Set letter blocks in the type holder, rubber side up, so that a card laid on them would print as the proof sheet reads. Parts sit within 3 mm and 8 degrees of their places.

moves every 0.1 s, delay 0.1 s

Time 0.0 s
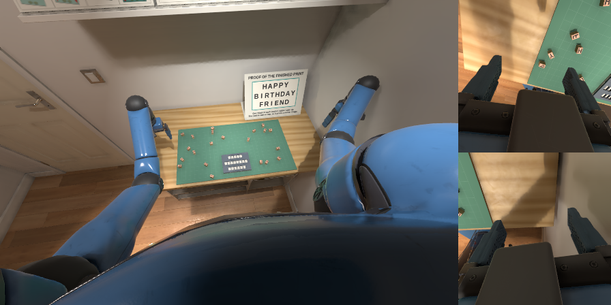C561 R640661384500600500597500526094e593613320 L411667363500600500597500526094e429631289

hold
R493501497
R481504492500499500500
R466509486500497500500
R453512482500496500500
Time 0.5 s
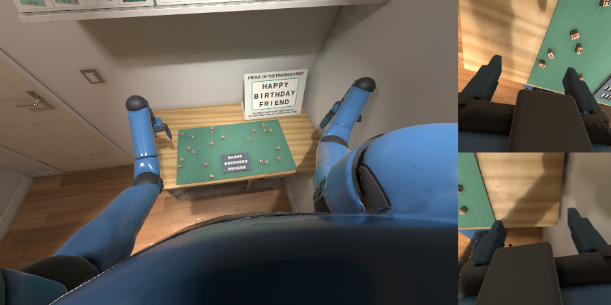C561 R634662381500600500596500527094e590617318 L411667364500600500597500526094e429631289

R446517479500496500500
R444523478499496500500
R444527477499497501500
R445528478500496501500
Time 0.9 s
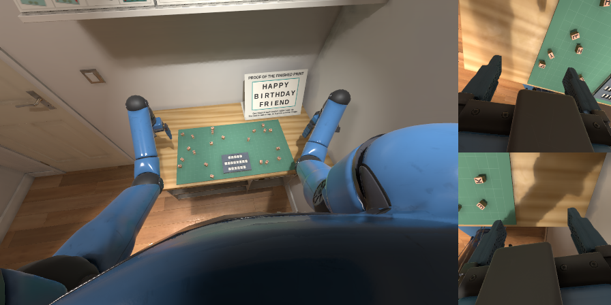C561 R607672371501600500594499533094e572638304 L411667364500600500597500526094e429631289

R445525478500496500500
R445521478499496500500
R445518478499496501500
R444515478500496501500
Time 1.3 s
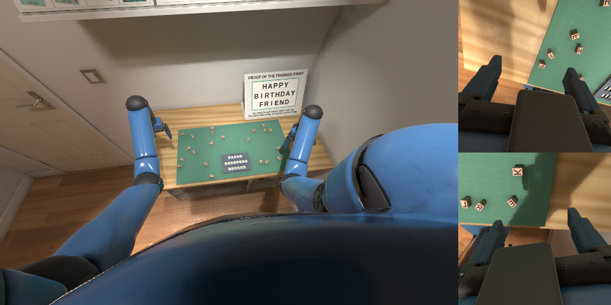C561 R586681363501600500592499538094e561646293 L411667364500600500597500526094e429631289

R444512478500496501500
R445508478500496501500
R446505478500496501500
R446505478500496500500
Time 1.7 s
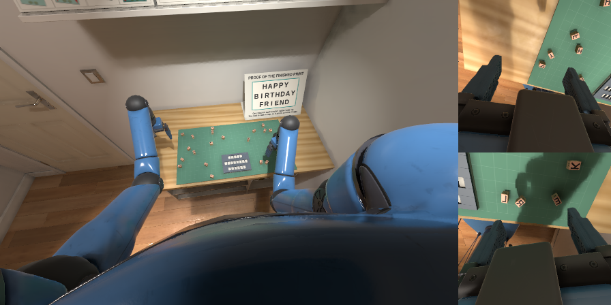C561 R561686353500600501590499544094e551651279 L411667364500600500597500526094e429631289

R446505479499497500500
R447504480499497501500
R456503484500497501500
R470502488500498501500
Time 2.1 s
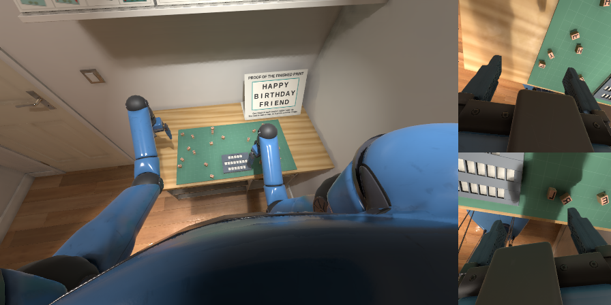C561 R536688344501600500587499549094e547653268 L411667364500600500597500526094e429631289

R484500494
R494500498
hold
hold
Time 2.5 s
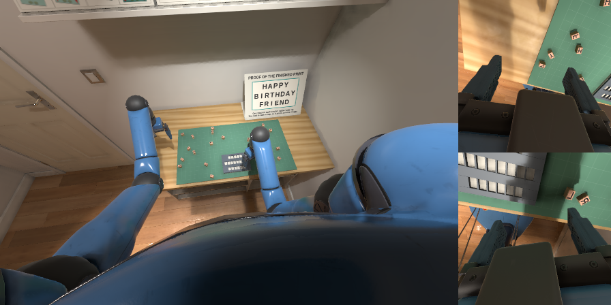C561 R532688342500600500587500549094e546653267 L411667364500600500597500526094e429631289

R500500500500499500500
B502498499
B507493495
B514486490
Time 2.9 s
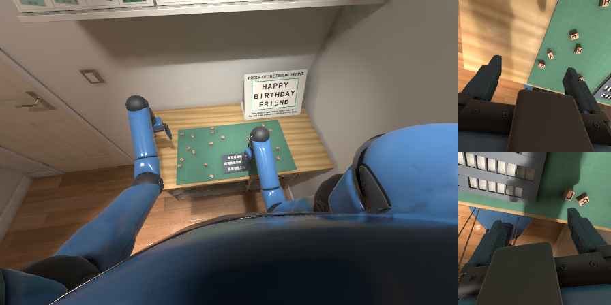C561 R532688342500600500587499550094e546653267 L411667364500600500597500526094e429631289

B520480486
B524475483
B528471480
B529469479
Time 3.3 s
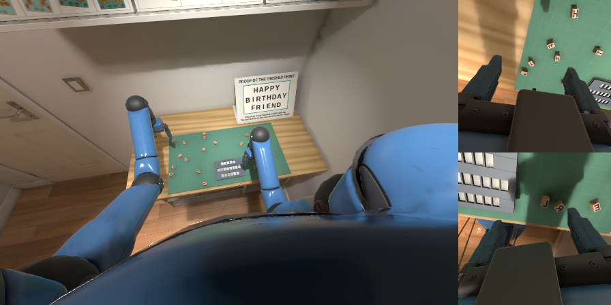C561 R532688342500600500586500550094e545653265 L411667364500600500597500526094e428631287

B529470479
B527473480
B523476483
B518481487
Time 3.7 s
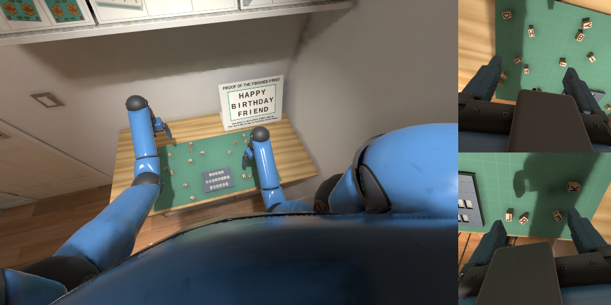C561 R531688342500600500586500550094e546653266 L411667363500600500597500526094e429631288

B512488491
R499498498 B506495495
hold
hold
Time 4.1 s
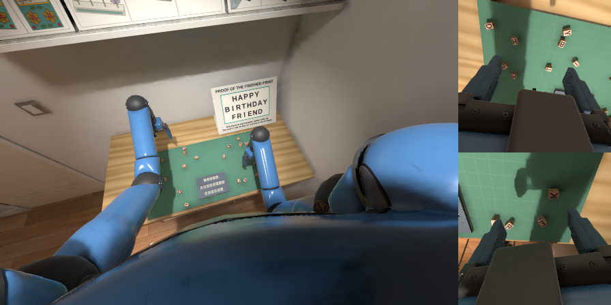C561 R531688342500600500586500550094e545653266 L410667363500600499597500526094e428631288

hold
hold
hold
hold
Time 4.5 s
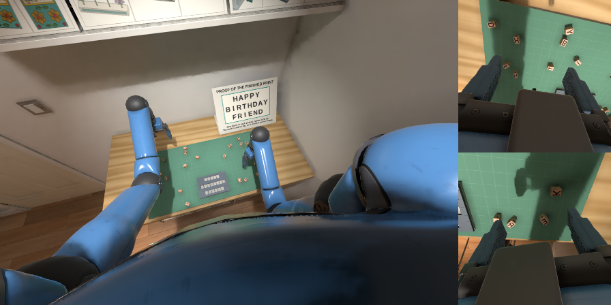C561 R532688342500600500586500550094e546653268 L411667364500600500597500526094e429631290

R500504500e500504500 L500504500e500504500
R499511499e500512500 L499511499e500512500
R499518499e500519500 L499518498e500519500
R500521499e500521500 L500521499e500521500
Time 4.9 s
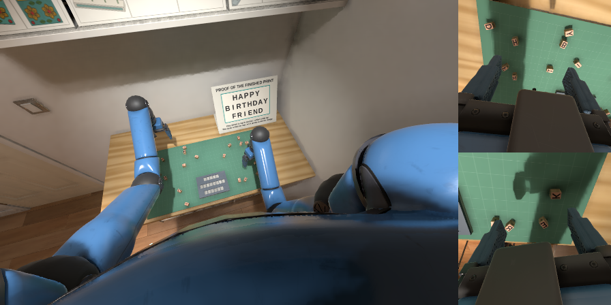C561 R532688342500600500586500550094e546652267 L411667364500600500597500526094e429630289

R501520500e500521500 L500521501e500521500
R501516501e500518501 L501516501e500517501
R500507501e500509501 L501507500
hold
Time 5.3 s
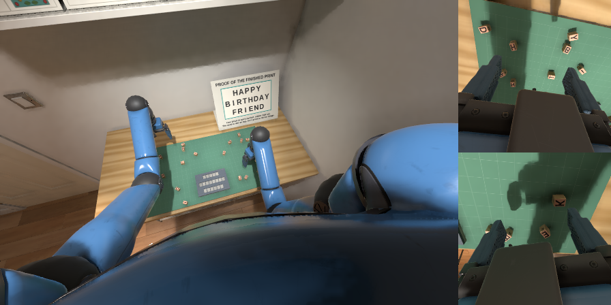C561 R532688342500600500586500550094e546653267 L411667363500600500597500526094e429630289

hold
hold
hold
R497502510500494500460 L497507492500495500460
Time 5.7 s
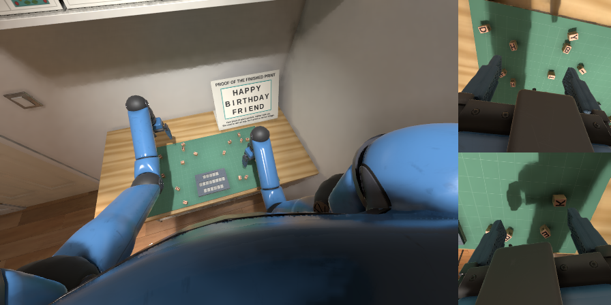C561 R532688342500600500586500550094e546653267 L411667364500600500597500526094e429631289

R492503523500487500460 L494514482500489500460
R487500535500481500460 L490522472500483500460
R484498544500475500500 L487528465500478500500
R483498548500473500460 L487531461500476500500
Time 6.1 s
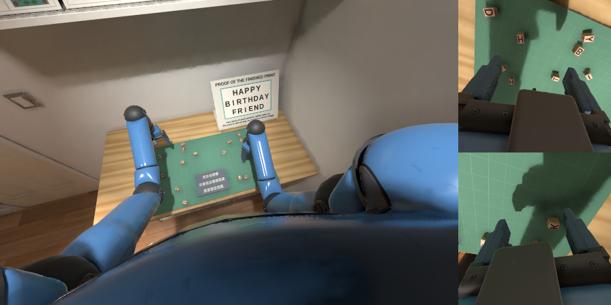C561 R527688357500600500569500573068e543650281 L407676352500600500587500549080e429639278

R483499549500473501462 L487530461500476500460
R484504548500473501500 L487529462500476500463
R485508545501474500500 L488528465499478500500
R489510533501481500500 L491521473499483500500
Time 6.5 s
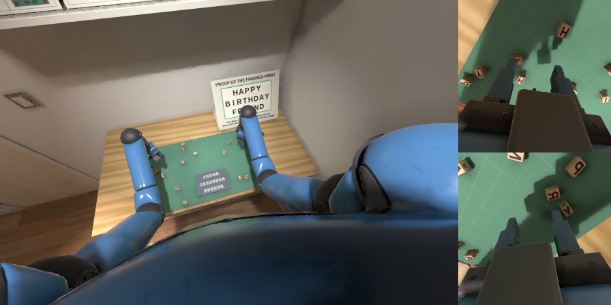C561 R521690375500600499539501592043e539645297 L402688337500600500567500574054e430645266

R493510521501488500500 L495513483500489500500
R496506510501494500500 L498506492
L499502497500499500500
L500500499
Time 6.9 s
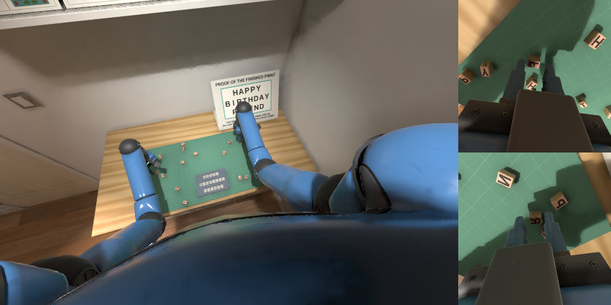C561 R518693383500600499523501597030e536639306 L399693331500600500556500583029e431648259

hold
hold
hold
L500506500
L501512500
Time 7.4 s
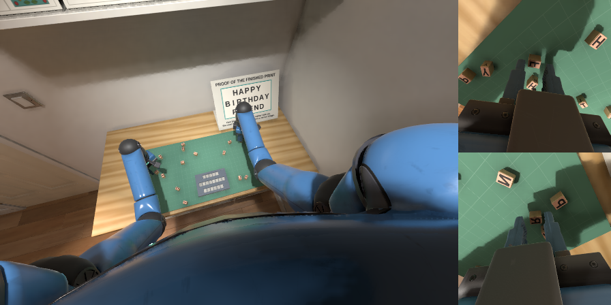C561 R518693383500600500523500597030e536639306 L399693331500600500556500583029e431648259

L501513500500500501500
L500510500
L500506500500500500500
R500500500 L500503499500500500471
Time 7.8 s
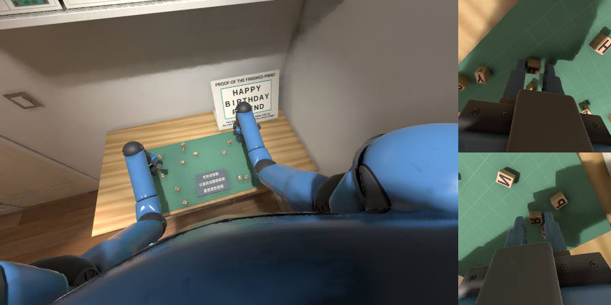C561 R518693383500600500523500597030e536639306 L400698331500600500556500583029e432648258

hold
L500500500
hold
hold
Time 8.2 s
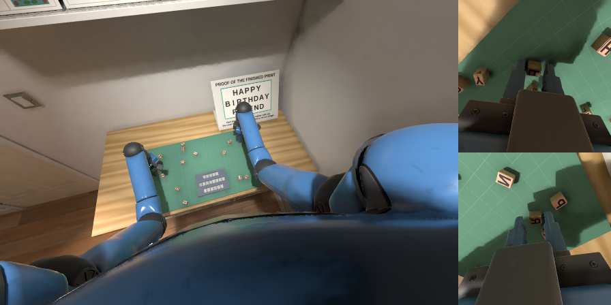C561 R518693383500600500523500597030e536639306 L400699331500600500556500583022e432648258

hold
L500498500
L500487500
L502475499500502500500
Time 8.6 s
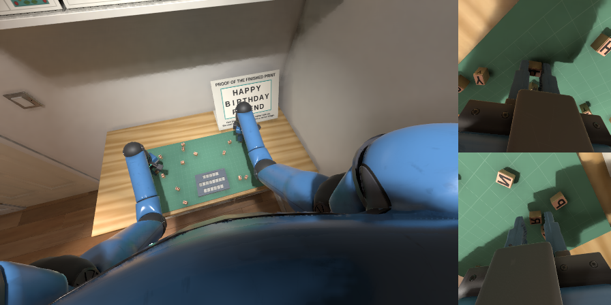C561 R518693383500600500523500597030e536639306 L400698331500600500556500583019e432648258

L513475497500509500500
L527482494499519500500
L543489490499531500500
L555494488500539499500
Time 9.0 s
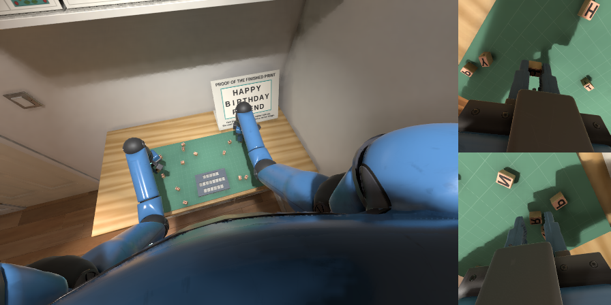C561 R518693383500600500523500597030e536639306 L408689329499600500572501569019e434649257

L560498487500543499500
L561500486499544499500
L561501486499544499500
R500500500 L560501487500544499500
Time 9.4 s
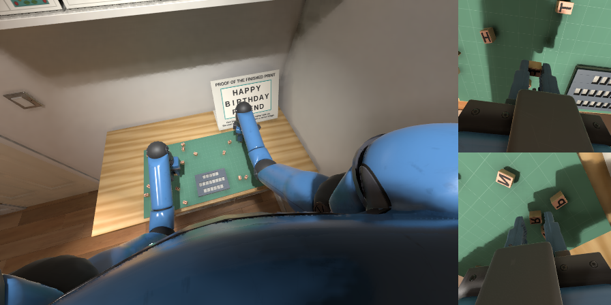C561 R518693383500600500523500597030e536639306 L434688323499600500599501511019e441652248

L560501487500544499500
L561500487499543499500
L561500487499543499500
L561501487500544499500
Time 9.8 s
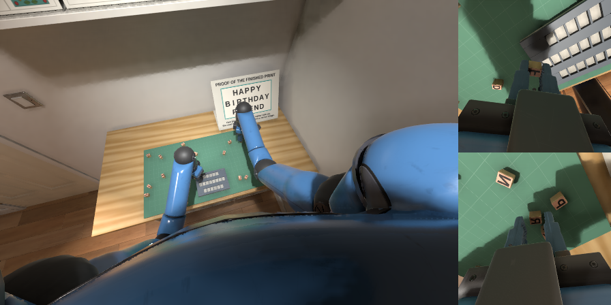C561 R518693383500600500523500597030e536639306 L461688317499600500585500447019e446653243

L559503487500543499500
L555504488500540499500
L542505491500530499500
L528505494500519499500
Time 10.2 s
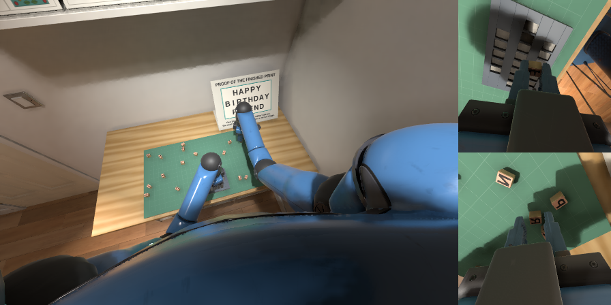C561 R518693383500600500523500597030e536639306 L485689312499600500538500408019e450652243

L514503497499510499500
hold
hold
hold
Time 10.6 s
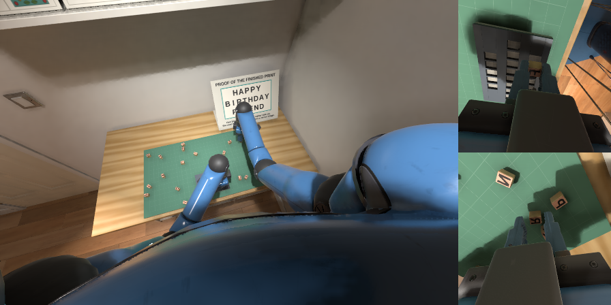C561 R518693383500600500523500597030e536639306 L490690310500600499526499403019e451652244

R501507500500505501500 L500507499
R501513500500508501500 L500514499501500500500
R501513500500506500500 L500514499
R500510500 L500510500
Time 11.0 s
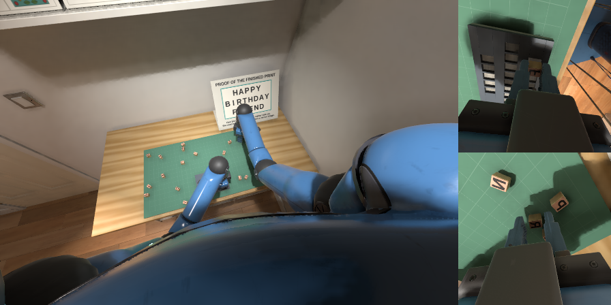C561 R518697384500600500531501595030e537639306 L490695310500600500526500403019e451653242

R500506500 L500507500
R500503500 L500506500
L500504500
hold
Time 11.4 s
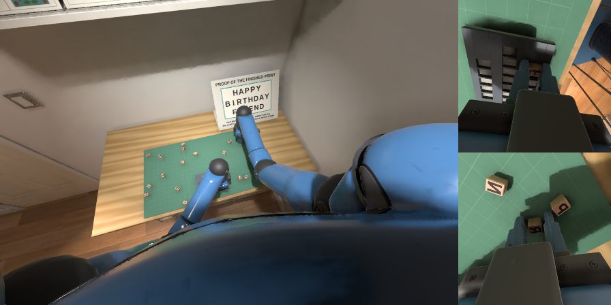C561 R518699384500600500531500595030e537639306 L490697310500600500526500403019e450653242

R500500500
hold
R500500500500500500471 L500501500500500500514
L500501500500500500510
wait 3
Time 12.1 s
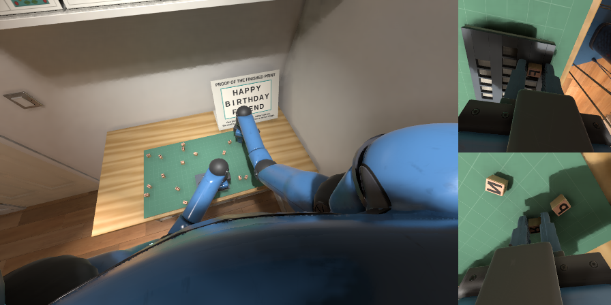C561 R518699384500600500531500595019e537640306 L490697310500600500526500403029e450653242

hold
R500498500 L500497500
R500487500 L500486500
R499475498 L499476500500499500500
R495475489500498500500 L492480505500493500500
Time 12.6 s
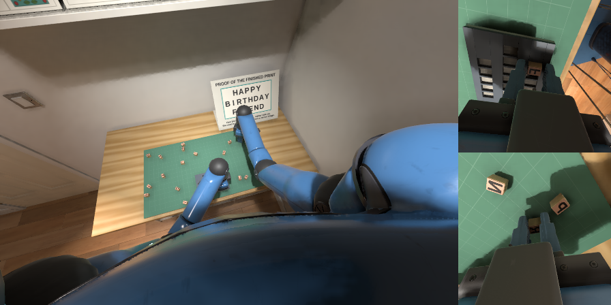C561 R518697384500600500531500595019e537640306 L490695310500600500526500403029e451653242

R490482478500495500500 L483488510500487501500
R485489464500492500500 L473493516500479500500
R480495454500490500500 L466496520500472500500
R478498450499489500500 L463498522499470500500
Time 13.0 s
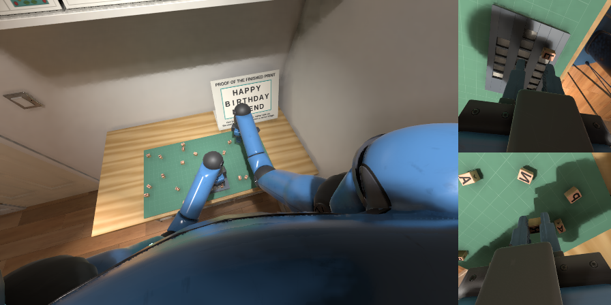C561 R514688374500600501525499597019e536644298 L483688315500600500544500410029e450652245

R478500449499489500500 L462499523500469500500
R478501449499489500500 L462500523500469501500
R478501450499488500500 L463500523500470501500
R478501450499488500500 L463499523501470501500
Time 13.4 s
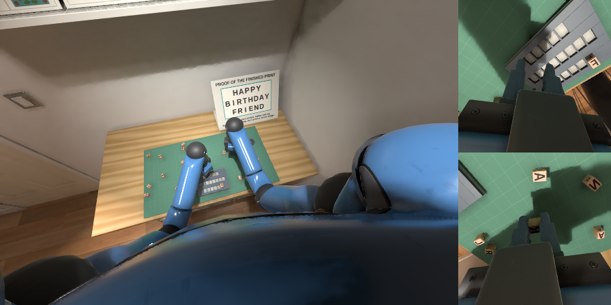C561 R504688352500600501508499600019e537650282 L466688325500600500581500441029e448651250

R478501449500489500500 L462500522501470501500
R478500449500489500500 L462500522500470500500
R478501450499489500500 L463500523500470500500
R478503451499489501500 L464504522500470501500
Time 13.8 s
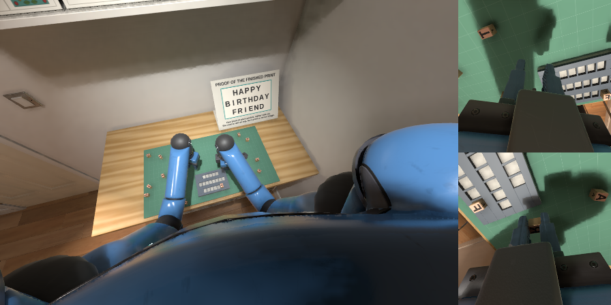C561 R494688330500600501491499600019e540653269 L450688335500600500599500483029e445649258

R480505454499490501500 L466509521500472501500
R485505465499492500500 L474511516501479500500
R490505478499495500500 L484509510501487500500
R495503489 L493505504501494501500
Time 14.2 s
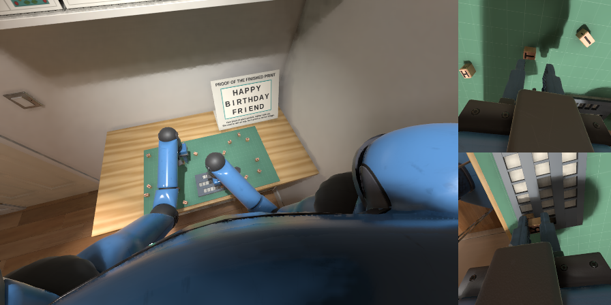C561 R486689312500600501476499597019e544653261 L435692344500600500597500524029e441646266

L498501502
L500500500500500500500
R500501500
L500501499
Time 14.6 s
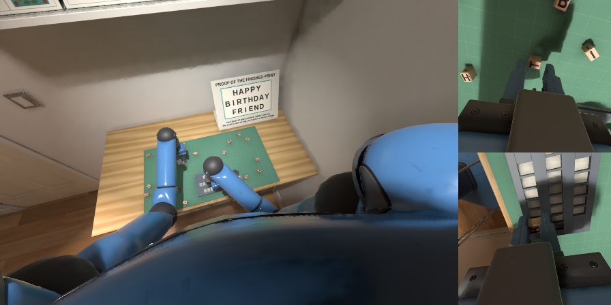C561 R484690309500600500475500597019e545653261 L433693345500600500596500529029e440646267

R499507500 L501507499500502500500
R499513500 L501513499
R500513500 L500513500500502500500
R500510500 L500509500500501500500
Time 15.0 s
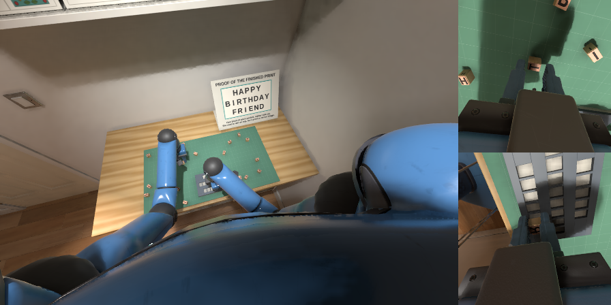C561 R484693309500600500475500597019e545653261 L434696345500600500596500528029e441646266

R500508500 L500506500
R500506500
R500503500 L500501500
hold
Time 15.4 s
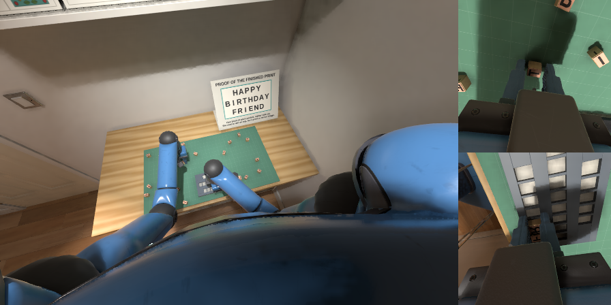C561 R484697309500600500475500597019e546654260 L433699345500600500596500527029e441646266

hold
hold
R500501500500500500514 L500500500500500500471
R500501500500500500510
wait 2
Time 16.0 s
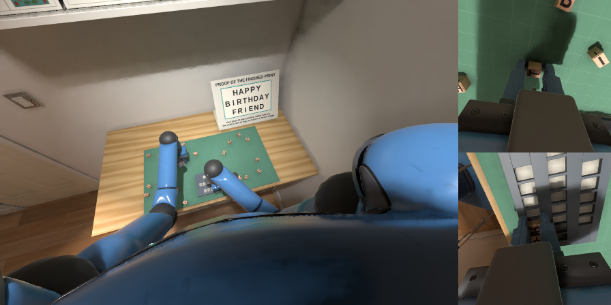C561 R484697309500600500475500597020e546654260 L433699345500600500596500527020e441646266

hold
hold
R500492500 L500493500
R500480500 L500480500
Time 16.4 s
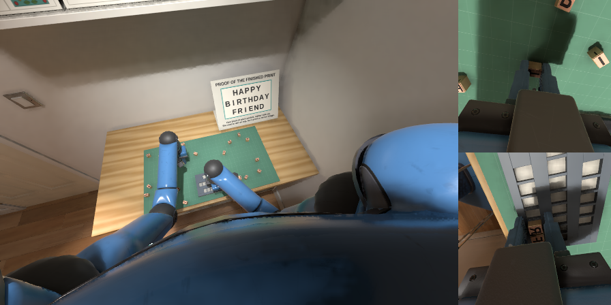C561 R484698309500600500475500597029e546654260 L433699345500600500596500527019e441646266

R505476506500501500500 L505474497500505500500
R513483518500504500500 L514478491500514500500
R520491532500507500500 L526485484500524500500
R525495545500511500500 L536492478499535500500
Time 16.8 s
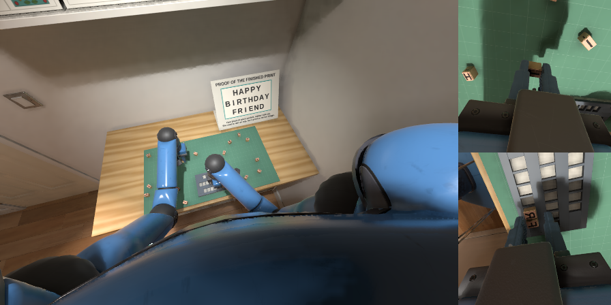C561 R487690313499600500477500597029e545653262 L436690344500600501599500517019e442647265

R524497552500513500500 L542497475499541500500
R519498553500513499500 L543500474499542500500
R511499550501513499500 L542501474499543500500
R503500548501513499500 L542500474500543499500
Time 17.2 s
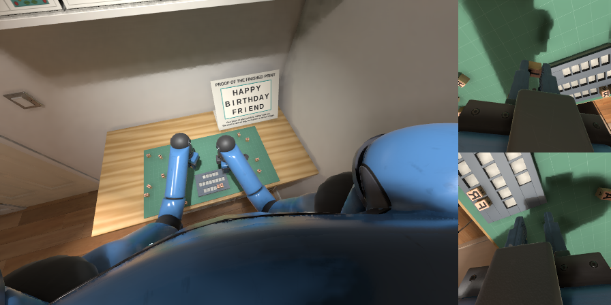C561 R497688337499600499498501600029e538652274 L456688331499600500588501452019e447650254

R496502545501513500500 L542501474500542499500
R489506542501512500500 L541504475499541500500
R486510535501510500500 L535505479499534500500
R488511524501507500500 L524505485500524499500
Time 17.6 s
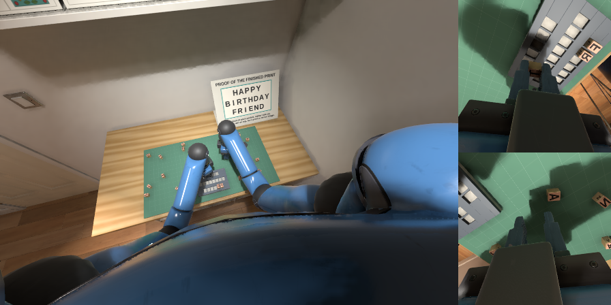C561 R496690354500600500514500599029e533648285 L472689321499600500548500412019e449652248

R492508513500504500500 L513504492500514499500
R495503504 L505502497
R498501500
R500500499501500500500
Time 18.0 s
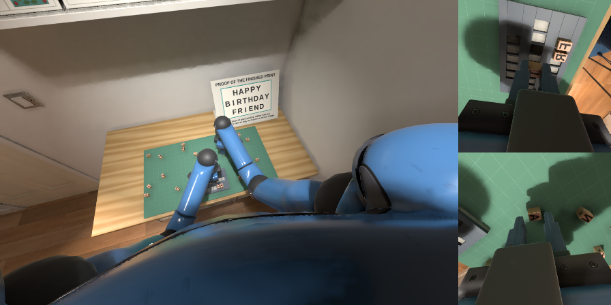C561 R492693361500600499521501598029e530646291 L479690317500600500526500403019e450652245

hold
R500500500
R500504500 L500503500
R501510501500501500500 L500510500
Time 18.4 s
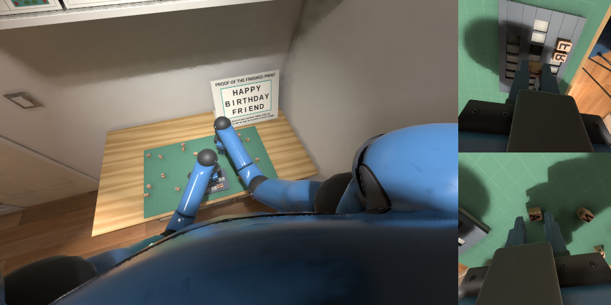C561 R492693361500600500522500598029e530646291 L479690317500600500526500403019e450652245

R501513500 L500513500
R501511500 L500511500
R500508500 L500508499
R500505500 L500507499
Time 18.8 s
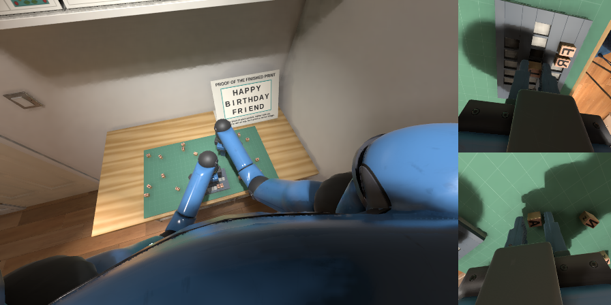C561 R493698361500600500522500597029e530646291 L479696317500600500526500403019e449652244

L500505500
L500502500
R500500499
hold
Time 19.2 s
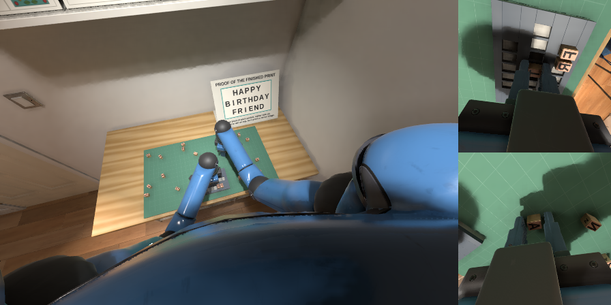C561 R493699361500600500522500597029e531646291 L479697317500600500526500403019e449652244

R500500500
R500500500500500500471 L500500500500500500514
L500500500500500500510
hold
hold
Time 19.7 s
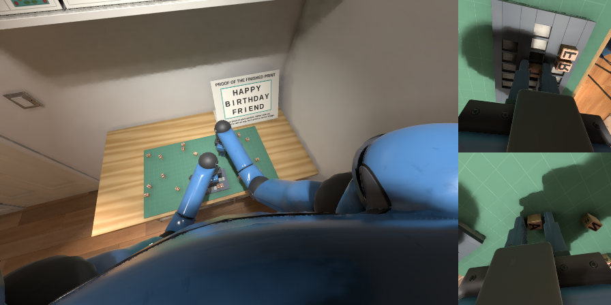C561 R493699361500600500522500597020e531646291 L479697317500600500526500403024e449652244

hold
hold
R500492500 L501493500
R500480500 L501480500
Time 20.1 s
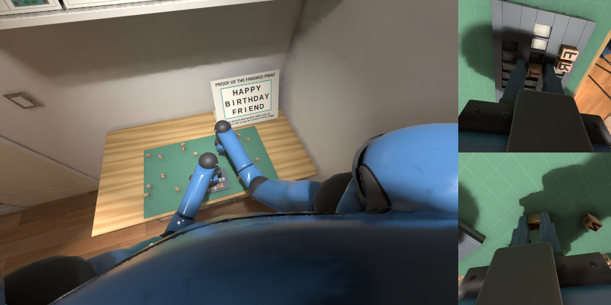C561 R493698361500600500522500597019e531646290 L479696317500600500526500403029e449652244

R499475497500499500500 L494476500
R497478492500497500500 L482483501500498500500
R494485485500494500500 L468491503500497500500
R490492478500491500500 L454495504500496500500
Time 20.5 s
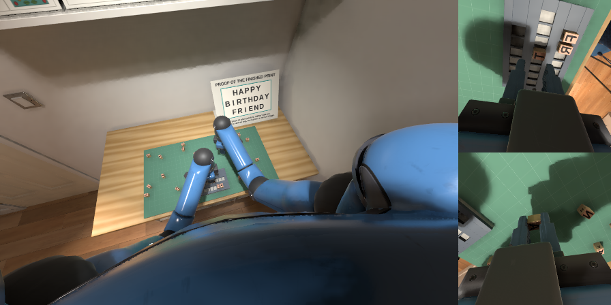C561 R492689359500600501519499598019e530646290 L474689318500600500528500404029e449652245

R489497474500489500500 L447497504499494500500
R489499473499489500500 L445499505500494500500
R489499473499489500500 L445500506500495501500
R490500474500489500500 L445500506500494501500
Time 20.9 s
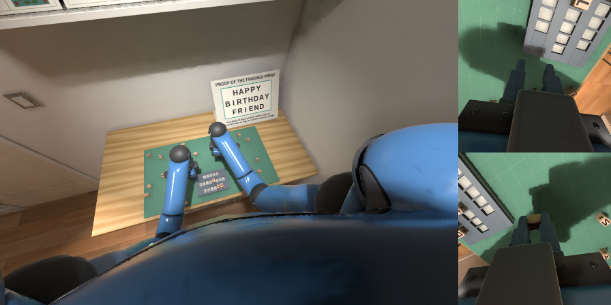C561 R487688347500600500503500600019e531648284 L451688320501600500535500406029e445653244

R490500474500489500500 L445500506500494501500
R489500474500489500500 L445500505500495501500
R489501474499490500500 L445502505500495501500
R490503474499490500500 L447507506500494501500
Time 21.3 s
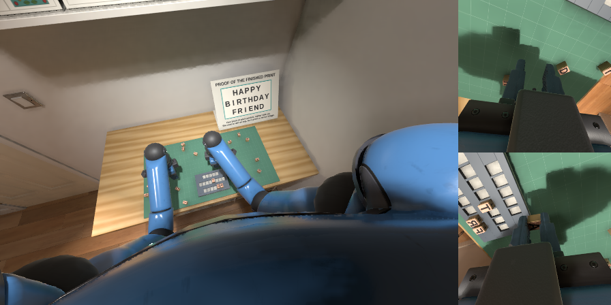C561 R481688334500600500484500599019e532651276 L423688323501600500544499410029e440652248

R492505479500491500500 L455510505500495501500
R494505486500494500500 L469511503500497501500
R497504492500497500500 L483509502
R500502496 L493504501
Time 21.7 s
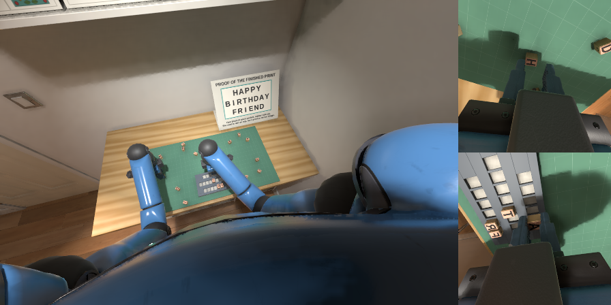C561 R479690328500600500475500597019e534651273 L410692324501600499549499413029e437651251

hold
hold
hold
R499507500 L500506501
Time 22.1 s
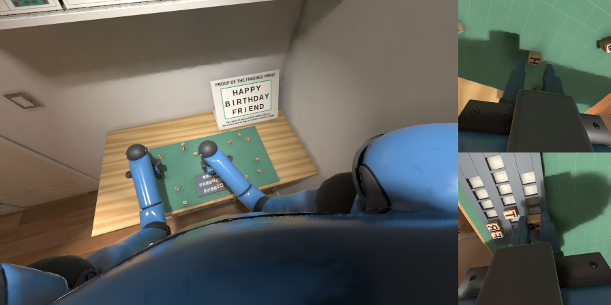C561 R479690327500600500475500597019e534651272 L408693324500600500549500413029e436651251

R500513500 L500513501
R500513500 L500513500
R500510500 L500510499
R500508500 L500506500501500500500
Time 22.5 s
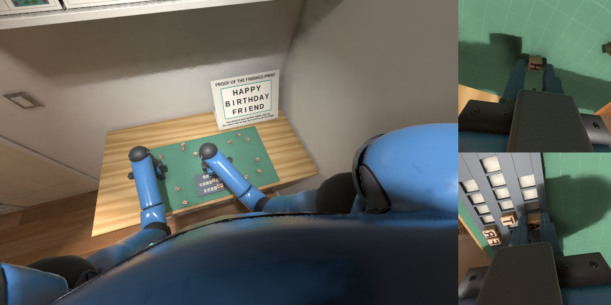C561 R479695327500600500475500597019e534652272 L408698324500600499549499413029e436651251

R500506500 L500503500
R500503500
hold
hold
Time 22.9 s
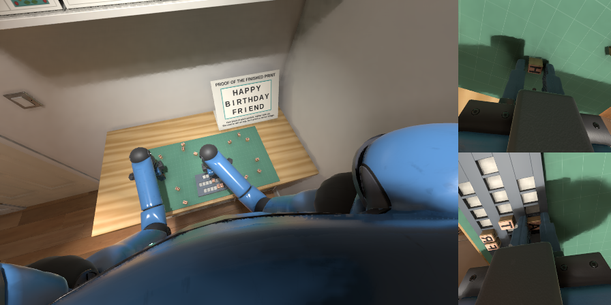C561 R479697327500600500475500597019e535652271 L408699325500600500549500413029e436651250

R500500500500499500514 L500500500500500500471
R500500500500499500510
hold
hold
hold
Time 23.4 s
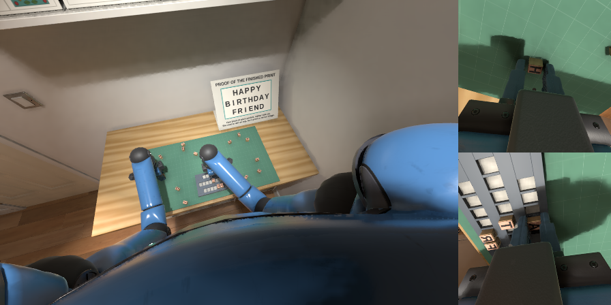C561 R479697327500600500474500597019e535652271 L408699325500600500549500413029e436651250

hold
hold
hold
R500493500 L501493499
R500480500 L501480499
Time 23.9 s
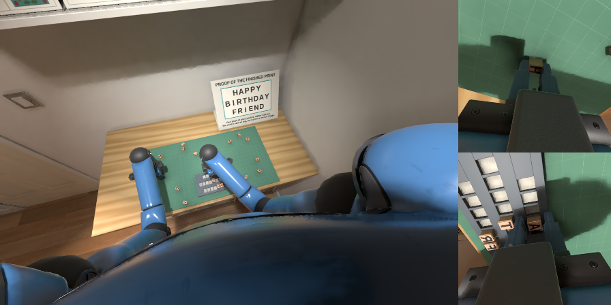C561 R479697327500600500474500597029e535652271 L408699325500600500549500413019e436651250

R505476499500503500500 L507475499500501500500
R514483498500507500500 L519478498500502500500
R525491497500511500500 L535485495499504500500
R536495496499516500500 L551492493499506500500
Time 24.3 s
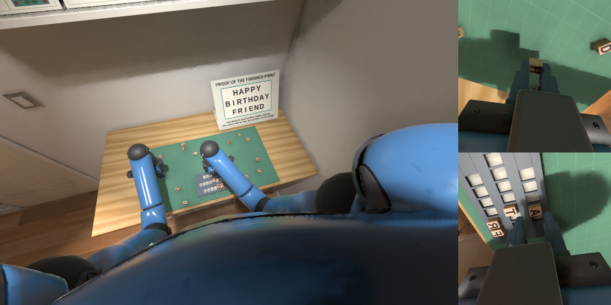C561 R482689327500600501479499598029e536652271 L413690324500600501547501412019e437651250

R542497495499519500500 L560496492500506500500
R543499495500520500500 L562498492500506499500
R543500495500520500500 L561500492500507499500
R543500496500520500500 L561501492500507499500
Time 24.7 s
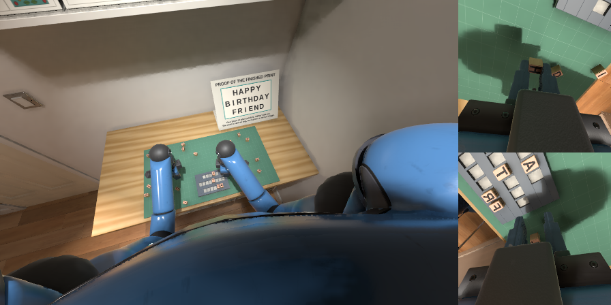C561 R498688325499600500506500600029e544653264 L437688321499600500539500408019e442652244

R542503496500519499500 L560502492500506499500
R540508496500519499500 L558503493500506499500
R534511496500516499500 L550505494500505499500
R524511497500511499500 L535505496500504499500
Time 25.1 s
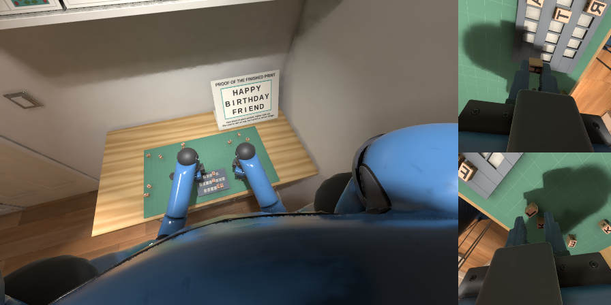C561 R517690323499600500535500594029e550653253 L463689317499600500530500404019e446653242

R513508499500506499500 L520504498
R505504500 L507502499
L501501500
R499499500501500500500
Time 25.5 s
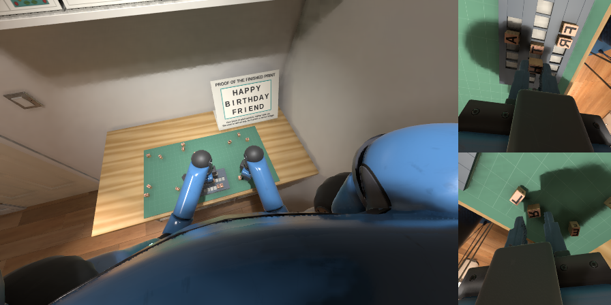C561 R524693322500600500546500589029e551653249 L473690315500600500526500404019e448653243

hold
R500500499500500500500
R501504499500501500500 L500503500
R500510500500502500500 L499510500
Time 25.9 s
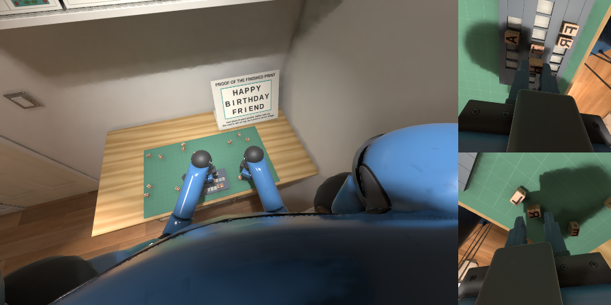C561 R524693322500600500546500589029e551653249 L473690315500600500526500404019e448653243

R500513500500503500500 L499513500
R500511500 L500511500
R500508499 L500508500
R500505500 L500507500
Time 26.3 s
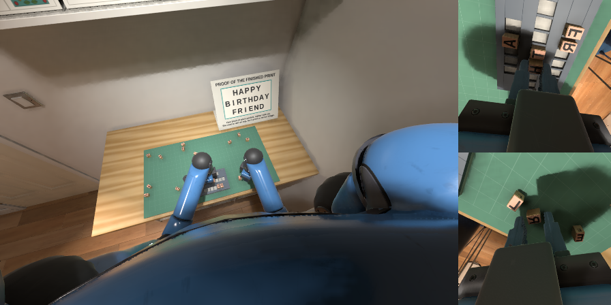C561 R524698322500600500548500587029e552653248 L473695315500600500526500404019e448653241

R500502500 L500505500
hold
hold
R500500500500500500471 L500500500500500500514
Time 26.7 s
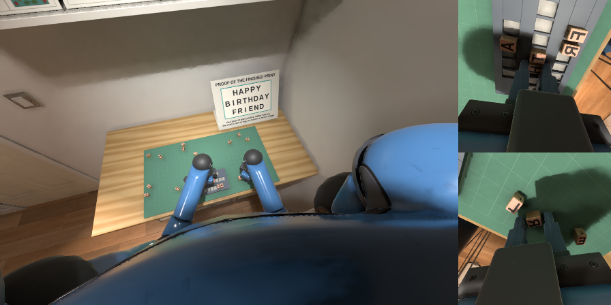C561 R524699322500600500548500587029e552653247 L473697316500600500526500404019e447653241

L500500500500500500510
hold
hold
hold
hold
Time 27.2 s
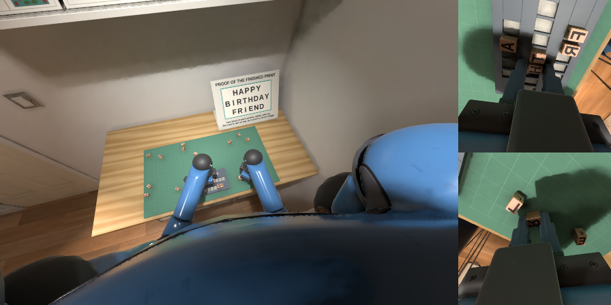C561 R524699322500600500548500587019e552653247 L473697316500600500526500404029e447653241

R500497500 L500497500
R500486500 L500487500
R498476500500499500500 L499477499500499500500
R490476499499494500500 L493479493500493500500
R479482498499488500500 L485488485500484500500
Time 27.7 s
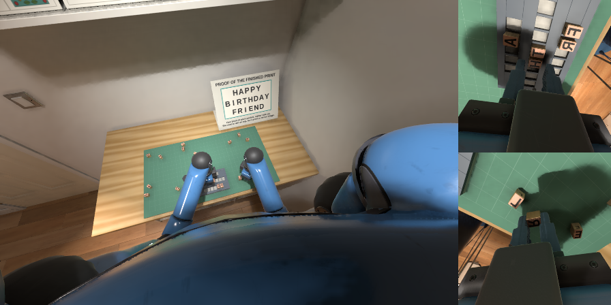C561 R524694322500600501548500588019e552653249 L473692315500600500527500404029e448653242

R467489497500482500500 L475494476500474500500
R457494496500477500500 L468496470500467500500
R453497496500474500500 L466498467500464500500
R453499496500474500500 L466501467499463500500
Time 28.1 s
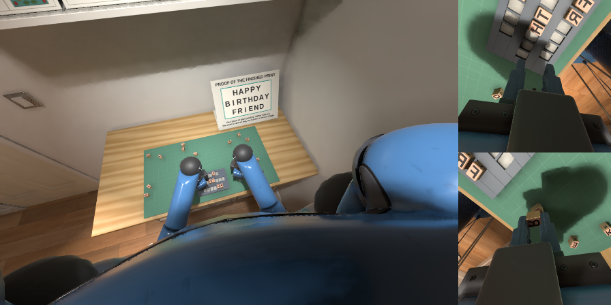C561 R510688321500600500523500597019e550653255 L463688306500600501560500420029e444654232

R455502496500475501500 L467505468499464500500
R458504496499476501500 L469509470500467500500
R468505497499482501500 L477511477500475501500
R479505499500489501500 L485511486499484501500
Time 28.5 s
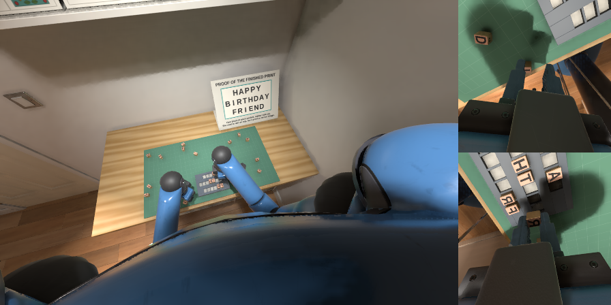C561 R489689319500600500481500598019e542653265 L447691291501600500594499467029e443652212

R490503500500494501500 L493506494500492501500
L498502498
L501500500500500500500
hold
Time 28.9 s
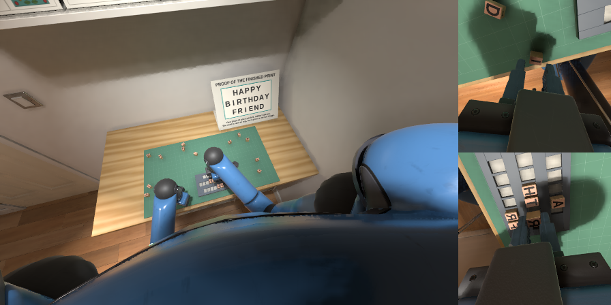C561 R485690319500600500474500597019e540653266 L444693288500600500597500478029e444651210

R500501500 L500501500
R500507500 L500507500
R500513500 L501512499
R500513500 L501512499500501500500
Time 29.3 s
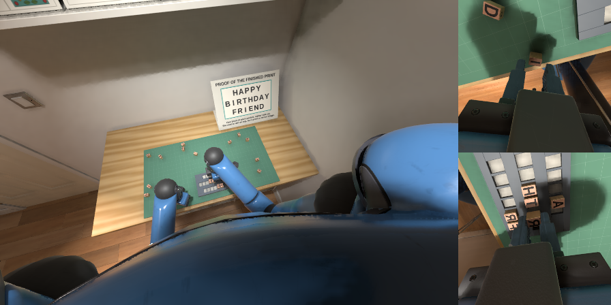C561 R485691319500600500474500597019e541653265 L444694288500600500597500477029e444651210

R500510500 L500510500
R501508499 L500507500
R500507499 L500503500
R500504500 L500501500
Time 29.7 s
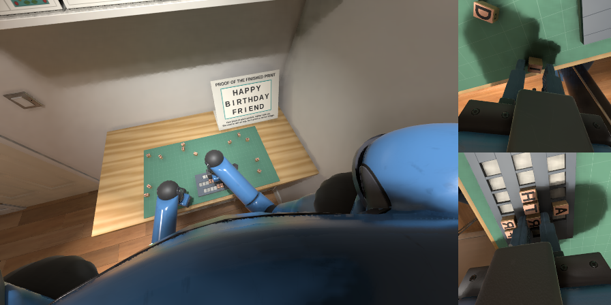C561 R485697319500600500474500597019e542653264 L444699288500600500597500477029e443651209

hold
hold
R500500500500500499514 L500500500500500500471
R500500500500500500510
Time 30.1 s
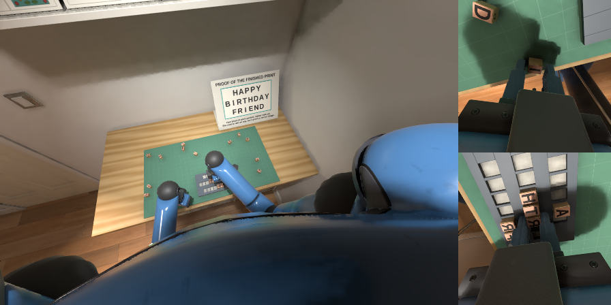C561 R485697319500600500474500597019e542653265 L444699288500600500597500477029e443651209

R500500500500500500500
hold
hold
R500500500
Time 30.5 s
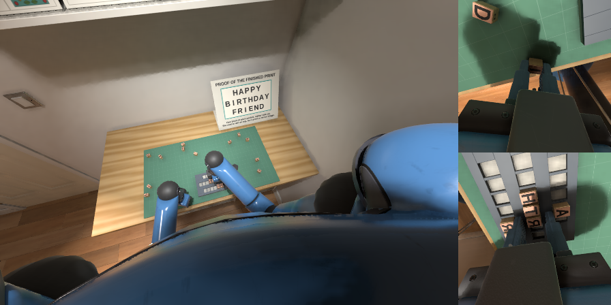C561 R485697319500600500474500597029e542653265 L444699288500600500597500477019e443651209

R500493500 L500493500
R500480500 L500480500
R506476501500498500500 L504474502500503500500
R517484503500494500500 L511478506500509500500
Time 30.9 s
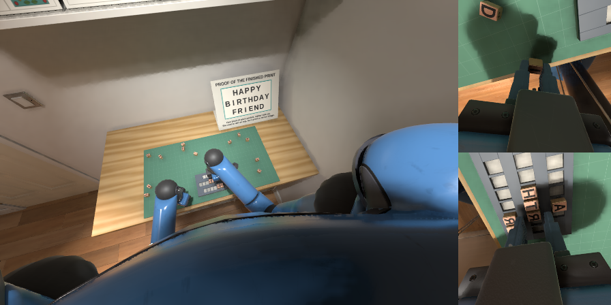C561 R485692319500600500474500596029e541653265 L444694288500600500597500476019e444651209

R531491506500489500500 L520485511499517500500
R544495509500484500500 L528492515499524500500
R551497511500482500500 L533497518500528500500
R552499512500481500500 L534499519500529500500
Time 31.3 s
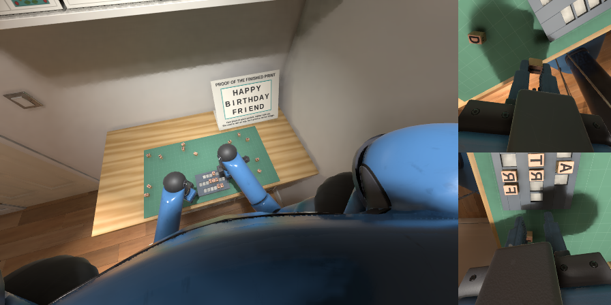C561 R500688322499600500456500590029e545653262 L454688293499600500586500449019e442652217

R552500511500481499500 L533499519500528499500
R553500511501481499500 L532499518500528499500
R552503511501481499500 L532501518500529499500
R551508511500481499500 L532503518500528499500
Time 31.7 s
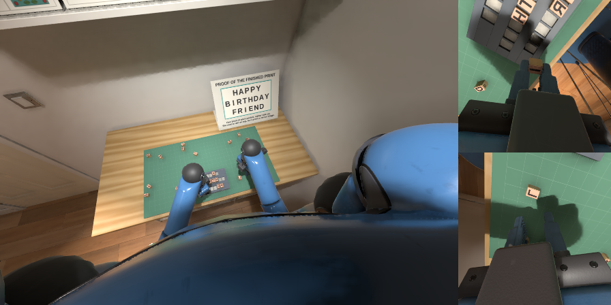C561 R523688327499600500432499573029e549653255 L469688301499600500556500417019e443654229

R543510509500484499500 L527504515500523500500
R531511506500489499500 L519505510500516500500
R517509504500494499500 L511504506501509499500
R506504502 L504501502501504499500
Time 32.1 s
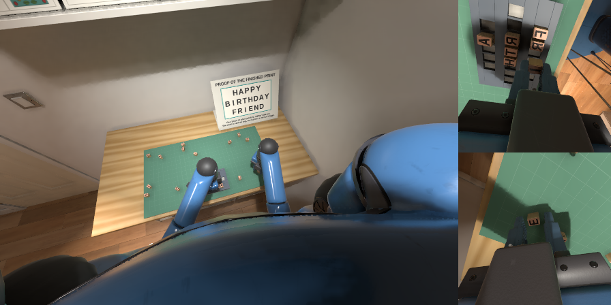C561 R540692330499600499418500558029e548653253 L479690307499600499527500404019e447653237

hold
hold
L499500500
R501504500 L500504500
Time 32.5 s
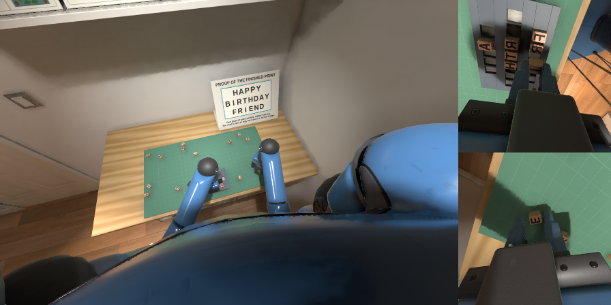C561 R541693330500600500418500557029e548653253 L480690308500600500526500403019e447653238

R501510500 L500511500
R500513500501499500500 L500513500
R499511500 L500511500
R499508500500500500500 L500509500
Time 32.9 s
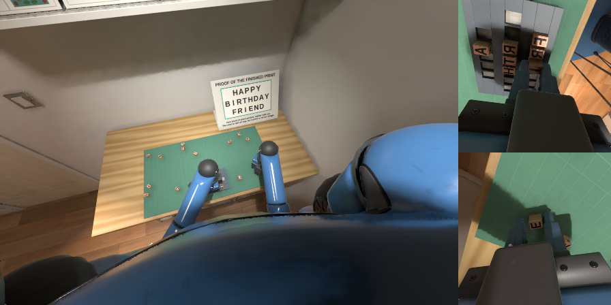C561 R541697330500600500417500556029e548653252 L480694307500600500526500403019e447653237

R500505500 L500507500
L500505500
hold
hold
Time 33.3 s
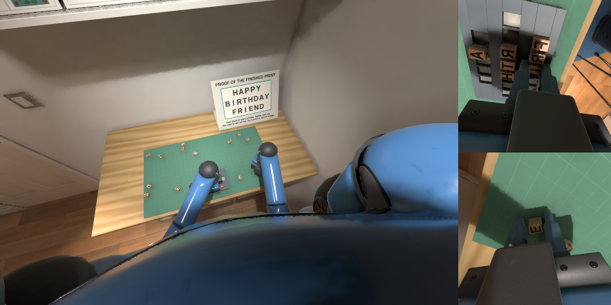C561 R541699330500600500417500556029e548653252 L480697308500600500526500403019e446653237

hold
hold
R500500500500500500471 L500500499500500500514
L500500499500500500510
L500500500
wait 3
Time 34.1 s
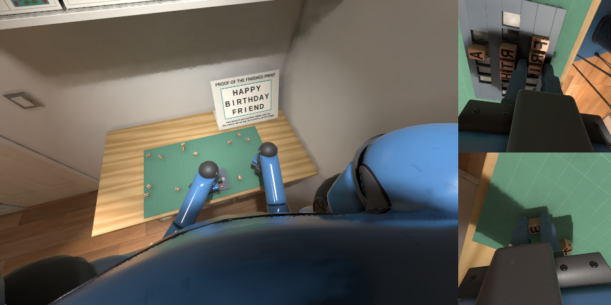C561 R541699330500600500417500556019e548653252 L480697307500600500526500403029e446653236

R500493500 L500493500
R500480500 L500480500
R495475498500502500500 L494477504500499500500
R486478494500504500500 L483484510500497500500
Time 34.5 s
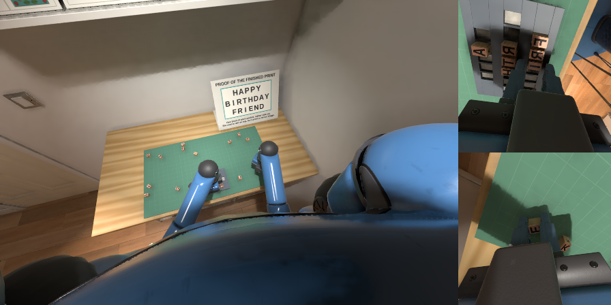C561 R541695330500600500417500556019e548653252 L480693307500600500526500403029e447653237

R475485490500507500500 L470491518500495500500
R465492487500511500500 L457494526500494500500
R458497485500513500500 L449497531500493501500
R457499485499514501500 L447499532500492501500
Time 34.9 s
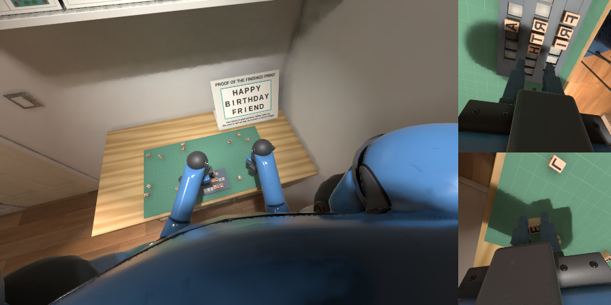C561 R530688326500600501424500565019e549653252 L467688315501600500532500405029e447653242

R457500485499514501500 L447500532500492500500
R457500484500514501500 L447500532500493501500
R457500484500513501500 L447500532500493501500
R457500484499513501500 L447499531500492501500
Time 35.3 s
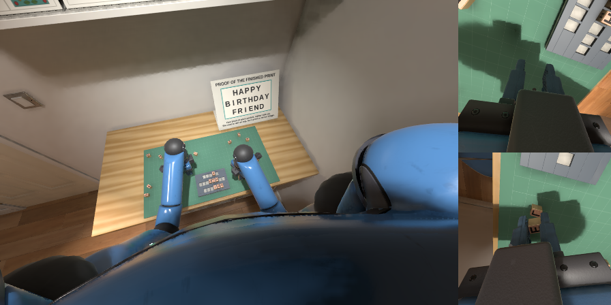C561 R509688318500600501442500581019e550653255 L441688331500600499544499410029e442650256

R456500484499514501500 L447499532501492501500
R456500484500514500500 L447500532501492501500
R457501484500513500500 L448503532500493501500
R459504485500513501500 L449507531500493501500
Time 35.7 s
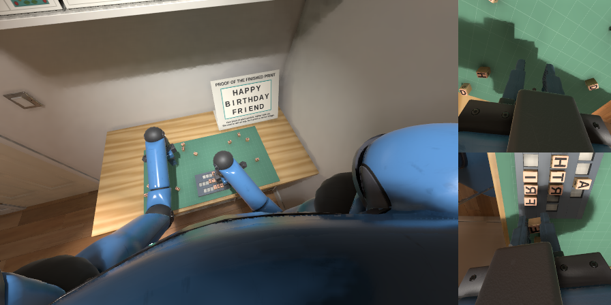C561 R492688312501600501457500590019e547654260 L421688343500600500553499415029e436646267

R465505487499512501500 L457509526501494500500
R475505491499508501500 L471510518501495500500
R486504495500504501500 L484508510
L494503504
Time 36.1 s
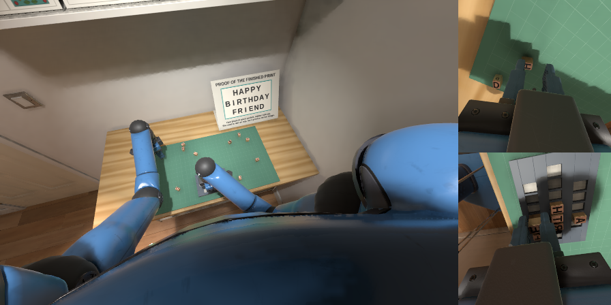C561 R477690307500600500473500596019e541653263 L403692354501600499561499421029e428638279

L500500501
hold
hold
R499507500 L501507500
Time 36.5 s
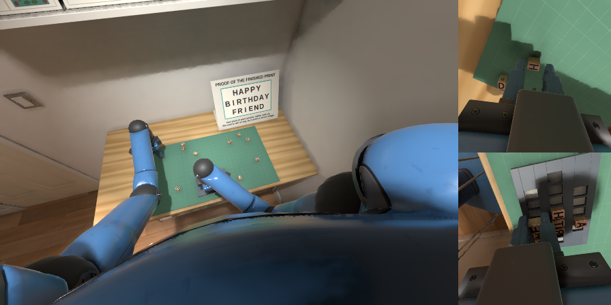C561 R476690307500600500474500597019e540653264 L401693356500600500561500421029e426637280

R499514500 L501514500
R500513500 L500513500
R501509500 L500509500
R501508500 L500506500
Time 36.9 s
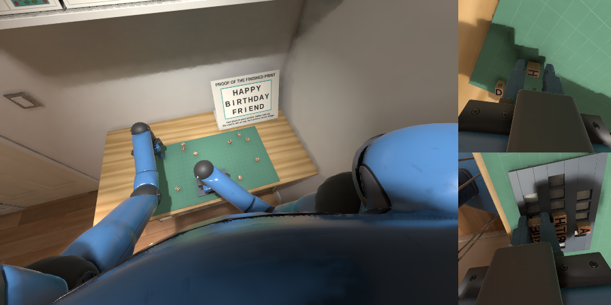C561 R476695307500600500474500597019e541653263 L401697356500600500561500421029e427637280

R500507499 L501504500
hold
hold
R500500500
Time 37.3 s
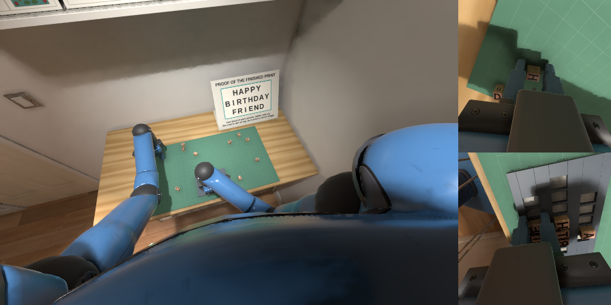C561 R476697306500600500474500597019e541653263 L401699356500600500561500421029e427637280

hold
hold
hold
R500500500500500500514 L500500500500500500471
R500500500500500500510
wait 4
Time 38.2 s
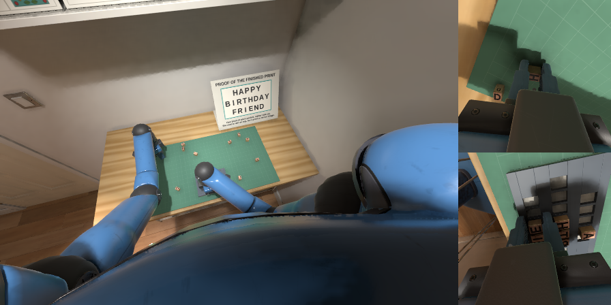C561 R476697306500600500474500597029e541653263 L401699356500600500561500421019e427637280

R500493500 L500492499
R500480500 L500480499
R502476506500503500500 L506475498500501500500
R506484515500507500500 L518478494500502500500
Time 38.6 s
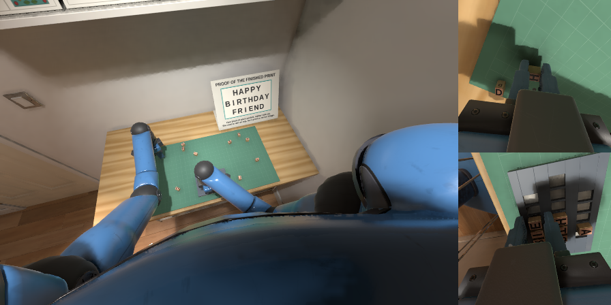C561 R476692307500600500474500597029e540653264 L402694356500600500561500421019e427637280

R510491527500512500500 L532485489500504500500
R514494540500518500500 L546492486499506500500
R517497547500521500500 L554497483499508500500
R518499548500521499500 L556499482500508500500
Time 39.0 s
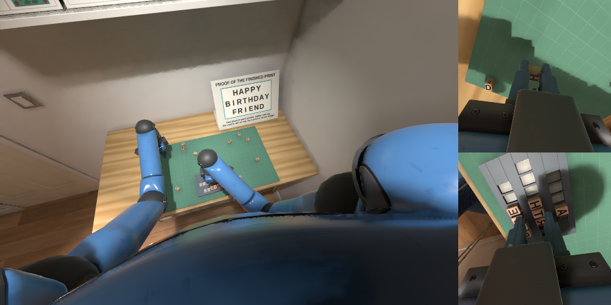C561 R480688318499600500492500600029e538653268 L415688352500600500556500417019e433642275

R518500548500521499500 L556500482500507500500
R517500548501522500500 L555501482499508499500
R517500548501522500500 L555501482499508499500
R517500548500521500500 L555500482500507499500
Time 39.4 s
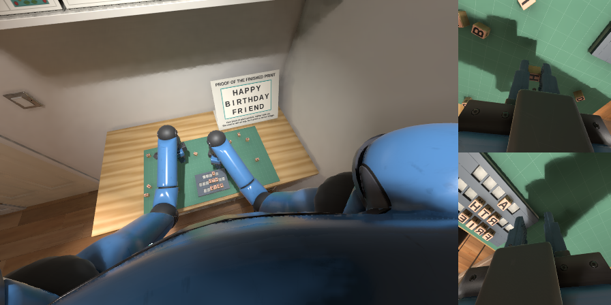C561 R488688340500600500525500597029e534650278 L439688343499600500546500411019e442647265

R517500548500521500500 L556500482500507500500
R517499548501521499500 L556501483500508500500
R517502548501521499500 L555502483500508499500
R517507546501521500500 L553503483499507499500
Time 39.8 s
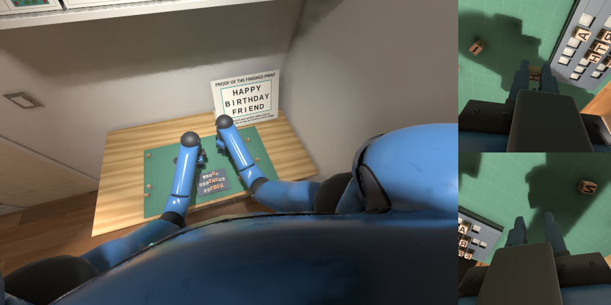C561 R496688364500600499558501582029e531644295 L467688334499600501534501406019e451649258

R514510538501518500500 L545505485499506499500
R509510527501512500500 L532505490500505499500
R505508515501507500500 L517504494
R501504505 L506502498
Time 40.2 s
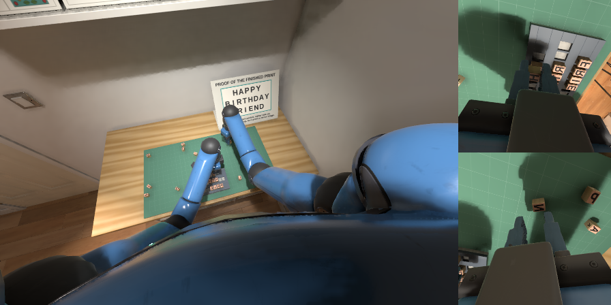C561 R502692377500600500574501567029e530640303 L483690329500600500526500404019e454649256

R499500501 L501500499
hold
hold
hold
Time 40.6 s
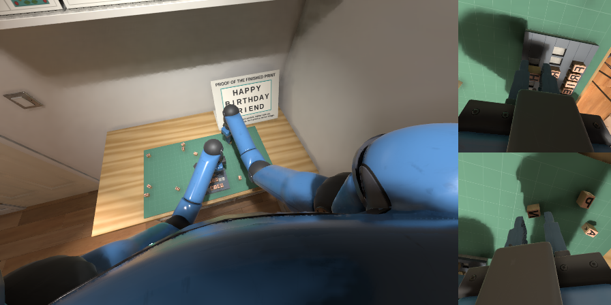C561 R502693379500600500576500565029e531639304 L484690328500600500526500403019e455649256

R500507499500499500500 L501507501
R500513499 L501513501
R500513500 L500513500
R500510500 L500509499
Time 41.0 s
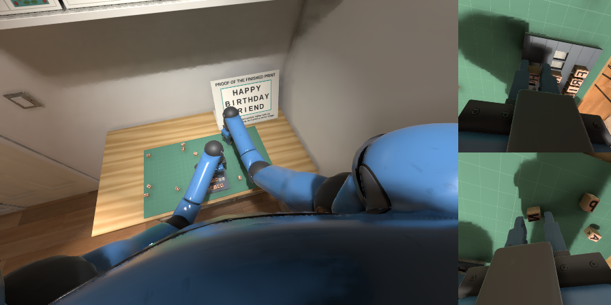C561 R502697379500600500576500566029e531639304 L485695328500600500526500403019e454649256

R500506500 L500507499
R500503500 L500506500
R500501500 L500505500
hold
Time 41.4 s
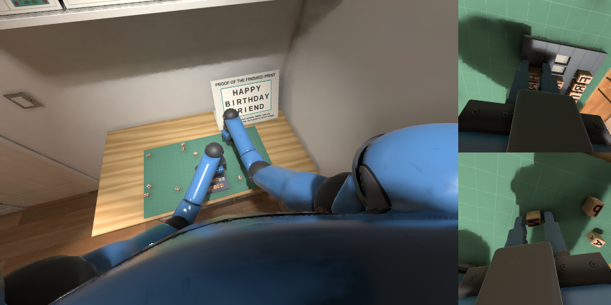C561 R502699379500600500576500565029e531639304 L485697328500600500526500403019e454649255

hold
R500500500500500500471 L500500500500500500515
L500500500500500500510
hold
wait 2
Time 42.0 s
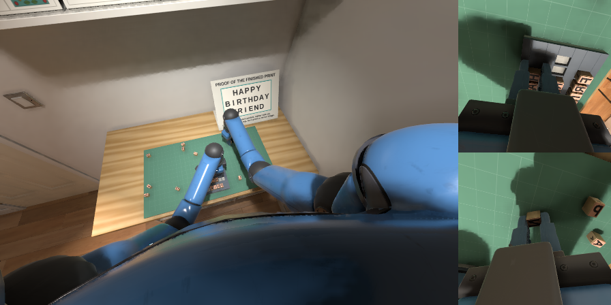C561 R502699379500600500576500565020e531639304 L485697329500600500526500403023e454649255

hold
R500497500 L500497499
R500486500 L500486499
R500476498500501500500 L498477500500499500500
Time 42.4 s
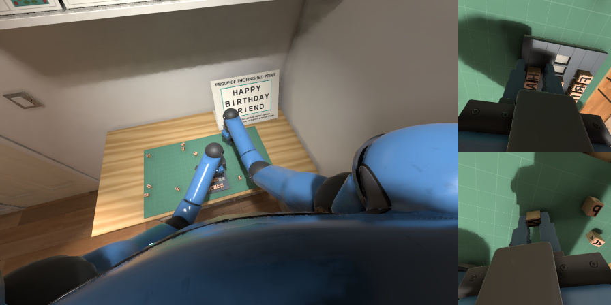C561 R502698379500600500576500565019e531639304 L485696328500600500526500403029e454649255

R497476490500507500500 L487479504500493500500
R492482480499514500500 L474487507500486500500
R487489470499523500500 L458493511500477500500
R483495461500531500500 L446496514500471500500
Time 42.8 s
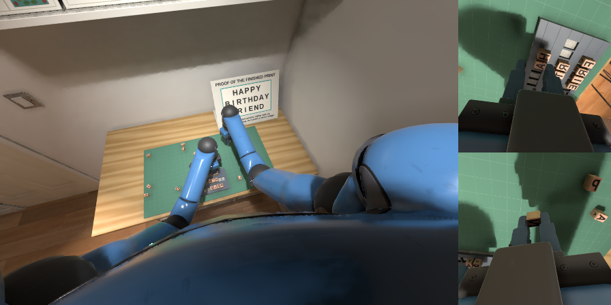C561 R500689373499600500585500553019e530641301 L476689331500600500541500409029e453649257

R482498457500534499500 L441498515500468500500
R482499457499534500500 L441499515500467501500
R483500457499533500500 L441500515500467501500
R483501457499533500500 L441500515500468501500
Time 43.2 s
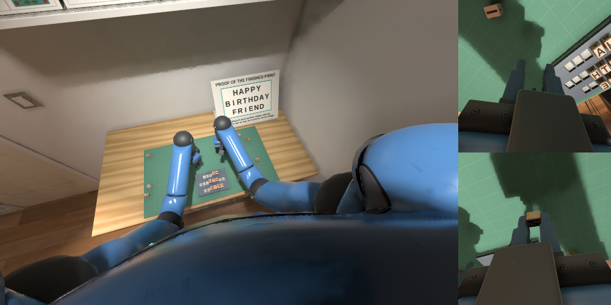C561 R492688355500600501600500504019e531647289 L451688338500600500579500439029e447649260

R483500458500534501500 L441499516500468501500
R483500458500534501500 L441500516500467500500
R482500457499534500500 L441500515500467500500
R482500457499534500500 L441499515500468501500
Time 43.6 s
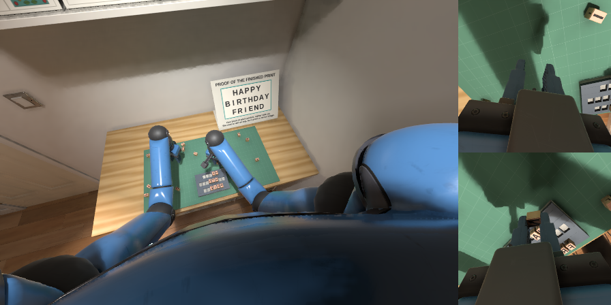C561 R483688333500600500586500449019e533651275 L421688345501600500600499491029e436645269

R483500458500534500500 L441499516500468501500
R483501458500534500500 L441500516500468501500
R483502459499533501500 L443504516501468501500
R484504461499531501500 L447509514501470501500
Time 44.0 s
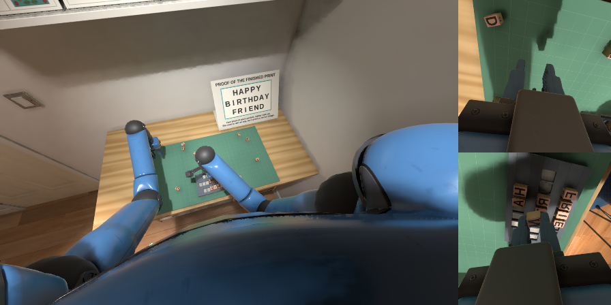C561 R475688315500600500550500413019e536652268 L395689353500600500592500539029e425637279

R488505470500524500500 L459511511500478501500
R492505481500515500500 L474510507500486501500
R497503492499507501500 L489506504501493501500
R500500498 L497501501
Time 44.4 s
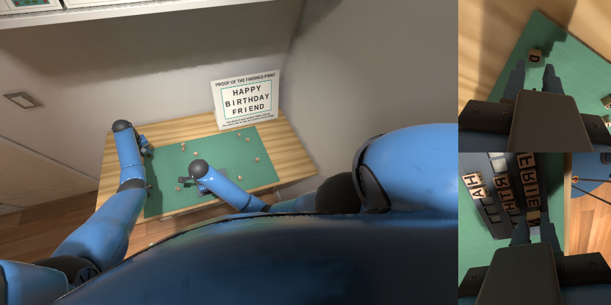C561 R472690305500600500526500403019e538653265 L383693356500600500580500560029e418631284

L501499500
hold
hold
hold
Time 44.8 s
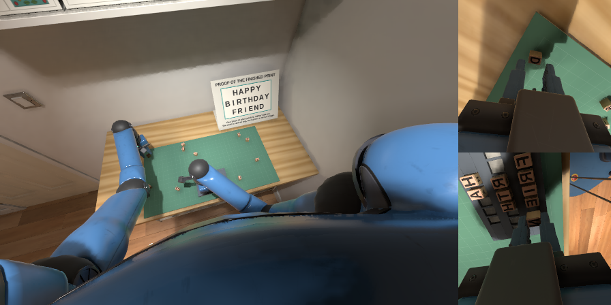C561 R471690305499600500526500403019e537653265 L383693356500600500580500560029e418632284

R499500500
hold
hold
hold
R500507499 L500506500500501500500
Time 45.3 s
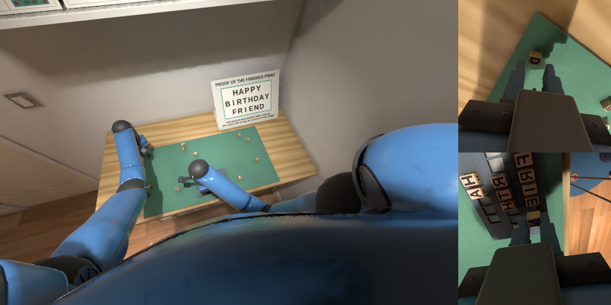C561 R471690305500600500526500403019e537653265 L383693356499600500580500560029e418632284

R500514500 L499513500
R500514500 L499513500500501500500
R500510500 L500510500
R500507499 L500506500
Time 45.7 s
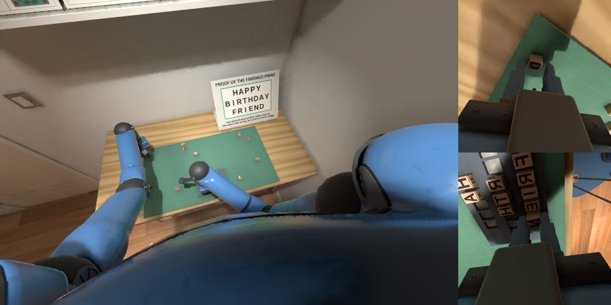C561 R471695305500600500526500403019e538653265 L383697356500600500581500559029e418631284

R500506500 L500503500
hold
R500503500
hold
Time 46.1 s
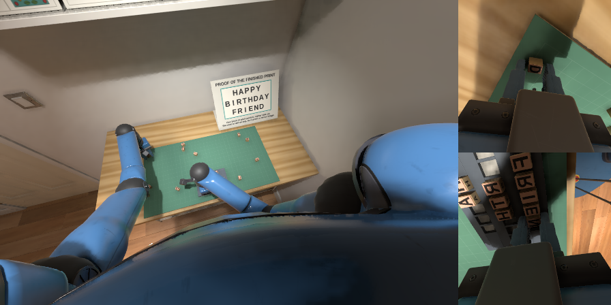C561 R471697305500600500526500403019e538653264 L382699356500600500581500559029e417631285

hold
hold
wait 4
R500500500500500500514 L500499499500500500471
R500500500500500500510
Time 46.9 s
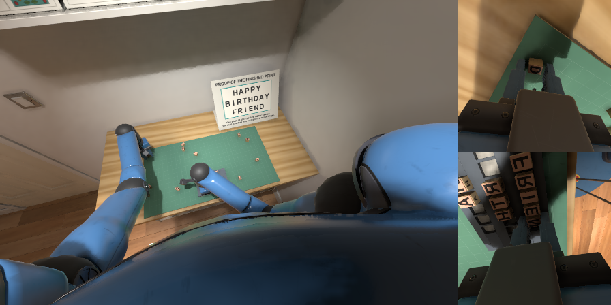C561 R471697305500600500526500403019e539653264 L382699356500600500581500559029e418631284

hold
hold
hold
hold
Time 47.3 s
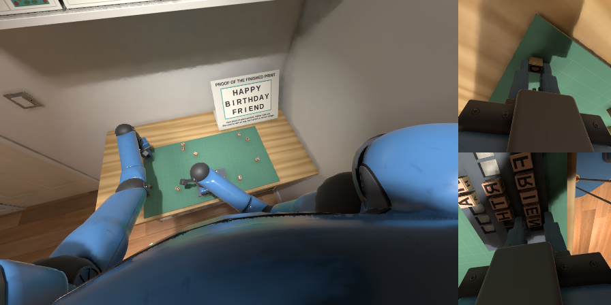C561 R471697305500600500526500403029e538653264 L382699356500600500581500559019e417631284

R500493499 L501493500
R500480499 L501481500
R504476505500498500500 L506475497500504500500
R511484515500493499500 L516478492499510499500
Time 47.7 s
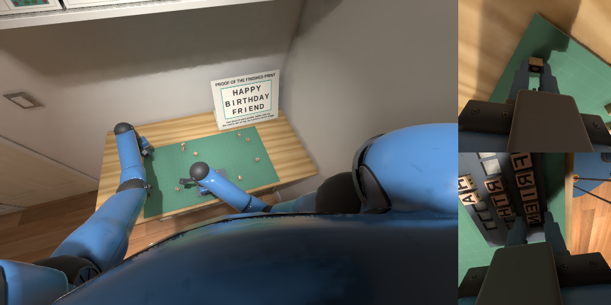C561 R471692305499600500527500404029e538653265 L383693356499600500581500558019e419632283

R519491527500487499500 L529485486499518499500
R527494539500482500500 L542492480500527500500
R532497545500479500500 L550497477500532500500
R533499546500477500500 L552499476499533500500
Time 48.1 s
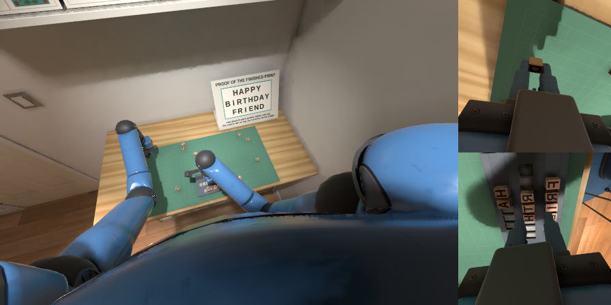C561 R479688317500600500543500410029e538653267 L395688350500600501593500536019e425639276

R533500547501477500500 L551500476499533500500
R533500547501477500500 L551501475499532499500
R533500547501477499500 L551501475499532499500
R533500547501478499500 L550501476499533500500
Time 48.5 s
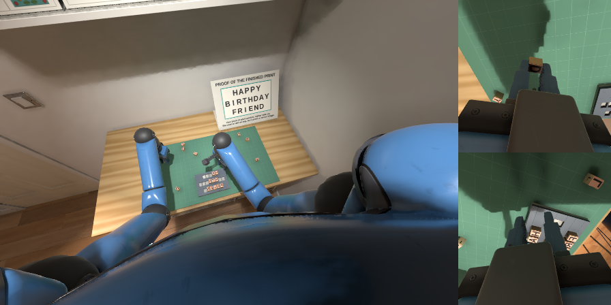C561 R494688337499600499572500430029e537652274 L417687340499600500599501487019e435647264

R533500547500478500500 L551501476500533500500
R533500547500477500500 L551501476500533499500
R533500547501477499500 L551501476499533499500
R532499547501477499500 L551501476499532499500
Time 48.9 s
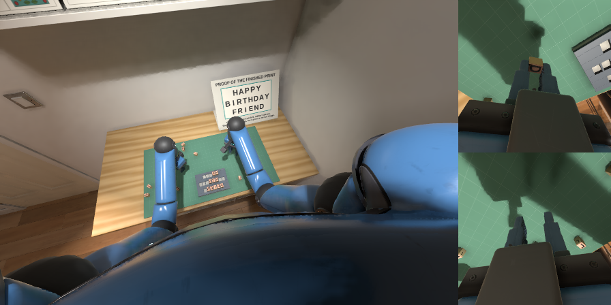C561 R509688358499600499591500459029e537649286 L439688329499600501581501441019e443651252

R532502547501478500500 L550502476499532499500
R531507546501478500500 L548504477500532500500
R527510539501481500500 L541505480500527500500
R519510527501487500500 L529505486500518499500
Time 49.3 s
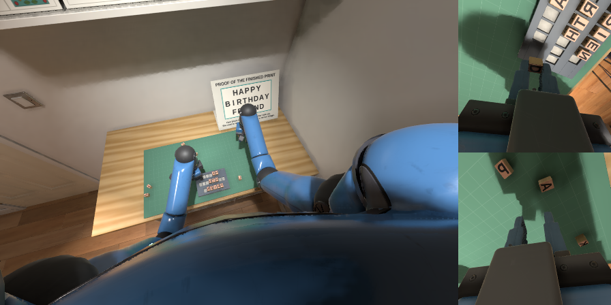C561 R523689378499600499600500492029e539643301 L461688318499600500543501410019e446653243

R510508515501493499500 L517504492499511499500
R503504505
L501501499
R499500500500500500500
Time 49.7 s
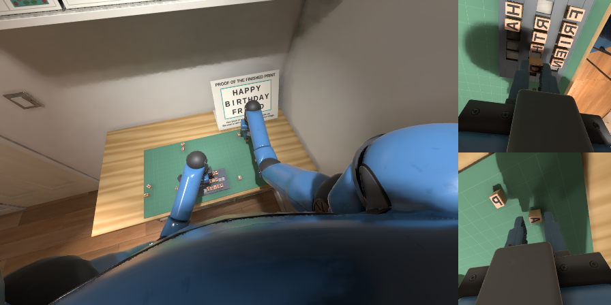C561 R529693386500600500600500505029e540639307 L469690314500600500526500403019e447653241

hold
hold
R500507500 L500507500
R500513500 L500513500
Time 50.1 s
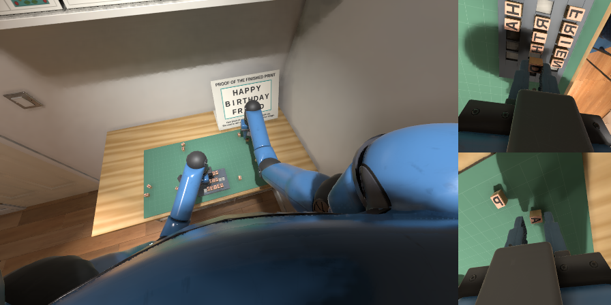C561 R529693386500600500600500505029e540639307 L469690314500600500526500403019e447653241

R500513499 L500513500
R500510499 L500509500
R500506500 L500507500
R500503500 L500507499
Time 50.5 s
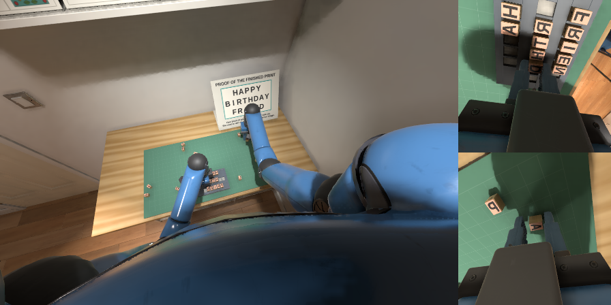C561 R529698386500600500600500505029e541639307 L469695314500600499526500403019e447653240

hold
L500503500500500500500
hold
hold
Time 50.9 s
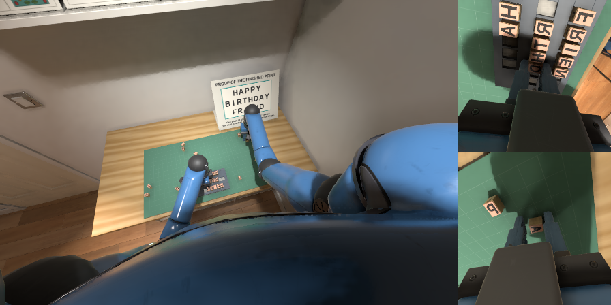C561 R529699386500600500600500505029e540639307 L469697314500600500526500403019e446653239

hold
R500500500500500500471 L500501500500500500514
L500501500500500500510
hold
hold
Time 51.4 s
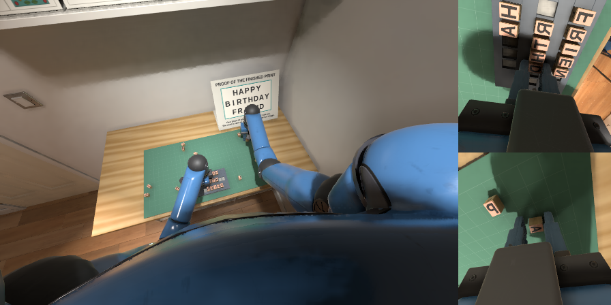C561 R529699386500600500600500505020e540639307 L469697314500600500526500403027e446653239

hold
hold
R500497500 L500497499
R500487500 L500486500
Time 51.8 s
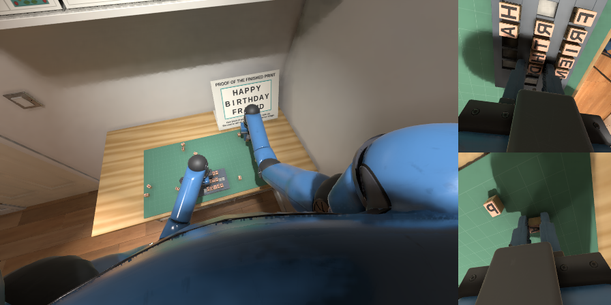C561 R529699386500600500600500505019e540639307 L469697314500600500526500403029e446653239

R499476498500499500500 L499477500500499500500
R492476491500493500500 L491479498500495500500
R484482481500487500500 L481487496500489500500
R474488470500479500500 L469493494500482500500
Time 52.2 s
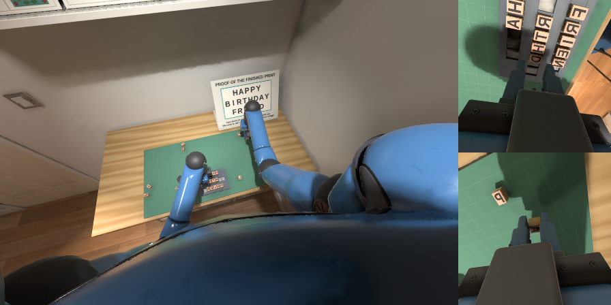C561 R527691384500600500600500509019e540640305 L467690314500600500529500404029e446653240

R466494461499473500500 L460496492500477500500
R463498457499471500500 L456498491500475500500
R463500457500471500500 L456499491500474500500
R463500458500470500500 L457500492500474501500
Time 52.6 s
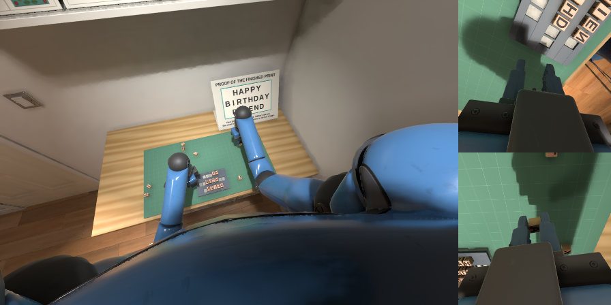C561 R514688369500600500589500545019e537646294 L451688311501600500558500419029e444653235

R463500458499470500500 L458500492499475501500
R463501458499471500500 L457500492500475501500
R463501458499470500500 L456500492500474501500
R464500458499470501500 L457500491500474501500
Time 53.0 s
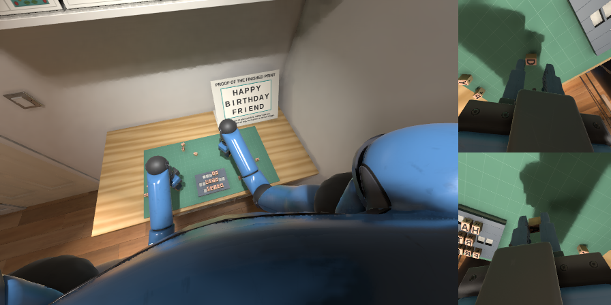C561 R495688348501600500556499583019e534650280 L429688307500600500587500452029e443654232

R464500458499471501500 L457500492500475501500
R463500458500471500500 L456500492500475500500
R463500458500470500500 L456500492500475500500
R464502459499471501500 L458505492499475501500
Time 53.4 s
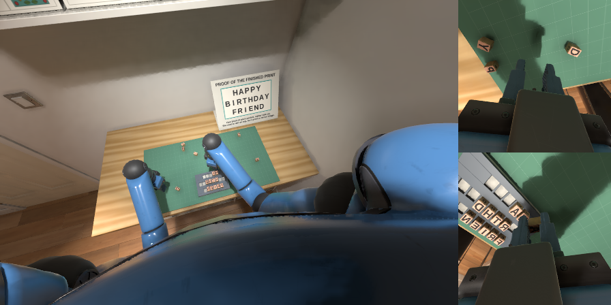C561 R481688332500600501519499598019e533651275 L413688304501600500599499484029e442653234

R466504462499474501500 L460509493499477501500
R474505471499480500500 L470511495500482501500
R484504481500487500500 L481510497500488501500
R492502491500494501500 L491506499
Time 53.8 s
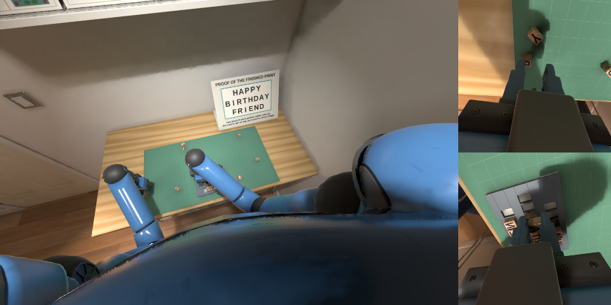C561 R467689316501600500480500598019e530651271 L396691301501600500598499517029e440653237

R498501498
hold
R501500501500500500500
R500501500 L500501500
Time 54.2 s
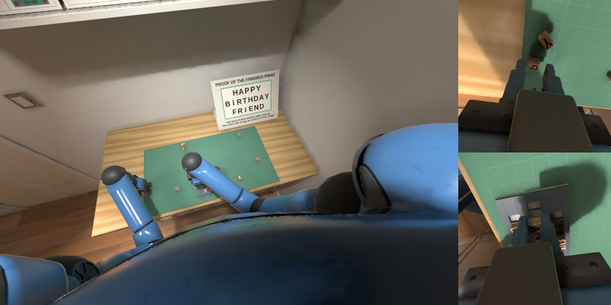C561 R464690313500600500475500597019e529651271 L394693301500600500598500522029e439653237

R500507500 L499507499
R500513500 L500512499500501500500
R500513500 L500512500
R500509500 L500510500500501500500
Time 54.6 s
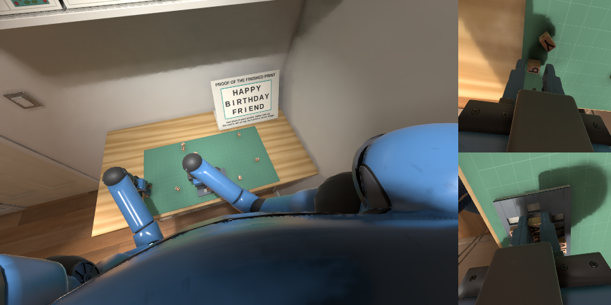C561 R464693313500600500474500597019e530651270 L394696300500600500598500521029e439653237

R501508500 L500507500
R501507500
R500506499 L500502500
L500501500
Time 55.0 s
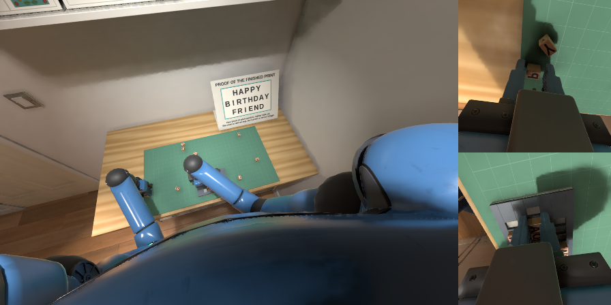C561 R464697314500600500474500597019e530651270 L394699301500600500598500520029e439653237

hold
hold
R500500500500500500515 L500500500500500500471
R500500500500500500510
hold
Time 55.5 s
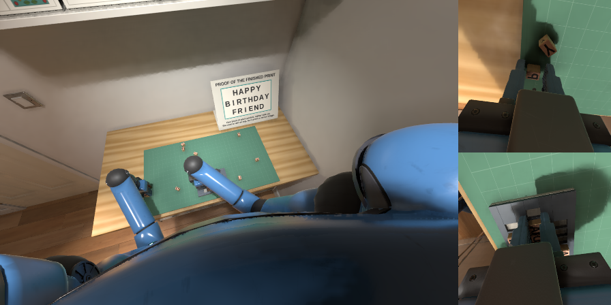C561 R465697313500600500474500597019e530651270 L394699300500600500598500520029e439653236

hold
hold
hold
R500493500 L500492500
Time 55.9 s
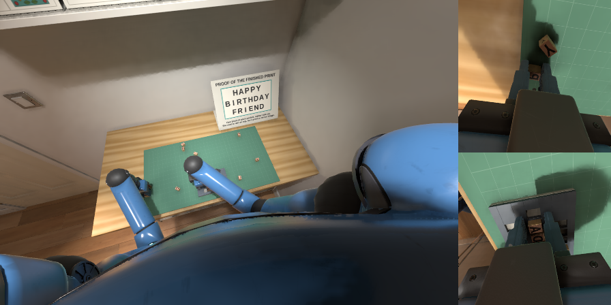C561 R465697313500600500474500597029e531651270 L394699300500600500598500520019e440653236

R500480500 L500480500
R503476506 L506475502500496500500
R510484517 L517478505500490500500
R519491531 L531485509500483500500
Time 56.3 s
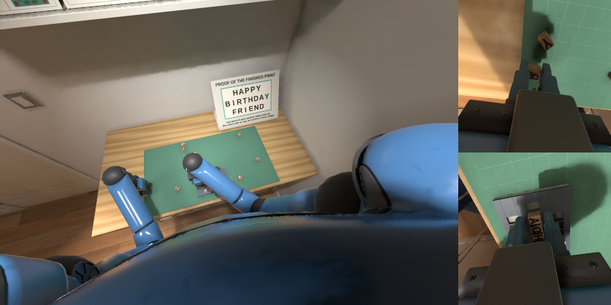C561 R465691314500600500474500597029e530651271 L395692301500600500597500523019e439653237

R527495544 L543492514500475500500
R532497552 L550496517500470499500
R533499554500499500500 L553499517500469499500
R533500554 L553501516500469499500
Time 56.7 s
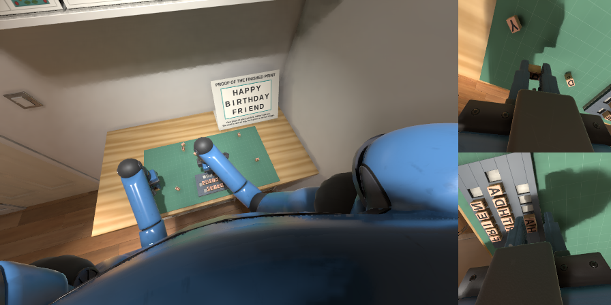C561 R476688332500600500474500597029e530650277 L412688306499600500583501555019e441653236

R533500553 L553501516501469499500
R532499553 L552500517501469499500
R532499554 L552500517500469499500
R533500554 L553500517500469499500
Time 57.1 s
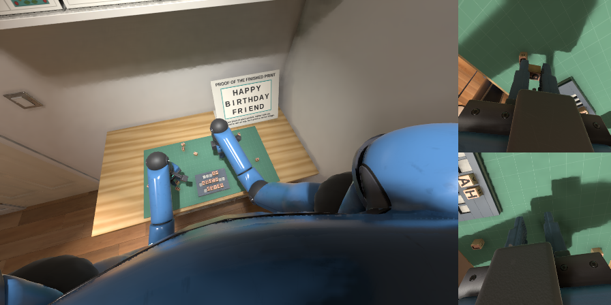C561 R491688356500600499474500596029e530647289 L436688314499600500549500587019e443653238

R533500554 L553500518501468499500
R532503553 L552501517501469499500
R531507552 L550503516500470499500
R527509544 L543505514500475499500
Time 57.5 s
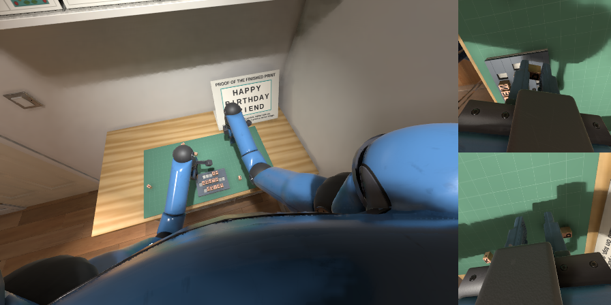C561 R506689379500600499474501596029e532639304 L459688321499600500503500600019e446652245

R519510530 L530505510500482499500
R510508517 L517504505500489499500
L506502502
R500500501
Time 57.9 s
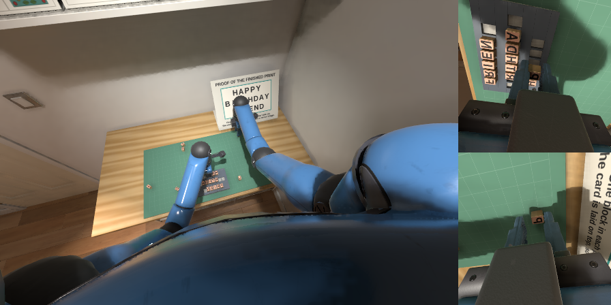C561 R514693393500600499474501596029e533632315 L472690325500600499474501597019e450651251

hold
hold
R499507500500501500500 L501507500
R499513500500502500500 L501513500
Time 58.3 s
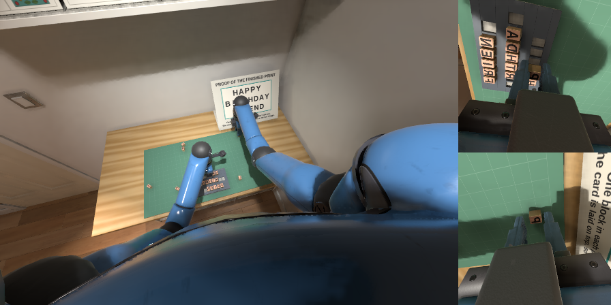C561 R515693394500600500474500597029e534632316 L473690325500600500474500597019e450651251

R500513500500502500500 L500513500
R500510500 L499510499
R500506500 L499508499
R500503499 L500506499
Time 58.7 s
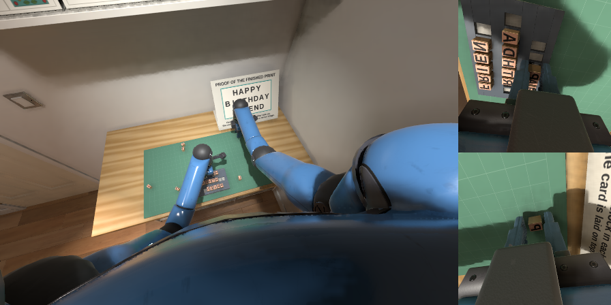C561 R515699394500600500476500597029e534631317 L473696325500600500474501597019e450651250

L500505499
hold
hold
hold
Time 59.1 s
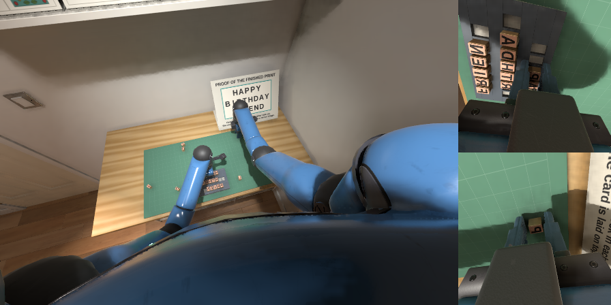C561 R515699394500600500476500597029e534631316 L473697325500600500474500597019e450651250

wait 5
R500499499500500500471 L500500499500500500514
L500500499500500500510
hold
hold
hold
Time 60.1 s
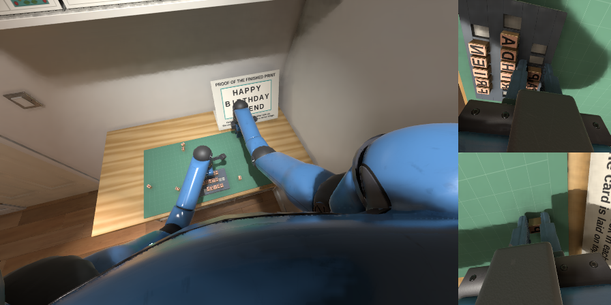C561 R515699393500600500476500597020e534631316 L473697325500600500474500597029e450651250

hold
R500493500 L500492501
R500480500 L500480501
R497474495 L496477504500503500500
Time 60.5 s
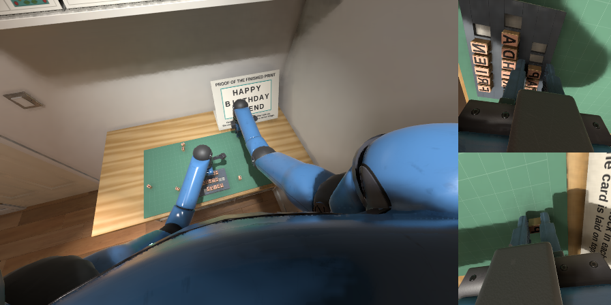C561 R515697393500600500476500597019e534632316 L473695325500600500474500597029e450651250

R491478485 L489484512500508500500
R483486472 L480491523500515500500
R475493461 L471494533500521501500
R470497455 L466496538500525501500
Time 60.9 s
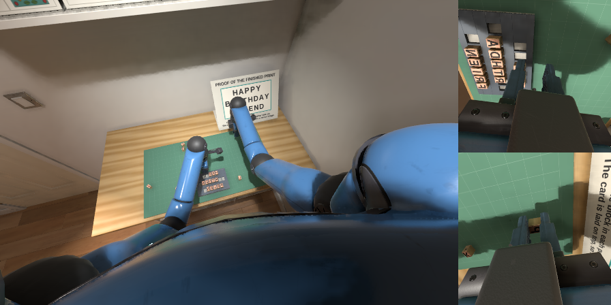C561 R509688385500600501476499597019e533636310 L466688333500600500491500600029e450650256

R469499453499499500500 L465499539500526500500
R469500453 L465500540500525500500
R469501453 L466499540501525500500
R470501452 L466499540501526500500
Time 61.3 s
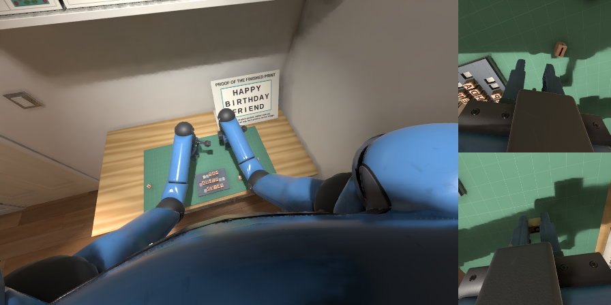C561 R496687365500600500475500597019e530644296 L451688350500600499529501596029e447644270

R470501452 L466499540501526500500
R469501453 L466502539501525500500
R469501453 L467507538501525501500
R470501454500499500500 L472510532501521501500
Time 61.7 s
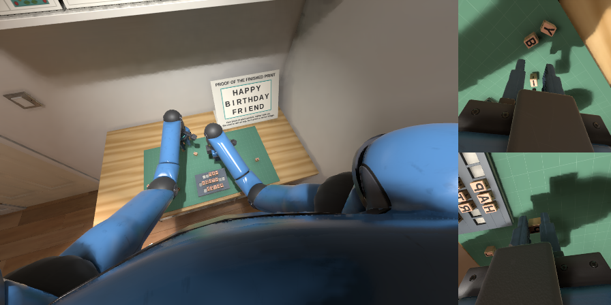C561 R480688342500600500475500597019e529649281 L435690370500600500567500574029e440631291

R471503454 L481510523501515500500
R476505461 L490508513501508500500
R483505473 L496503505501503501500
R490504484
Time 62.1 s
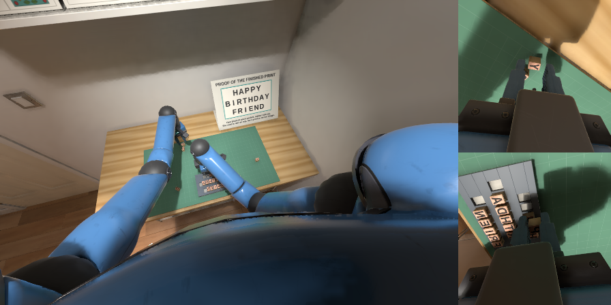C561 R470689326500600501474499597019e529650275 L429693377500600500578500563029e437623298

L501500500500500500500
hold
hold
R500500500
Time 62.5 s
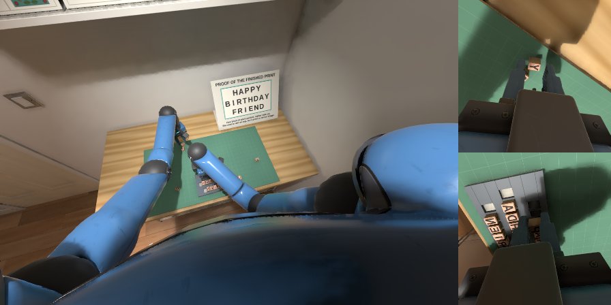C561 R469690324500600500474500597019e528650274 L429693377500600500578500563029e437623298

hold
R500501499 L500500500
R500507499 L501506500
R499513500 L501512500500501500500
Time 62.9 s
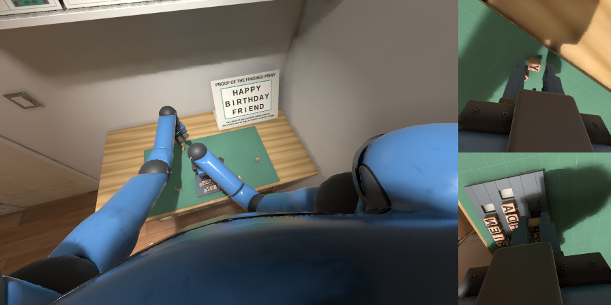C561 R469691324500600500474500597019e529650275 L429693377500600500578500563029e437623298

R499513500 L500513500
R500510500 L500510500
R500507500 L500506500
R500506500 L500503500
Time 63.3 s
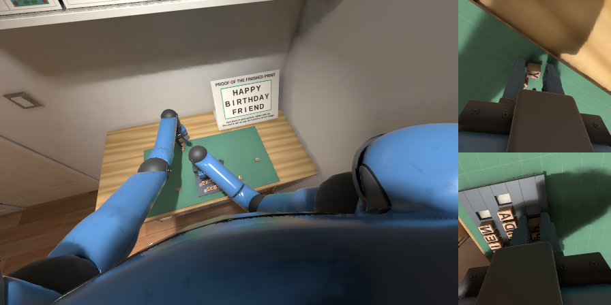C561 R468696324500600500474500597019e529650274 L429699377500600500578500562029e437622299

hold
R500501499
L500500500
hold
R500500499500500500515 L500500500500500500471
R500500499500500500510
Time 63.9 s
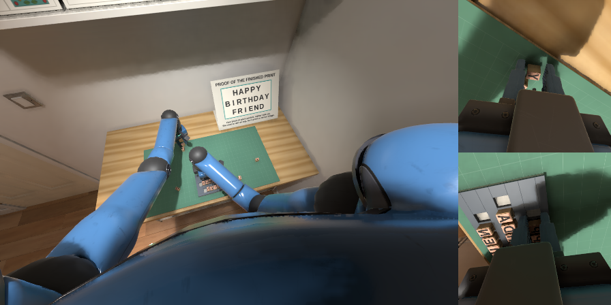C561 R468697324500600500474500597019e529650274 L429699377500600500578500562029e437621300

hold
hold
hold
R500500500
R500498500 L500497499
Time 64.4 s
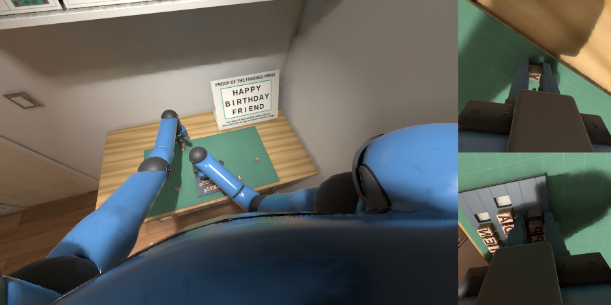C561 R468697324500600500474500597029e529650274 L429699377500600500578500562019e437621300

R500486501 L500486499
R502476502500499500500 L500477500
R514479512500494500500 L500478499
R529487525500489500500 L502483497500499500500
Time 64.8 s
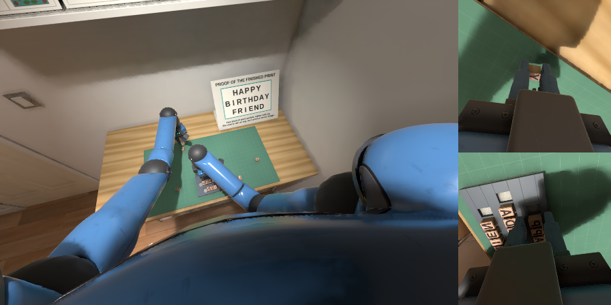C561 R469692324500600500474500596029e529650274 L429694377500600500578500562019e437623298

R540493539499482500500 L508490489500493500500
R543496547499476500500 L516495478500486500500
R536498548500474500500 L524497465500478500500
R525499546501474500500 L531498454499472500500
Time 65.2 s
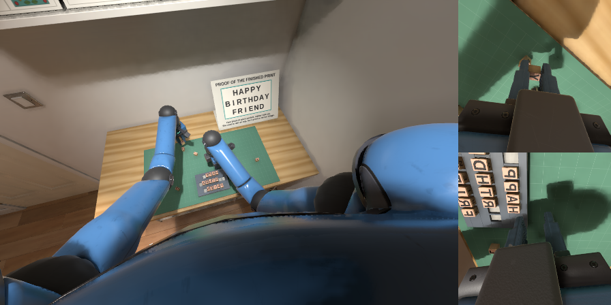C561 R486688342499600499445500584029e532649281 L434688370500600501568499574019e440634287

R510500542501474499500 L533499449499469500500
R497500537501474499500 L534500448499468500500
R483499533501474500500 L534501448499468499500
R475499529501476500500 L534502449499469499500
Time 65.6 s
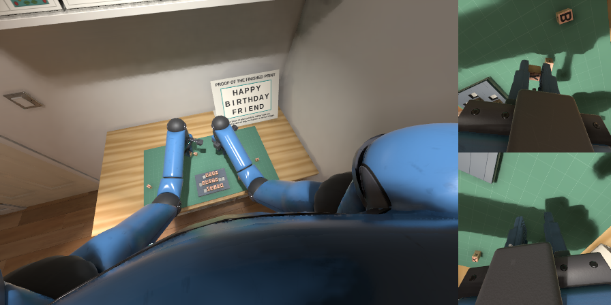C561 R490688359500600499420500560029e529646291 L446687351499600501533500594019e445644272

R476499521501482500500 L533503450500469500500
R481500512501489500500 L531505453500471500500
R489500504500495500500 L524506463499478499500
L516505477499485499500
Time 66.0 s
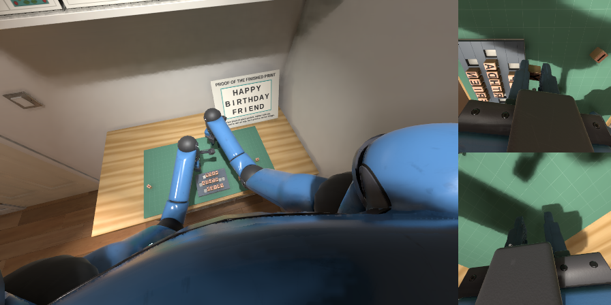C561 R481688368500600500406500535029e522639300 L460689329499600501488499599019e448651252

R500499500 L508503489
L502501497500498500500
hold
L500500500
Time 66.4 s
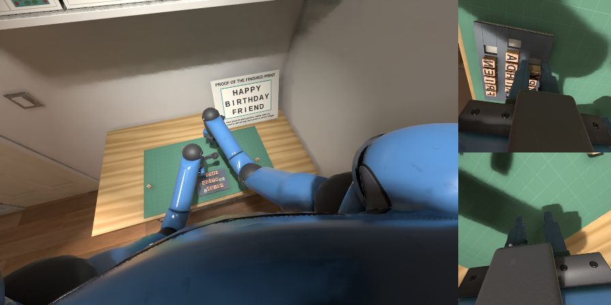C561 R480688368500600500406500534029e521639301 L464690323500600500474500597019e447652247

L500501500
L501507500
L501513500
R500500500 L500513500
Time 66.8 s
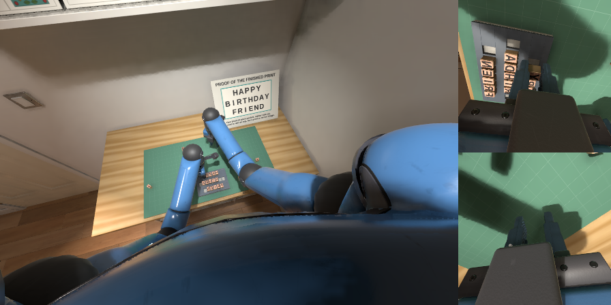C561 R480688368500600500406500534029e522639301 L464691323500600500474500597019e447652247

L500509500
L500507500
L500506500
L500504499
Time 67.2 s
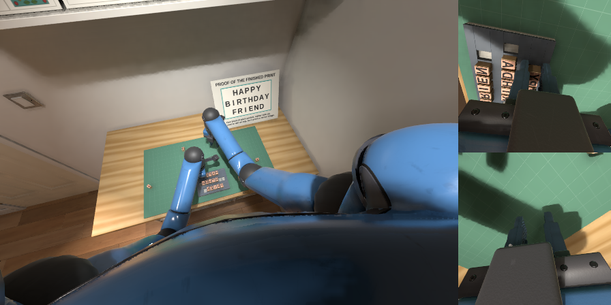C561 R480688368500600500406500534029e522639301 L464696323500600500474500597019e447652246

hold
hold
L500500500500500500514
L500500500500500500510
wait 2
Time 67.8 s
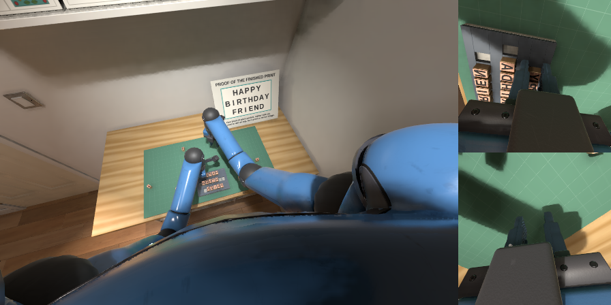C561 R480688368500600500406500534029e521639301 L464697323500600500474500597019e447652246

hold
hold
R499500500 L500497500
R496500499 L500486500
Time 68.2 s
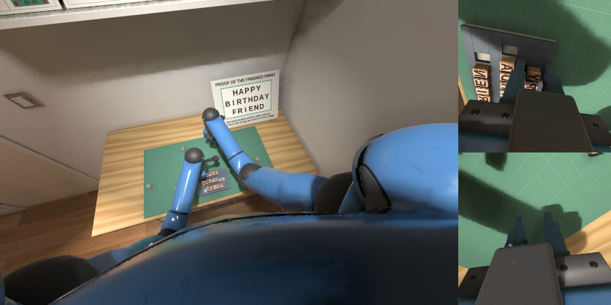C561 R480688368500600500406500534029e522639301 L464697323500600500474500597029e447652246

R492501497 L498476499500502500500
R487500496 L489479498500511500500
R482499495 L477488496500522500500
R481498495 L465494494499533500500
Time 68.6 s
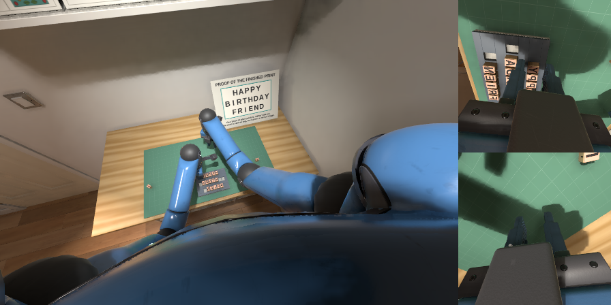C561 R474688367500600500406500534029e518637301 L459689322500600501491499600029e446652246

R483499495 L457496492499541500500
R483500495 L454498491500545501500
R483500495 L454499492500546501500
R484500495 L454500492500545501500
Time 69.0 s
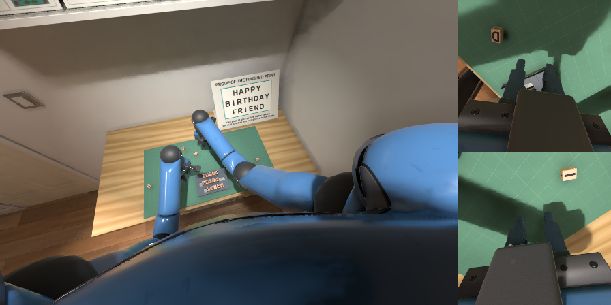C561 R468688365500600500406500534029e516636302 L442688319500600500547500588029e444653243

R484499495 L453500492500545500500
R483499495 L453500492500546501500
R483500495 L453500492500546501500
R484500495 L453500492500545501500
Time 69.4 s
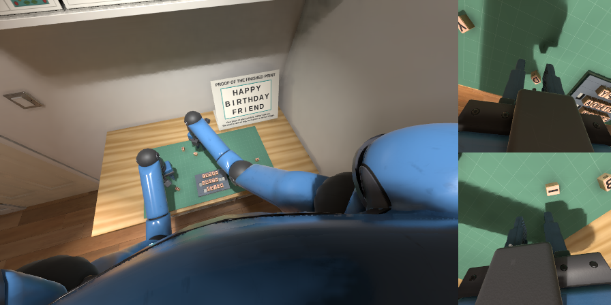C561 R460688363500600500406500534029e512634302 L421688316500600500593499538029e441653242

R484503495 L454503492500545501500
R484507496 L454508492500545501500
R487510496 L461511494500538501500
R491510497 L472511496500527501500
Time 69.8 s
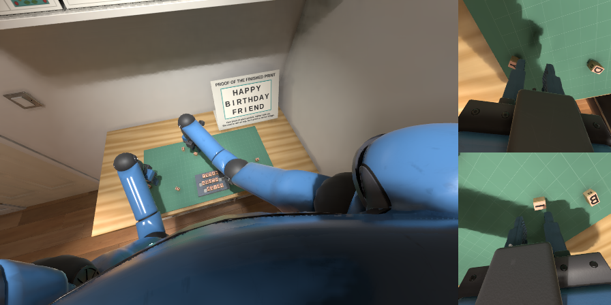C561 R452691361500600500406501534029e507631303 L400691312501600500594499466029e436652244

R495508498 L484508498500515501500
L494503499500506501500
hold
hold
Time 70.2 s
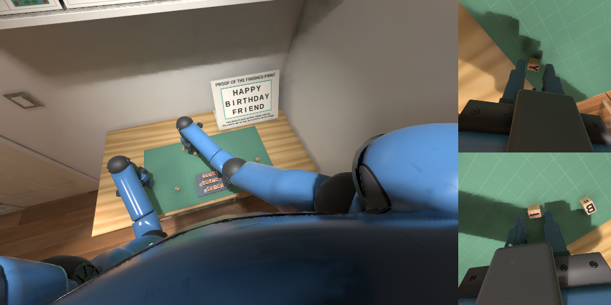C561 R451693361500600499406501534029e506630303 L395693312500600500588500453029e435652245

R500501500
R500507501501499500500
R500512501501497500500
R500512500
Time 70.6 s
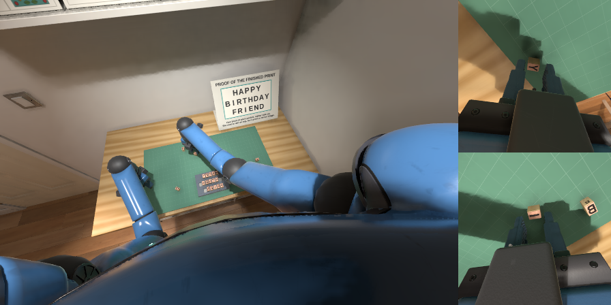C561 R451695361500600500406500533029e506630303 L395693312500600500588500453029e435652245

R500509500
R500506500
R500504500500500500471
hold
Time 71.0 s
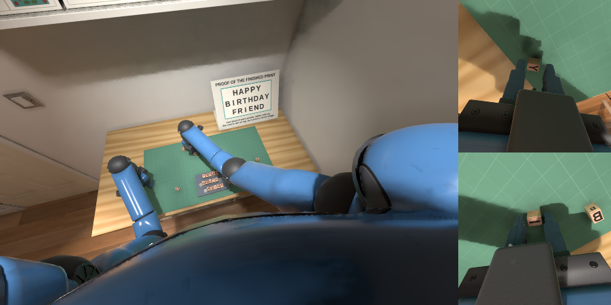C561 R451699361500600500405500532029e505630303 L395693312500600500588500453029e435652245

hold
hold
hold
hold
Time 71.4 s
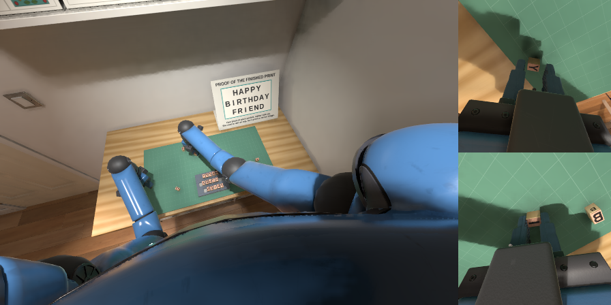C561 R451699361500600500405500532019e505630303 L395693312500600500588500453029e435652245

R500497500
R500486500
R502476498500501500500
R508476491500506500500
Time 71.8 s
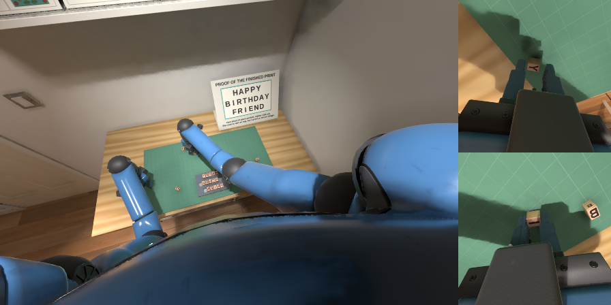C561 R451693361500600501405500532019e506631302 L395693312500600500588500453029e435652244

R516482482499512500500
R526489472499519500500
R534495465500524500500
R537499461500526500500
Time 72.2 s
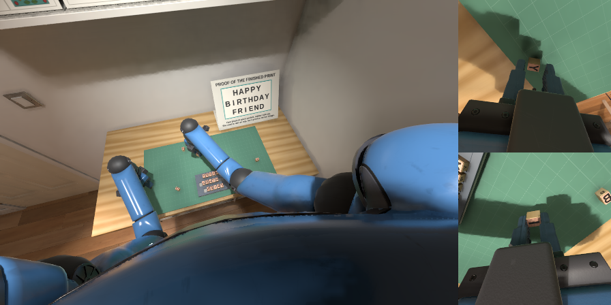C561 R460688352500600500415499552019e513638296 L396693312500600500588500453029e436652244

R537500460499527500500
R536501461499527499500
R536502461499527499500
R535503462499526499500
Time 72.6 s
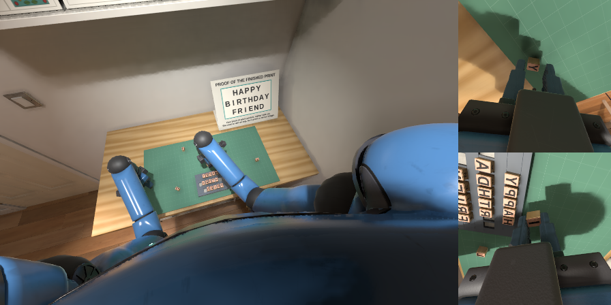C561 R477688332500600501446499584019e531650276 L395693312500600500588500453029e435652245

R534505464499525500500
R526506473499519500500
R516505483499512499500
R507503492500506499500
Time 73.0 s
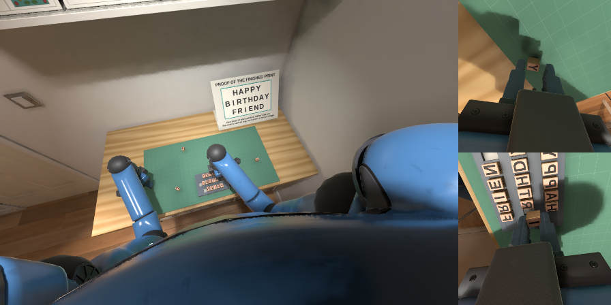C561 R488689321500600500471500596019e540653267 L395693312500600500588500453029e435652245

R502501497
hold
hold
R500507500 L500506499
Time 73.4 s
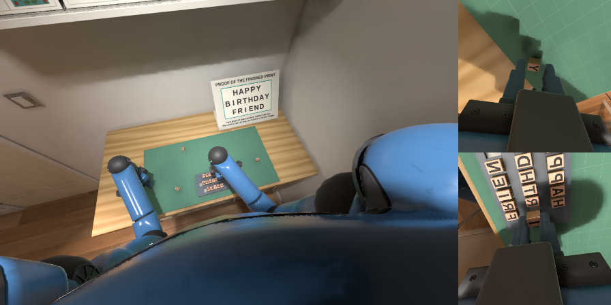C561 R489690320500600500474500597019e543653264 L396693312500600500588500453029e436652244

R500514500 L500512499500501500500
R500513500 L500513500
R500509500 L500510500
R500508500 L500507500
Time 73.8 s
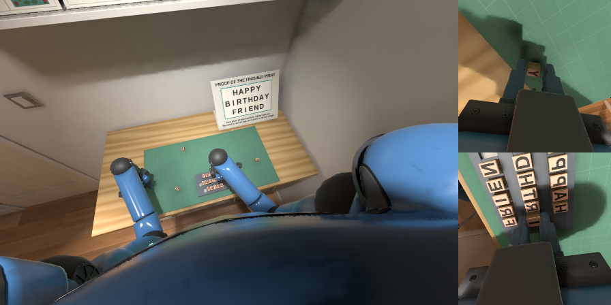C561 R489695320500600500474500597019e543653264 L395698312500600500588500453029e436652244

R500507500 L500504500
hold
hold
hold
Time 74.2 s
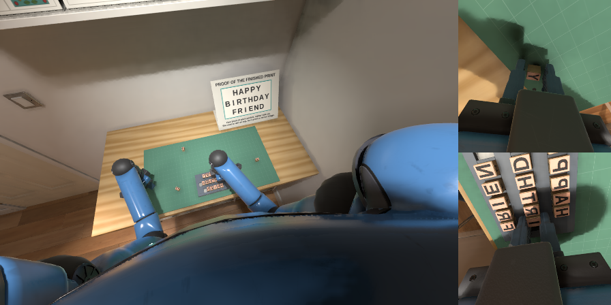C561 R489697320500600500474500597019e543653263 L395699312500600500588500453029e436652244

R500500500500500500514 L500500500500500500471
R500500500500500500510
hold
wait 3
R500493500 L500492499
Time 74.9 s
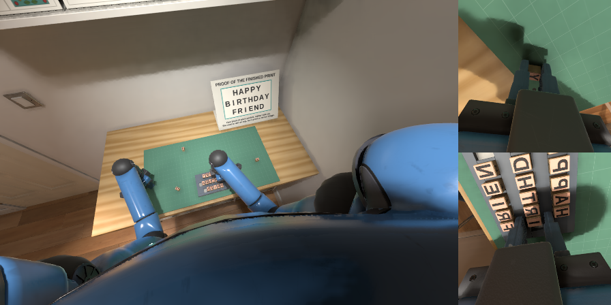C561 R489697320500600500474500597029e543653263 L395699312500600500588500453019e436652244

R500480500 L500480499
R504477500500500500540 L506475500500494500500
R510484501500500500540 L516478500499483500500
R517491502500500500540 L528485500499472500500
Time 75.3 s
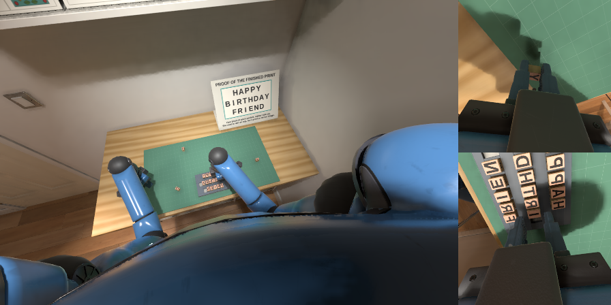C561 R490691320500600500474500597029e543653264 L396692312500600501590500456019e436652244

R524495503499500500540 L538492501500462500500
R527497504500500500540 L543497501500457500500
R527499504500500500540 L544499501500455499500
R527500503500500500538 L544500500501454499500
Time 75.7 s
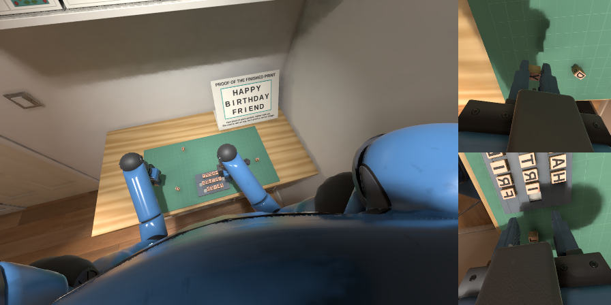C561 R500688321500600500474500597063e547654260 L414688312499600500599501517019e441653240

R526500504 L544500500501454499500
R526500504 L544500501500455499500
R527499504 L544500501500455499500
R527500504 L544500501500454499500
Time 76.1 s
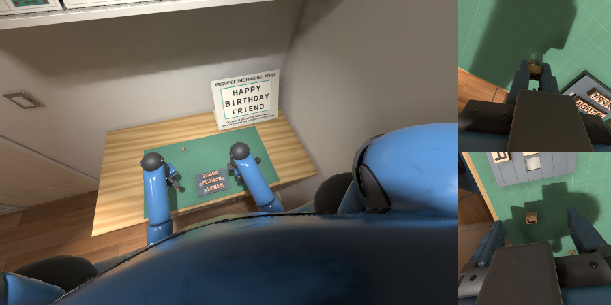C561 R512688323499600500474500597094e549653256 L433688312499600500565501576019e443653236

R527500504 L544501501500454499500
R527500504 L544503501500455499500
R525500503 L542504501501458500500
R519500502 L532505500501467500500
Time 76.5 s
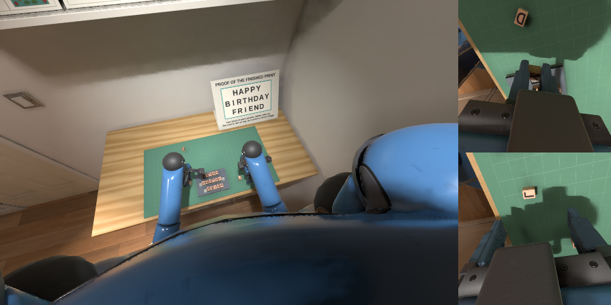C561 R523688325499600500474500597094e550653253 L450688312500600500510500600019e444653236

R512500502 L521505500500478499500
R505499501 L510503501500489499500
R501499500
R500500500
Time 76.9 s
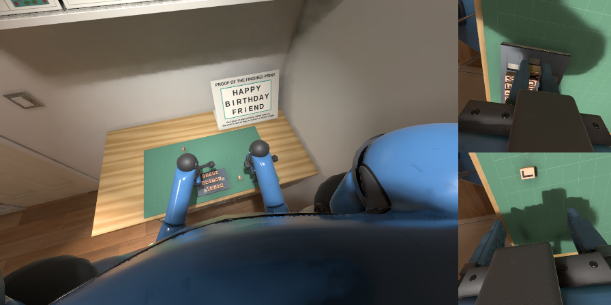C561 R529688325499600500474500597094e550653252 L460690312499600500474500597019e445653237

hold
hold
L500501500
L500507500
L500512500
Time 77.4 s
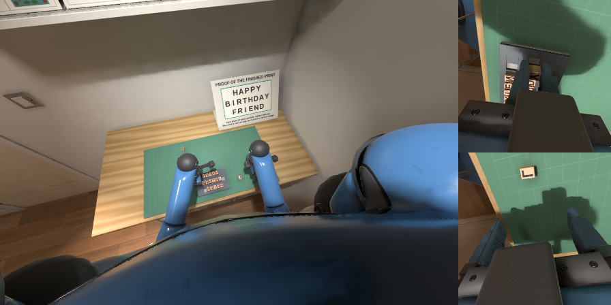C561 R529688325500600500474500597094e550653252 L460691312500600500474500597019e445653237

L500512500
L500510500
L500507500
L500506500
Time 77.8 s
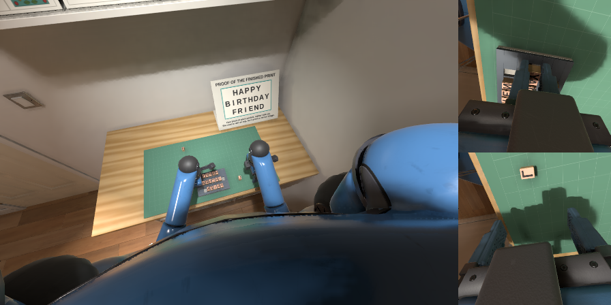C561 R529688325500600500474500597094e550653252 L460695312500600500474500597019e445653236

L500504500
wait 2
L500500500500500500515
L500500500500500500510
hold
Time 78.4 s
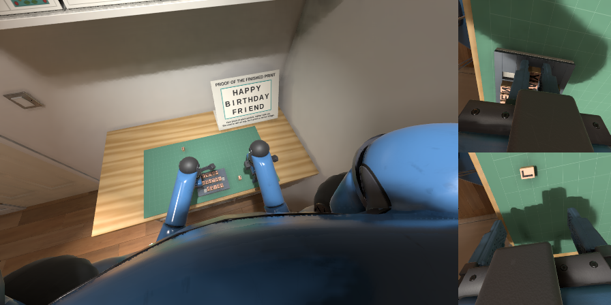C561 R529688325500600500474500597094e550653252 L460697312500600500474500597019e445653235

hold
hold
hold
L500492500
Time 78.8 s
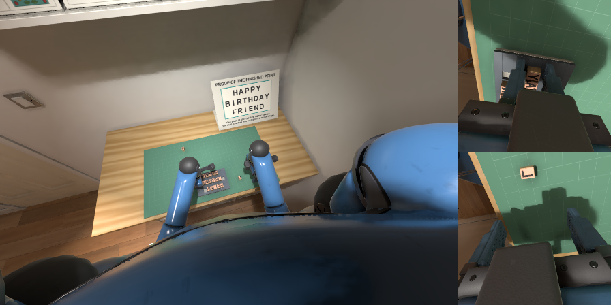C561 R529688325500600500474500597094e550653252 L460697312500600500474500597029e445653235

L500480500
L495477499500495500500
L485484496500487500500
L473491493500476500500
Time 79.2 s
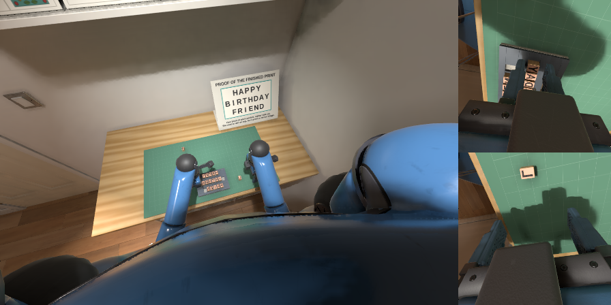C561 R529688325500600500474500597094e550653252 L459690312500600500468500595029e445653236

L462495491500465500500
L456500490500460500500
L456506489500459500500
L463510491500465500500
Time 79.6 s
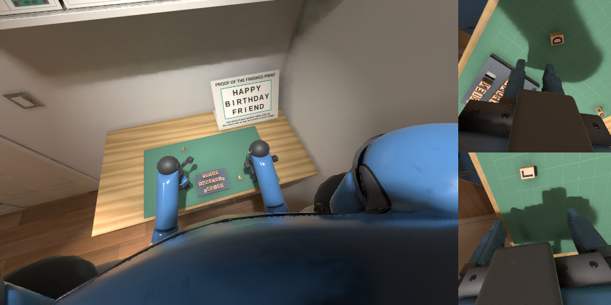C561 R529688325500600500474500597094e550653252 L442689308500600500425500566029e444654232

L474512494500476501500
L485509497500487501500
L495504499500495501500
hold
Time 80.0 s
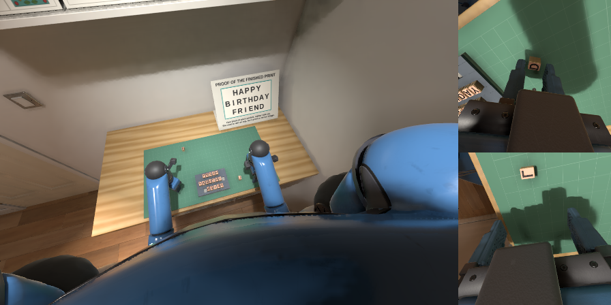C561 R529688325500600500474500597094e550653252 L432693306500600500408500539029e444654229

hold
hold
L500507499500501500500
L500513499500502500500
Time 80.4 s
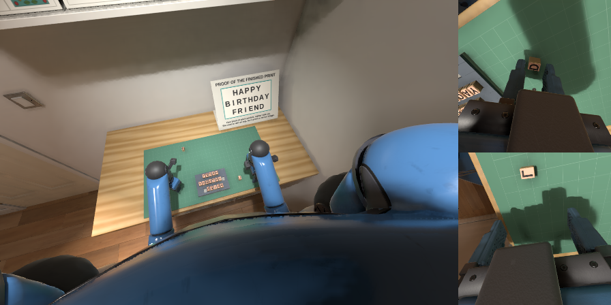C561 R529688325500600500474500597094e550653252 L432693306500600500408500538029e444654229

L500513500
L500510500
L500506500
L500503500500500500471
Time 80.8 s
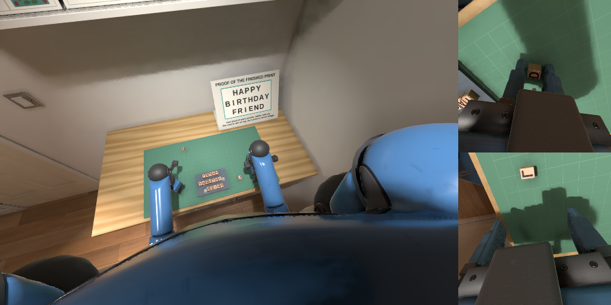C561 R529688325500600500474500597094e550653252 L432699305500600500408500540029e444653228

hold
hold
hold
L500500500
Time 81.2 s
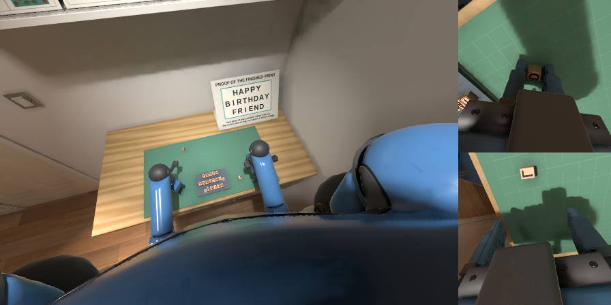C561 R529688325500600500474500597094e550653252 L432699306500600500408500540024e444653228

hold
L500498500
L500487500
L502476500500502500500
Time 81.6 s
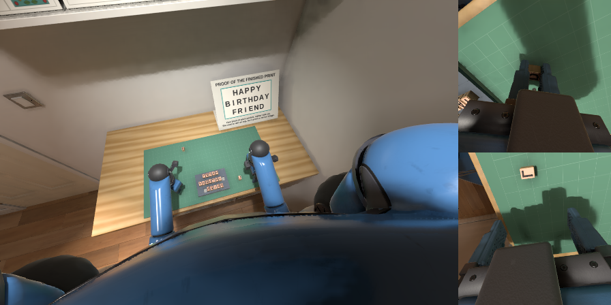C561 R529688325500600500474500597094e550653252 L432697306500600500408500540019e444654228

L512476499499509500500
L525481499499518500500
L540488499500529500500
L552495498500537499500
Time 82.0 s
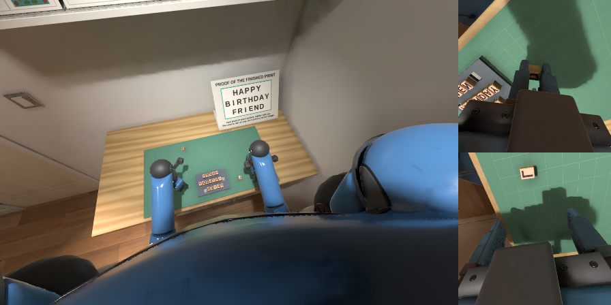C561 R529688325500600500474500597094e550653252 L440688305499600500418499558019e444654229

L555501497499540499500
L552504498500538499500
L540505498500529499500
L526505499500519499500
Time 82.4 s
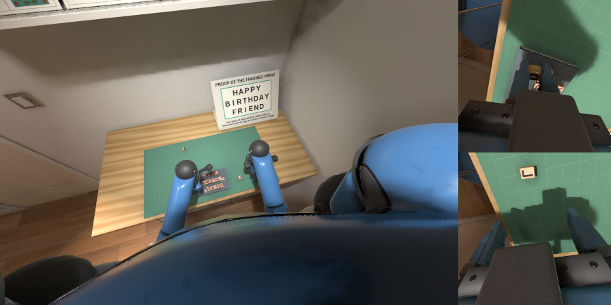C561 R529688325500600500474500597094e550653252 L464689304499600500466500594019e443654230

L512503500500509499500
L503501500
hold
hold
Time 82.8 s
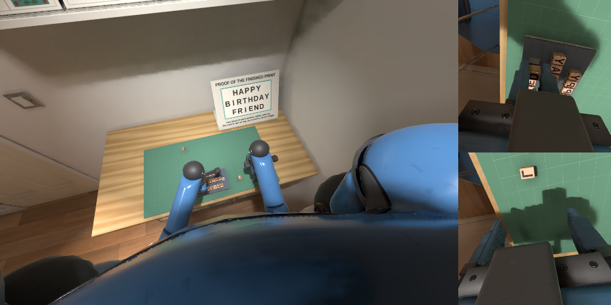C561 R529688325500600500474500597094e550653252 L467690304500600500474500597019e444654231

hold
L500507500
L500513500
L500512500
L500509500
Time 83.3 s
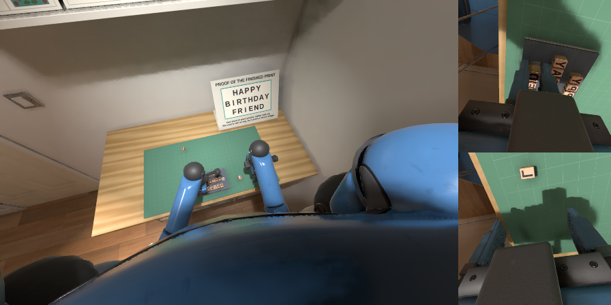C561 R529688325500600500474500597094e550653252 L467693304500600500474500596019e443654230

L500508500
L500506500
L500504500
hold
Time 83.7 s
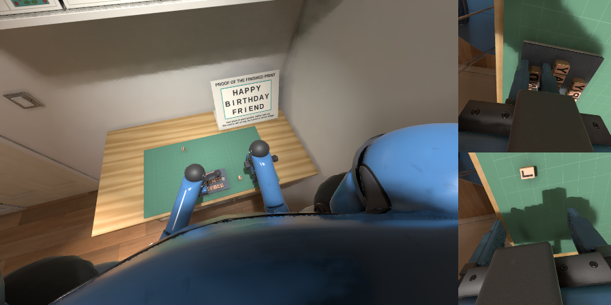C561 R529688325500600500474500597094e550653252 L467697304500600500474500596019e443654229

hold
L500500499500501500514
L500500499500501500510
hold
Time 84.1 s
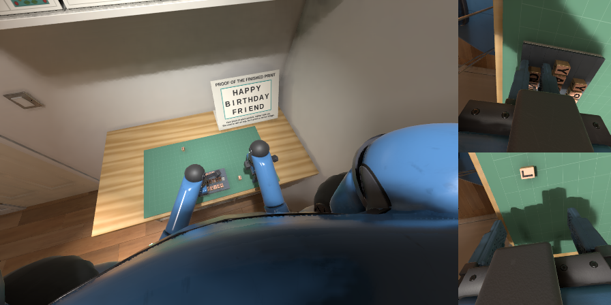C561 R529688325500600500474500597094e550653252 L467697304500600500475500597019e443654229

hold
L500500500
hold
L500498500
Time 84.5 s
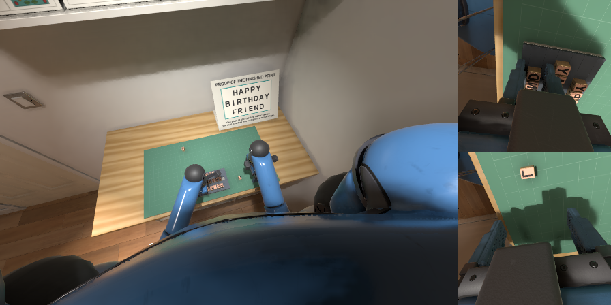C561 R529688325500600500474500597094e550653252 L467697304500600500475500597029e443654229

L500487500
L499476502
L493479511
L487488522500501500500
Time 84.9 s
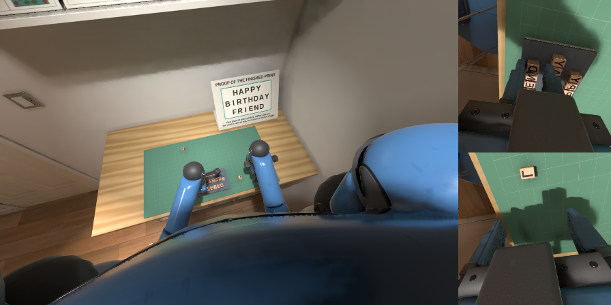C561 R529688325500600500474500597094e550653252 L467691305500600500475500597029e444654230

L480494535499502500500
L474496545500503500500
L470498549500504500500
L470499549500504501500
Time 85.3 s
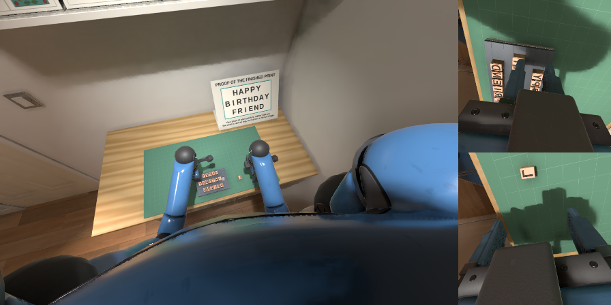C561 R529688325500600500474500597094e550653252 L455688324501600500479501598029e446652248

L471499549500503501500
L471499549501503500500
L470499550501503500500
L470500549501504501500
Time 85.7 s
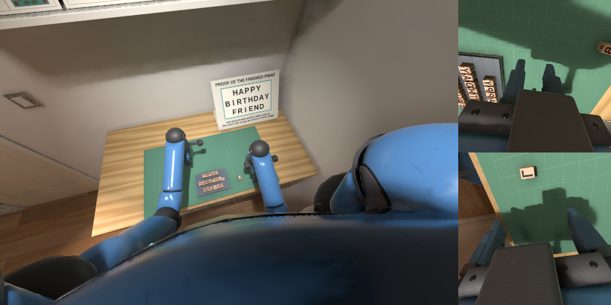C561 R529688325500600500474500597094e550653252 L442688346500600499483501599029e443645268

L472505548501504501500
L474509545501503500500
L480510535501502500500
L487510522
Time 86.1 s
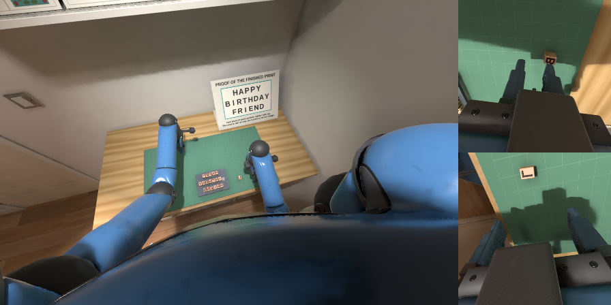C561 R529688325500600500474500597094e550653251 L431691365500600499488501599029e439635285

L494507510501501500500
L499502502
hold
hold
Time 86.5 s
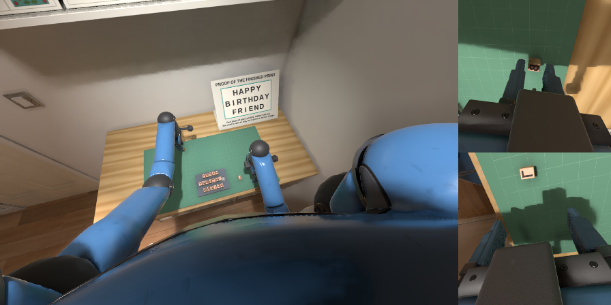C561 R529688325500600500474500597094e550653252 L430693368500600500489500599029e438633288

hold
hold
L500500501
L500500501
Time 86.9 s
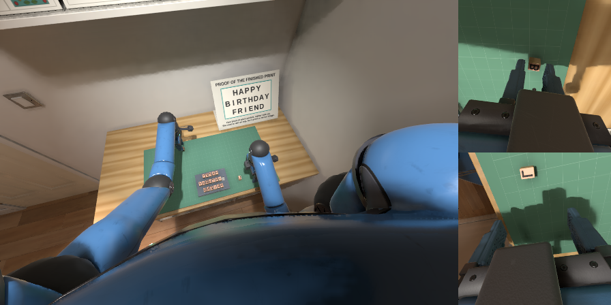C561 R529688325500600500474500597094e550653252 L430693368500600500489500599029e438633288

hold
hold
L500507500500501500500
L500513500500502500500
L500513500
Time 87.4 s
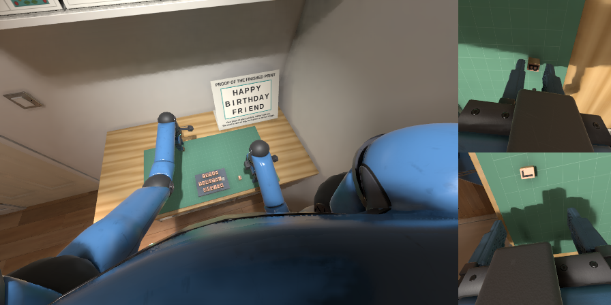C561 R529688325500600500474500597094e550653252 L430694368500600500490500599029e438633288

L500510500
L500507500
L500503500500501501471
hold
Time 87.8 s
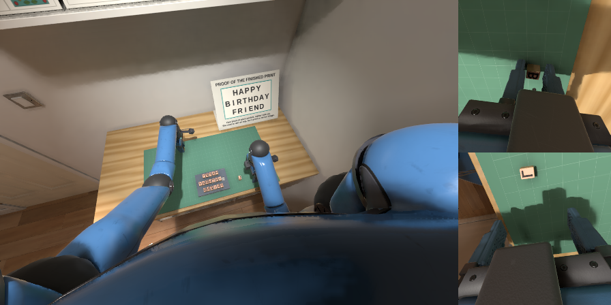C561 R529688325500600500474500597094e550653252 L430699368500600500491500600029e438632289

L501500500500500500500
hold
hold
hold
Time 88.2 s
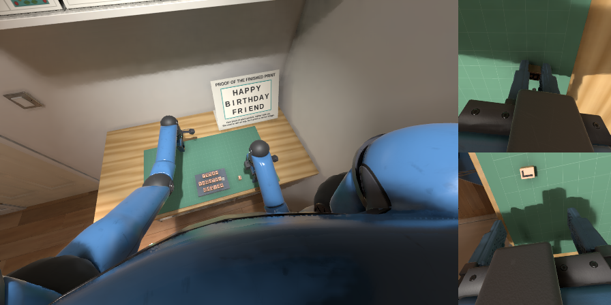C561 R529688325500600500474500597094e550653252 L430699368500600500491500600019e438632289

L500498499
L500487499
L501476499500502500500
L508475494500510500500
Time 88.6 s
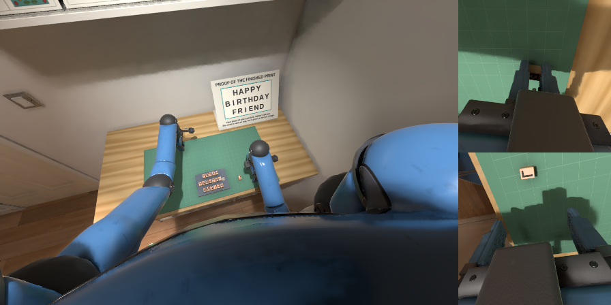C561 R529688325500600500474500597094e550653252 L430695368500600500492500600019e438633288

L516481488500521500500
L526489481499535500500
L534495475499545500500
L537498473499549500500
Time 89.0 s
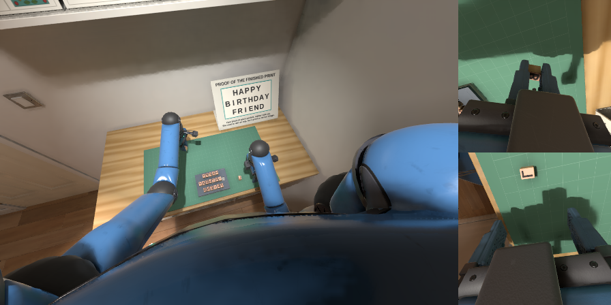C561 R529688325500600500474500597094e550653252 L441688360500600500541500591019e443639280

L538499473500549500500
L538500473500549500500
L537501473499550500500
L536501473499549500500
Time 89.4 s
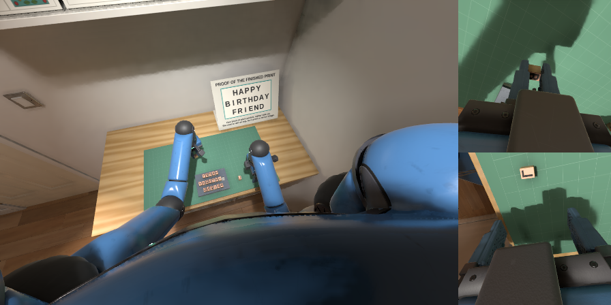C561 R529688325500600500474500597094e550653252 L455688349499600501588500547019e447644272

L537500473499549500500
L537500474499549500500
L537500473499550499500
L537500473500550499500
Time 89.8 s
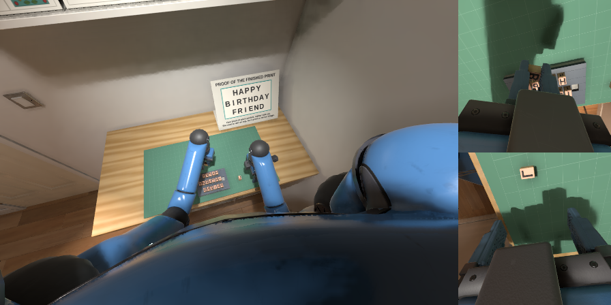C561 R529688325500600500474500597094e550653252 L471688337499600500596501473019e452647263

L537500473500549500500
L536502474499548500500
L533505476499545500500
L525505482500534500500
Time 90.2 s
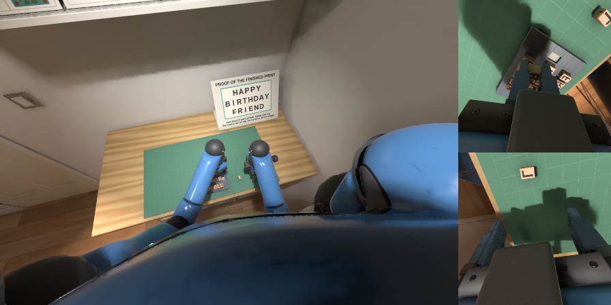C561 R529688325500600500474500597094e550653252 L487689326499600500552500415019e455649256

L516505488500521499500
L507503494500510499500
L502501499500503500500
hold
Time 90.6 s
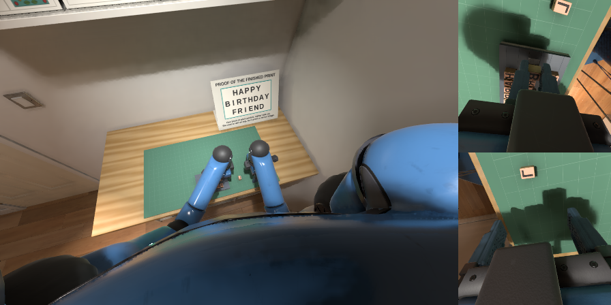C561 R529688325500600500474500597094e550653252 L493690321500600500526500403019e456650253

hold
L499507500
L499513499
L499513499
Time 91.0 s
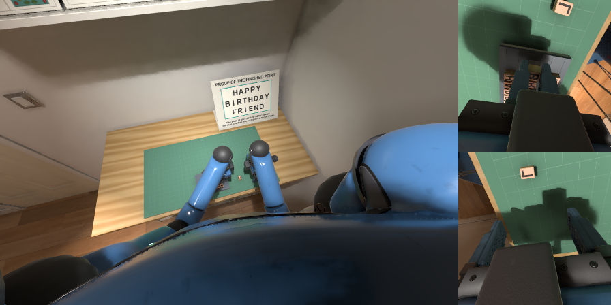C561 R529688325500600500474500597094e550653252 L493693321500600500526500403019e456650253

L500509500
L500507500
L500507500
hold
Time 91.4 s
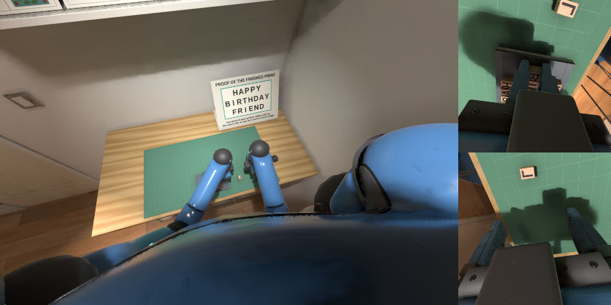C561 R529688325500600500474500597094e550653252 L493697321500600500526500403019e455650252

hold
L500501500500500500515
L500501500500500500510
hold
hold
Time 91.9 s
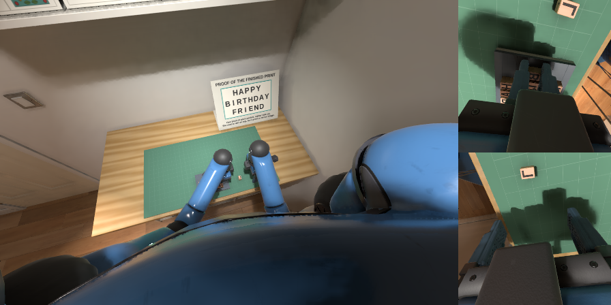C561 R529688325500600500474500597094e550653252 L493698321500600500526500403033e455650252

L500497500
L500486500
L498476499500500500540
L490479496500500500540
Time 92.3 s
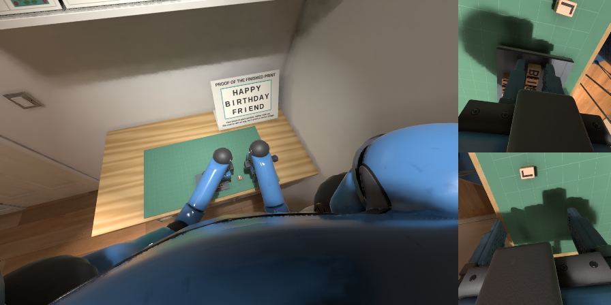C561 R529688325500600500474500597094e550653252 L493694321500600500526500403029e455650252

L479487492500500500540
L465494487499500500540
L455496484499500500540
L451498482500500500540
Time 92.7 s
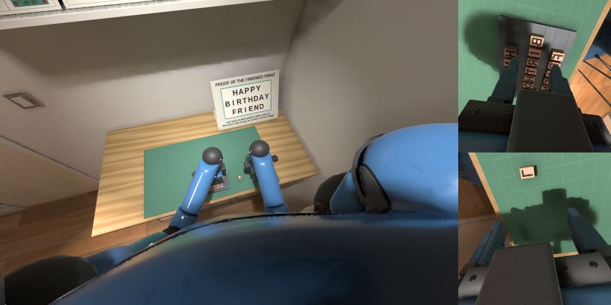C561 R529688325500600500474500597094e550653252 L479688316500600500526500403062e450652245

L450500482500500500532
L450500482
L451500482
L451501482
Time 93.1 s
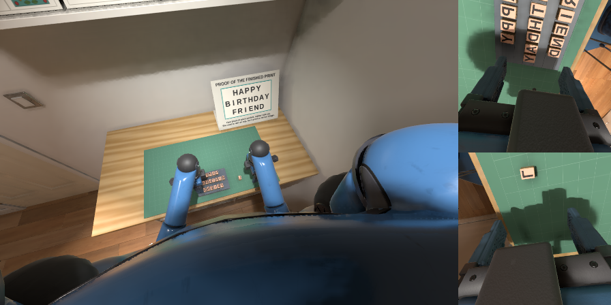C561 R529688325500600500474500597094e550653252 L459688309501600500526500403087e445653236

L451501482
L452500483
L455500484
L465500488
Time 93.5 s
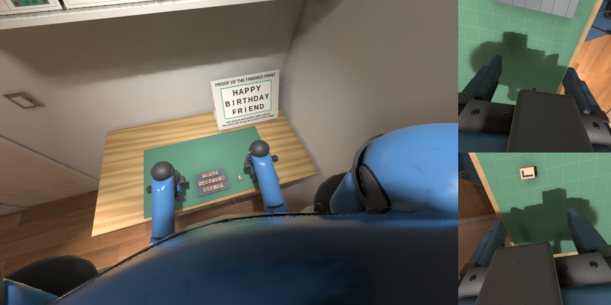C561 R529688325500600500474500597094e550653252 L438688302501600500526500403094e444653227

L478500492
L489500496
hold
hold
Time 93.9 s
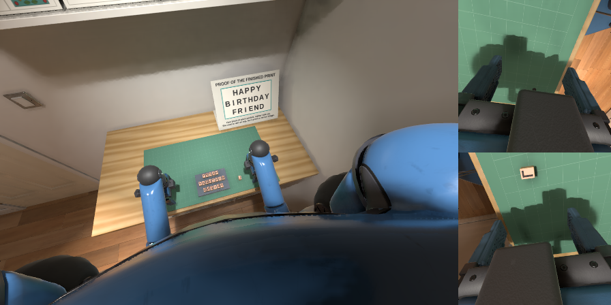C561 R529688325500600500474500597094e550653252 L430688299500600500526500403094e445653224

hold
hold
hold
hold
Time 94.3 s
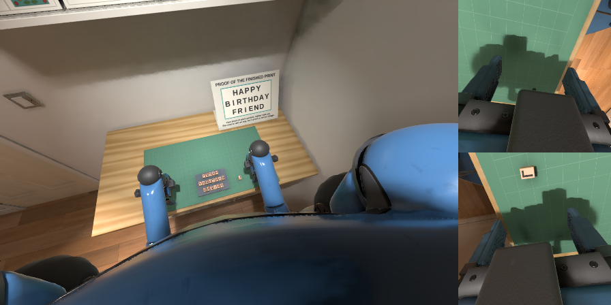C561 R529688325500600500474500597094e550653252 L430688299500600500526500403094e445653224

hold
hold
hold
hold
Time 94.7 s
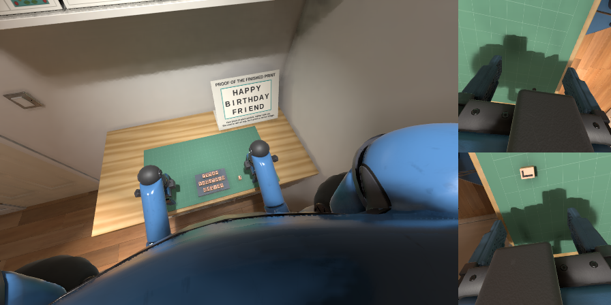C561 R529688325500600500474500597094e550653252 L430688299500600500526500403094e445653224

done
